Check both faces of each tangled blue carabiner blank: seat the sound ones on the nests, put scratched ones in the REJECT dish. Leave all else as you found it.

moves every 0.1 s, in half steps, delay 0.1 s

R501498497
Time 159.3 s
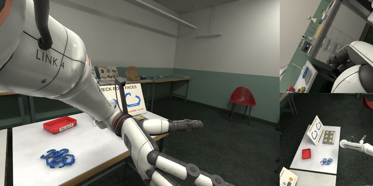C513 R536539311600499491492523403137t521485675i530648677m506649678r482650673l460647646e473489258

B500498501
B500494505
B501488510
B501482515
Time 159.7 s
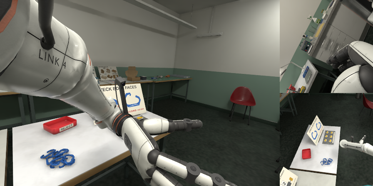C513 R536539312600499492493523403137t521485675i530648677m506649678r482650673l460647646e474489258

B501476520
B501470525
R502500499 B502465530
B503460535
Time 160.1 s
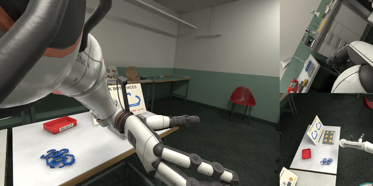C513 R538539319600499499499523403137t521485675i530648677m506649678r482650673l460647646e480489261

B504455538
B504450542
B504446546
B504442549
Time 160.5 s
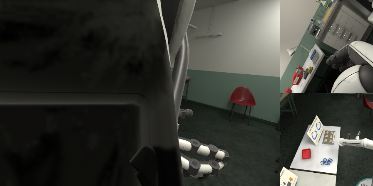C513 R541539334599499511511523403137t521485675i530648677m506649678r482650673l460647646e490489269

B505438552
B506436554
B506433557
B506431559
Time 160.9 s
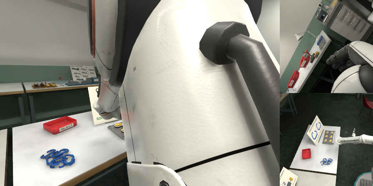C513 R543539353596499527526523406137t521485675i530648677m506649678r482650673l460647646e502489280

B506429561
B506428561
B507427561
B507427562
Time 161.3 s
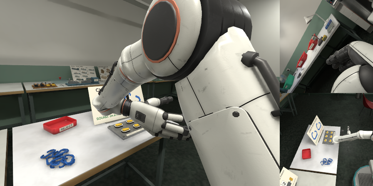C513 R541539375590499544543523413137t521485675i530648677m506649678r482650673l460647646e514489296

B507428562
B506429560
B506429560
B506431559
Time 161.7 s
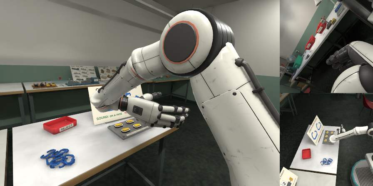C513 R534539396580499560559523422137t521484675i530648677m506649678r482650673l460647646e523489314

B506434556
B506437553
B505439552
B504443548
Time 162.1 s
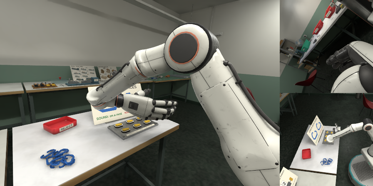C513 R525539415569499573571523433137t521484675i530648677m506649678r482650673l460647646e528489331

B504447545
B504452541
B503456538
B502462533
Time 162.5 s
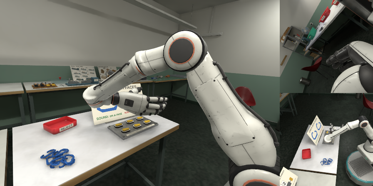C513 R516539428558499581579523443137t521484675i530648677m506649678r482650673l460647646e529489346

B502467528
B502472523
B501478518
B501484514
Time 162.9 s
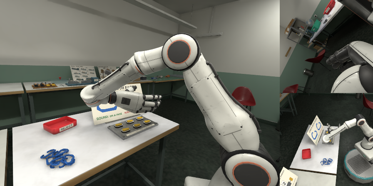C513 R509540435551499586584523450137t521484675i530648677m506649678r482650673l460647646e530489356

B501490509
B500496504
hold
hold
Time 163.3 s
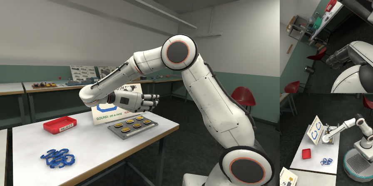C513 R507539437549499587585523452137t521484675i530648677m506649678r482650673l460647646e529489359

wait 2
Ri499500500m500493500r500499500
Ri496500500m500459494r500474501l501492504
Ri493500500m501424465r501432485l504456508
Ri493500499m503428439r503412443l509416484
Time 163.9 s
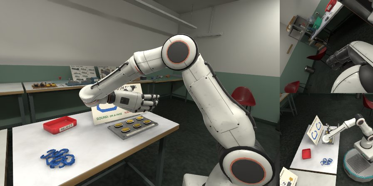C513 R507539437549499587585523452136t521485675i529648677m506636678r482643673l460645647e529489358

Rm504458438r503440428l509420444
Rm503487463r502477441l506458436
Rm500497486l501493460
Rm500499496r501500492l501501488
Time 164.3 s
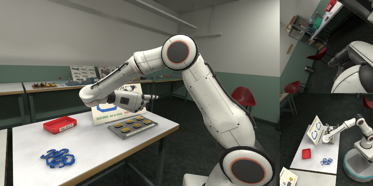C513 R507539437549499587585523452098t521484675i522643678m509563610r485557603l470554601e529489358

R502498499498500501500t500502500i500499500r501500497l501500493
R498490496480498501500t500507501i500494500
R495482494459494503500t500512501i500491500r500500499
R492478489440488506500t500516501i500492499
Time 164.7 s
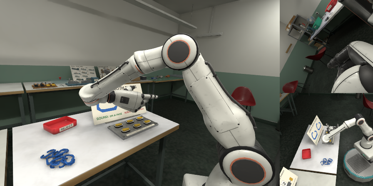C513 R507539437549505587585520451092t522487676i522639679m509562606r486557594l470555586e530488358

R486478487428482508500t500513500i500491499
R483482484420476510500t500512500i500489500
R481488485416468512500t500512500i500488500
R480494488418462511500t500513500i500488500
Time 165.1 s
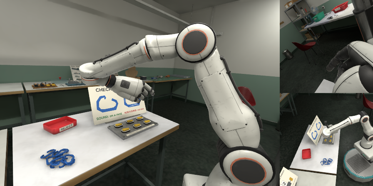C513 R503538433536552577590501457068t522505676i522627678m509562606r486557594l470555585e539482354

R478500489421456512500t500511500i500489496
R476504488422450516500t500509497i500488489
R475508486427448516500t500509491i501488481
R473514487431444518500t501510484i502490483
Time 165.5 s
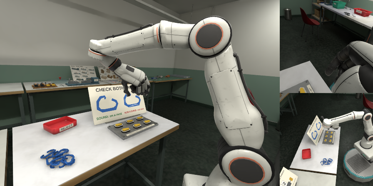C513 R496540429510592539599493491046t522519676i522610673m509562606r486557594l470555585e548479352

R471520488433438519500t501507486i501497491
R468522487437436522500i500498497
R466524486441434524500t500505493i499501501
R465528485447432528500t501508493i500498500m500500498r500500499l500501499
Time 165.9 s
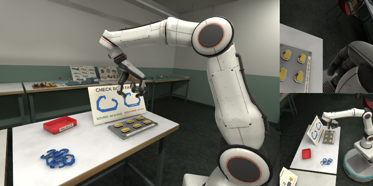C513 R488545423490599487593513535031t523529660i523601657m509562606r486557594l470555585e550478355

R464530483451430532500t500500498i500499499m500500499r499500500l501500500
R460534480453428536500t500498502i500499499
R458536479459428537500t500502502i501495498m500500498r500501497l500500498
R456536476465430541500t500501499i500500499m500500501r500501500l500500501
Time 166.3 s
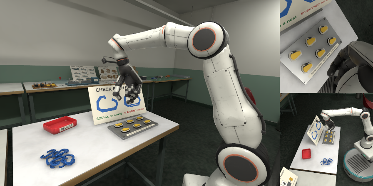C513 R479551417490582444557551564027t523532656i523600657m509562605r486557594l470555584e549480360

R456536471467430544500i500501500r500500501l500500501
R455536470471430549500
R453536470476434553500
R451538467480434558500
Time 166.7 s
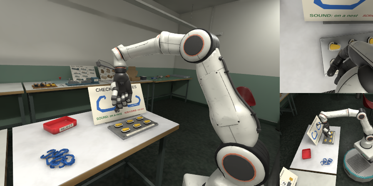C513 R470558410505563422499578563026t523533655i524600656m509562605r486557594l470555585e546483367

R451538462486438559500t501500499
R452538460490442564500
R451536458494446566500
R452536455502450569500
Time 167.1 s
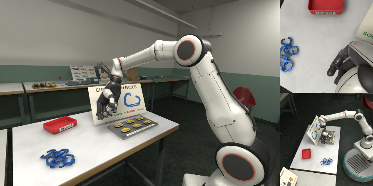C513 R459565402519559421439570537026t523533655i524600656m509562605r486557594l469555585e543486371

R451536453507454569500
R449538450510460571500
R451538449513466568500
R456534451518472561500
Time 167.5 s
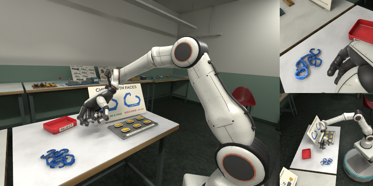C513 R447574394515571431404527507026t524533654i524600656m509562605r486557594l469555585e541487371

R463530459519482549500
R470524464516488539500
R478518471511492530500
R489510483507496517500
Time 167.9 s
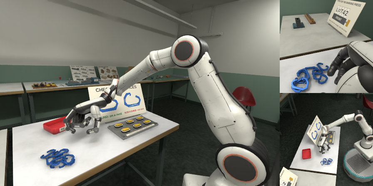C513 R436580386497583444401489490026t524533654i524600656m509562605r486557594l469555585e540487369

R500504491
hold
R503500496
hold
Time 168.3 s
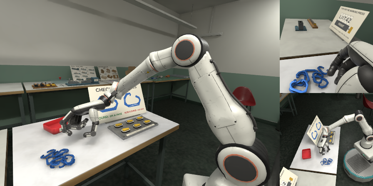C513 R434582384491584446402482487026t524533654i524600656m509562605r486557594l469555585e540486368

hold
R504498498
R505498497
hold
hold
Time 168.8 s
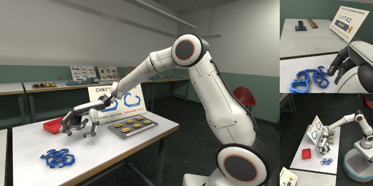C513 R435582383492584446402482488026t524533654i524600656m509562605r486557594l469555585e540486368

hold
R500502478496500500500
R500508457493500499500
R501512450493500499500
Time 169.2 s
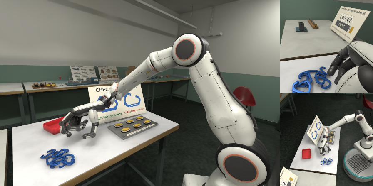C513 R434582380492582444402482488026t524533654i524600656m509562605r486557594l469555585e540486367

R500512453491500500500
R500516457491500500500
R501520463491500500500
R501522468492500502500
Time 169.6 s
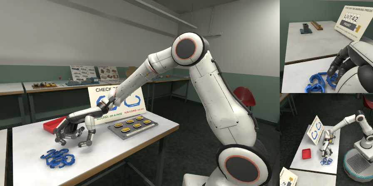C513 R434586370492579439402482489026t524533654i524600656m509562605r486557594l469555585e539486365

R500526473492500502500
R501530481494500501500
R501530488496500500500
R502524495
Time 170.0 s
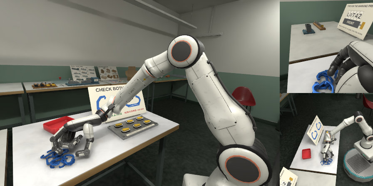C513 R434592365492576435402480490026t524533654i524600656m509562605r486557594l469555585e536488366

R502516499
R503508501
hold
Rt498500501
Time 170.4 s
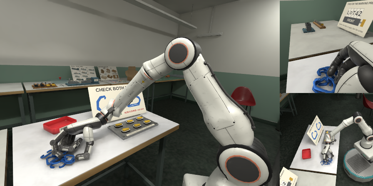C513 R434595365492575435402481490026t525534654i524600656m509562605r486557594l469555585e534489367

hold
hold
Rt497499500
Rt498502500i500499500
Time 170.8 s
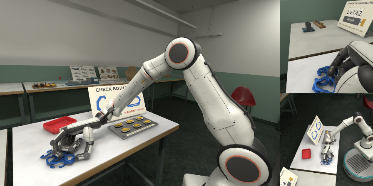C513 R434595365492576435402481490026t525534655i524600656m509562605r486557594l469555585e534489367

Rt499506500i501495500
hold
Ri500495500
R501502497i500495500
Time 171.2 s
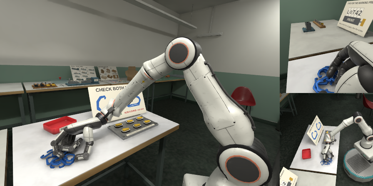C513 R434595365492576435402481490020t526538655i524595656m509562605r486557594l469555585e534489367

Ri500495500
Rt499503500i501495500
Rt499504500i501495500
Ri501495500
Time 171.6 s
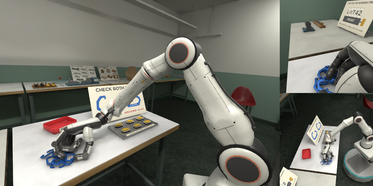C513 R434595365492576435402481490016t526539655i525590657m509562605r486557594l469555585e535489367

Rt499504499i500495500
Rt499504499i500495500
Rt498505500i500495500
Rt499502499i501497499m500500499r500500499l501500499
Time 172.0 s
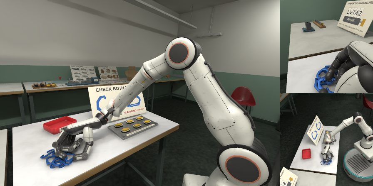C513 R434595364492576435402481490011t526542655i525586657m509562605r486557594l469555585e534489367

Rt499506497i501494496m500500496r500500496l501501496
Rt500510495i502491494m500500495
R502496499t500509496i501492496m500500495r500500496l501501496
R502490499t500510497i501492498m500500495r500500496l501501496
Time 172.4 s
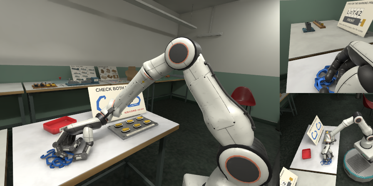C513 R434595364492576435402481490007t525543654i526582654m509562601r486557590l470556581e534489367

R502482499i501493499m500500496r500500496
R502476499t501508497i500497500m500500496r500501496l500501497
R502470499t501506497i500499500m500500496r500501496l500501497
R502464499m500500496r500501496l500501497
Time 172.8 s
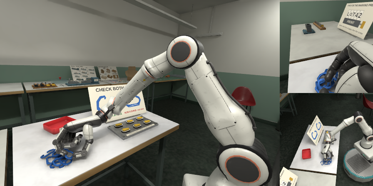C513 R434591364492575435402481490007t525543655i526581656m509562596r486557586l470557577e536488366

R502462499m500500496r500501496l500501497
R502460499m500501496r500501497l500501497
R502464499
R500472500m500502498r499502498
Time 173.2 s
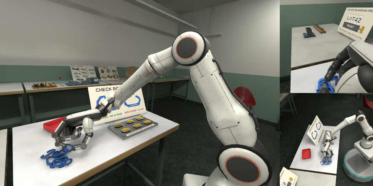C513 R434583364491576435402480490008t525544655i526583656m509562590r486558581l469559573e539485364

R500482500
R502492499r499502499
Rr500502499
hold
hold
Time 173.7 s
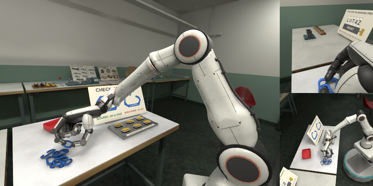C513 R434580364492575435402480490008t525544655i526583656m509564589r486561580l469559573e540484363

hold
hold
R501498502
hold
R503498501
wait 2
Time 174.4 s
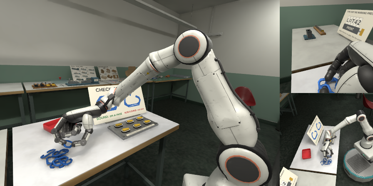C513 R434580365492575435402480490008t525544655i526583656m509564589r486561579l469559573e540484363

R502514499
R502530499
R502540499t502506497
R502538499i500498500
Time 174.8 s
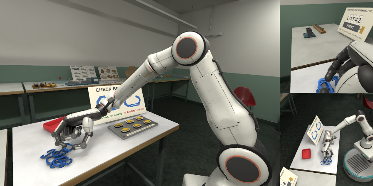C513 R434585365492575435402481490008t525544655i526583656m509564589r486561579l469559573e539485364

R502536499
R502530499t501505497
R503520501
R503512501t501505498
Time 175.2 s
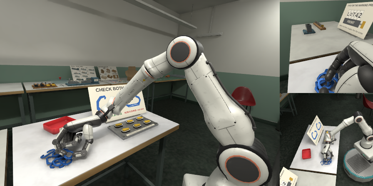C513 R434593364492575435402481490009t526544655i525584657m509564589r486561579l469559573e536488366

hold
R502500499
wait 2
Rt500503499i500498499
R502496499t500500499i500499500
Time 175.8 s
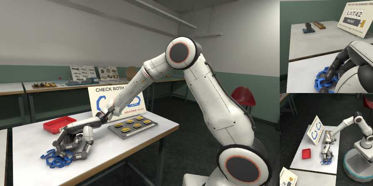C513 R434594365492575435402480490009t526544655i525584657m509564589r486561579l469559573e535489367

Rt500499500i500501500
R502494499t500498500i500502500
R500490500t500498500i499503500
R500484500t500497500i499503500
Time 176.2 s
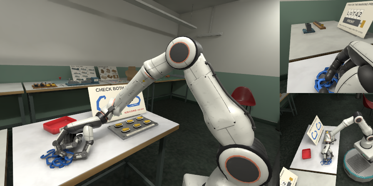C513 R434593365492575435402480490011t526542655i525585657m509564589r486561579l469559573e535489367

R502476499t499493500i499510499m500499506r500497504l501498503
R505472502t498490501i498514500m500499508r500496505l501496505
R515480515t498493500i499511500m500499508r500497510l500499506
R524490528t498498500m500500508l500499504
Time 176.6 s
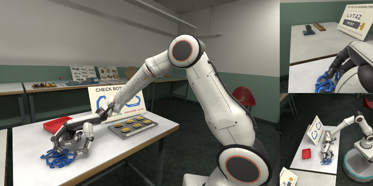C513 R434589365491576435402480490022t525536655i524594656m509563594r486558583l469557575e537487365

R526500532m500499508r500499505
R522508525t500501500r500500503l501500502
R514506513m500499504r500500503l501500502
Rr500500503l501500502
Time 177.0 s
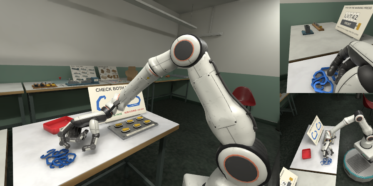C513 R439589371491576435402480490026t523533655i524600657m509562604r486557590l469556580e539487368

Rm500500501l500500502
R502500499l500500503
R500500496500498500500r500500501
R494502476509484500500
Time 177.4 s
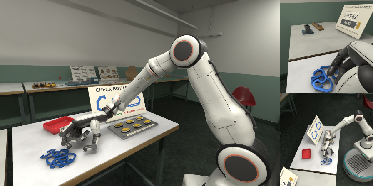C513 R439589371492575435402480490026t524533655i524600657m509561606r486557593l469556583e539487368

R486508456518472500500l501499501
R485516454520470499500
R490520467518474500500
R496518484510484502500
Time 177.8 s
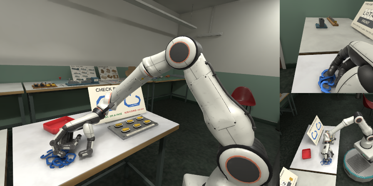C513 R437593364504583444406484469026t524533655i524600657m509562606r486557594l470555585e535489366

R502514495
R504508500
hold
R502502499t499499500
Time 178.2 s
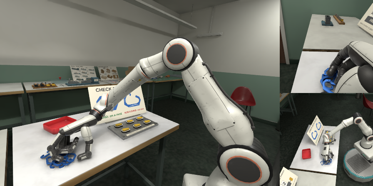C513 R437595363506584446408484464025t524534654i524600657m509562606r486557594l470555585e532490366

hold
Rt500503500i500497500
Rt500506500i500495500
Ri500495500
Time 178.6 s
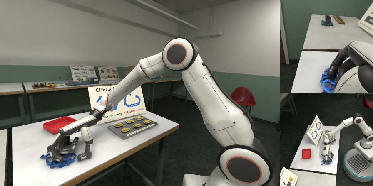C513 R437595363506584446408484465024t524535654i524598656m509562606r486557594l470555585e532490366

Ri501495500
Ri501495500
Rt500501500i501495500
Rt500502500i500495500
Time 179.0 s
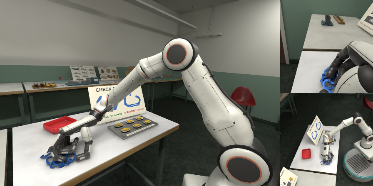C513 R437595363506584446408484465016t525540654i525592656m509562606r486557594l470555585e532490366

Rt500503500i500495500
Rt499503500i500495500
Rt500504500i501495500
Rt500499500i501495500
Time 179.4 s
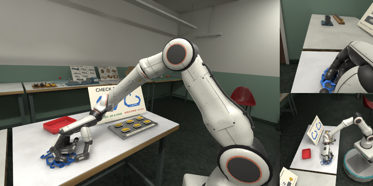C513 R437595362506584446408484465010t524543654i525587657m509561606r486557594l470555585e532490366

Rt500501500i500498499m500500499r500500499
Rt500505498i500495497m500500496r500501496l500501497
Rt501510496i501493495m500499495r500500496l501500496
Rt501510496m500500495r500500496l501501496
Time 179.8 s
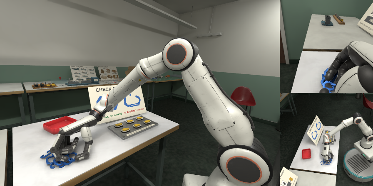C513 R437596362506584446408484465009t524543654i525584655m509562603r486557592l470556583e532490366

R502492499t501508497i501495499m500500495r500500496l501501496
R502484499m500500496r500500496
R502478499t501507498i500497501m500500496r500501496l500501497
R502476499t501506498i500498500m500500496r500501496l500501497
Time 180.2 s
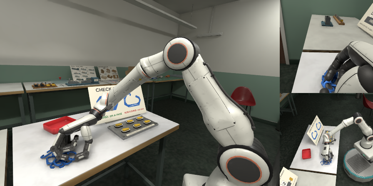C513 R437594362506584446408484465008t524543655i526583655m509561597r486557587l470557578e533490365

R500470500m500500496r499501496l500501497
R500464500m500500496r499501496l500501497
R502460499m500501496r499501497l500501497
R502462499
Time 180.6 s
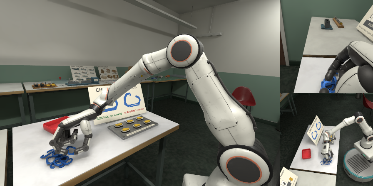C513 R436587363506584446408484465008t524544655i526584656m509561592r486558582l469558574e535488364

R502466499m500502498r500502498l500501498
R502474499
R503486501
Rt501506497r500502499
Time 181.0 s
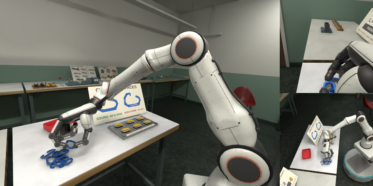C513 R437581362506584446408484465009t524544655i526584656m509563589r486560580l469559572e538486362

R502498499
R502498499
R503498501501500497500
R506496508512500489500
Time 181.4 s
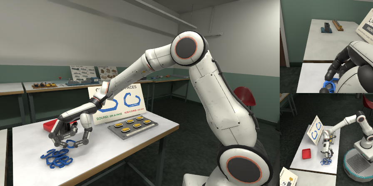C513 R437581363506584446408484465009t524544655i526584656m509564589r486561579l469559572e538486362

R512494514527500479500
R517492525542502472500
R520494535552504466500t501507496i500496499
R521498541559508467500t502509496i501495499
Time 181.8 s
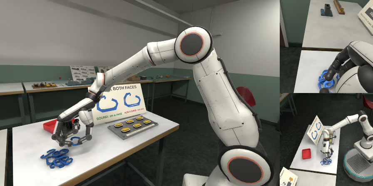C513 R440581368521592466407509465009t524544655i526584656m509564589r486561579l469559572e539483359

R520502543563512469500i501494498
R520502543563514474500t501511495i501493497
R519504544565514477500i501492497
R518506543567512481500t501512495
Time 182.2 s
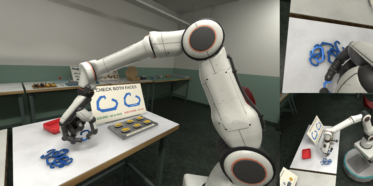C513 R446582380541591503410541487008t525544655i525583656m509564589r486561579l469559572e541481351

R517508541565510486500
R516508539565506491500
R513506538564504493500
R511508537564500498500
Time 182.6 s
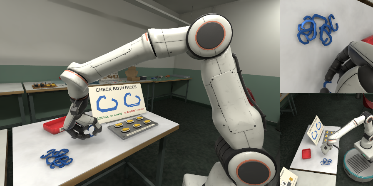C513 R450583391551576539414549516008t524544655i526583656m509564589r486561579l469559572e541480345

R510510536564496502500
R509512534562492506500
R510512533558488508500
R512514532555482510500
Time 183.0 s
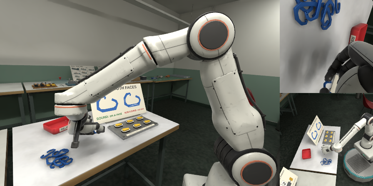C513 R451584400548553569413535534008t524544655i526583656m509564589r486561579l469559572e538481340

R513514529549478513500
R513518525542480516500
R511522521533482519500
R508524516522484520500
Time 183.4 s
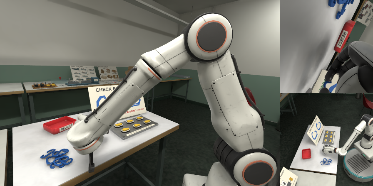C513 R452586408533531589406513530008t524544655i526583656m509564589r486561579l469559572e536482338

R506524511512490519500
R503526505506494511500
R504526503502498504500t503512494i501494498
R504522503t503511494i501495499
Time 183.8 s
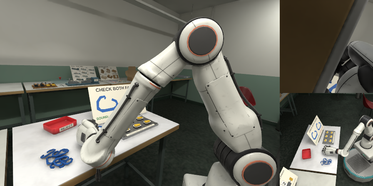C513 R452591410523528593403500524008t524544655i526583656m509564589r486561579l469559572e532484339

R503514501t502507496i500498500m500501499
R503506501t500506497
Ri500498499
hold
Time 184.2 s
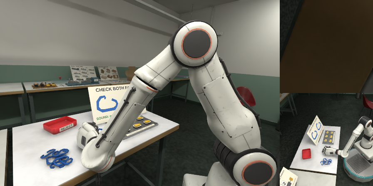C513 R452594410524528593403500524009t525544655i525585657m509564588r486561579l469559572e529486339

Rt501505497
Rt501504498
Rt500501500i500499500
Rt500499500i500501500
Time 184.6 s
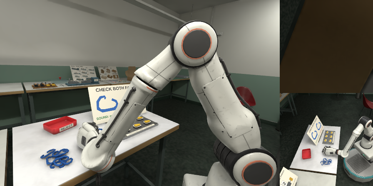C513 R452594410524528593403500524009t525544655i525585657m509565588r486561579l469559572e529486339

Rt500499500
Rt500498500i500502500
Rt500497500i499503500
Rt500494501i499507500m500499503r500499502l500499502
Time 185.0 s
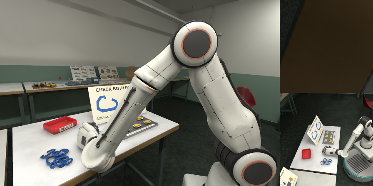C513 R452594410524528593403500524012t524543655i525586657m509565588r486561579l469559572e529486339

Rt499489501i498512500m500498509
Rt498489502i498512499m500497510r500497508l501497507
Rm500498511r500498505l501498504
Rt500498500m500500508r500498509l501498508
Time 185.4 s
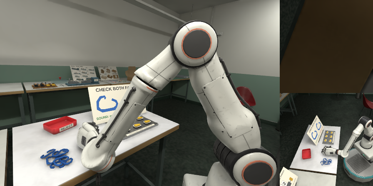C513 R452594410524528593403500524028t523531656i523599656m509562598r486559585l469557577e529486339

Rt501501498i500501500r500499507
Rm499501503r500499506l501499506
hold
R502496499r500500501
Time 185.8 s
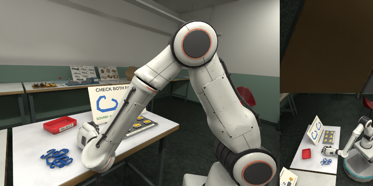C513 R452594410524528593403500524029t524531655i523601656m509562605r486557593l470555584e529486339

hold
R503496501
R503492501
R501486502
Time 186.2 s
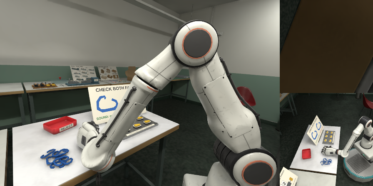C513 R453593410524528593403500524029t524531655i523601656m508562605r486557593l470555585e530486339

R500478500
R503472501499502498500
R505468497490510485500
R505468497476518472500
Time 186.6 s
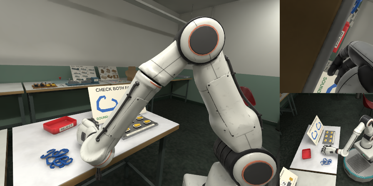C513 R453589410526528593403503526029t524531655i523601656m508562605r486557593l470555585e533484339

R504470498464522474500
R504478503455522483500
R505482504449520488500
R505484504446516492500
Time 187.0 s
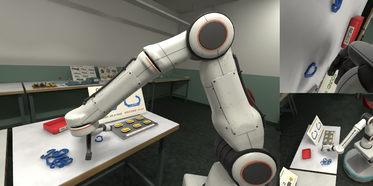C513 R455585409546545577411529536029t524531655i523601656m508562605r486557593l470555585e538481340

R505486502444512497500
R505488502443510503500
R505490502442506506500
R505494502442504510500
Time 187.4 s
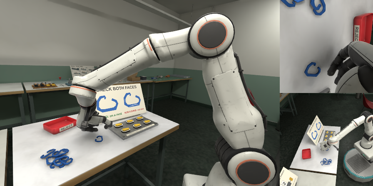C513 R456584408552570549415544527029t524531655i523601656m508562605r486557593l470555585e542480345

R507498501442502514500
R507500501443498516500
R507504501443496521500
R507508501443496525500
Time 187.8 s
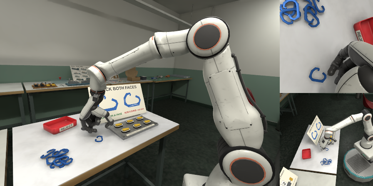C513 R456584406544589516410543507029t524531655i523601656m508562605r486557593l470555585e545480352

R509512500443498530500
R509516500445500533500
R510522502452502534500
R508522503460504532500
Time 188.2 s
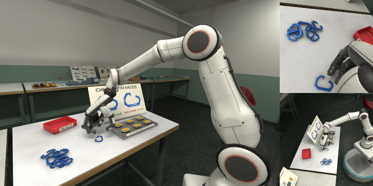C513 R455587404522596481403521491029t524531655i523601656m508562605r486557593l470555585e546481361

R510522502469504527500
R510520502477504521500
R506514499488504511500
hold
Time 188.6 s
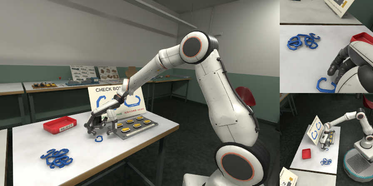C513 R455591404504592462400500490029t524531655i523601656m508562605r486557593l470555585e547484369

hold
hold
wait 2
R497502495500488500500
R491504491500476500500
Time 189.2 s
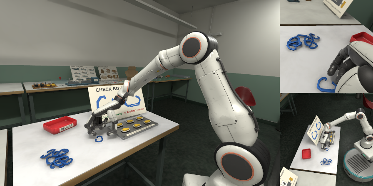C513 R455592404503592461400500491029t524531655i523601656m508562605r486557593l470555585e547484369

R488508490499472498500
R491508491499472498500
R495510494498476501500
R495514496498482501500
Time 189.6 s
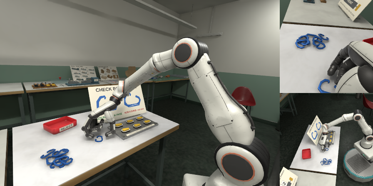C513 R454593402511592463404501472029t524531655i523601656m508562605r486557593l470555585e541489373

R499516498500490500500
R499514498
hold
Rt499500500
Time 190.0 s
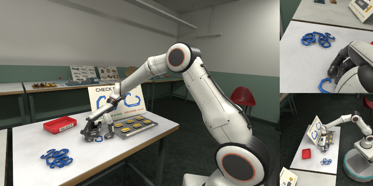C513 R453597402514592464407500463029t524531655i523601656m508562605r486557593l470555585e537492376

hold
hold
Rt500508500i500495500
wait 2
Ri500496500
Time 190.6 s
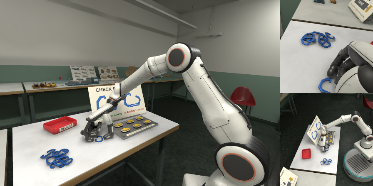C513 R453597401514592464407500463022t524537654i524598656m508562605r486557593l470555585e537492376

Rt500501500i500496500
Rt500501500
R502500499t500502500i500496500
Rt500503500i500496500
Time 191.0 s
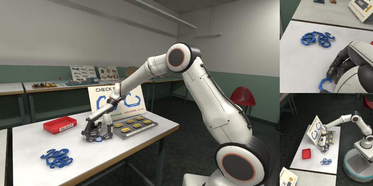C513 R453597402514592464407500464017t524540655i524594656m508562605r486557593l470555585e537492376

Rt500499500i500499500
Rt500504498i501495498m500500497r500500497l500501498
Rt501508497i502492497m501500495r500500496l501500496
Rt501509497i502491497r500500496l501501496
R504496498t501511497i502490497m500500495r500500496l501501496
R504490498i501490496m500500496r500500496l501501496
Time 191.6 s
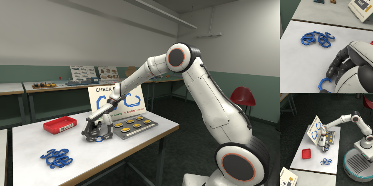C513 R453597402514592464407500464017t524540654i525593656m509562600r486557589l470556581e537492376

R502482499t501509497i501491497m500500496r499500496
R500476500t500506498i500494498m500500496r499501496l500501497
R502472499t500505498i500495498m500500496r500501496l500501497
R502466499m500500496r500501496l500501497
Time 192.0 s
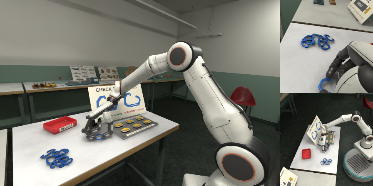C513 R453593402514592464407500464017t524540655i524593657m509562595r486558584l470557576e538491375

R502462499m500501496r500501497l500501497
R502460499m500501497
R502464499m500502498r499502498l500501498
R502470499
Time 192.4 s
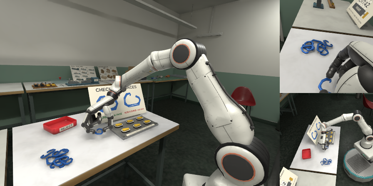C513 R453585402514592464407500464017t524540655i524593657m509563590r486559581l469559573e540489373

R502480499
R500490500r500502499
hold
hold
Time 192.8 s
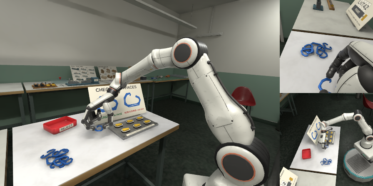C513 R453582402514592464407500464018t524540655i524593657m509564589r486561579l469559572e541488373

hold
R523494522497512499500
R547490550494526501500
R566484574490538503500t500506498i501494498
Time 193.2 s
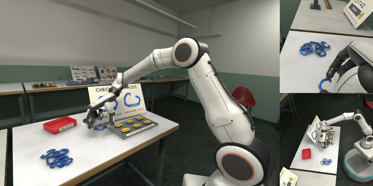C513 R456581405512591462405500469018t524540655i524593657m509564589r486561579l469559572e542488373

R575486587489548501500t500505498i501495498m500500499
R583486594488554502500
R590486599486558503500t500506497i501494497
R591490601486560503500t500507497i501493497
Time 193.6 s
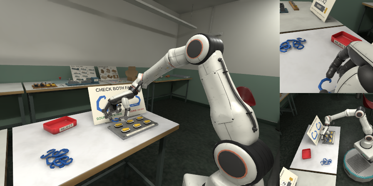C513 R472578424494587452400496507018t524540655i524593657m509564589r486561579l469559572e554484375

R594494602487560505500t501509497i502492497
R592502599485556506500t501510497i502491497
R591508597485556506500t501511496i502490496
R579514587488548504500
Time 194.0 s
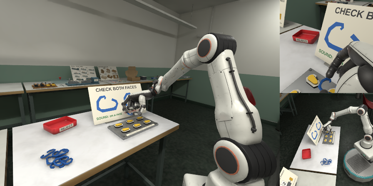C513 R491577446467580450413496550018t524540655i525593657m509564588r486561579l469559572e565482376

R566516569490536503500t501511496i501489495
R548516554494526501500
R534514539496518500500
R516506518
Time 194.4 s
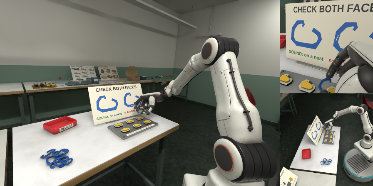C513 R503580461452575454429498571018t524540655i524593657m509564588r486561579l469559572e571484381

Rt501510496i502491496
R498500496502500499500t501509497
Rt501505498i501495498
hold
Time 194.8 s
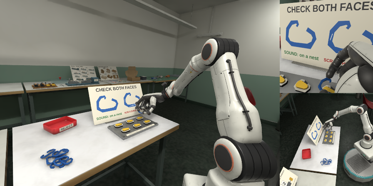C513 R505581463451575455431499572018t524540655i525593656m509564588r486561579l469559572e572485382

R499498498502500499500
hold
R500506500499500498500
R496520502496498497500
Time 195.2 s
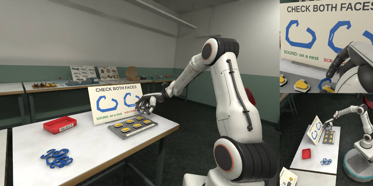C513 R505581463452575455431499572018t525540655i525593656m509564588r486561579l469559572e572484381

R493526504496498497500
R495526503497498499500
R498520501
R500514500500500500500
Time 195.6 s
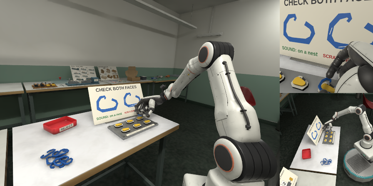C513 R504587464454574452430502571018t525540655i525593656m509564588r486561579l469559572e571487386

R497510499t500505498
R494504497
R490500494
R490498494503500496500
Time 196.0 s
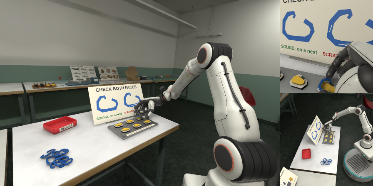C513 R503589464453574452430502571018t525540655i525593656m509564588r486561579l469559572e570488387

R491500496509500491500
R493504495518500482500
R495506494522500477500t500506498i501495498
R497504495520500478500t500508498i501494498
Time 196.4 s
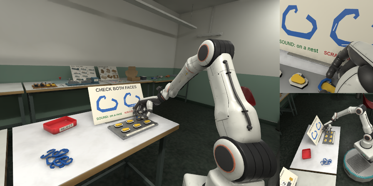C513 R501590463461582459430502571018t525539655i525593656m509564588r486561579l469559572e569486383

R500502496516500483500t500509497i501493497
R500502496511500487500t500510497i501492497
R501502497509500491500t500508497i501492497
Rt500506498i500495499
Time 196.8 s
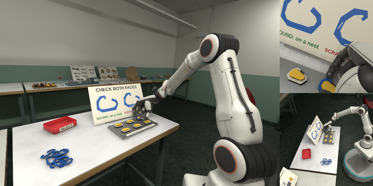C513 R502591463471590468430503572018t524540655i525593656m509564588r486561579l469559572e567482377

Ri501494498
Rt501508497i501493498
Rt500509496i501492497
Rt500505499i500496499
Rt499500500i499500500
Rt500499500i500501500
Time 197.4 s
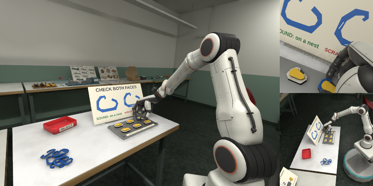C513 R502592463472591469430503572018t524540655i524593656m509564588r486561579l469559572e567482376

Rt500498500i500502500
Rt500497500i500503500
Rt500496500i500503500
Rt499495500i499505500m500498506r500498505l501498505
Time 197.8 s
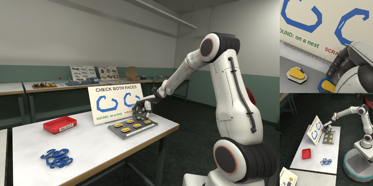C513 R502592463472591469430503572021t524538655i524595656m509564588r486561579l469559572e567482376

Rm500497510l500498505
Rm500498512r500497510l501498508
Rt500500499m500500509r500499506l501499506
Rm500500507r500500505l500500504
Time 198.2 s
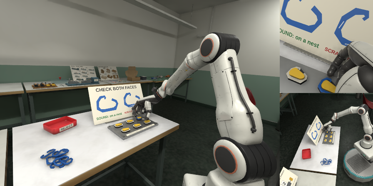C513 R502592463472591469430503572026t523533655i523599656m509561598r486559585l469557577e567482376

Rm500500504r500500503l500500502
R499496498r500500503l500500502
hold
R501492497r500499502l501500502
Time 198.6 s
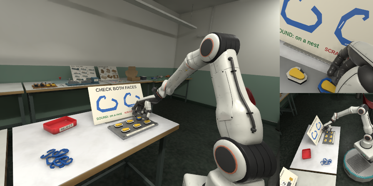C513 R502592463472591469430503572026t524534654i523600656m509562605r486558591l469556582e567482376

R501488497l501499501
R501480497m500500501l501499501
R499474498r500500501
R495470491496510497500
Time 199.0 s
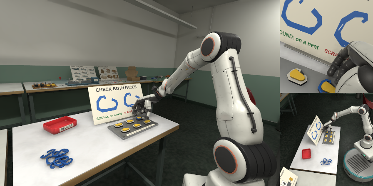C513 R502589463472591469430503572026t524534654i523600656m509562605r486557593l470556584e568481375

R485474476489526492500
R477478460483538489500
R471482454484542490500
R470486450487542493500
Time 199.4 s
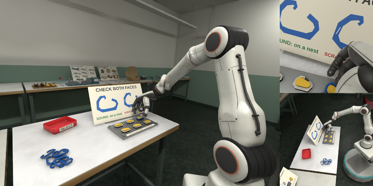C513 R499584458470589466444512582026t524534654i523600656m509562606r486557594l470555584e568478367

R467490445488540495500
R467492441490538498500
R465496437494536501500
R460498428498532505500
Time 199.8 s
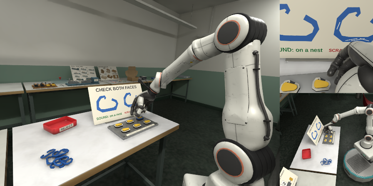C513 R491582447462587469473522594026t524534654i523600656m509562606r486557594l470555584e569474353

R452498417502526508500
R445500407507512510500
R436502400515494510500
R434504395521480509500
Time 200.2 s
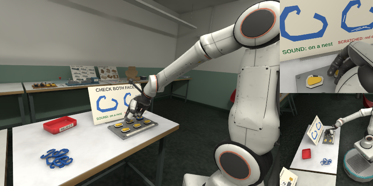C513 R480581430453585479489519598026t524534654i523600656m509562606r486557594l470555584e574472340

R432506391523470509500
R442506411519472506500
R466502448509484504500
R480498470502492504500
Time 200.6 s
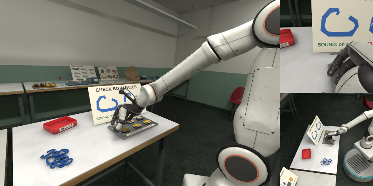C513 R467583409452586484471501596026t524534654i523600656m509562606r486557594l470555584e578472335

R483500475502494504500
R483500477502494504500
R485500476501494502500
R486500478503494501500
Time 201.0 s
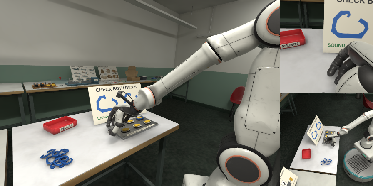C513 R463583404451585484465498594026t524534654i523600656m509562606r486557594l470555584e579472335

R487502480504494503500
R488502481504494503500
R489500479503494501500
R487500480503494501500
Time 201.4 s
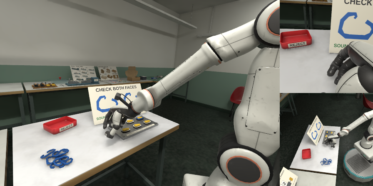C513 R460584400450585484461495592026t524534654i523600656m509562606r486557594l470555584e578472336

R487500480504496503500
R472504456509488504500
R448508419514476506500
R434514399515470510500
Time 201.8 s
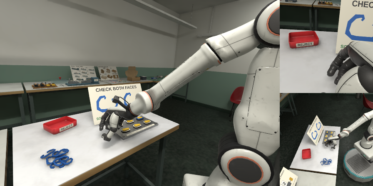C513 R456584394450585484455490589026t524534654i523600656m509562606r486557594l470555584e578472336

R429516390507470514500
R436516398498476514500
R446514413491482514500
R459512435487490514500
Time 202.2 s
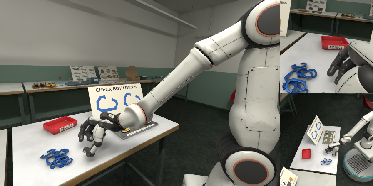C513 R441588373447583480440480577026t524534654i523600656m509562606r486557594l470555584e569472339

R471508454486494512500
R483504473490496507500
R494500489495498503500
hold
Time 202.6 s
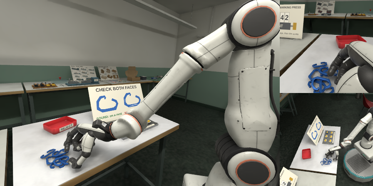C513 R434590361443577471437482575026t524534654i523600656m509562606r486557594l470555584e562473340

R501498502
hold
hold
hold
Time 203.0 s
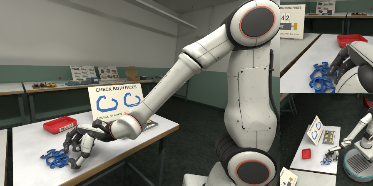C513 R434590361443576470437482575026t524534654i523600656m509562606r486557594l470555584e562473340

hold
R501500502
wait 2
R497498499
R477502494
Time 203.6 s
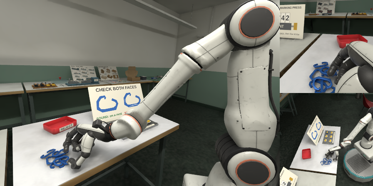C513 R434590361443576470437482575026t524534654i523600656m509562606r486557594l470555584e562473340

R459506490501500502500
R460512489
R473514492
R487514498499500503500
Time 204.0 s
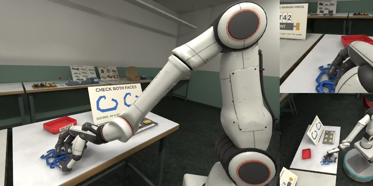C513 R426592359442576470437481575026t524534654i523600656m509562606r486557594l470555584e555475341

R497514499
hold
hold
hold
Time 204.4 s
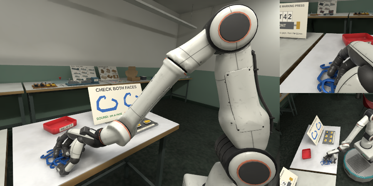C513 R425594359442576470437481575026t524534654i523600656m509562606r486557594l470555584e551476342

hold
hold
Rt501506500i501495500
hold
Ri501495500
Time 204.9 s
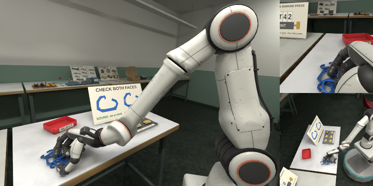C513 R425594359442576470437481575024t524535654i524599656m509562606r486557594l470555584e551476342

Ri500495500
Rt500501500i500495500
Rt500502500i501495500
Rt499501499i500498499m500500499r500500499
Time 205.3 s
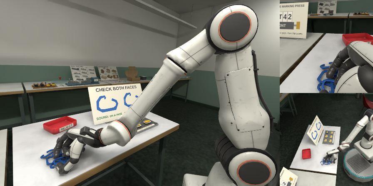C513 R425594359442576470437481575017t525539655i524593657m509562606r486557594l470555584e551476342

Rt500504498i501495497m500500496r500500496l500501497
Rt500508497i501492496m500499495l501500496
Rm500500495r500500496l501501496
R501496502t501510497i502490496m500500495r500500496l501501496
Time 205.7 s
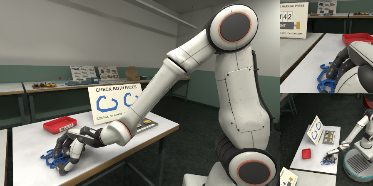C513 R425594359442576470437481575017t524539654i524592656m509561602r486557591l470556582e551476342

R501490502t500507498i501493498m500500495r500500496
R502482499t501505498i501495498m500500496r500501496l500501497
R502476499m500500496r499501496l500501497
R502474499m500500496r499501496l500501497
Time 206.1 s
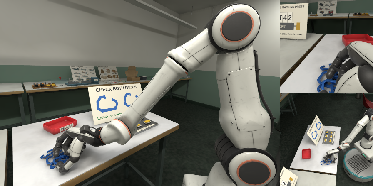C513 R425592359442575470437481575017t524539655i525592657m509561596r486557586l470557578e553476342

R501468502t500506498m500500496r499501496l500501497
R501462502m500501496r500501497l500501497
R500460500
R502464499m500502498r500502498
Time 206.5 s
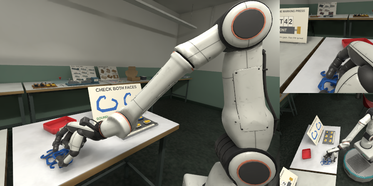C513 R425586359442575470437481575017t525539655i525592656m509562591r486558581l469559574e558474341

R503470501
R503480501
Rr499502499
R500498500
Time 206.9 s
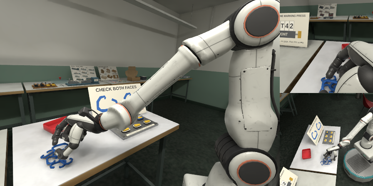C513 R425579359442576470437481575018t524539655i525592656m509564589r486560580l469559573e563473339

hold
hold
R518496518493506490500
R536492538485512481500
R548490554475520474500
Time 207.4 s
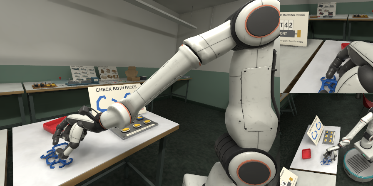C513 R427579360443577469438485577018t524539655i525592656m509564589r485561580l469559572e565473339

R555496562469526467500t501507498i501494498
R556498563476520458500t501508497i501493497
R552500561491510453500t501510497i501492497
R538500548514492454500i501490496
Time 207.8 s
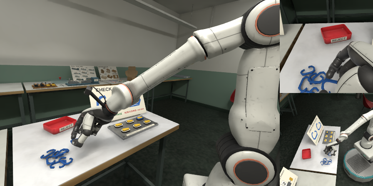C513 R438579372456581462450514586018t525539655i525592657m509564589r485561580l469559572e570472339

R525500530534476457500t501512496
R517502520548468457500i502489496
R515502515555466458500
R514506513556466457500t500511496
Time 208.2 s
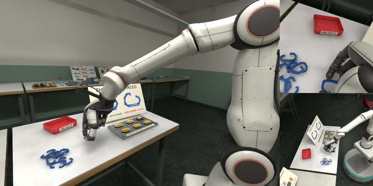C513 R447580380489597477445514582018t525539655i524592657m509564589r485561580l469559572e566473340

R515508510561464457500
R515514508564464458500
R514518506566466459500
R516522505569466459500
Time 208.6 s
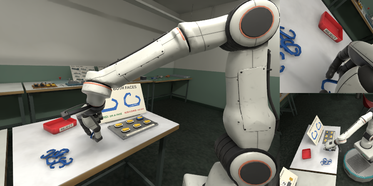C513 R452582385521595522427501568017t525539655i525592657m509564589r485561580l469559572e559474339

R518526504569462459500
R518528504568462462500
R515530503564464467500
R513530502553468472500
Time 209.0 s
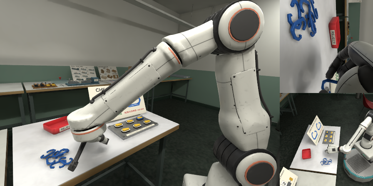C513 R456585389533563571411495545017t525539655i525592657m509564589r485561580l469559572e547477335

R513528502543472478500
R510526502528480485500
R506526499
R503524501503498496500
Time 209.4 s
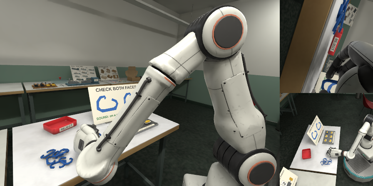C513 R458589391524532592403499525017t525539655i525592657m509564589r485561580l469559572e538481332

R503520501t501510496i502490495
R502512499t500507498i501493497
R502504499t500505498i500495497m500501499
Ri500494498
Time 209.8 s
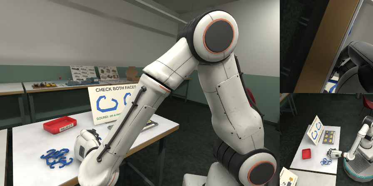C513 R458594391524531592403500525018t525539655i525592657m509564589r485561580l469559572e534483331

Ri501495498
hold
Rt500503499i500497499
R501498502t500500501i500500499
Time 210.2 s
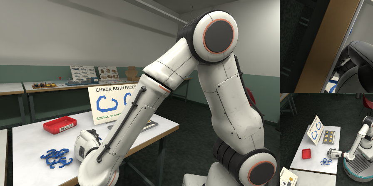C513 R458594391523531592403500525018t524539655i524592657m509565588r485561580l469559572e534483332

Rt500499500i500501500
Rt500498500i500502500
Rt500497499i500503500
Rt499493501i499508500m500498507r501497504l501497504
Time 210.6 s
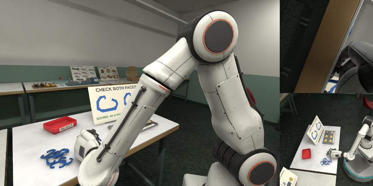C513 R458594391524531592403500525019t524538655i524593657m509565588r485561580l469559572e534483332

Rt499494500i499508500m500499508r500498504l501497508
Rt499496500m500499508r500497509l500498505
Rm500500509r500500506l500499503
Rm500499508r500499504l501500502
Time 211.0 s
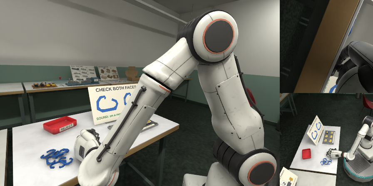C513 R458594391524531592403500525029t523532655i523601657m509563596r486559585l469556579e534483332

Rm500499507r500500503
Rr500500503l501500502
R503496501r500500503l500500502
Rr500500503l500500502
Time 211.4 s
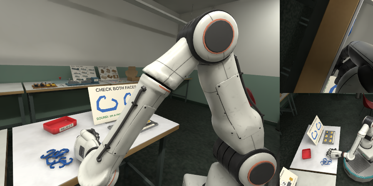C513 R458594391524531592403500525029t523531655i523602657m509562605r486558590l470556581e534483332

R502494499l500500503
R500490500r500499502l501500502
R501482502l501500502
R503476501
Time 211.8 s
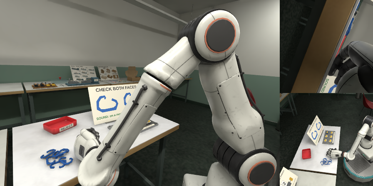C513 R458592391523531592403500525029t523531655i523602657m509562605r486558593l469556584e535483332

R500466500496512518500
R496456500486532546500
R494454501478548566500
R495462503478556575500
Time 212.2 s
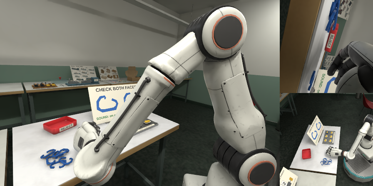C513 R458586391528540588407486535029t523531655i523602657m509562605r486557594l470556585e539481332

R496472502482560573500
R496480502483562572500
R498486501485564571500
R498490501489568569500
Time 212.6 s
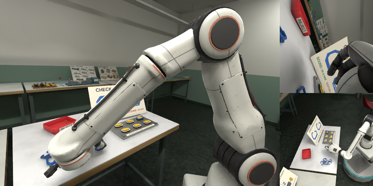C513 R457581390530569565450453573029t523531655i523602657m509562605r486557594l470556585e537482332

R500494500491570565500
R500498500492572563500
R499500498496576561500
R499504498498578557500
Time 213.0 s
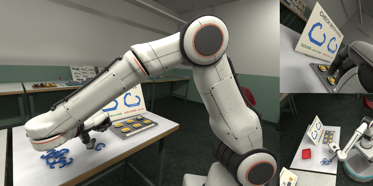C513 R455581388518587546520451585029t523531655i523602657m509562605r486557594l470556585e530485334

R500508496499580555500
R499512494499582550500
R496516493501586545500
R495520494502590538500
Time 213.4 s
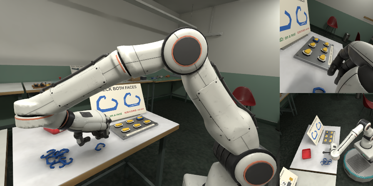C513 R454582387504592539581474553029t523531655i523602657m509562605r486557594l470556585e522491338

R495522494502584530500
R494524497501572524500
R494524497501558515500
R496524497500544509500
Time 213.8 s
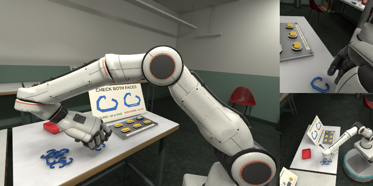C513 R452587385506592539600496493029t523531655i523602657m509562605r486557594l470556585e513500344

R497520499498526505500
R500508500
R502500499498502501500
hold
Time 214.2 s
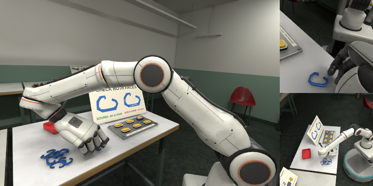C513 R452591385511592538596500471029t523531655i523602657m509562605r486557594l470556585e509505348

R501500502
R511502512500490500500
R529506530500476500500
R538512534500468500500
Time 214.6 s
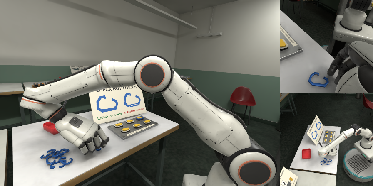C513 R452592385511592538596500474029t523531655i523602657m509562605r486557594l470556585e510504348

R532516526500470500500
R520518517500478500500
R508516507
R503510501
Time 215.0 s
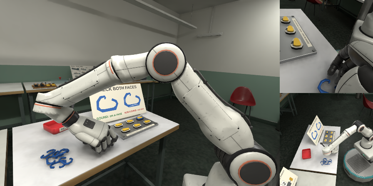C513 R458595391502592539600500494029t523531655i523602657m509562605r486557594l470556585e517496347

R502504499
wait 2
Rt501508500i500495500
hold
Ri501495500
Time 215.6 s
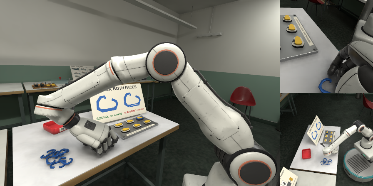C513 R458597392502592539600500495027t523533655i523601656m509562605r486557594l470556585e516497347

Rt500503500i501495500
Ri501495500
Rt500501500i500495500
Rt500497500i499500500
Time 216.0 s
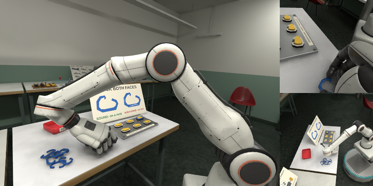C513 R458597391502592539600500495017t524540655i525594656m509562605r486557594l470556585e516497347

Rt500501499i500497499m500500499r500500498l500500499
Rt500504498i501495498m500500495r500500496l500500496
Rt500506498i501493498r500500496l501500496
R501496502t500507498i501493498m500500495r500500496l501501496
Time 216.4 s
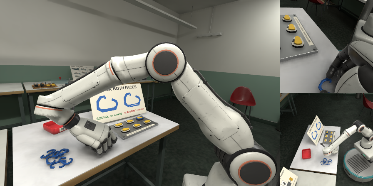C513 R458597391502592539600500495017t524539654i524592656m509562604r486557592l470556583e516497347

R501488502t500508498i501492497m500500496r500500496l501501496
R502482499t501505499i501495498m500500496r500500496
R502478499m500500496r500501496l501501497
R503474501m500500496r500501496l500501497
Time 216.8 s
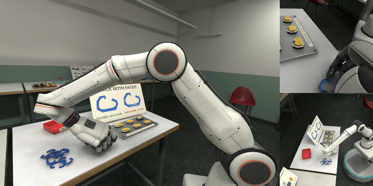C513 R458595392502592539600500495017t524539655i524592657m509562597r486557587l470557578e517496347

R503468501t500505498m500500496r500501496l500501497
R502462499m500500496r499501496l500501497
R500460500
R501466502t500506498m500501497r499502498l500501498
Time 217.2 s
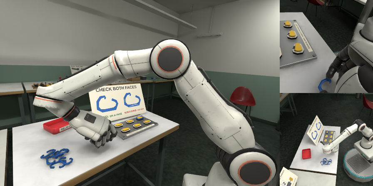C513 R458588391502592539600500495017t524539655i525592657m509562592r486558582l470558574e519494346

R501472502t501507498i501493498m500502498r500502498
R503482501t501508497i501492497
R502492499t501505498i501495498m500501499r500502499
Rt500505498
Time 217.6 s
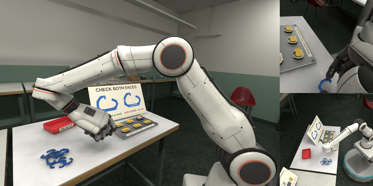C513 R458582392502592539600500495018t524539655i524592657m509564589r486560580l469559573e521493346

hold
R503498501
hold
hold
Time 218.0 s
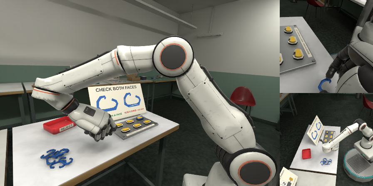C513 R458582392502592539600500495018t524539655i525592657m509564589r486561580l469559572e520493346

R503498501
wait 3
R510494515482492500500
R518490531462484502500
R527486547447478507500t501507498i501494498
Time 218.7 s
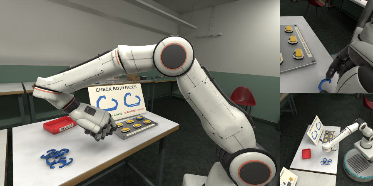C513 R459582392502594535600499497018t524539655i525592657m509564589r486561580l469559572e522492347

R532486553438470512500t501508497i501493497
R538484559435462518500t501506498i501494498
R538484559438458523500t501507497i501493497
R540484558444454531500t501509497i501492497
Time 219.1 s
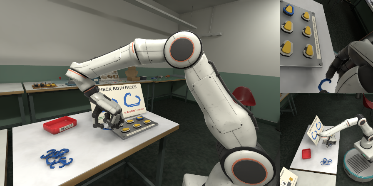C513 R465579401490599490598511517018t525539655i525592657m509564589r486561580l469559572e532487356

R541484557450452538500t500510496i501491496
R542482555457448543500t500511496i501490496
R543482552466448547500
R544484549473450552500
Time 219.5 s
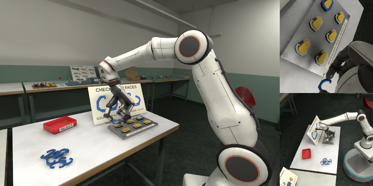C513 R473575411478581446579548539018t525539655i524592657m509564589r486561580l469559572e542484364

R545484551480450558500
R546488548490450559500
R547490547498452560500
R548494545505456561500
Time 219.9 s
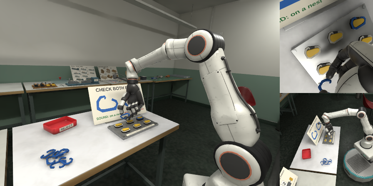C513 R482571421474560424532579552018t525539655i524592657m509564589r486561580l469559572e553482369

R551500546512460562500
R554506546523462560500
R557512545529468559500
R560516545536472556500
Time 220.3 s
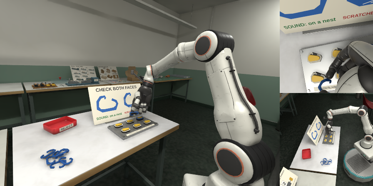C513 R493571432474554420476577559018t524539655i524592657m509564589r486561580l469559572e561481372

R563520546542478550500
R563524546546484546500
R562528545548490540500
R552530534545494530500
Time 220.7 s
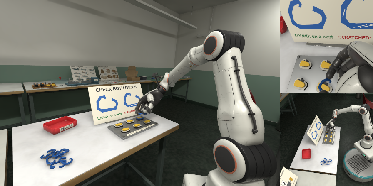C513 R506576444466565432439539569018t524539655i524592657m509564589r486561580l469559572e570480373

R542530523540498524500
R526528511529500516500
R516524505521500509500
R504514500512500505500
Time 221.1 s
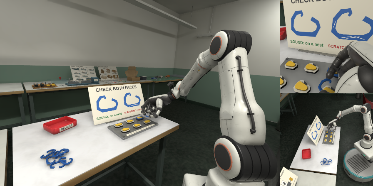C513 R515583451454575452432506573018t524539655i524592657m509564589r486561580l469559572e575480373

hold
R498500496t501510497i502491496
Rt500506498i501494498r499501499
Rt500505498i501495498
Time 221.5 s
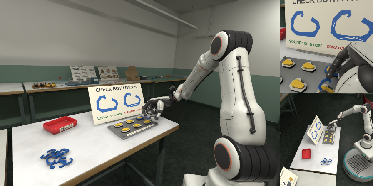C513 R516585452452576456432500573018t524539655i524592657m509564589r486561580l469559572e575480373

hold
R498498496
R497500495
hold
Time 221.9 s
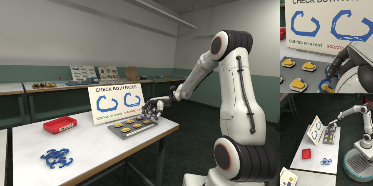C513 R516585451452576456432500573018t524539655i525592657m509564589r485561579l469559572e575480373

hold
hold
R500508500496496505500
R498516501492492511500
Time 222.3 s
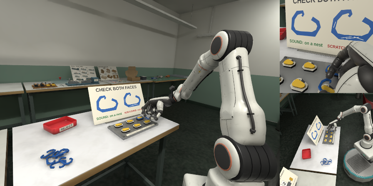C513 R515585451452576455432500573018t524539655i525592657m509564589r485561579l469559572e575480373

R500518500493494508500t500506498
R500514500t500507498i501493497
R496506497t500508497
R491502496t501505498i501495498
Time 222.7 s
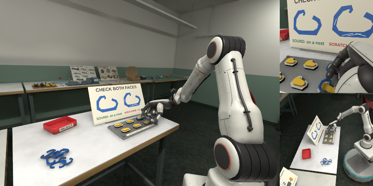C513 R515588451451572451429500571018t524539655i524592657m509564589r485561579l469559572e575483379

R490500494502500499500
R490500494504500495500
R492502493513500486500t500505498
R493504495520500478500
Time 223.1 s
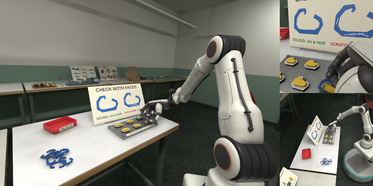C513 R513589450453574452429500571018t525539655i525592657m509564589r485561579l469559572e575483379

R495504496522500477500t500506498i501494498
R497504495519500481500t500508497i501493497
R500504496515500485500t500509497
R501502497511500490500t500510497i501491496
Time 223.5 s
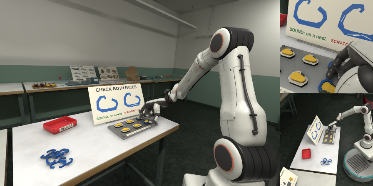C513 R513591450465586464429501571018t525538655i525591657m509564589r485561579l469559572e573479370

R501502497506500495500t500509497i501492497
Rt500505498i500496498
Rt500506498i501495498
Rt500507497i501494497
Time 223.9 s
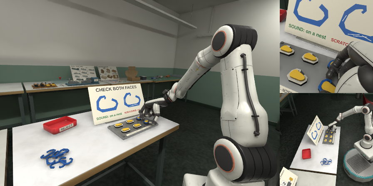C513 R513591450468589467430501571018t525538655i524591657m509564589r485561579l469559572e573477367

Rt500506498i501495498
Rt500502499i500498499
R499498498t500499500i500501500l500500501
R499496498t500498500l500500501
R499494498t500497500i500503500l501500500
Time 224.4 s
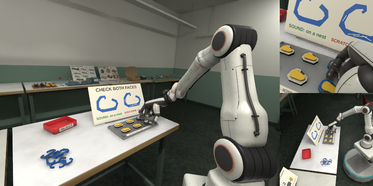C513 R513591450468589467429501571019t525538655i525592656m509564589r485561579l468559573e573477367

R500490500t499495500i499506500m500499505r500498503l501498503
R500484500i499507500m500498510r500498504
R501478497m500498512r501497509l501497508
R497470495499500498500m500499510r500500506
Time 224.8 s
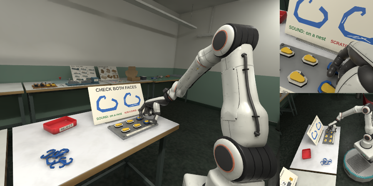C513 R513589450468589467430501571026t524533655i524598656m509562596r485559583l469557576e573477366

R483458480490506494500m500500506r500499504l501500505
R465448464477512490500m500500504r500500503l501500502
R455456453468520483500r500500503l501500503
R454470452466524477500t500501500r500500503
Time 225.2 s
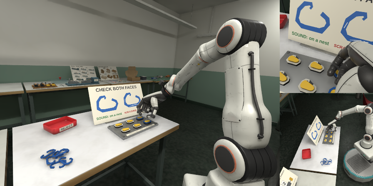C513 R508580445470586459435513575027t524533655i524600656m509562604r486558589l469556582e572475360

R451478449467526476500r500500503l500500502
R450484447469528476500r500499502
R451488445474530473500
R449492441480532470500r500499501
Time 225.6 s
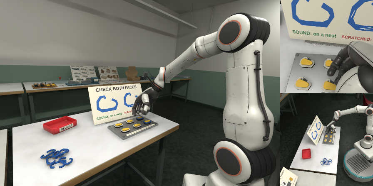C513 R498575433474579444457542580026t524533655i524600656m509561605r486558593l469556584e570474355

R445492438487532471500
R444494437492532472500
R446498436498532474500
R448500435502532474500
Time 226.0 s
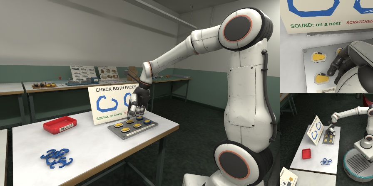C513 R486574419477579444489555582026t524533655i524600656m509561605r486557593l469556584e568473349

R447502433507530478500
R447504433511530483500
R446506431515530485500
R446506431519528488500
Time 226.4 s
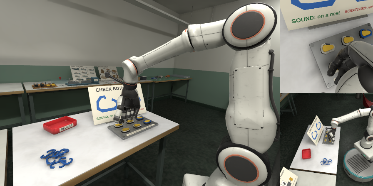C513 R474575405477586455518549585026t524533655i524600656m509561605r486557593l469556584e567473345

R447508428521526493500
R446512427524524499500
R446514427529522503500
R446516427529522508500
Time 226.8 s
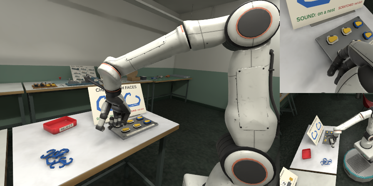C513 R462578391475594477537531587026t524533655i524600656m509561605r486557593l469556584e563473342

R447520424529520512500
R446524422529518516500
R442528420529516521500
R441532418529512525500
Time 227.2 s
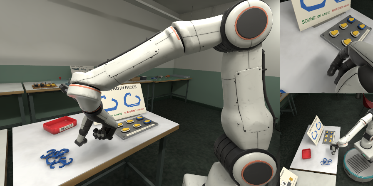C513 R449582376464593504548514587026t524533655i524600656m509561605r486557593l469556584e555475338

R448534426525508526500
R457530439519504524500
R466522457510502515500
R476516472504498507500
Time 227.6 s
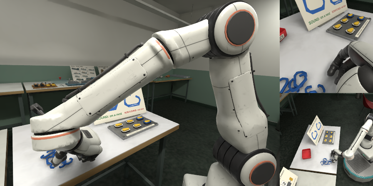C513 R437589361450584523551506586026t524533655i524600656m509561605r486557593l469556584e542479331

R490508489
hold
hold
hold
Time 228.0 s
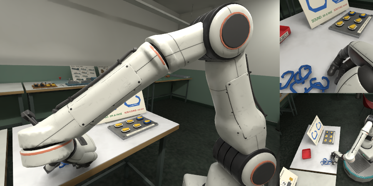C513 R434591359449583524550506586026t524533655i524600656m509561605r486557593l469556584e539481329

hold
R504498503
R505498504
R505498504
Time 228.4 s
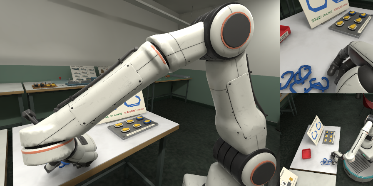C513 R435591359449583523550507586026t524533655i524600656m509561605r486557593l469556584e539481329

R504498503
hold
hold
R495504512
R490508523498500501500
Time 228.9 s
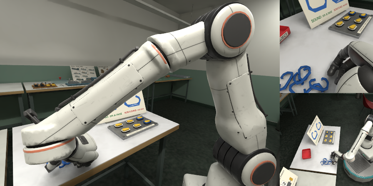C513 R435590359449583523550507586026t524533655i524600656m509561605r486557593l469556584e540481329

R490514523
R494516514
R497518508
R502514504
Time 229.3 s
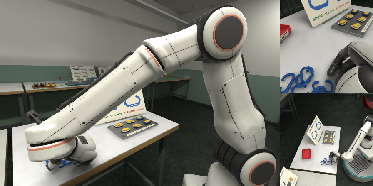C513 R433594363449583523550508586026t524533655i524600656m509561605r486557593l469556584e537482330

R503506501
R502500499
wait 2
Rt500506500i500495500
hold
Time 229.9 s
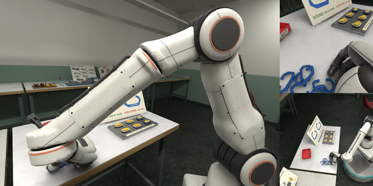C513 R433596363448583523550508586026t524534655i524600656m509561605r486557593l469556584e536482330

hold
Ri501495500
Rt500501500i501495500
Rt500501500i501495500
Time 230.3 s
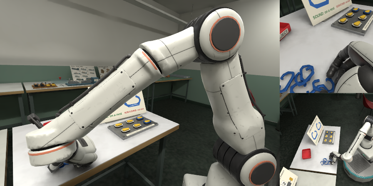C513 R433596363448583523550508586017t524539655i524594656m509561605r486557593l469556584e536482330

Rt500499499i500499499l501500500
Rt500504498i501495498m500500497r500500497l501500498
Rt500508497i501492496m500499495r500500496l501501496
Rt500505499i500496498r500500496
R501496502t500503499i500497499m500500495r500500496l501501496
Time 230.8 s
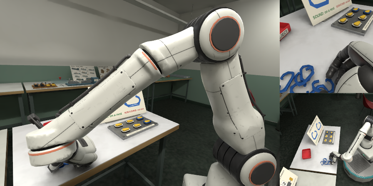C513 R433596363448583523550508586017t524539654i525592656m509561602r486557591l470556582e536483330

R501488502m500500495r500500496l501501497
R503482501r500501496l501501497
R503478501t500505498i501495498m500500496r500501496l500501497
R503472501t500505499m500500496r500501496l500501497
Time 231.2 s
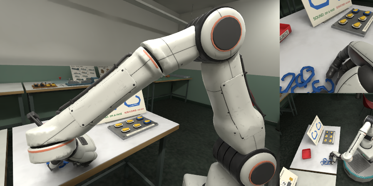C513 R433594364448583523550508586017t524539654i524592657m509561596r486557586l470557578e537482330

R501466502
R500462500m500501497r499501496l500501497
R501462502
R503464501m500502498r499502498l500501498
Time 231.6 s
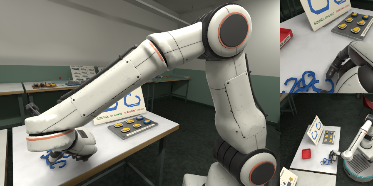C513 R433587363448583523550508586017t524539655i524592657m509561592r486558582l470559574e540480331

R503470501
R501480502m500502498r500502499
R501492502
hold
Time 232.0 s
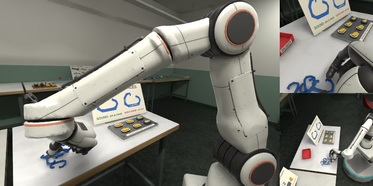C513 R433581364448583523550508586018t524539655i524592657m509563590r486560580l469560573e543479331

hold
R509492518509488486500
R519486537518474470500
R526482550525464458500t500506498i501494498
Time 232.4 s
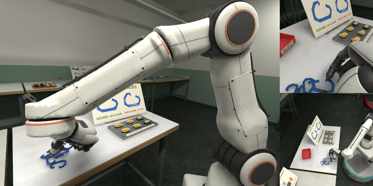C513 R434580366453585523545500589018t524539655i524592657m509564589r486561580l469560572e543479331

R528484553530456446500t500507497i501492497
R527488556533454438500t500509497
R526490554535456434500t501510497i502490496
R525494552537458429500t501511497
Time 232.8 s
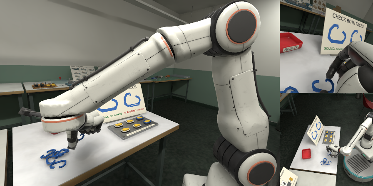C513 R441578378483593532506469595018t524539655i524592657m509564589r486561580l469560572e545478333

R523500549537458424500t501511496i502489495
R523506544536462422500
R522512543535464421500
R520518539534466419500
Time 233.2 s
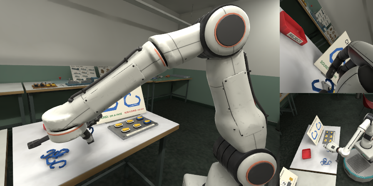C513 R448577390522580556455457578018t525539655i525592657m509564589r486561580l469560572e541480334

R519522537532470418500
R518526531529474422500
R515530524525478431500
R514530518521482441500
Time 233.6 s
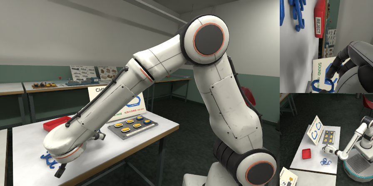C513 R453580398546544578420482557018t525539655i524592657m509564589r486561580l469560572e532484334

R510528511515486456500
R507526505509492475500
R504524503
R503520501t500509496i502490496
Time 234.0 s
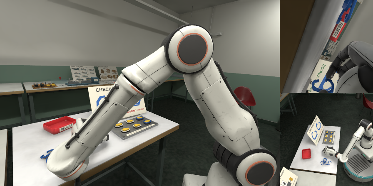C513 R455586401548522585413500549018t525539655i524592657m509564589r486561580l469560572e524489334

R502514499t500506498i501493498
Rt500505498i501495498
R501502502
R501500502498500501500t500506498i501493497
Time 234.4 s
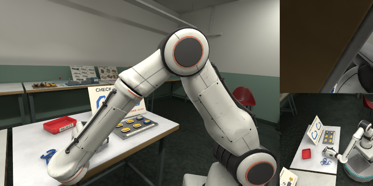C513 R455588401548522585413500549018t524539655i525592657m509564589r486561580l469560572e522491334

R503500501t501507498i501492497
Rt501506498i501494497
Rt500502499i500498499
Rt500499500i500501500
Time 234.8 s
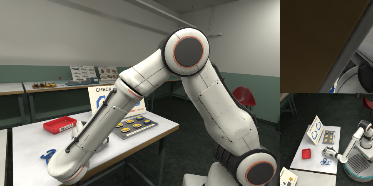C513 R455588401548523585413500549018t524539655i524592657m509564589r486561580l469560572e522491334

Rt500498500i500502500
Rt500497500i500502500
Rt499495500i499506500m500499504r500499502l500499502
Rt499494501i499508500m500499508r500496505l501497507
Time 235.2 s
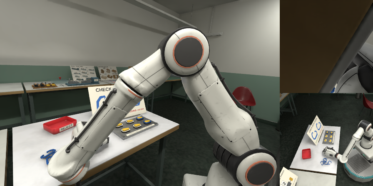C513 R455589401548523585413500549021t524537655i524594657m509564589r486561580l469560572e522491334

Rt499495500m500499508r500497509l500498505
Rm500500509r500499506l501498507
Ri500500499m500499508r500500504l501499506
Rm500499507r500500503l501498504
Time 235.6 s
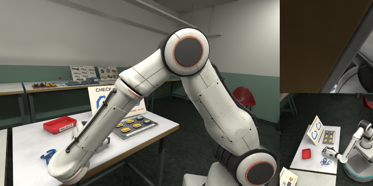C513 R455589401548523585413500549030t523532655i523602657m509563600r486557588l469557580e522491334

R501496502r500500503l500500502
Rr500500503l501500502
R503496501r500500503
Rr500500503
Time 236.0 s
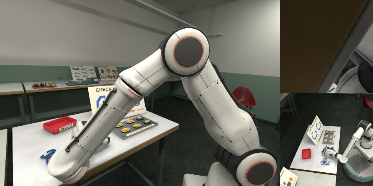C513 R455588401548523585413500549029t523532655i523601656m509562605r486557592l470556584e522491334

R502492499
R502486499
R503478501
R503474501497498504500
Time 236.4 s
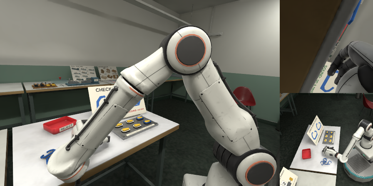C513 R455586401548523585413500549029t523531655i523601656m509562605r486557594l470556585e523490334

R504476500488492520500
R509480500477484537500
R511484499466484547500
R513490500458488554500
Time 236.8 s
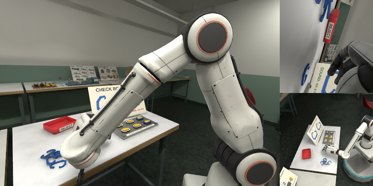C513 R455583400535541584410489543029t523531655i523601656m509562605r486557594l470556585e534483335

R513492502453492556500
R513494502448498556500
R513496502444504556500
R513498504439508557500
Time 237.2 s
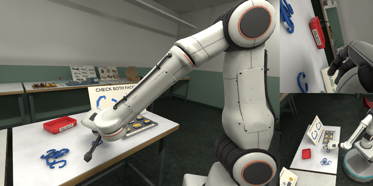C513 R456584399507577564418468548029t523531655i523601656m509562605r486557594l470556585e557474338

R514502506435512552500
R512506505436512545500
R508510503444500527500
R504512500455482512500
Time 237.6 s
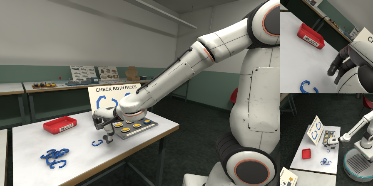C513 R457586398478595522434469569029t523531655i523601656m509562605r486557594l470556585e573472338

R502512499464470501500
R504516498468464494500
R499512498469468496500
R502512499470476498500
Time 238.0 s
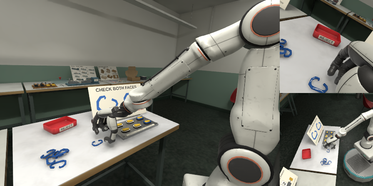C513 R457589396477597490420487559029t523531655i523601656m509562605r486557594l470556585e572472339

R501510502470488500500
R501508502470498500500
hold
R501500502496500500500
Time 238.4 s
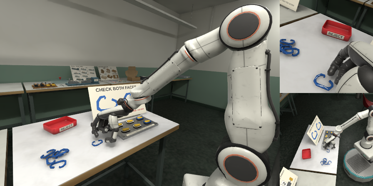C513 R457591395479592468416500554029t523531655i523601656m509562605r486557594l470556585e566473346

hold
hold
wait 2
R498500496
hold
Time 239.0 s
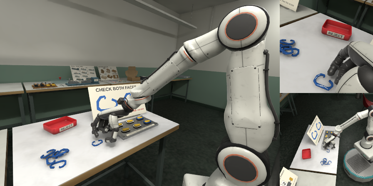C513 R457591395479592467416500554029t523531655i523601656m509562605r486557594l470556585e565473347

R499500498
hold
hold
R485504497
R469508496
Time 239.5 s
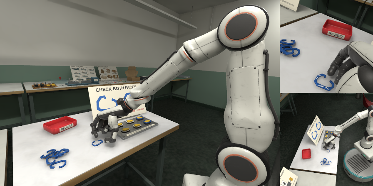C513 R457591394479592467416500554029t523531655i523601656m509562605r486557594l470556585e565474347

R469514496
R480516497
R492516497
R500514500
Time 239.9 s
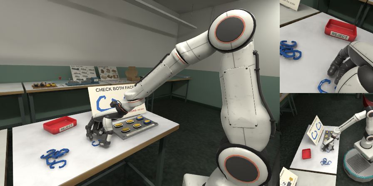C513 R451595394479592467416500554029t523531655i523601656m509562605r486557594l470556585e560475350

R502508499
hold
hold
Rt501508500i500495500
hold
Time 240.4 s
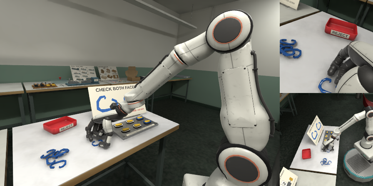C513 R451596394479592467416500554029t523532654i523601656m509562605r486557594l470556585e559475351

hold
Ri501496500
Rt500501500i500496500
Rt500501500i500496500
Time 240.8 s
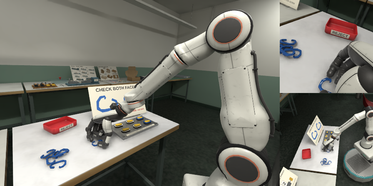C513 R451596394479592467416500554018t524539654i524596656m509562605r486557594l470556585e559475351

Rt500502500i500496500
Rt500500499i500499500
Rt501504498i501495498m500500497r500500497l500500497
Rt501508497i502491496m500499495r500500496l500500496
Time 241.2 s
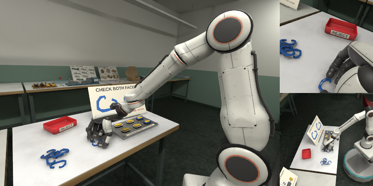C513 R451596394479592467416500554017t524539654i524593657m509562605r486557594l470556585e559475351

R500496500t501509497r500500496l501500496
R500490500t501511497i502489496m500500495r500500496l501501496
R502482499m500500495r500500496l501501496
R502478499r500500496
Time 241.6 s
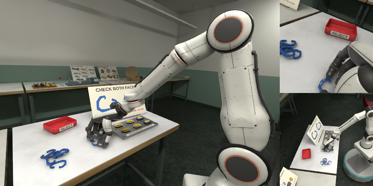C513 R451595394479592467416500554017t524539655i525592656m509561599r486557588l470556579e559475350

R502474499m500500496r500501496l500501497
R500468500m500500496r500501496l500501497
R500462500
R502460499m500501496r499501496l500501497
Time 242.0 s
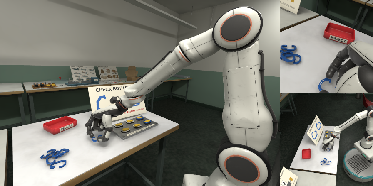C513 R451589394479592467416500554017t524539655i525592657m509561593r486558583l470558575e562474348

R503464501
R501470502
R500480500m500502499r500502499l500501499
hold
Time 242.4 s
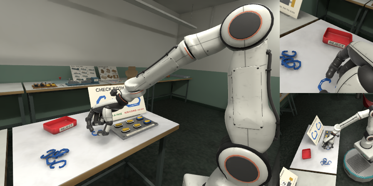C513 R451582394479592467416500554017t524539655i525592657m509563590r486558580l469559573e565473346

hold
Rr499502499
hold
R489494506504496503500
R468484517511488503500
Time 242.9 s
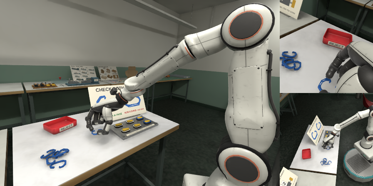C513 R450581394479592468416500554018t524539655i525592657m509564589r485561579l469560572e566473345

R445476529522478502500
R426472536533468503500
R416472542540460504500
R410476545547456505500
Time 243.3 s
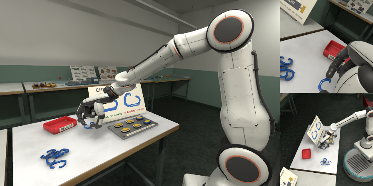C513 R437577401483597482407490535018t524539655i525592657m509564589r485561579l469560572e559475350

R406482545550454505500
R407488542551452503500
R409494545553452502500
R412502544551456503500
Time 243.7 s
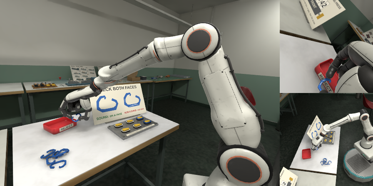C513 R417574413484598512401485494018t524539655i525592657m509564589r485561579l469560572e544481358

R412512544549458504500
R414520543545460504500
R421524539539466502500
R436526533530476502500
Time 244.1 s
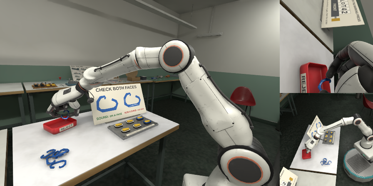C513 R398577425476589539409493460018t524539655i525592657m509564589r485561579l469560572e529492365

R450522526522482504500
R463520519515488503500
R477512512
R491504505502498504500
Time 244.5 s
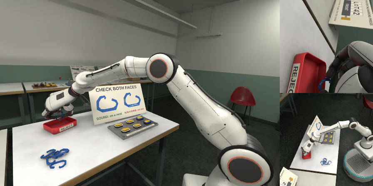C513 R387582431472583548414500449018t524539655i525592657m509564589r485561579l469560572e520501369

hold
hold
R502498499501500502500
hold
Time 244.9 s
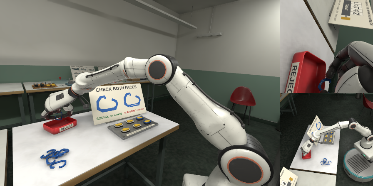C513 R387583431470582548414499448018t524539655i525592657m509564589r485561579l469560572e519503370

hold
R501512502
R500524504
R502530504
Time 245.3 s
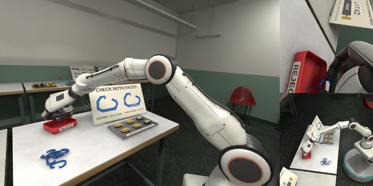C513 R386585432470582549414499448018t524539655i525592657m509564589r485561579l469560572e519503370

R503524501
R502518499
R502514499
hold
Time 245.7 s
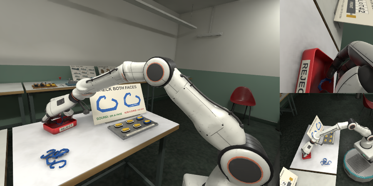C513 R386590432470582549414499448018t524539655i525592657m509564589r485561579l469560572e518505371

R502500499
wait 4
R502496499
hold
R504496498
hold
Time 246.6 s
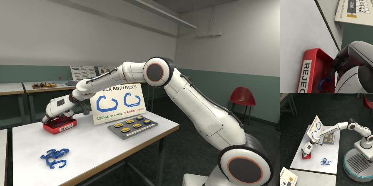C513 R386591432470582549414499448018t524539655i525592657m509564589r485561579l469560572e517505371

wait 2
Rt501506498i501495498
R502496499t499500500i500499500
R502494499t500499500i500501500
R500492500t500498500i500502500
R502486499t500497500i500503500
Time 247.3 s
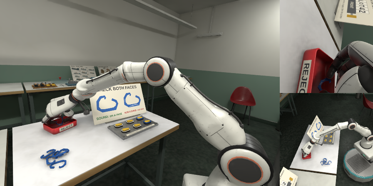C513 R387590432470582549414499448018t524539655i525592657m509564589r485561579l469560572e518504371

R502478499t499494500i499507500m500498506r500498505l501497503
R502468499m500499508l500498504
R502460499498502501500t500497500i499504500m500500508r500497510l501497508
R508456494486508512500m499500508r500499506l501499505
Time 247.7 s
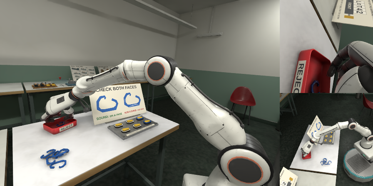C513 R387586432470582549414499448026t523534655i524599657m509563594r486559583l469557575e518503371

R512456489472514524500m499499507r500500505
R515466490466520529500m500499506r500500503l501500502
R513476491466524529500r500500503l500500502
R512486489466526527500m500500502r500500503l500500502
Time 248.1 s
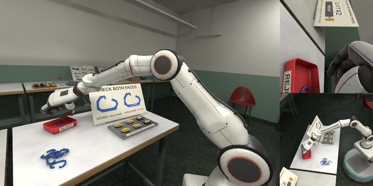C513 R388577429462584538411478459027t524533655i524600657m509562604r486558590l469556580e524498370

R511486487468528526500r500499502l500500503
R514488484471530522500r500499502
R514488479471532518500
R517488476472532515500l501499501
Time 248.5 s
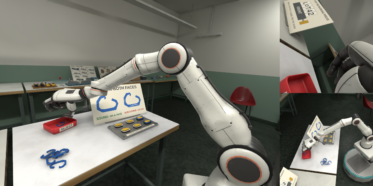C513 R390574426452584527412454486027t524533655i524600657m509562605r486557593l469556584e529492367

R518490470472532510500
R519492463471532506500
R522496455474528498500
R525500449477522491500
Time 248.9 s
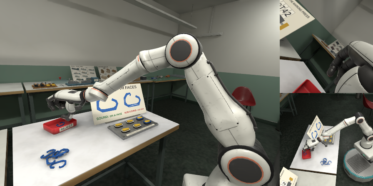C513 R393572420450584520417447519027t524533655i524600657m509562605r486557594l470555585e534487361

R526500446478518489500
R527502443477518487500
R536514422469520480500
R546530399459522474500
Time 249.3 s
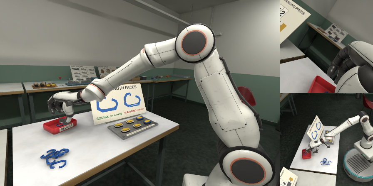C513 R399573408458590511419458540027t524533655i524600657m509562605r486557594l470555585e539483354

R547540401452522473500
R543546410449520475500
R534546431450516481500
R528538449451514489500
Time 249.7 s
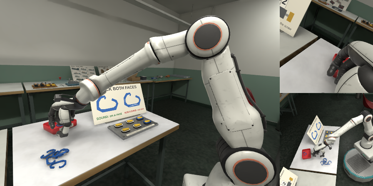C513 R409581387474595485423490563027t524533655i524600657m509562606r486557594l470555585e542480349

R520530469462512493500
R515524476475508495500
R510516485485502497500
hold
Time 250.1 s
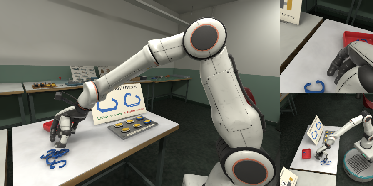C513 R413589376477589461429513570027t524533655i524600657m509562606r486557594l470555585e541481350

hold
hold
hold
hold
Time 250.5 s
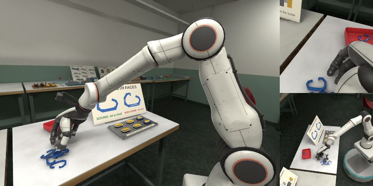C513 R414589376478588458429515569027t524533655i524600657m509562606r486557594l470555585e541481350

R491504496498492501500
R479512491495484503500
R480520492495480503500
R487522496496484505500
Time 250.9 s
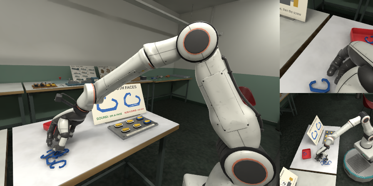C513 R411592374481587455424516563027t524533655i524600657m509562606r486557594l470555585e538483352

R495520498497492504500
R500516500
R503508501
Rt499500500
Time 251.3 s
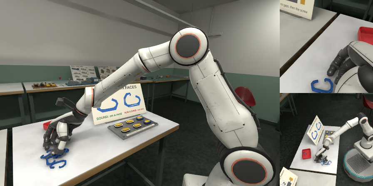C513 R410595374482586452420516558027t525533655i524600657m509562606r486557594l470555585e534485354

Rt498500500i499500500
hold
Rt499504500i500497500
Rt499507500i500495500
Rt499506500
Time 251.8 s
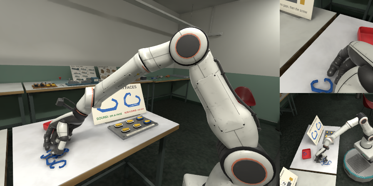C513 R410595374482586452420516558024t525535654i524598656m509562605r486557594l470555585e534485354

Ri500495500
Rt500502500i500496500
Ri500496500
Rt500499500i500499500
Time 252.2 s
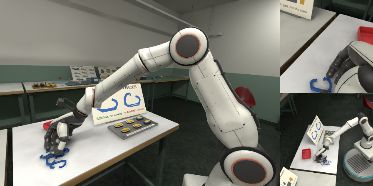C513 R410596374482586452420515558017t524540654i524593656m509562605r486557594l470555585e534485354

Rt500501499i501497499m500500499r500500499l500501499
Rt500505498i501493497m500500495r500500496l501500496
Rt500509497i501490496l501501496
R502500499m500500495r500500496l501501496
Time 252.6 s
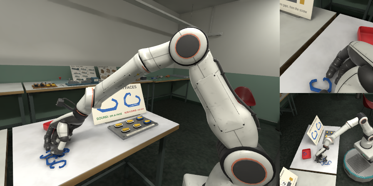C513 R410596374482586452420515558017t524539654i525592656m509562602r486557592l470556582e534485354

R502494499t501510497i502489496m500500496r500500496l501501496
R502488499m500500496r500500496
R502480499t501509497i502491497m500500496r500501496l500501497
R502474499t501506498i501495498m500500496r500501496l500501497
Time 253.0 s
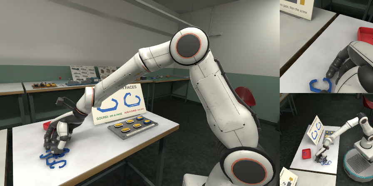C513 R410594374482586452420516558017t524539655i525592656m509562597r486557587l470557578e534485354

R502468499t500505498m500500496r500501496l500501497
R502464499m500500496r500501496l500501497
R503462501m500501496l500501497
R503462501r499502497
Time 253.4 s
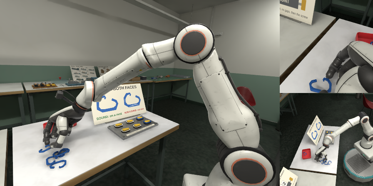C513 R410587374482586452420516558017t524539655i525592656m509562592r486558582l469558574e537484353

R503466501m500502498l500501499
R502474499r499502499
R500484500t501505498r500502499
Ri500496499
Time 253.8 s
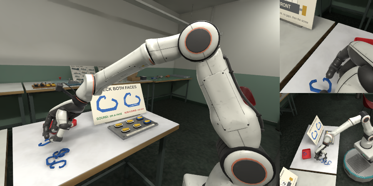C513 R410581374482586452420515558018t524539655i525592656m509564589r485560580l469559572e539482352

hold
hold
R522492511507496492500
R542488521515492485500
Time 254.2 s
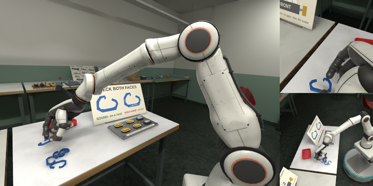C513 R411581374483587453420516558018t525539654i524592657m509564589r486561580l469560572e539482352

R558482528524488476500i501495498
R566484531532488470500t500506498i501493497
R567484533538488464500t500507498
R569486532541490463500t501509497i502491496
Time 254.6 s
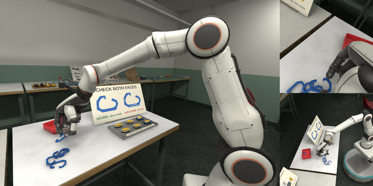C513 R424579381503595470419520555018t524539654i524592657m509564589r486561580l469560572e543480350

R564490532545492461500t501510497i502490496
R564492527549494461500
R561494527556494460500t501511496i501489495
R561498527558494460500
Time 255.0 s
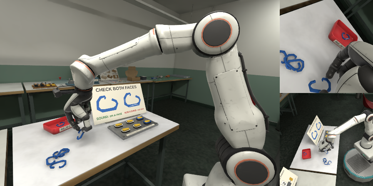C513 R440577390530596502422522559017t524540655i525592657m509564589r486561580l469560572e545478346

R562506524563494460500
R561510522566492463500
R556514520570488466500
R556518520571484467500t500505499i500496500
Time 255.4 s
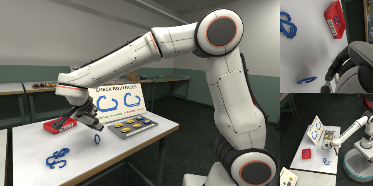C513 R454577397551574544425514564003t525549651i526582652m509564589r486561580l469560572e543479341

R550524517566480470500t499493504i499505505m500498508r500498506l501497505
R537522510549482477500t499497504i499501505m500498517r500496514l501496512
R518512504525490487500t499501503i499499503m500498515
Rt500506501i500496501
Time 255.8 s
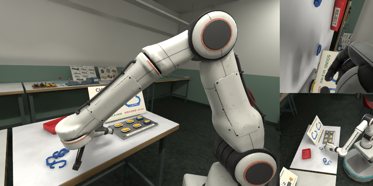C513 R463580402554540574418502558005t524547654i525584657m509561601r486557589l469556581e537482337

Rt500507500i501495500
R503498501500500500500t500505500i501494500
hold
Rt500499500i500501499
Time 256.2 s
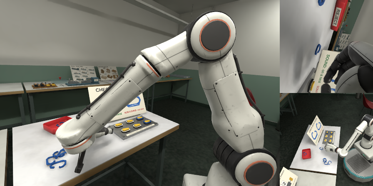C513 R463580402554539575418502557000t524554655i526578657m509561605r486557593l469555584e536482336

R499492503498508514500t500492500i498510499
R494484505497522533500t500486501i498515500
R489480510495536550500t500483501i498515500
R487482514495546564500t499487499i498514500
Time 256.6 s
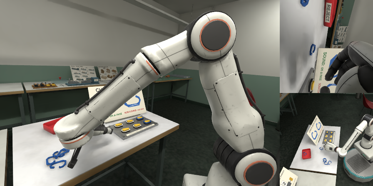C513 R462578402554549568426490566009t524545655i525588657m509562605r486557593l469555584e536482337

R483486516498552569500t499491499
R480492517500558574500
R478500518502560573500
R477506517505562570500
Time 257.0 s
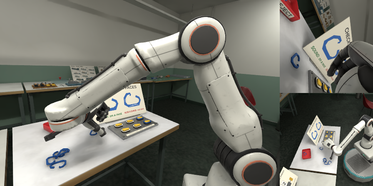C513 R457577405543578546473462589026t523533654i523600657m509562605r486557593l469555584e533484339

R477510517508564568500
R476514515511566569500
R474518516514568565500
R472522515515570562500
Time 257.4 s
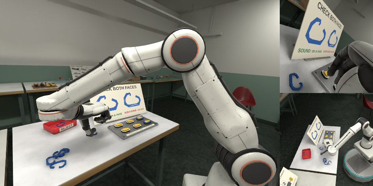C513 R450581408517591537540459582026t523533654i523600657m509562605r486557593l469555584e525489342

R471526513517570559500
R471526513519570558500
R470526511517564550500
R473524509515554542500
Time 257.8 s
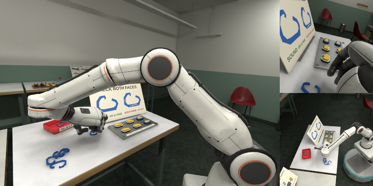C513 R442587411498589546589480541026t523533654i523600657m509562605r486557593l469555584e513500347

R478520509512542532500
R481514507508530523500
R488506504505518513500
R496502502501506506500
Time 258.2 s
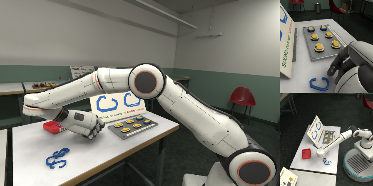C513 R437591413495583555599499511026t523533654i523600657m509562605r486557593l469555584e506510350

hold
hold
R513502511
R523508522500498500500
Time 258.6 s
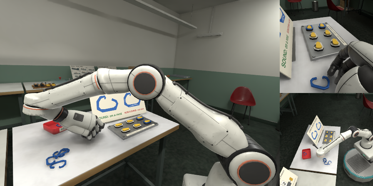C513 R437591413494583555600500510026t523533654i523600657m509562605r486557593l469555584e505511350

R521514523
R515518515500498500500
R508518507
R504516503
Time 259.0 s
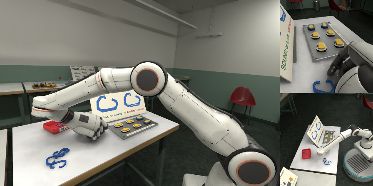C513 R441595418494583556599500511026t523533654i523600657m509562605r486557593l469555584e507509352

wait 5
R503500501
hold
hold
Rt501506500i500498500
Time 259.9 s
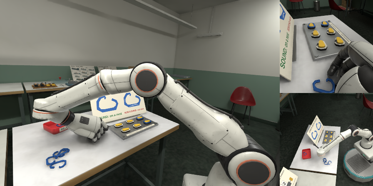C513 R441596418494583556599500511026t523533654i524599656m509562605r486557593l469555584e507509352

Rt501508500i501495500
hold
Rt500503500i500496500
Ri500496500
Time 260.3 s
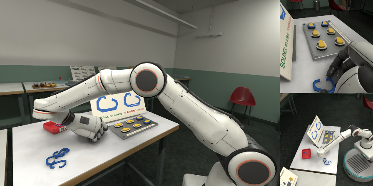C513 R441597418494583555599500511017t525540654i524595656m509562605r486557593l469555584e507509352

Rt499496500i499500500
Rt500500499i501497499m500500499r500500499l501500499
Rt500502498i501496498m500499495r500500496l501501496
Rt501506498i501494498
R502492499t500504499i500495499m500500495r500500496l501501496
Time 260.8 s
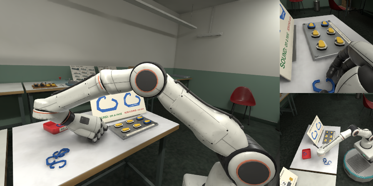C513 R441597418494583555599500511017t524539654i525593656m509561604r486557592l470556583e507509352

R502486499m500500495r500500496l501501497
R502478499r500501496l501501497
R501476502m500500496r500501496l500501497
R501470502m500500496r500501496l500501497
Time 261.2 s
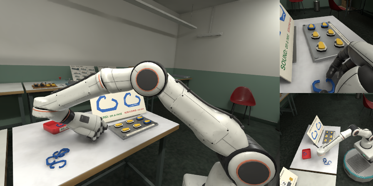C513 R441594418494583555599500511017t524539654i524592656m509561597r486557587l470557578e507508352

R503464501
R502460499m500501496r500501496l500501497
R502462499
R502468499t501505499i501495498m500501497r499501497l500501497
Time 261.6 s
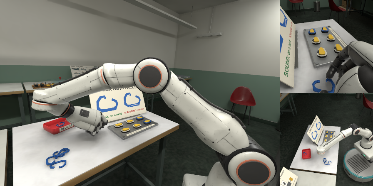C513 R441587418494583555599500511017t524539654i524592656m509561593r486558583l470558575e509506352

R501474502i501496498m500502498r499502498
R501486502t500504499
Rr500502499
hold
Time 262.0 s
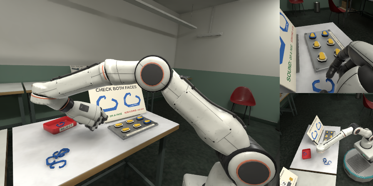C513 R441582418494583555599500511018t524539655i525592656m509563589r486560580l469559572e510505352

R502498499
R504498498499498498500
R505494497497484490500
R507490496493468479500
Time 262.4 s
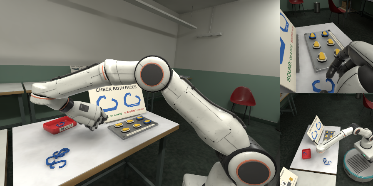C513 R441582418494583555599499512018t524539655i525592656m509564589r486561579l469559572e510505351

R511490492489454465500t500505498
R514494488485444454500t501506498i501494498
R517498484484440448500t501507498i501493498
R520500483486438444500t501508497i501492497
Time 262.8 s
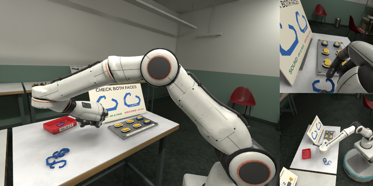C513 R443581416498589546587479544018t524539655i525592656m509564589r486561579l469559572e514499348

R519500481488438443500t500510497i501491497
R519498481489440440500t500511496i501490496
R518500482490442438500
R518502479492442437500t501512496i502489496
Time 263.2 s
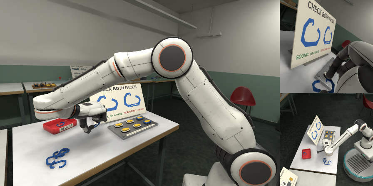C513 R448581412518590540542456580018t524539655i524592657m509564589r486561579l469559572e520493344

R520502478493442436500
R520502478493444436500
R520504478495446435500
R521506475499446433500
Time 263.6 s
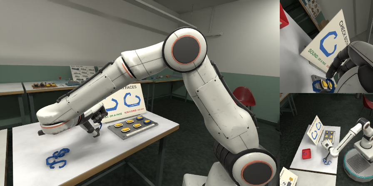C513 R453581407542577548480456588018t524539655i524592657m509564589r486561579l469559572e525489340

R524506476501446434500
R523506479504448435500
R523506483509456439500
R520510487514462445500
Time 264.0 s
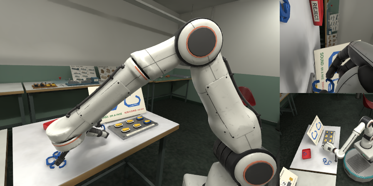C513 R458581404552551569430480568018t524539655i524592657m509564589r486561579l469559572e531485337

R516520496517472459500
R510526502517482476500
R505528502510492488500t501510496i502490495
R503526501t500507498i501493497m500500499
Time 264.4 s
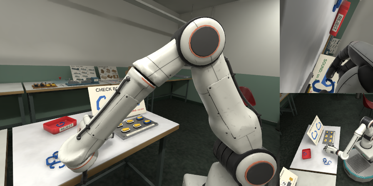C513 R461584403547525585413499549018t524539655i524592657m509564589r486561579l469559572e530486335

R503520501t501506498i501494497
R503514501t500505498
hold
R501500502
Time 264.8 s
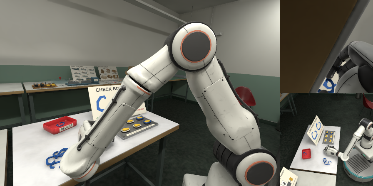C513 R461588403547523585413500548018t524539655i525592657m509564588r486561579l469559572e526488335

hold
hold
Rt500505499i500496499
Rt500502500i500499500
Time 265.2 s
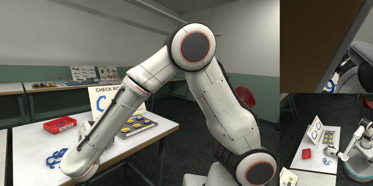C513 R461589403547523585413500548018t524539655i525592656m509564588r486561579l469559572e526488335

Rt500499500i500501500
Rt500498500i500501500
Rt500497500i500502500
Rt499494500i499506500m500499506r500498503l500499502
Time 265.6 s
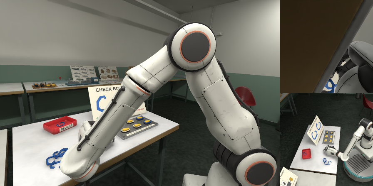C513 R461589403547523585413500548019t524538655i524593657m509564588r486561579l469559572e526488335

Rt499494500i499508500m500499508r500497509l501497508
Rm500501510r500499507l500498505
Rm500500509r500499504l501497505
Rm500499508r500500503l501498504
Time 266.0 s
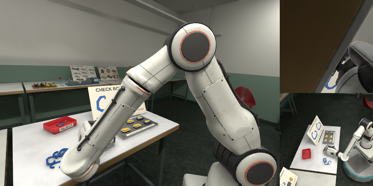C513 R461589403547524585413500548029t523532655i523601657m509563598r486558587l469557578e526488335

Rm500498506
Rr500500503
R503496501r500500503l501500502
Rr500500503l500500502
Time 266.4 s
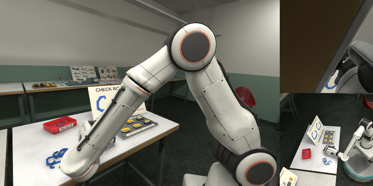C513 R461589403547523585413500548029t523531655i523601657m509561605r486558590l470555582e526488335

R502496499r500500503
R502492499r500499502l500501502
R501486502
R503480501
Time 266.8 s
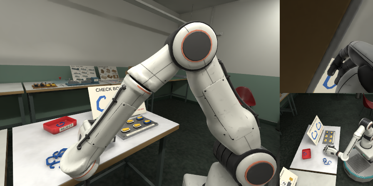C513 R461587403547523585412500548029t523531655i523601657m509561605r486557593l470555584e527488335

R503474501499498503500
R506476499487492518500
R508480498473486534500
R511484499465484545500
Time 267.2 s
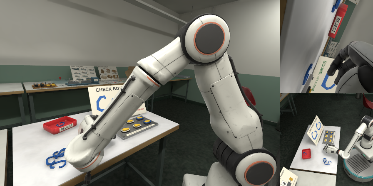C513 R461583403541533585411495545029t523531655i523601657m509561605r486557594l470556585e533484335

R512488501459486551500
R514492502451492553500
R513494502446498556500
R511496503441504556500
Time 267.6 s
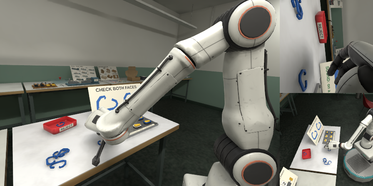C513 R462583402515569571413475543029t523531655i523601657m509561605r486557594l470556585e557474338

R513498504437508553500
R513502504436508547500
R511506503440502536500
R505510502451488519500
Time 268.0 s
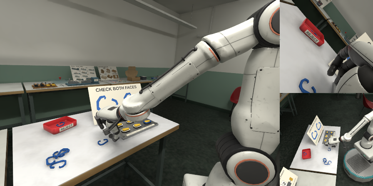C513 R462585400486594532427469561029t523531655i523601657m509561605r486557594l470556585e576472337

R504512500463472503500
R504512498471466497500
R504512498475464495500
R502510499471472497500
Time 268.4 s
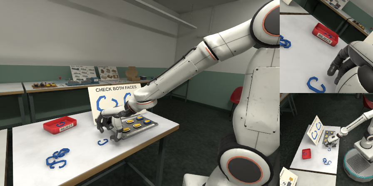C513 R463588398480598502416482552029t523531655i523601657m509561605r486557594l470556585e577472337

R501510502462486500500
R502512504460496501500
R502510504462504502500
R501506502473506500500
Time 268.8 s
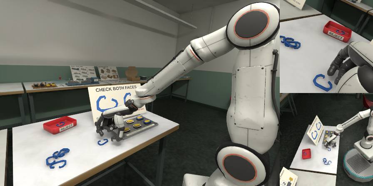C513 R464591397481595473412496547029t523531655i523601657m509561605r486557594l470556585e569473344

hold
hold
hold
R483504498
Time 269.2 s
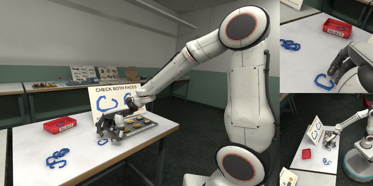C513 R464591397481592466413500549029t523531655i523601657m509561605r486557594l470556585e566473347

R468508494
R468516494
R478518496502502499500
R490518498
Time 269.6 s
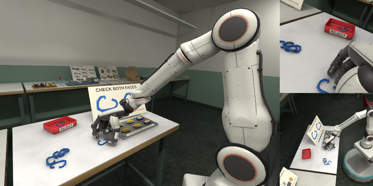C513 R458594396481592466413500549029t523531655i523601657m509561605r486557594l470556585e563474350

R497514499
R502508499
hold
Rt501500500
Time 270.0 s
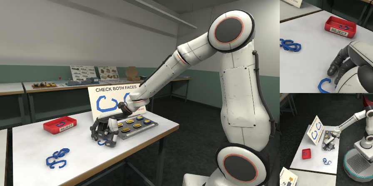C513 R457596396481592466413500549029t523532655i523601657m509561605r486557594l470556585e561475351

hold
Rt501502500i500498500
Rt501508500i501495500
hold
Ri500495500
Ri500495500
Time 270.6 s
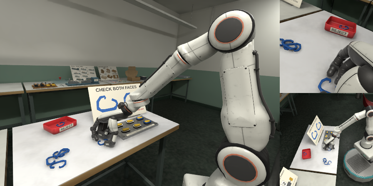C513 R457596396481592467413500549020t524538655i524597656m509561605r486557594l470556585e561475351

Rt500501500i500495500
Rt500501500i501495500
Rt499499499i500499499
Rt500504498i501495498m500500497r500501497l500500497
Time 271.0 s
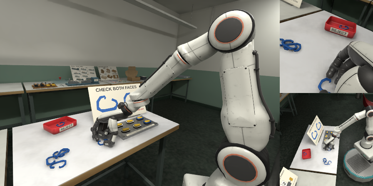C513 R457596396481592467413500549017t524539655i524593657m509561605r486557594l470556585e561475351

Rt500508496i501492496m500500495r500500496l501500496
Rt501508497r500500496l501501496
R500492500t501504498i501496498m500500495r500500496l501501496
R500486500t500503499i500497499m500500496r500500496l501501496
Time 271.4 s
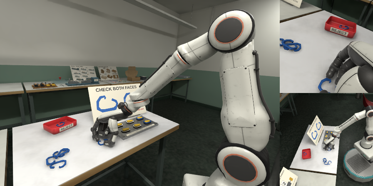C513 R457597396481592467413500549017t524539654i524592656m509561601r486557590l470556581e561475351

R503480501m500500496r499500496
R502476499t500505499i500495499m500500496r499501496l500501497
R500468500i501495499m500500496r500501496l500501497
R500464500m500500496r500501496l500501497
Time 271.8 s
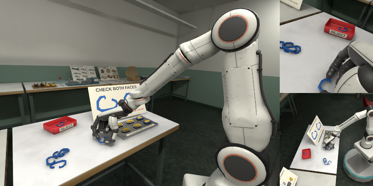C513 R457593396481592467413500549017t524539654i524592656m509562596r486557585l470557577e563474349

R500460500t501506498i501495498m500501496r500501497l500501497
R500462500r499501497
R502468499t501507498i501494498m500502498r499502498l500501498
R502474499t500505498i500495498m500502498
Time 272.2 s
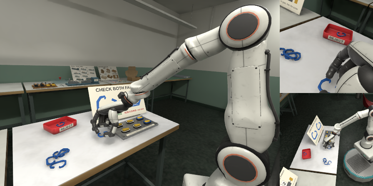C513 R457585396481592467413500550017t524539655i525592657m509562591r486558581l469559573e566473346

Rr500502499
R500496500r500502499
Ri501495498
R500498500
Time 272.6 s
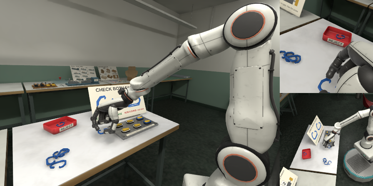C513 R457582396481592467413500549018t524539655i524592657m509564589r486561579l469559572e567473345

R505498504498502501500
R516494526496506502500
R532490553494510505500
R548488579490514507500
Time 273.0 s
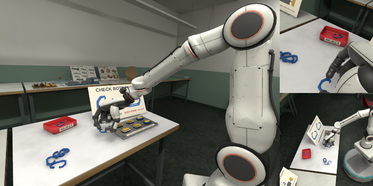C513 R459581400479592466415500552018t524539655i524592657m509564589r486561579l469559572e568473345

R559490596489518508500t501506498
R565494606485518510500t501507498i501493497
R567498612483518511500t501508498i501492497
R569506615484518513500t500509497i501491496
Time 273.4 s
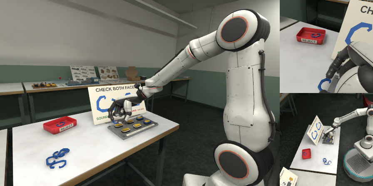C513 R472579421467586460422499563018t525539655i524592657m509564589r486561579l469559572e568474351

R567514612487516514500t501510497i502490496
R556520595489514513500t501512496
R542520573491510509500
R530518550496508505500
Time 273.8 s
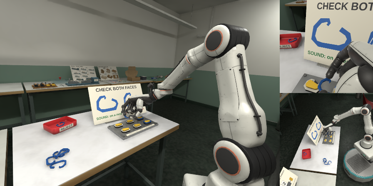C513 R484581443454577456430499571018t525539655i525592657m509564589r486561579l469559572e567478366

R521514532497506504500i502489495
R509506513
hold
hold
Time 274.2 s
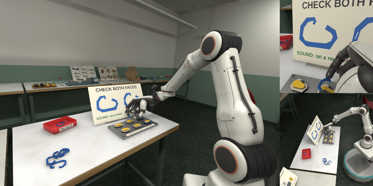C513 R488584449451575456432498573018t525539655i525592657m509564589r486561579l469559572e567481373

Rt501508497i501492497
Rt500505498i500495498
hold
hold
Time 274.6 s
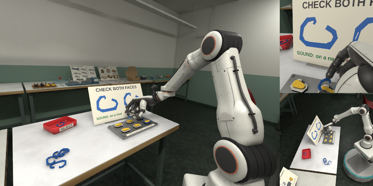C513 R488584449451575456432498573018t525539655i525592657m509564589r486561579l469559572e567481373

R498500496
hold
hold
hold
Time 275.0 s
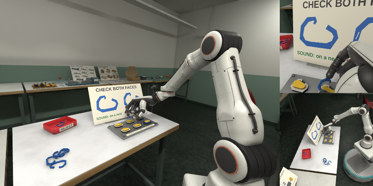C513 R488584449451575456432498573018t525539655i524592657m509564589r486561579l469559572e567481373

R500510500497496499500
R501522502495492498500
R501522502
R499514498
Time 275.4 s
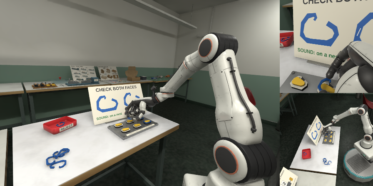C513 R488587449453575453429501571018t525539655i524592657m509564589r486561579l469559572e566482376

R495504496t500506497i501494497
R491500496t500505498i501495498
R489498497502500499500
R491500496504500495500
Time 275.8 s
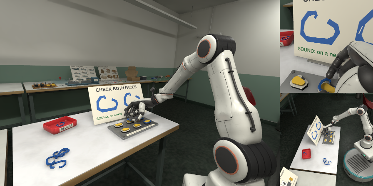C513 R486588449453575453429501571018t525539655i524592657m509564589r486561579l469559572e565483378

R495502494511500487500
R495504494520500478500
R495504496522500477500t500507498i501494498
R500504496519500481500t500508497i501493497
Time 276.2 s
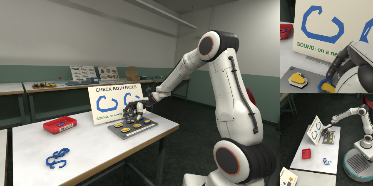C513 R485590449462584460429502571018t525539655i525592657m509564589r486561579l469559572e564481373

R500504496515500485500t500509497i501492497
R500502496511500490500t500510497i501491496
R501502497505500493500t500509497i501492497
R501500497503500496500t501505498i501495498
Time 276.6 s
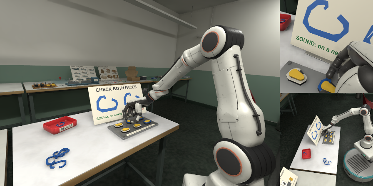C513 R486591448471590469430502571018t525539655i524592657m509564589r486561579l469559572e564479368

Rt500506498i501494498
Rt500508497i501493497
Rt500506498i501494498
Rt500502499i500498499
R502498499t500499500i500501500
Rt500498500i500502500
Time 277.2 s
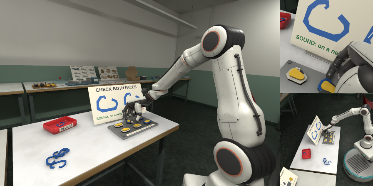C513 R486591448472591469430502571018t525539655i524592657m509564589r486561579l469559572e564479367

Rt500497500i500502500
Rt500497500i500503500
Rt499495500i499506500m500498507r500498506l501498505
Rt499497500m500497510r500498505l500498505
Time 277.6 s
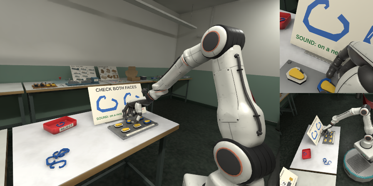C513 R486591448472591469430502571022t525536655i524594657m509564589r486561579l469559572e564479367

Rm500498512r500497510l501497508
Rm500500509r500499506l500499505
Rm500500506r500500505l500500504
Rm500500504r500500503l501500502
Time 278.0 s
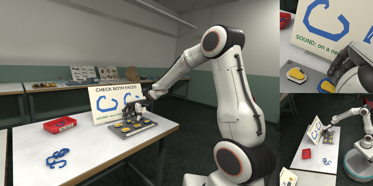C513 R486591449472591469430502571026t524533655i523599657m509562601r486558589l469556580e564479367

Rr500500503l501500502
Rl501500502
R499494498r500499502l500500502
R499490498
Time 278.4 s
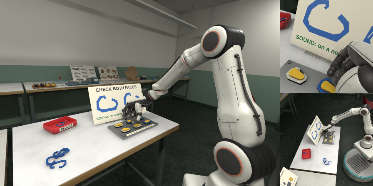C513 R486591449472591469430502571026t524533655i523599657m509562605r486558592l470556583e564479367

R502484499r500499501l501499501
R502478499
R500472496502500504500
R495470487509502513500
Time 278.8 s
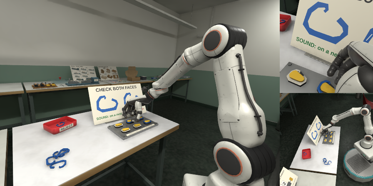C513 R486588449471591469430502571026t524533655i523599657m509562605r486557594l470555584e565478366

R492470475517506525500
R489476470524510528500
R489482470525510523500
R486488469527512517500
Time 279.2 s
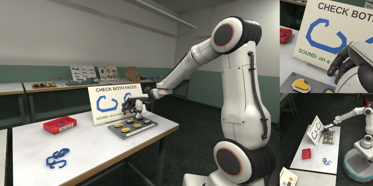C513 R483582445457588481434483573026t524533655i523599657m509562605r486557594l470555584e569475357

R482490466527512513500
R481492465526512507500
R479492464525512500500
R476494463522510495500
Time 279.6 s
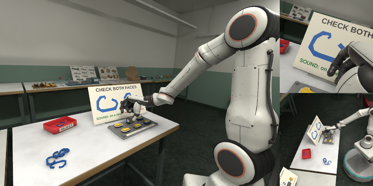C513 R479579440448586504443462573026t524533655i523599657m509562605r486557594l470555584e572473346

R473496462519506493500
R467496459513504491500
R462496454508504489500
R450496438498500488500
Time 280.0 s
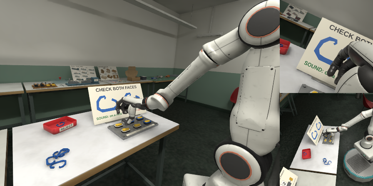C513 R473578432454587519445455570026t524533655i523599657m509562605r486557594l470555584e575472339

R433498420488494486500
R420502407476490485500
R412508401468488485500
R409514399464486487500
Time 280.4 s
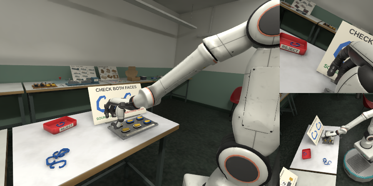C513 R460579416463592511439467572026t524533655i523599657m509562605r486557594l470555584e576472338

R408518397463486485500
R409522394463484485500
R410526398462484488500
R422526412465484493500
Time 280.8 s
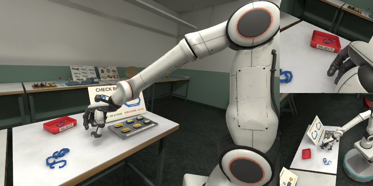C513 R441584393474595482429494570026t524533655i523599657m509562605r486557594l470555584e564473343

R441524434472484499500
R459518456479488502500
R473512474486492503500
R487506489493496504500
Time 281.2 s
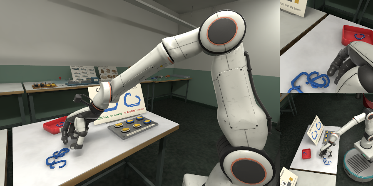C513 R427589375482590460422511561026t524533655i523599657m509562605r486557594l470555584e550477348

R497502499
hold
hold
R502498504498500501500
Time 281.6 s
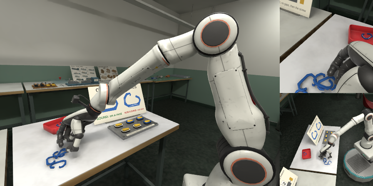C513 R425590373482588457420512559026t524533655i523599657m509562605r486557594l470555584e548478349

hold
R497500499500500500500
R480504492504502500500
R468508490508504498500
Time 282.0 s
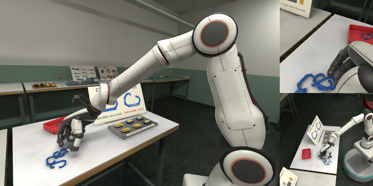C513 R425590374481588456420512559026t524533655i523599657m509562605r486557594l470555584e547478350

R470514491508504498500
R481516494506504499500
R492518497
R499512498
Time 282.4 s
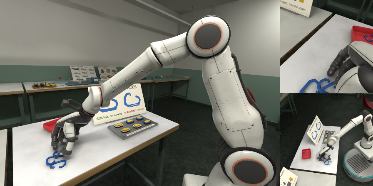C513 R419594372482590461422511562026t524533655i523599657m509562605r486557594l470555584e543480349

R503506501
hold
hold
hold
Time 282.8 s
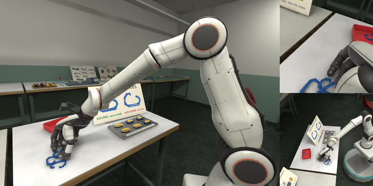C513 R419596372482591462422510562026t524533655i523599657m509562605r486557594l470555584e541480349

hold
hold
R503498501
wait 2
Rt500503500i500499500
Rt501507500i501495500
hold
Ri500495500
Ri501495500
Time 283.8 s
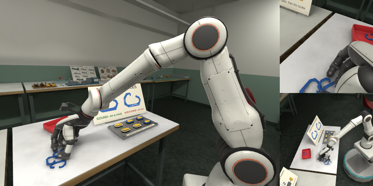C513 R419596372482590462422510562019t525539655i524596657m509562605r486557594l470555584e542480349

Ri501495500
Rt499499499i500498499
Rt499501498i500498498m500500497r500501497l500501498
Rt500505498i500496498m500500496r500500496l500501497
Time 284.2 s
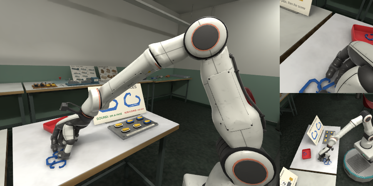C513 R419595372481590462422510562017t525539655i525592657m509562605r486557594l470555584e542480349

R503494501m500500495r500500496l500500496
R503486501i501495499m500500495r500500496l501501496
R503480501m500500495r500500496
R502476499m500500496r500501496l501501497
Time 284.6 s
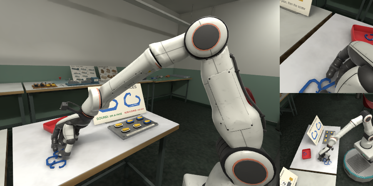C513 R419595372482590462422510562017t524539655i524593657m509562600r486557589l470556580e542480349

R502470499m500500496r500501496l500501497
R502464499m500500496r500501496l500501497
R503462501
R503460501m500501496r499501496l500501497
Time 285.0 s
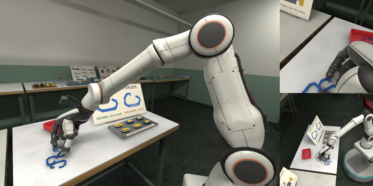C513 R419589372481590462422510562017t524539655i525592657m509562594r486558584l470558576e545479348

R501464502
R500470500
R502482499m500501498r500502499l500501499
Rr500502499
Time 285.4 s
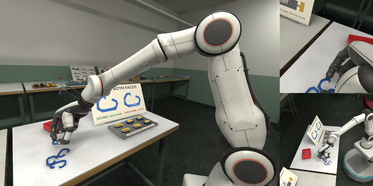C513 R419581372481591462422510562017t524539655i525592657m509563590r486559581l469559573e548478347

Rm500501499
Rr499502499
hold
R514484509488508499500
R533462521474518498500
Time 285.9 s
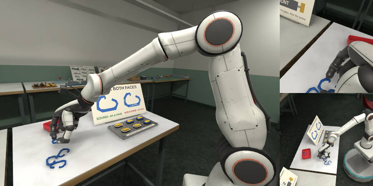C513 R419581372482590462422510562018t524539655i525592657m509564589r485561579l469560573e548478347

R552440531456526498500t501506498i500494497
R562428537442532497500t501507498i501493497
R566424540429532499500t501508498i501492497
R566418540422532502500t501509497i502491496
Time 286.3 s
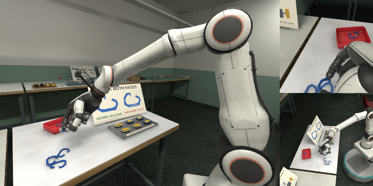C513 R428569377473576441435531569018t525539655i524592657m509564589r485561579l469560573e556475348

R564420536420530506500t501511496i502490496
R562420533415528510500i502489496
R560422529411524515500
R559422526411520519500
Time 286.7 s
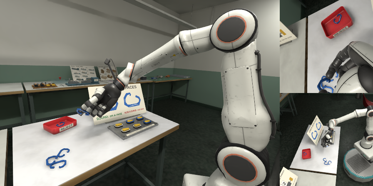C513 R441550384452530417448566554018t525539655i525592657m509564589r485561579l469560572e562474351

R555426523411518524500
R553424520412516530500
R552424518412514535500
R551420516412512539500
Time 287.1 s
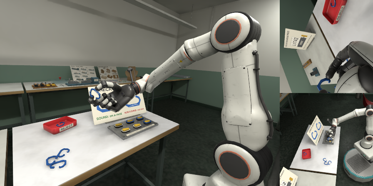C513 R452530389439467428441579514018t525539655i525592657m509564589r485561579l469560572e565475354

R549416515418508543500
R549408515421506548500
R550402517428504551500
R552400518437502556500
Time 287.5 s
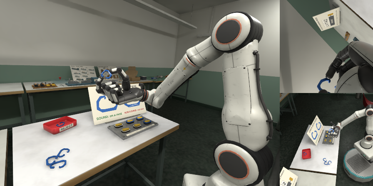C513 R464508394453417470419554477018t525539655i525592657m509564589r485561579l469560572e566474353

R549406520449498554500
R541418519461498547500
R532432515473498539500
R526444511482498530500
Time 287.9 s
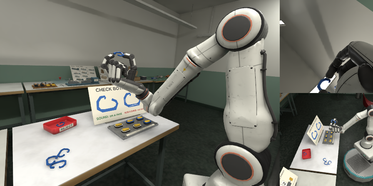C513 R476487401487401507407510464018t525539655i525592657m509564589r485561579l469560572e566474349

R517466507490498519500
R508486503
Rt500510497i501491496
Rt500506498i501494497l500500499
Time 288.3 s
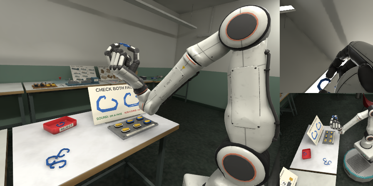C513 R480479403501401516407492463018t525539655i525592657m509564589r485561579l469560572e566473347

Rt500505498i501495497
hold
R495502503504502500500
R474512511517510493500
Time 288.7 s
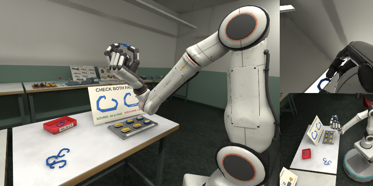C513 R480479403502401516407492463018t525539655i525592656m509564589r485562579l468560572e566473347

R455524521533520485500
R443538530550530479500t500506498i501494498
R437550535562536477500t500507498i501493498l501499501
R436558538571536476500t500508497i501492497
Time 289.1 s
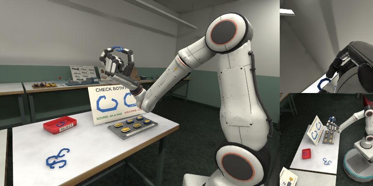C513 R471484405493401493403508477018t525539655i525592656m509564589r485562579l468560572e560476356

R439560534578534477500t500509497i501491497
R442558532582532480500t500511496i501490496l501500500
R446556530584528483500i502489495
R447556528587524486500
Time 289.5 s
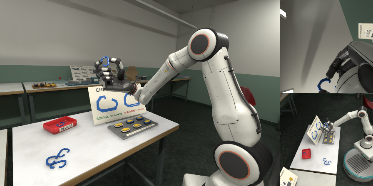C513 R456499411472422443404525512018t525539655i524592657m509564589r485562579l468559572e554482370

R448554525589520489500
R448552521590518491500
R447552519594514494500
R447552514594508494500
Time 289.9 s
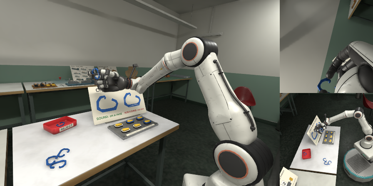C513 R443514415458475413409513539018t525539655i524592657m509564589r485562579l469559572e551487377

R445554511593506497500
R444556509596502497500
R443558507593496497500
R439562505593492497500
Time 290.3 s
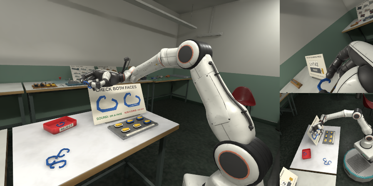C513 R431531419457538418410486541018t525539655i524592657m509564589r485562579l469559572e547489378

R437566504593488497500
R436568502594484498500
R433572501591480497500
R431576502590476496500
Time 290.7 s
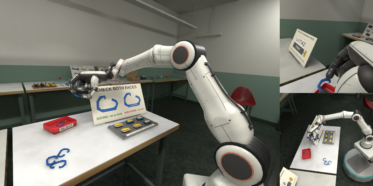C513 R418548422466584457406469513018t525539655i524592657m509564589r485562579l469559572e540490375

R431578502590472496500
R429580503589468497500
R428578504584468497500
R433570506572470496500
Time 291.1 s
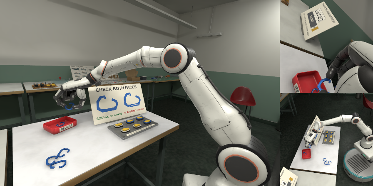C513 R403567427474596511406477473018t525539655i524592657m509564589r485562579l469559572e531494371

R442556506557476497500
R454540506541482501500
R466526504526488502500
R483510502
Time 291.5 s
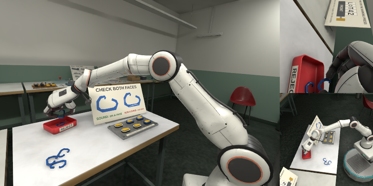C513 R390580430472585545413498450018t525539655i524592657m509564589r485562579l469559572e521500370

hold
R502496499501500502500i502490495
Rt500507497i501493497
Rt500505498i501495498
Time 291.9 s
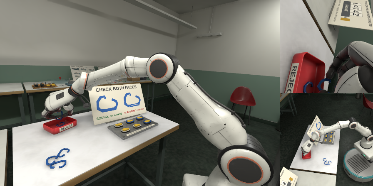C513 R387581431470582549414500448018t525539655i524592657m509564589r485562579l469559572e520501369

R502502499
R501514502
R502524504
R501528502
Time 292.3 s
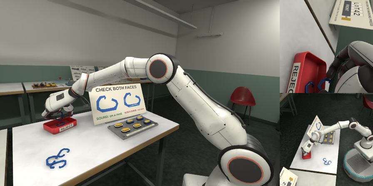C513 R387583431470582549414500448018t525539655i525592657m509564589r485562579l469559572e519502370

R502524499
R502518499
R500510500
R502504499
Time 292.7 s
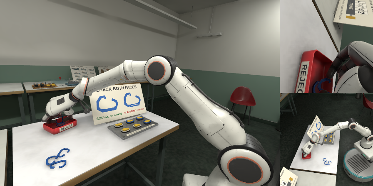C513 R387589431470582549414500448018t525539655i525592657m509564589r485562579l469559572e518503370

hold
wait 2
Rt500503499i500497499
R502496499t500501500i500499500
R502494499t500499500i500501500l500500501
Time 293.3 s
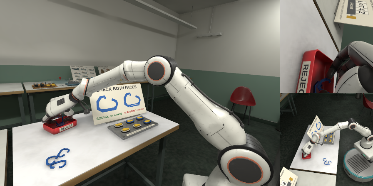C513 R387589431470582549414500448018t525539655i524592657m509564589r485562579l469559572e518504370

R502492499t500498500i500502500l500500501
R502486499t500497500i500503500l501500500
R502478499t499494500i499507500m500499505r500499502l501499502
R502468499t499496500m500498510r501497508l502496505
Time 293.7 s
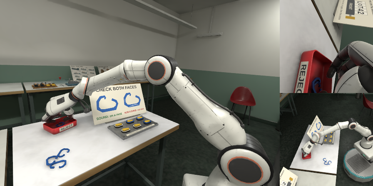C513 R387587431470582549414500448021t525537655i524594657m509564589r485562580l468559572e519503370

R506460495496502500500m500497511r500498505l502496506
R530458466476508497500m500499510r500498508l501498507
R557462436453516493500m500500506r500500505
R569480421445518490500m500501504r500501504l500501504
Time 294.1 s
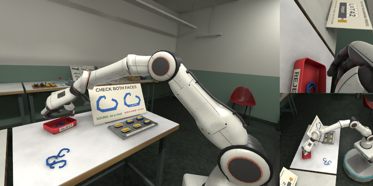C513 R391579426473588540412494452026t524533655i523600657m509561602r486559588l470555580e521500369

R573502415442516485500r500500503l501500503
R574520412444516480500
R572526413448516478500l501500502
R572532413449514475500r500499501
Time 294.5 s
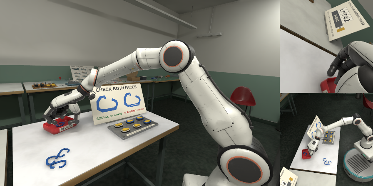C513 R407581405486599504406487468027t524533655i523600657m509562605r486559592l470555584e530492366

R569536416450512474500m500500501r500499501
R563534426458512475500r500499501
R553530438467510479500r500499501
R539522453474506484500
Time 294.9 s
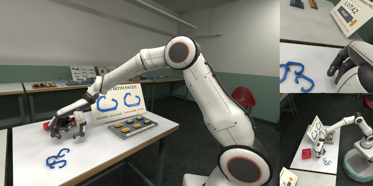C513 R422588387500596472402495481026t524533655i523600657m509562606r486558593l470556585e533489364

R526516468482502487500
R514508484
R506504495496500497500
hold
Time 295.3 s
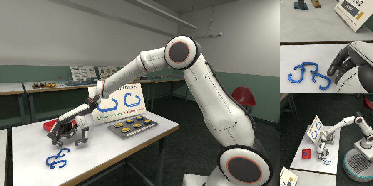C513 R427591380506592462401500483026t524533655i523600657m509562606r486557594l470556585e533489364

R503498501
R501498497
R492504493500502500500
R483510489499502498500
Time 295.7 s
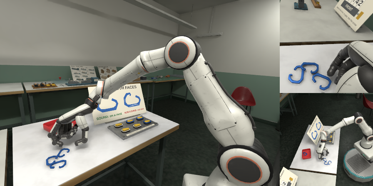C513 R427591380506592462401500484026t524533655i523600657m509562606r486557594l470556585e533489364

R485516488499502498500
R490518489498502501500
R495516494
R499516498
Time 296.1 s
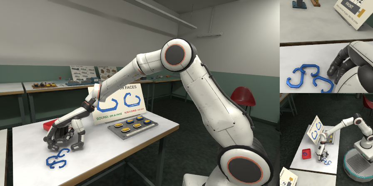C513 R423595378506592460401500485026t524533655i523600657m509562606r486557594l470556585e530491365

hold
hold
Rt500504500i500497500
Rt500506500i500495500
hold
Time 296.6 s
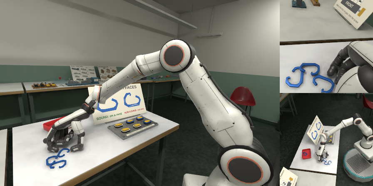C513 R423597377506592460401500485026t524534655i524599656m509562606r486557594l470556585e530491365

Rt500504500i501495500
Ri501495500
Ri501495500
R502500499t500499499i500499499
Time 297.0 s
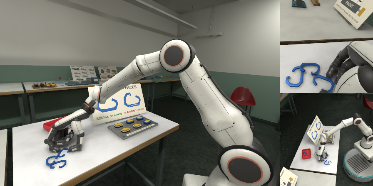C513 R423597378506592460401500485017t524540655i525593657m509562606r486557594l470556585e530491365

Rt500503498i500495498m500500497r500500497l500500497
Rt500508496i501492496m500499495r500500496l501500496
Rt500508497r500500496
Rt500506498i501494498m500500495r500500496l501501496
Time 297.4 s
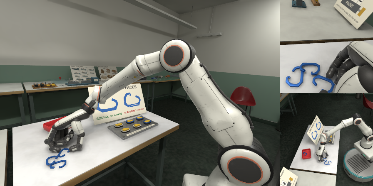C513 R423597377506592460401500485017t524539654i524592656m509562603r486557591l470556582e530491365

R502492499t500503499i500497499m500500495r500500496
R502484499r500501496l501501497
R500478500m500500496r500501496l500501497
R501476502t501505499i501495499m500500496r500501496l500501497
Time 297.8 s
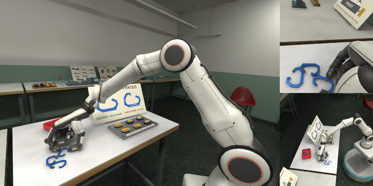C513 R423595377506592460401500485017t524539654i524592656m509561597r486557586l470557578e530491365

R502470499
R502464499m500500496r500501496l500501497
R502460499
R502460499t500505498m500501497r499502498l500501498
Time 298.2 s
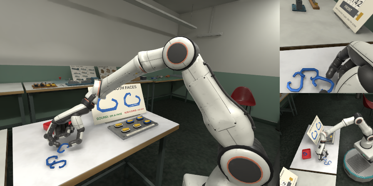C513 R423589378506592460401500486017t525539655i525592657m509561593r486558582l470558575e532489363

R500466500
R500474500m500502499r499502499l500501499
R502486499
hold
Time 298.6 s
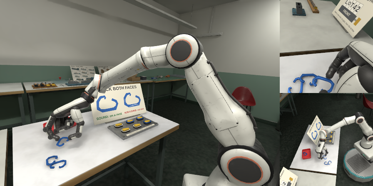C513 R423582378506592461401500486017t525539655i525592657m509563590r486560580l469559573e534488362

hold
hold
R518478509486512494500
R534456518467526488500
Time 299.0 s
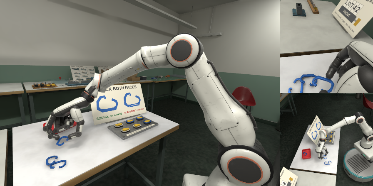C513 R423582377506591459401501486018t525539655i525592657m509564589r486560580l469560572e534488362

R548438527450536483500i501494497r500501499
R553428529439542478500t500507498i501493497
R555424528428542474500t500508498i501492497
R554422526423542473500t500509497i501491496
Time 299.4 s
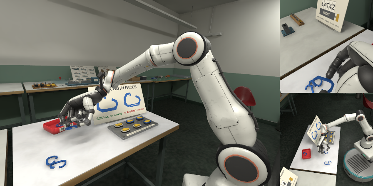C513 R433567381500568426402514513018t524539655i525592657m509564589r486561579l469560572e540485365

R556422525419538470500t501510497i502490496
R554424521417532471500t501511496i502489495
R552426518415528472500
R552424513413524471500
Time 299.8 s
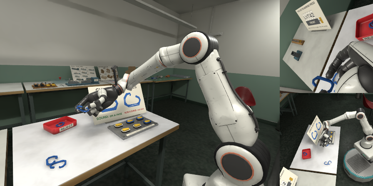C513 R444548385483515403414545522018t524539655i525592657m509564589r486561579l469560572e547484369

R553424511411520472500
R552422509410516475500
R551418507411508477500
R550414505410504479500
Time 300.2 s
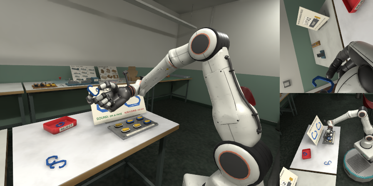C513 R454528388464458416427569497018t524539655i525592657m509564589r486561579l469560572e554481368

R552408504410500484500
R556400503412494487500
R555396505417488492500
R555394505424484497500
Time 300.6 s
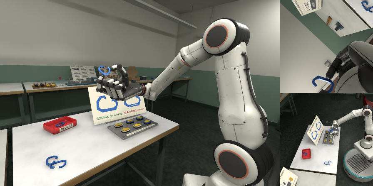C513 R465505391455421459437561452018t524539655i525592657m509564589r486561579l469560572e562476360

R548402506440482502500
R541414506454484506500
R532432506468486508500
R524448503480490508500
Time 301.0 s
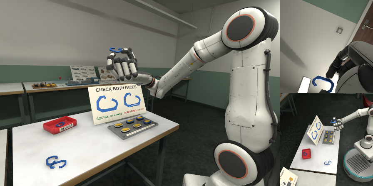C513 R475485395457410492443534425018t524539655i525592657m509564589r486561579l469560572e570473348

R513470502490494507500
hold
R499498498
Rt501508497i501493497m500501499
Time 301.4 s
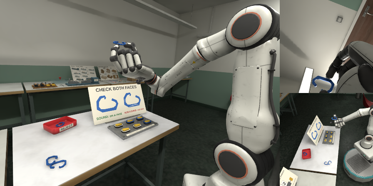C513 R478480396460408496445527421018t524539655i525592657m509564589r486561579l469560572e571473346

Rt501505498i501495498
hold
Rt500505498
R500500500
hold
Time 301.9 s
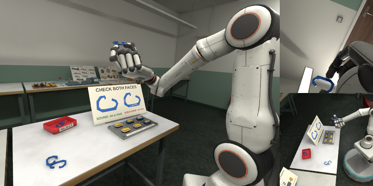C513 R478480395460408496445527421018t525539655i525592657m509565589r486561579l469560572e571473346

hold
hold
R510518511499496485500
R521542523497490468500
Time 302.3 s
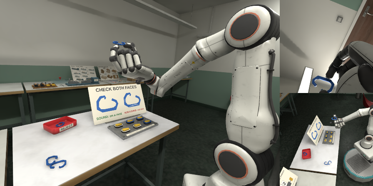C513 R478480396459409496446528420018t525539655i525592657m509565589r486561579l469560572e571473346

R530564536495486451500t500506498
R530580541493482438500t500507498i501493497
R532590544492478429500t500508498i501492497
R532594544494476424500t500509497i501491496
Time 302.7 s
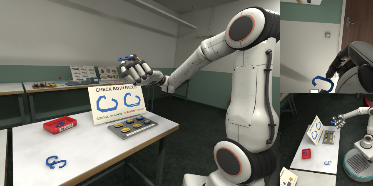C513 R483497403427432493470540414018t525539655i525592657m509565589r486561579l469560572e573473348

R529594543497478420500t501510496
R523590540499480421500t501512496i502490496
R520588539503480419500
R518588538507482418500
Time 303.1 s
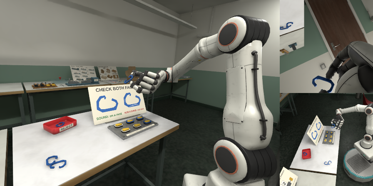C513 R488520412404483480511544411018t525539655i525592657m509565589r486561579l469560572e572475357

R515586537510486416500
R512588536515488413500
R509588534518490414500
R508586532522492416500
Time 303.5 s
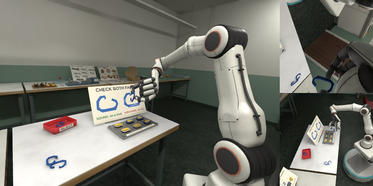C513 R492543419415544470546532417018t525539655i525592657m509565589r486561579l469560572e566478367

R506588533525494415500
R505590531531496416500
R502592530536496418500
R504586529540496421500
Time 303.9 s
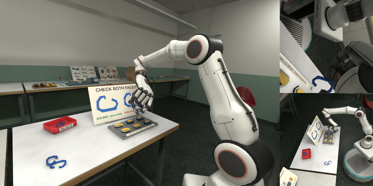C513 R496565427460590480564511424018t525539655i525592657m509565589r486561579l469560572e554484375

R506576529538496430500
R504564525536496443500
R506546520531498459500
R505528513522498473500
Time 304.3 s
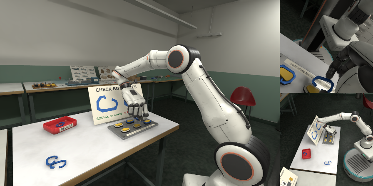C513 R500582435507600504568498427018t525539655i525592657m509565589r486561579l469560572e538493379

R504512507513498486500
Rt500509496i501491496
R502498499i501492496
Rt500505498i500495498
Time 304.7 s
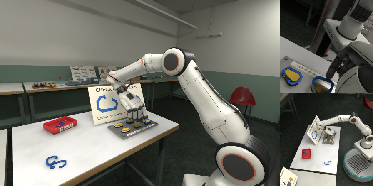C513 R501584437517598512569497427018t525539655i525592657m509565589r486561579l469560572e534496379

hold
Ri501495498
hold
R503498496
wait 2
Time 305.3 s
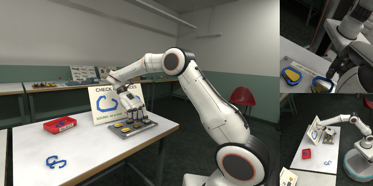C513 R501584436516598512569498427018t524539655i525592657m509565589r486561579l469560572e534495379

R502498499
hold
R500504500502502499500
R498514501504504500500
R498520501506504499500
R500516500
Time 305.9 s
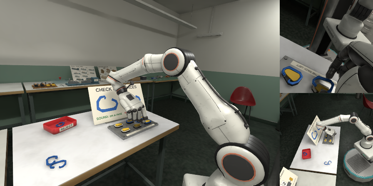C513 R500586437517598513568499426018t524539655i525592657m509565589r486561579l469560572e534496379

R499510498t501507497i501493497
R496502497t501506498i501495498
R494498497t500505498
R491498496502500499500
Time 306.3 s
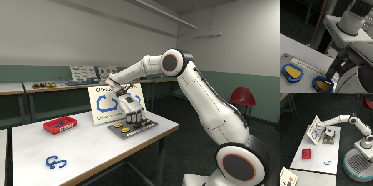C513 R500589437518597515567499426018t525539655i524592657m509565589r486561579l469560572e533497379

R491502496507500492500
R493508495518500482500
R496510493522500477500t500506498
R499510494518500479500t500507497i501493497
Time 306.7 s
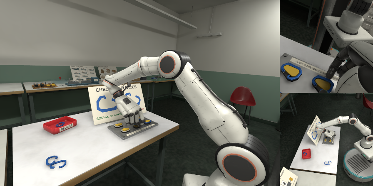C513 R498589437524595521567499425018t525539655i525592657m509565589r486561579l469560572e530498379

R500508496514500484500t500505498i500495498
R503510496511500487500t500507498i500494498
R504508498508500494500t501508497i501494498
R502502499504500498500t501509497i501493498
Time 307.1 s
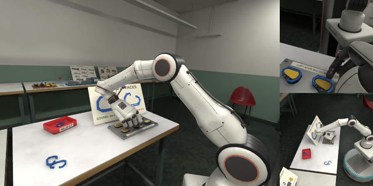C513 R498591436537588531567499425018t524538655i525591656m509565589r486561579l469560572e525501377

Rt501508497
R503498501500500500500i501492497
Ri501493497
Rt501504499i501496499
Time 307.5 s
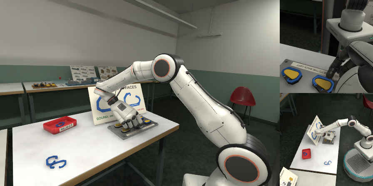C513 R499591436538587533567499426018t524539655i524592657m509565589r486561579l469560572e525501377

Rt501500500i500500501
R502496499t500499500i500501500
Rt500498500i500502500
R502492499t499497500i499503499
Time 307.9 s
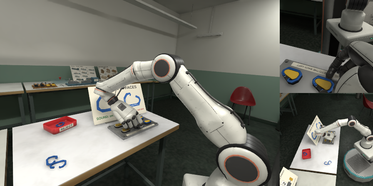C513 R499591436538587533567499426018t524539655i524592657m509565589r486561579l469560572e525501377

R502488499t499494500i499506500m500499505r500498503l501498503
R502480499t499496500i499506500m500499508r500498505l500498505
R502474499m500499508r500496507l501497508
R481468481500496500500m500500509r500498508l500499505
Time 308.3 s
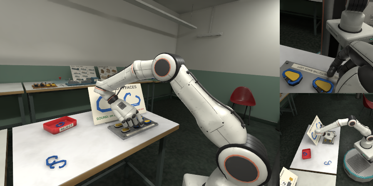C513 R499589436537587533567499426026t523534655i524598657m509563593r486559582l469558575e525501377

R445466447500486500500m500499508r500500506l500500504
R418472421496478502500m500499507r500500506l500500502
R409484412493472504500r500500503l501500502
R409498412488466504500r500500503l501500502
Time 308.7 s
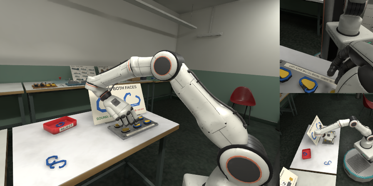C513 R488582427533588535574499432027t523533655i523600657m509562604r486557590l469557581e523499370

R408504410488462504500r500500502l501500502
R408506410488456506500
R409504412488454506500l500499501
R408504410489450506500l500499501
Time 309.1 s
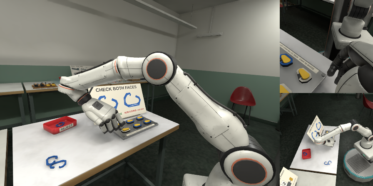C513 R466583408521591535590497456027t523533655i523600657m509562605r486557594l470557583e515502360

R409506412490448507500
R412506413492446506500
R411506411493444504500
R413506410495442503500
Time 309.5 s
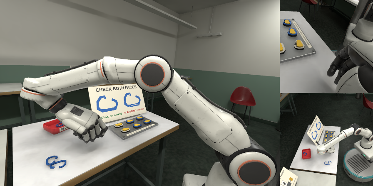C513 R445584388504594533600498494027t523533655i523600657m509562605r486557594l469556584e509505347

R412502409496440505500
R417502415497440504500
R432508430503446501500
R447516446504454498500
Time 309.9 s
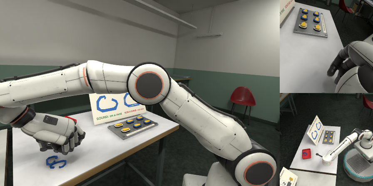C513 R425586368491595529593498537027t523533655i523600657m509562605r486557594l469556584e504510335

R465524464502466495500
R482520482503478496500
hold
hold
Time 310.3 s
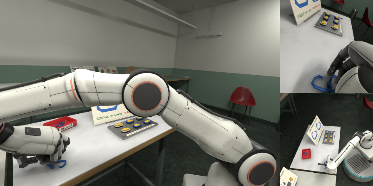C513 R416591359487595528580493560027t523533655i523600657m509562605r486557594l469556584e502514328

R502498504498500501500
hold
hold
R505504518
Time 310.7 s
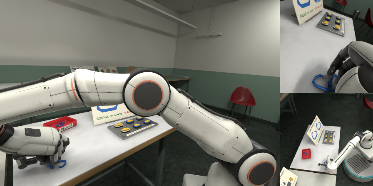C513 R416591359487595528579493560027t523533655i523600657m509562605r486557594l469556584e503513328

R506510533
R506516533499500503500
R505518522
R504518512
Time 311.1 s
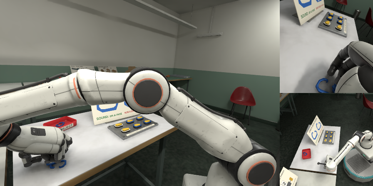C513 R417593364486595528580494560027t523533655i523600657m509562605r486557594l469556584e503512330

R502516504
R503508501
hold
hold
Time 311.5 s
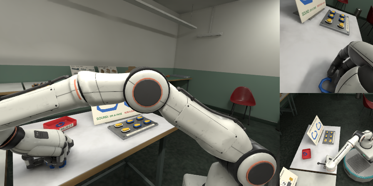C513 R417596366485595528580495560026t523534655i523600657m509562605r486557594l469556584e503512331

Rt500504500i500497500
Rt501506500i501494500
hold
Ri501494500
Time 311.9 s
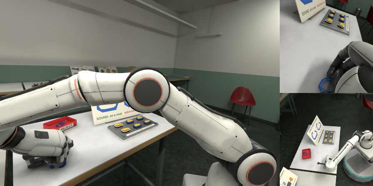C513 R417597366485595527580495560020t524537654i524596657m509562605r486557594l469556584e503512331

Rt500502500i501494500
Rt499499500i500499499
Rt499501499i500497498m500500499r500500499
Rm500500497r500501496l501500498
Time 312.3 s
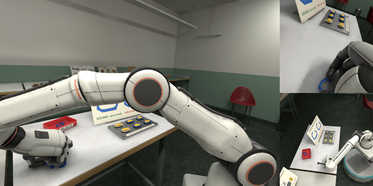C513 R417597366486595527580495560018t524538654i525592657m509562605r486557594l469556584e503512331

Rt500503499i500495499m500500496r500500496l501501497
R502492499t500504499m500500496r500500496l501501496
R502486499i501495499m500500496r500501496l500501497
R501478502t501506499i501494498m500500496r500500496l500501497
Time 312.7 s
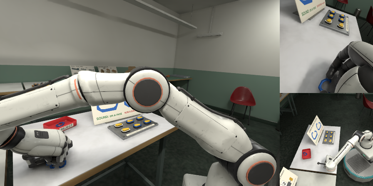C513 R417596366486595527580494560018t524538654i524591657m509562600r486557589l470557581e503512331

R501476502m500500496r500501496l500501497
R501470502i501495498m500500496r500501496l501501497
R503464501m500500496r500501496l501501497
R503462501m500500496r499501496l500501497
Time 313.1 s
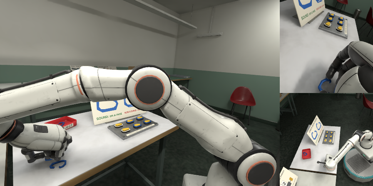C513 R417590366486595528579495560017t524538655i525591657m509562595r486558584l470558577e504511331

R503462501m500500496l500501497
R501468502m500501496r499501497l500501497
R501474502r500502498
R503486501t501507498i501494498m500501498l500500499
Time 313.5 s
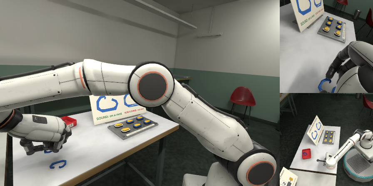C513 R417583366486595527579495560018t524538655i525591657m509563590r486559580l469559573e505509331

Rt500506498i500495498m500501499r500502499
hold
hold
Ri501495498
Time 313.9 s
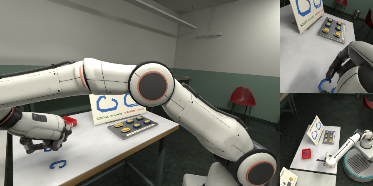C513 R417582366486595528580495560018t524538655i524591657m509564589r486561579l469559572e505509331

hold
R502498504
hold
R502498504
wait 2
R516478514482506500500
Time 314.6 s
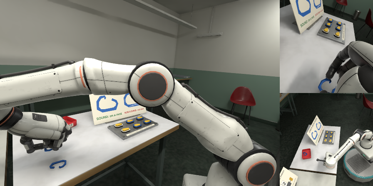C513 R417582366486595528580494560018t524538655i525591657m509564589r486561579l469559572e505509331

R532458526462512502500
R545436539445514506500t501507497i501494498
R551430541432514508500t501508497i501493498
R553424545428514513500t501509496i501492497
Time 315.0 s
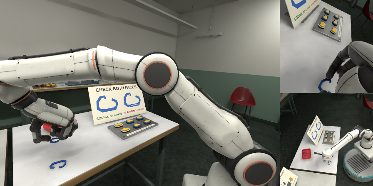C513 R423575369485599505584510554018t524539655i525591657m509564589r486561579l469559572e511502339

R553424545425512517500t501510496i501490496
R554426542425510521500t501511496
R552430538426508527500i502489495
R553430536426510532500
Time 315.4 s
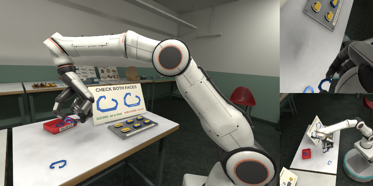C513 R433558376471585456584545531018t525539655i524592657m509564589r486561579l469559572e524492355

R552432534428510535500
R552432531428512540500
R552434529428514544500
R549436524432518547500
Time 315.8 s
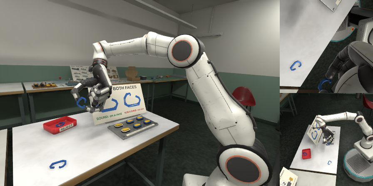C513 R442541381448540424568573492018t525539655i524591657m509564589r486561579l469559572e538487366

R547440521436522547500
R545442517442524548500
R541442514446526548500
R540442511451528548500
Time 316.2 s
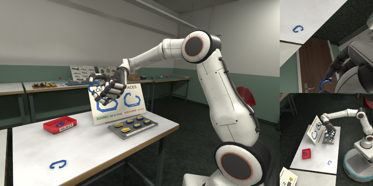C513 R451525386432481429535577446018t525539655i524591657m509564589r486561579l469559572e550483369

R536440508455530548500
R537436510459536551500
R540428511462540553500
R542420512472544558500
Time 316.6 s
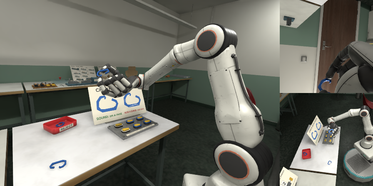C513 R459509390434436461491558419018t525539655i524591657m509564589r486561579l469559572e559478364

R541414514479546559500
R538416516483542554500
R533426516490538546500
R527440513495530534500
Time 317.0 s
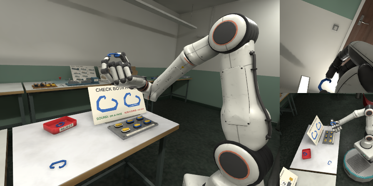C513 R469489396460409493445530422018t525539655i524591657m509564589r486561579l469559572e565475354

R521454509497520524500
R512474505498510514500
hold
Rt501510496i502491496
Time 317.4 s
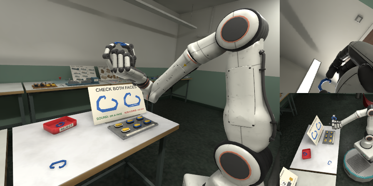C513 R475479399478402500428516433018t525539655i524591657m509564589r486561579l469559572e567474350

Rt501507498i501494498
Rt501505498i501495498
hold
hold
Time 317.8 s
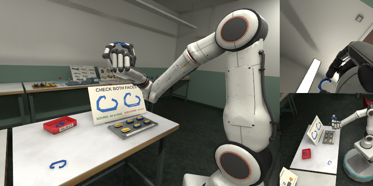C513 R475479398478402500428516433018t525539655i525592657m509564589r486561579l469559572e566474350

R499498498t500506498
hold
hold
R502500499
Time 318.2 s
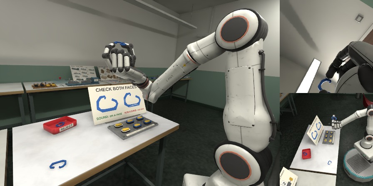C513 R475479398478402500428516433018t525539655i525592657m509564589r486561579l469559572e566474350

hold
R501512506506508499500
R501536520521524496500
R501562533537538492500i501494498
R502584542550548487500t500507497i501493497
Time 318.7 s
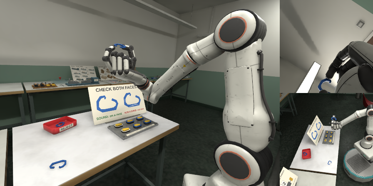C513 R475482400477403495423521440018t525539655i525592657m509564589r486561579l469559572e566474352

R503598544560554485500t500508497i501492497
R505608545565554482500t500509496i501491496
R504608543568550478500t500510496i501490496
R505608540571546476500t501512496i502489496
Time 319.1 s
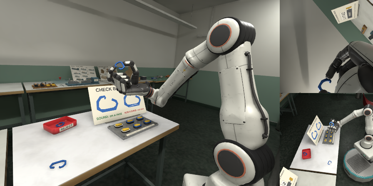C513 R474504408461415465412546488018t525539655i524592657m509564589r486561579l469559572e565476360

R504606538575538475500
R503604537577532471500i502489495
R503602537579526470500t500511496
R502602535580520467500
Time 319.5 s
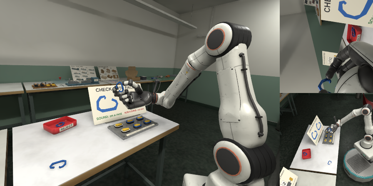C513 R474530416435452441425551541017t525539655i524592658m509564589r486561579l469559572e567477365

R499602532582514466500
R496598531583508465500
R494598532584502463500
R492596531583496461500
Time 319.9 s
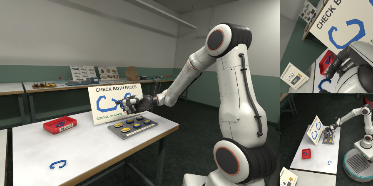C513 R473556423424508435440530574017t525539655i524592658m509564589r486561579l469559572e567477365

R491588530577490462500
R492572527566488466500
R491554523555490471500
R493536517541492479500
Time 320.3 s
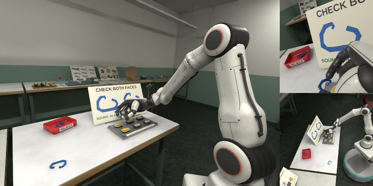C513 R472578431438560449438502578017t525539655i524592658m509564589r486561579l469559572e565478365

R495520512527494486500
hold
R499498498504502498500t500509497i502490496
Rt499506498i501493497
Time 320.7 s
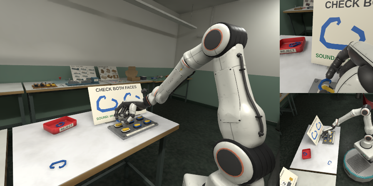C513 R472585435448576460433494574017t525539655i524592658m509564589r486561579l469559572e564478365

Rt499505498i501494497
R500504500501498502500
R499512498502494504500
R500516500t500505498
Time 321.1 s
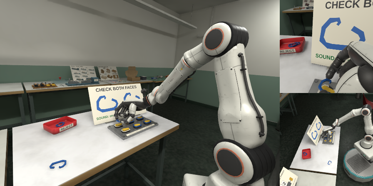C513 R472585435448576461434493574018t524539655i524592657m509564589r486561579l469559572e564478364

R500514500499498503500t500506497i501493497
R498508496t500505498i501495498
R495504496
R491500496502500499500
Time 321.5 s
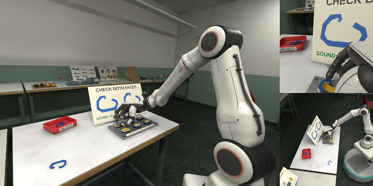C513 R472588435448575460432492573018t524539654i524591657m509564589r486561579l469559572e563479368

R489500497503500496500
R491500496509500491500
R495504494518500482500
R496504493520500478500i501494497
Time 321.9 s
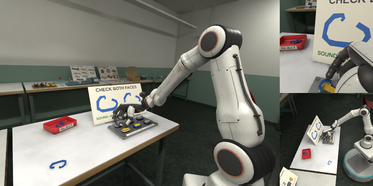C513 R470589434450578462431492572018t524539654i524591657m509564589r486561579l469559572e562479366

R497504495520500478500t501507498i501493497
R500504496516500483500t501508498i501492497
R503504496513500486500t501509497i502491496
R503504496509500491500t501510497i502490496
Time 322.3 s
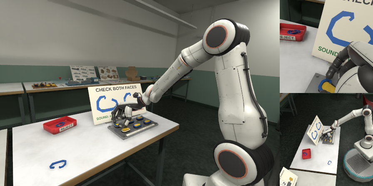C513 R470591434463589473430493571018t525539655i524591657m509564589r486561579l469559572e563476360

Rt500510496i502488495
hold
Rt499510496
hold
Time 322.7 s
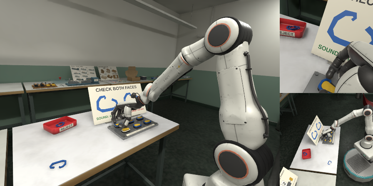C513 R470591434467591476430494571017t526540655i524592658m509564589r486561579l469559572e563476359

R501502497t500505498i501494497
Rt501500500i500499500
R501500497t500499500i500501500
Rt500498500i500502500
Rt500497500i500503500
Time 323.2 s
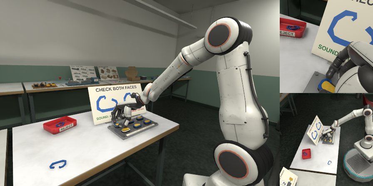C513 R470591434467591476430494571018t526540654i524593658m509564589r486561579l469559572e563476359

Rt500495501i500503500
Rt498492501i499507499m500498506r500498505l501498503
Rt497491501m500497510l501497505
Rt496492500i499504499m500498512r500497510l501497508
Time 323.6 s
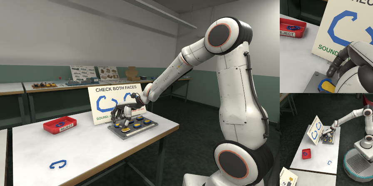C513 R470591434467591476430493571025t525535655i524598657m509563592r486560582l469558574e563476358

Rt497494500m500500509r500499506l500500505
Rm500501506r500500505l500500504
R502500499t498497500i500499500m500500504r500500503l501500502
R502496499t498498500r500500503l501500502
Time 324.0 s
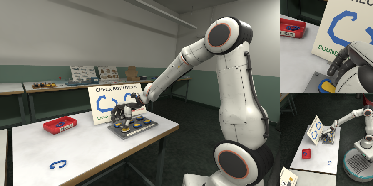C513 R470591434467591476430494571031t523529655i523600657m509562604r486558590l469557581e563476358

R501490497t498499500r500500503l501500502
R501482497t499501500r500499502l500500502
R502474499t501503500
R501468493493512508500t502505500r500499501l500499501
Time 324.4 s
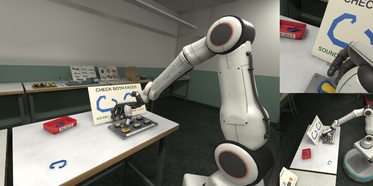C513 R470588434467591476430493571031t522529655i523600657m509561605r486558593l469556583e564476357

R496464479482532521500
R491468462474546527500
R485474449470550529500
R476482433474542523500
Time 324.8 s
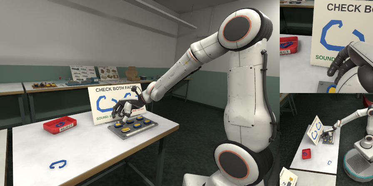C513 R467581428446581475452496588026t523533655i523600657m509561605r486557594l469555584e568473350

R466488418483528511500
R456492408496512497500
R452498403508494489500
R449504403514484484500
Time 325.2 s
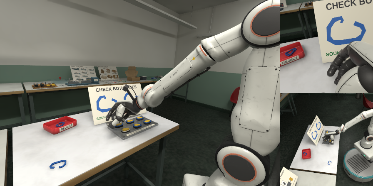C513 R459578410438576478468501595026t523533655i523600657m509561605r486557594l469555584e575472339

R449510403514480484500
R448512401514480484500
R449520403514480484500
R447524399514480484500
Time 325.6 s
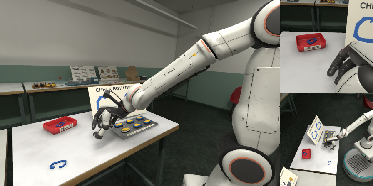C513 R448580389452585480456495590026t523533655i523600657m509561605r486557594l469555584e576472337

R449528398512482485500
R453530405506486486500
R460528419499494489500
R469526437494500492500
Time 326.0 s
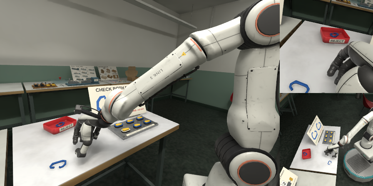C513 R438587368464592483446495584026t523533655i523599657m509561605r486557594l469555584e568473338

R477520456493502495500
R487512475495500498500
R494504489
hold
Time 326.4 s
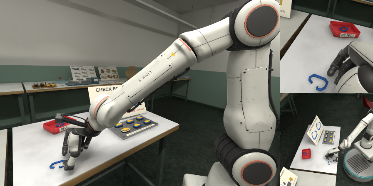C513 R433591359467592480447499585026t523533655i523599657m509561605r486557594l469555584e560474338

R503498501498500501500
R503498501
hold
R495500503
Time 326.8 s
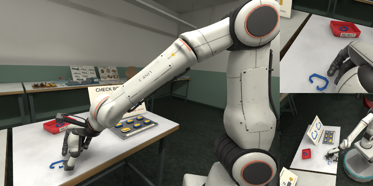C513 R434591359467592480447500585026t523533655i523600657m509561605r486557594l469555584e560474338

R482506505
R478512505498498501500
R481518503
R490518503
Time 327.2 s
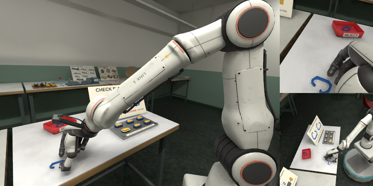C513 R430593360467592479446500584026t523533655i523600657m509561605r486557594l469555584e557474339

R498516501
R500510500
R502504499
hold
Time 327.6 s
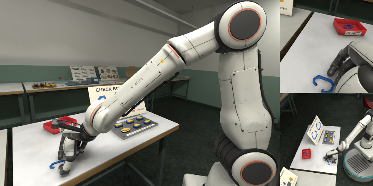C513 R429596360467592479446500584026t523533655i523599656m509561605r486557594l469555584e553475339

Ri500501500
hold
Rt501506500i501495500
hold
hold
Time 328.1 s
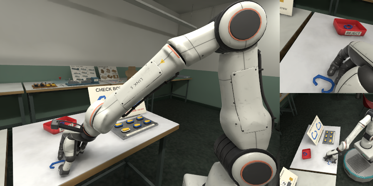C513 R429597360467592479446500584025t524534654i524599656m509561605r486557594l469555584e553475339

Rt500503500i500495500
hold
Ri500495500
Rt500500499i501498499r500500499
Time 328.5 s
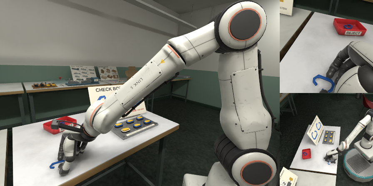C513 R429597360467592479446500584017t524539655i524593656m509561605r486557594l469555584e553475339

Rt500504498i501495498m500500496r500501496l501501497
Rt500509497i501492496m500499495r500500496l501501496
Rt501509497i501491496r500500496
R501496502t501508498i501492498m500500495r500500496l501501496
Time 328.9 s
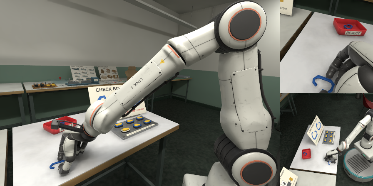C513 R429597360467592479446500584017t524539654i525592656m509561602r486557591l470556582e553475339

R501490502t501507498i501494498m500500495r500500496
R500482500t500505499i501495499r500501496l501501497
R502476499t500505498m500500496r500501496l500501497
R503472501m500500496r499501496l500501497
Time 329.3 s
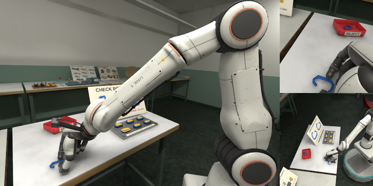C513 R429595360467592479446500584017t524539655i524592657m509561596r486557586l470557578e554475339

R501466502m500500496r499501496l500501497
R500462500m500501497r499501497l500501497
R500460500
R502464499t501506498m500502498r500502498
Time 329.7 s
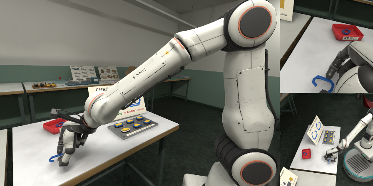C513 R429588360467592479446500584017t524539655i525592657m509561591r486558581l469559574e558474338

R503470501t501507498i501494497m500502498l500500499
R501480502t500505499i500495498r500502499
Rt500505498
hold
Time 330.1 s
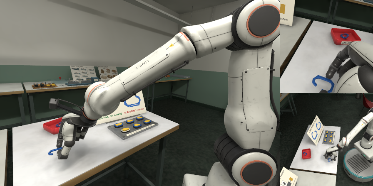C513 R429582360467592479446500584018t524539655i525592657m509564589r486560580l469559572e562473338

hold
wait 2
R503498501
R504498503
hold
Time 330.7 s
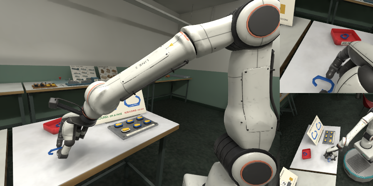C513 R429582360467592479446500584018t524539655i524592657m509564589r486561580l469559572e562473338

hold
hold
R503478510521492496500
R507456521542482494500
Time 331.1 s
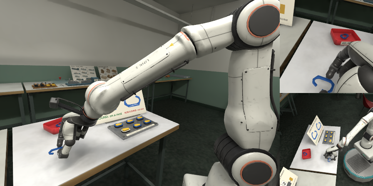C513 R429582360468592480445499584018t524539655i524592657m509564589r486561580l469559572e562473338

R510438531561478491500t501506498
R512430541576478490500t501507498i501494497
R511420546585478490500t501508498i502493497
R512418548590478491500t500509497i501491496
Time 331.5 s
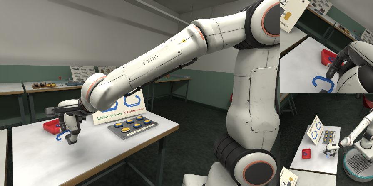C513 R432568370475594522431467565018t525539655i524592657m509564589r486561580l469559572e567473337

R514418549595480491500t500510496
R515420546596484493500t501511496i502490496
R516418544595486496500
R519416540596488497500
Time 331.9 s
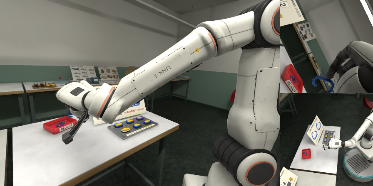C513 R435548383474561575422441521018t525539655i525592657m509564589r486561580l469559572e569472336

R523412535596492502500
R527412534594494503500
R534410530595496505500
R538410525594498507500
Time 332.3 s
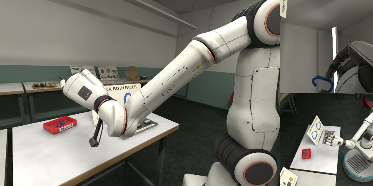C513 R439525392468499595422444473018t525539655i525592657m509564589r486561580l469559572e568473337

R546412519590500512500
R550414514584500515500
R556418512580502515500
R561420509576502517500
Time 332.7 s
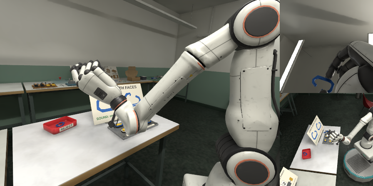C513 R450503394469440574426466442018t525539655i525592657m509564589r486561580l469559572e564473340

R566424506575502517500
R568430505570502518500
R565442504564502514500
R558450503557504513500
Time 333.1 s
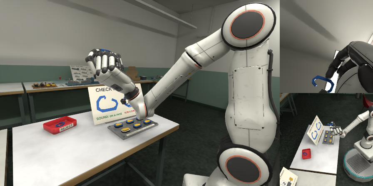C513 R464486392477408533428494431018t525539655i525592657m509564589r486561580l469559572e565473345

R547462503544504511500
R534472500533504507500
R521484501519502506500
hold
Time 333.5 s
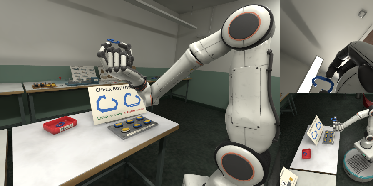C513 R474478391481402504427511432018t525539655i525592657m509564589r486561580l469559572e568473346

hold
Rt501508497i500493497r499501499
R502502499499500498500t501505498i500495498
R506520508498492488500
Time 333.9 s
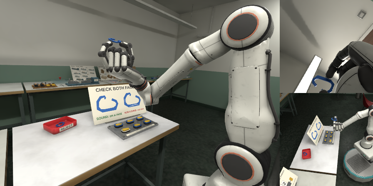C513 R474478391482402503427511433018t525539655i525592657m509564589r486561579l469559572e568473347

R514540518495482473500t500505498
R519562524491474457500t500506498
R523576526487468446500t500507497i501494497
R522584529484464439500t500508497i501493497
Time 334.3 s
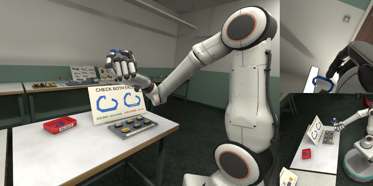C513 R476489395458409503443524421018t525539655i525592657m509564589r485561579l469559572e569473348

R521590532483462432500t500509497i501492497
R518590531485464429500t500510496i501491496
R517588532489466427500t501511496i502490495
R514586531492466425500
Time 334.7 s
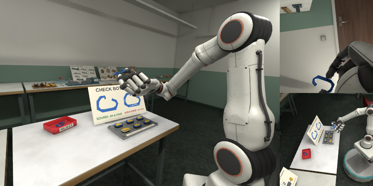C513 R478511401419442495483533407018t525539655i524592657m509564589r485561579l469559572e570474353

R511582530496468423500
R509576529502472422500t500511496
R506574529508476421500
R502572526513478421500
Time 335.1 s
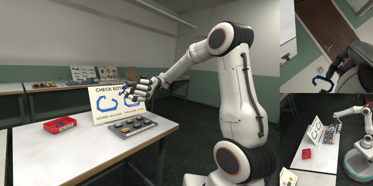C513 R480533407404495473524529407018t525539655i525592656m509564589r485561579l469559572e567477364

R500572522517480421500
R498572522523484418500
R494574523527488418500
R492574520532490418500
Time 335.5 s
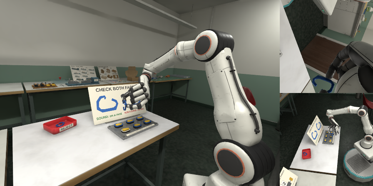C513 R482552412423553463552517416018t525539655i525592656m509564589r485561579l469559572e559481372

R491576518536494418500
R490574516542496421500
R492574515545496427500
R491566514544496437500
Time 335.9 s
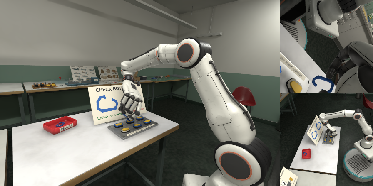C513 R484572418471594480563503422018t525539655i525592656m509564589r485561579l469559572e545488376

R494552510539498450500
R495538507534498462500
R496526505526498473500
R498512501518500486500
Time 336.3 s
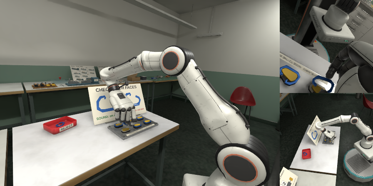C513 R485583422507600505565499424018t525539655i525592656m509564589r485561579l469559572e532495375

R499502498507500496500t500510496i501491496
R501496497t500511496i501490496
Rt500508497i501493497
Rt500505498i501495498
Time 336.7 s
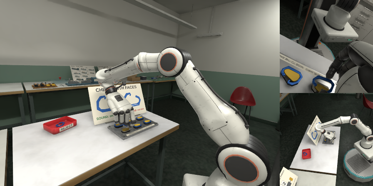C513 R485584422511599510565500424018t525539655i524592656m509564589r485561579l469559572e530496374

hold
hold
R503498496
hold
hold
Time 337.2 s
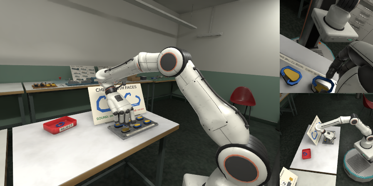C513 R485584422511599510565500424018t525539655i525592657m509564589r485561579l469559572e530496374

hold
R501508502496502505500
R503516505493506508500
R505518504
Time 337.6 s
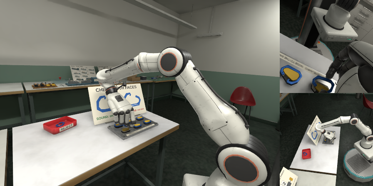C513 R484586422509599508564500423018t525539655i525592657m509564589r485561579l469559572e530496375

R503512501
R496506497
R493500495
R491498496
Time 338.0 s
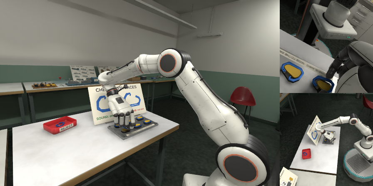C513 R484589422508599507563500422018t525539655i525592657m509564589r485561579l469559572e530497376

R491500496503500496500
R493504495513500486500
R494508492521500480500t500506498
R496508493520500478500t500507498i501494498
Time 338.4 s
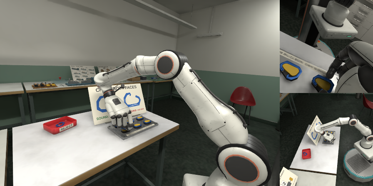C513 R482589422515598513563501422018t525539655i525592657m509564589r485561579l469559572e527498376

R500508496518500482500t500505498i501495498
R501508497513500486500
R503506496511500490500t500507497
R504504498506500495500t500508497i500494498
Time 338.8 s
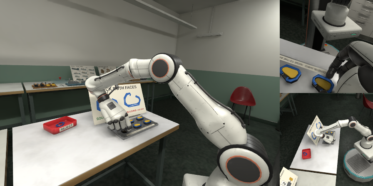C513 R482590422527593524563502422018t525538655i525591656m509564589r485561579l469559572e522501373

R502504499t500510497i500493498
Rt501511496i501492498
Rt501512496
Rt501509497i501493498
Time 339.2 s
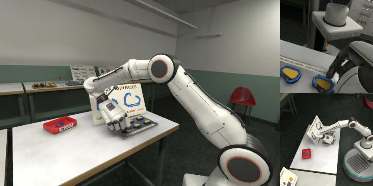C513 R483590422529592526563502422018t524538655i525591656m509564589r485561579l469559572e521502373

Rt500503499i500498499
R504502498t500499500i500501500
Rt500498500
Rt500498500i500503500
Rt499497500i499503500
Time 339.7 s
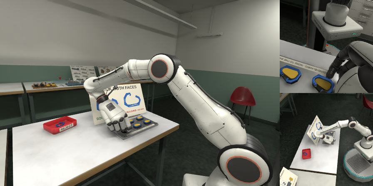C513 R483591422529592526563502422019t524537655i525592655m509564589r485561579l469559572e522502373

Rt499495500i499507501m500499505r500499502l500499502
Rt499497500m500498510r500497509l501497508
Rm500497511r500498506l501499506
Rm500500509r501496506l501499504
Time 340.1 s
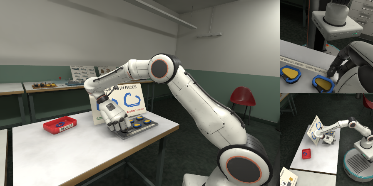C513 R483591422529592526563502422026t523533655i524598656m509562594r485560582l468558575e522502373

Rm499500506r501497505l501498504
R502496499m499501504l501498506
R502494499m500500503l501498504
R502490499r500501502l501500502
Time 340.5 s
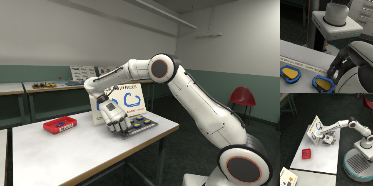C513 R483591422529592526563502422027t523533655i524599656m509561604r486556590l470555582e522502373

R502486499l500501501
R502478499i500501500r499501502l500501501
R498470496497504504500r499501502
R487464484481522528500
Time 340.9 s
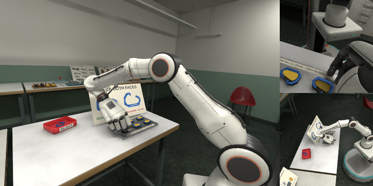C513 R483588422529592526563502422027t523533655i524599656m509562605r486556592l470556584e522501372

R477464469462542553500
R466466461451554562500
R455470458447556562500
R446470458443558559500
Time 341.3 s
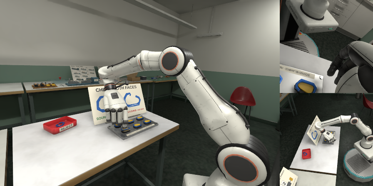C513 R476581414501600500540499408027t523533655i524600656m509562605r486557594l469556585e533494376

R443470460441558556500
R442470463441558551500
R441470465439560548500
R442472467439560543500
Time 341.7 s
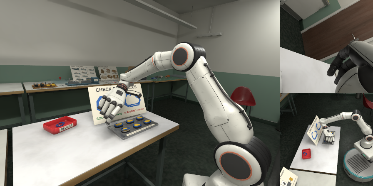C513 R461574404455584470504469405027t523533655i524600656m509562605r486557594l469556585e543490379

R443474469439558539500
R443474473442558535500
R446476479446558530500
R451478480452558525500
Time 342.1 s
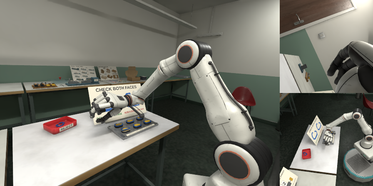C513 R446566397420552468481429432027t523533655i524600656m509562605r486557594l469556585e547488378

R454480481456556523500
R460482485463554519500
R466484486470552516500
R474484484475552513500
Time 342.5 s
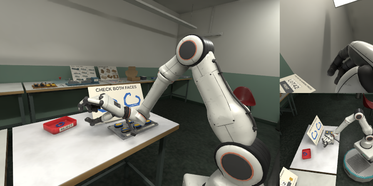C513 R434560395405530492473409469027t523533655i524600656m509562605r486557594l469556585e545485371

R481484485476550510500
R489482483478550509500
R496484484479550507500
R505484484478548505500
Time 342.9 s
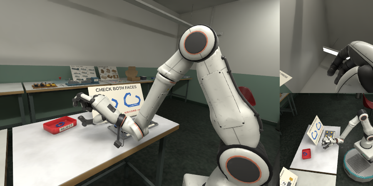C513 R430555394406524523474403496027t523533655i524600656m509562605r486557594l469556585e543482358

R512484485478546505500
R519482481473544505500
R526484477471544504500
R535484473466544504500
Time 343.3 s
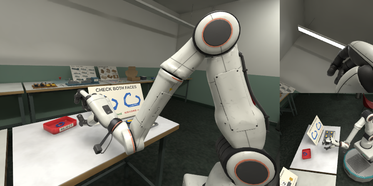C513 R432552392417528549481404522027t523533655i524600656m509562605r486557594l469556585e546478344

R542486469461540507500
R550486462455540508500
R557488459449540506500
R564490453444538505500
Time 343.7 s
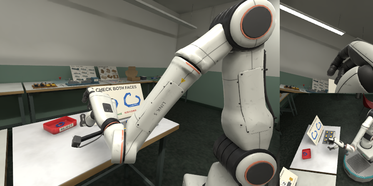C513 R442549386432540562499415553027t523533655i524600656m509562605r486557594l469556585e557474335

R568490449441536504500
R564492446441532504500
R558496447445526499500
R547498455455520496500
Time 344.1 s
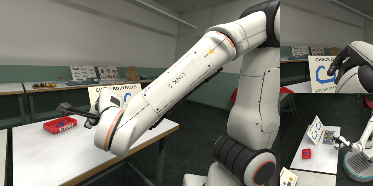C513 R457548375445562556521445581027t523533655i524600656m509562605r486557594l469556585e573472335

R538496464464514496500
R524498476478508496500
hold
R502500499496500497500
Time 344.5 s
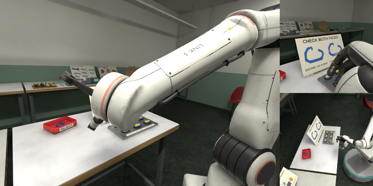C513 R466548366451575544530467590027t523533655i524600656m509562605r486557594l469556585e581472338

R501500502
hold
R491504514501500506500
R474510536503498519500
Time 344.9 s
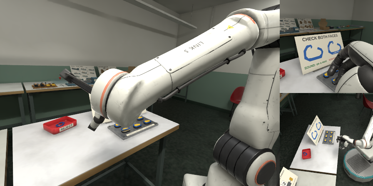C513 R466548366452576543530468590027t523533655i524600656m509562605r486557594l469556585e582472338

R460518562504494529500
R452522577505488536500
R453524579505484536500
R455524578501480533500
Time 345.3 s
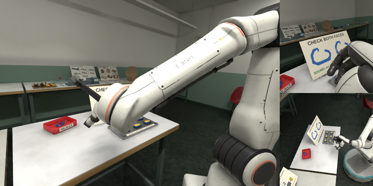C513 R456551378437565542531471591027t523533655i524600656m509562605r486557594l469556585e579472337

R458522571499478528500
R465522566498476522500
R471520560497476515500
R478518557497476511500
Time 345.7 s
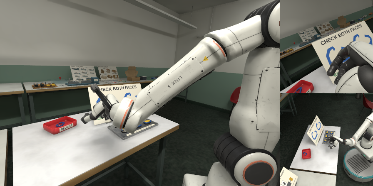C513 R445555393419550530521477595027t523533655i524600656m509562605r486557594l469556585e575472337

R487516552497476506500
R495516547498476501500
R502516542501478497500
R508518537503478494500
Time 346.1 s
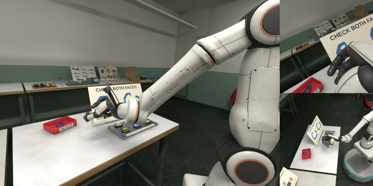C513 R441559404412547512503480598027t523533655i524600656m509562605r486557594l469556585e572472338

R515516533506478490500
R524516528508478489500
R529518525507478487500
R534520523506478486500
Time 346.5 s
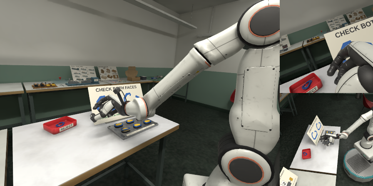C513 R443563410415552499485477596027t523533655i524600656m509562605r486557594l469556585e571472340

R538518521508480485500
R544520520507480483500
R550520517507480483500
R553520515506480481500
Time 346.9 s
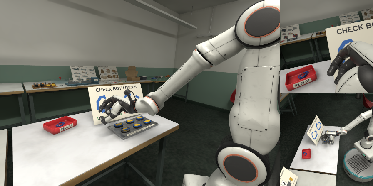C513 R452568414422562488467475591027t523533655i524600656m509562605r486557594l469556585e572472341

R553520511507478478500
R556520512506480477500
R557520511505482475500
R560520511504482473500
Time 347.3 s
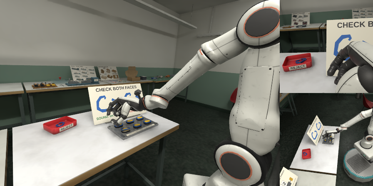C513 R464574416435573480450477583027t523533655i524600656m509562605r486557594l469556585e574472340

R562522515502482470500
R560526516501486468500
R556530516501490468500
R543530514500494470500
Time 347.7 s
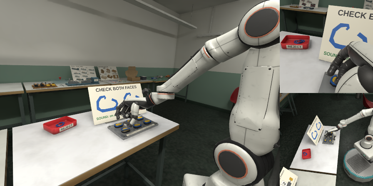C513 R479580419454585475436488576027t523533655i524600656m509562605r486557594l469556585e575472339

R531528511500496475500
R517520507501498484500
R508510503500498491500
hold
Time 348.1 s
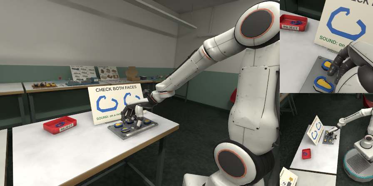C513 R487586421470592473433500574027t523533655i524600656m509562605r486557594l469556585e574472341

hold
hold
hold
hold
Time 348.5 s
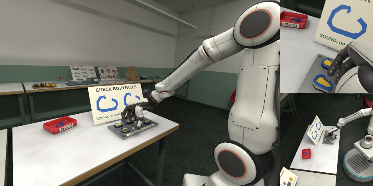C513 R487586421472592473433501574027t523533655i524600656m509562605r486557594l469556585e574472342

R497498499
hold
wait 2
R493498499501500502500
R483498498
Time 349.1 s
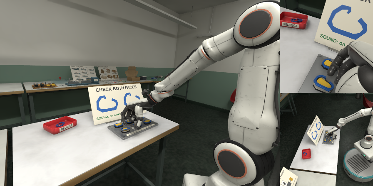C513 R487586421472592473433501574027t523533655i524600656m509562605r486557594l469556585e574472342

R480504497503500501500
R481510499
R485514497
R492516497
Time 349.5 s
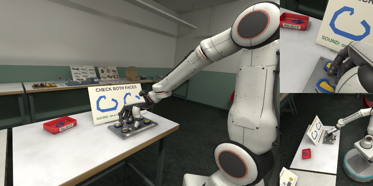C513 R483587421471592474432500574027t523533655i524600656m509562605r486557594l469556585e573472343

R497514499
R499510498
R503506496
R506502495
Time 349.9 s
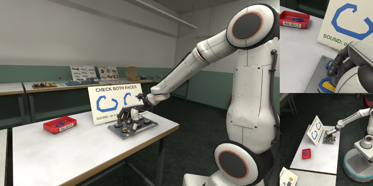C513 R482590421471592474432500574027t523533655i524600656m509562605r486557594l469556585e571473345

R506500495
R505500493
R506500495
R506498495
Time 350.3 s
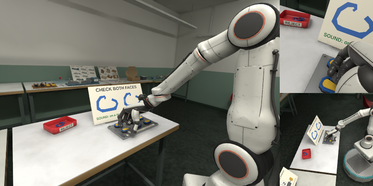C513 R483591420471592474433499574027t523533655i524600656m509562605r486557594l469556585e572473344

hold
hold
R498500501i500498500
R497496504
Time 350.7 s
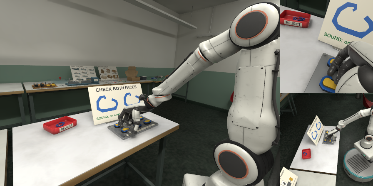C513 R483591419471592474433499574028t523533655i524601657m509562605r486557594l469556585e572472344

R497490504
R499482503
R509476500
R517474498
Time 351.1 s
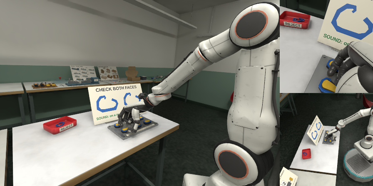C513 R483589420471592474433499574027t523533655i524599657m509562605r486557594l469556585e573472343

R520478499
R515488499
R509494500
R504498500
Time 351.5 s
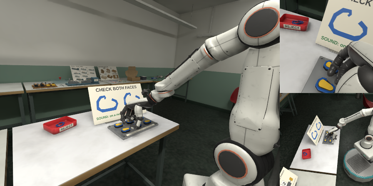C513 R486585419471592475433499574027t523533655i524599657m509562605r486557594l469556585e575472339

hold
hold
R516476505499498503500
R539454514498496505500
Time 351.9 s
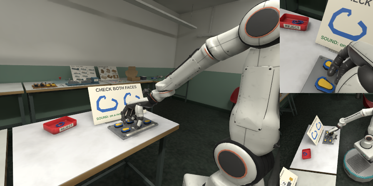C513 R487584420471592474433499574027t523533655i524599657m509562605r486557594l469556585e576472339

R562438524498498505500
R578434529497498504500
R592430533496498502500
R601432538
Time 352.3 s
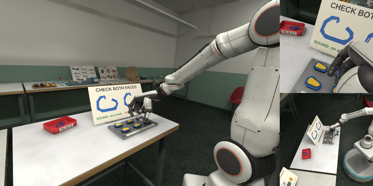C513 R499572424467591473432497573027t523533655i524599657m509562605r486557594l469556585e578472333

R604434538498500496500
R604434538497500495500
R592440533499500494500
R578450529501500493500
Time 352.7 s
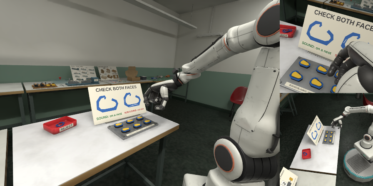C513 R521558432467590473432497574027t523533655i524599657m509562605r486557594l469556585e578472330

R560460520
R544468515500498496500
R524482508500500496500
hold
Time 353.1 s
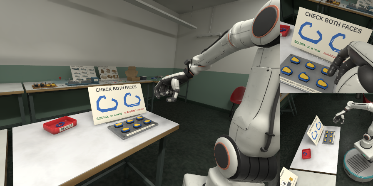C513 R535549437469592474433498574027t523533655i524599657m509562605r486557594l469556585e577472331

hold
hold
hold
hold
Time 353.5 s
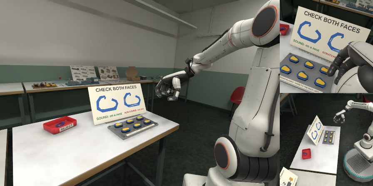C513 R536548437471592474433499574027t523533655i524599657m509562605r486557594l469556585e577472331

hold
hold
hold
hold
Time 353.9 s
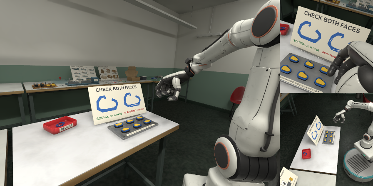C513 R536548437471592474433500574027t523533655i524599657m509562605r486557594l469556585e577472331

hold
hold
hold
hold
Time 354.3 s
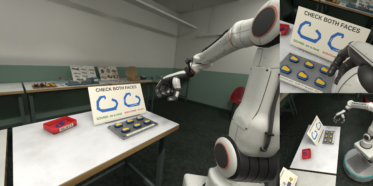C513 R536548437471592474433500574027t523533655i524599657m509562605r486557594l469556585e577472331

done
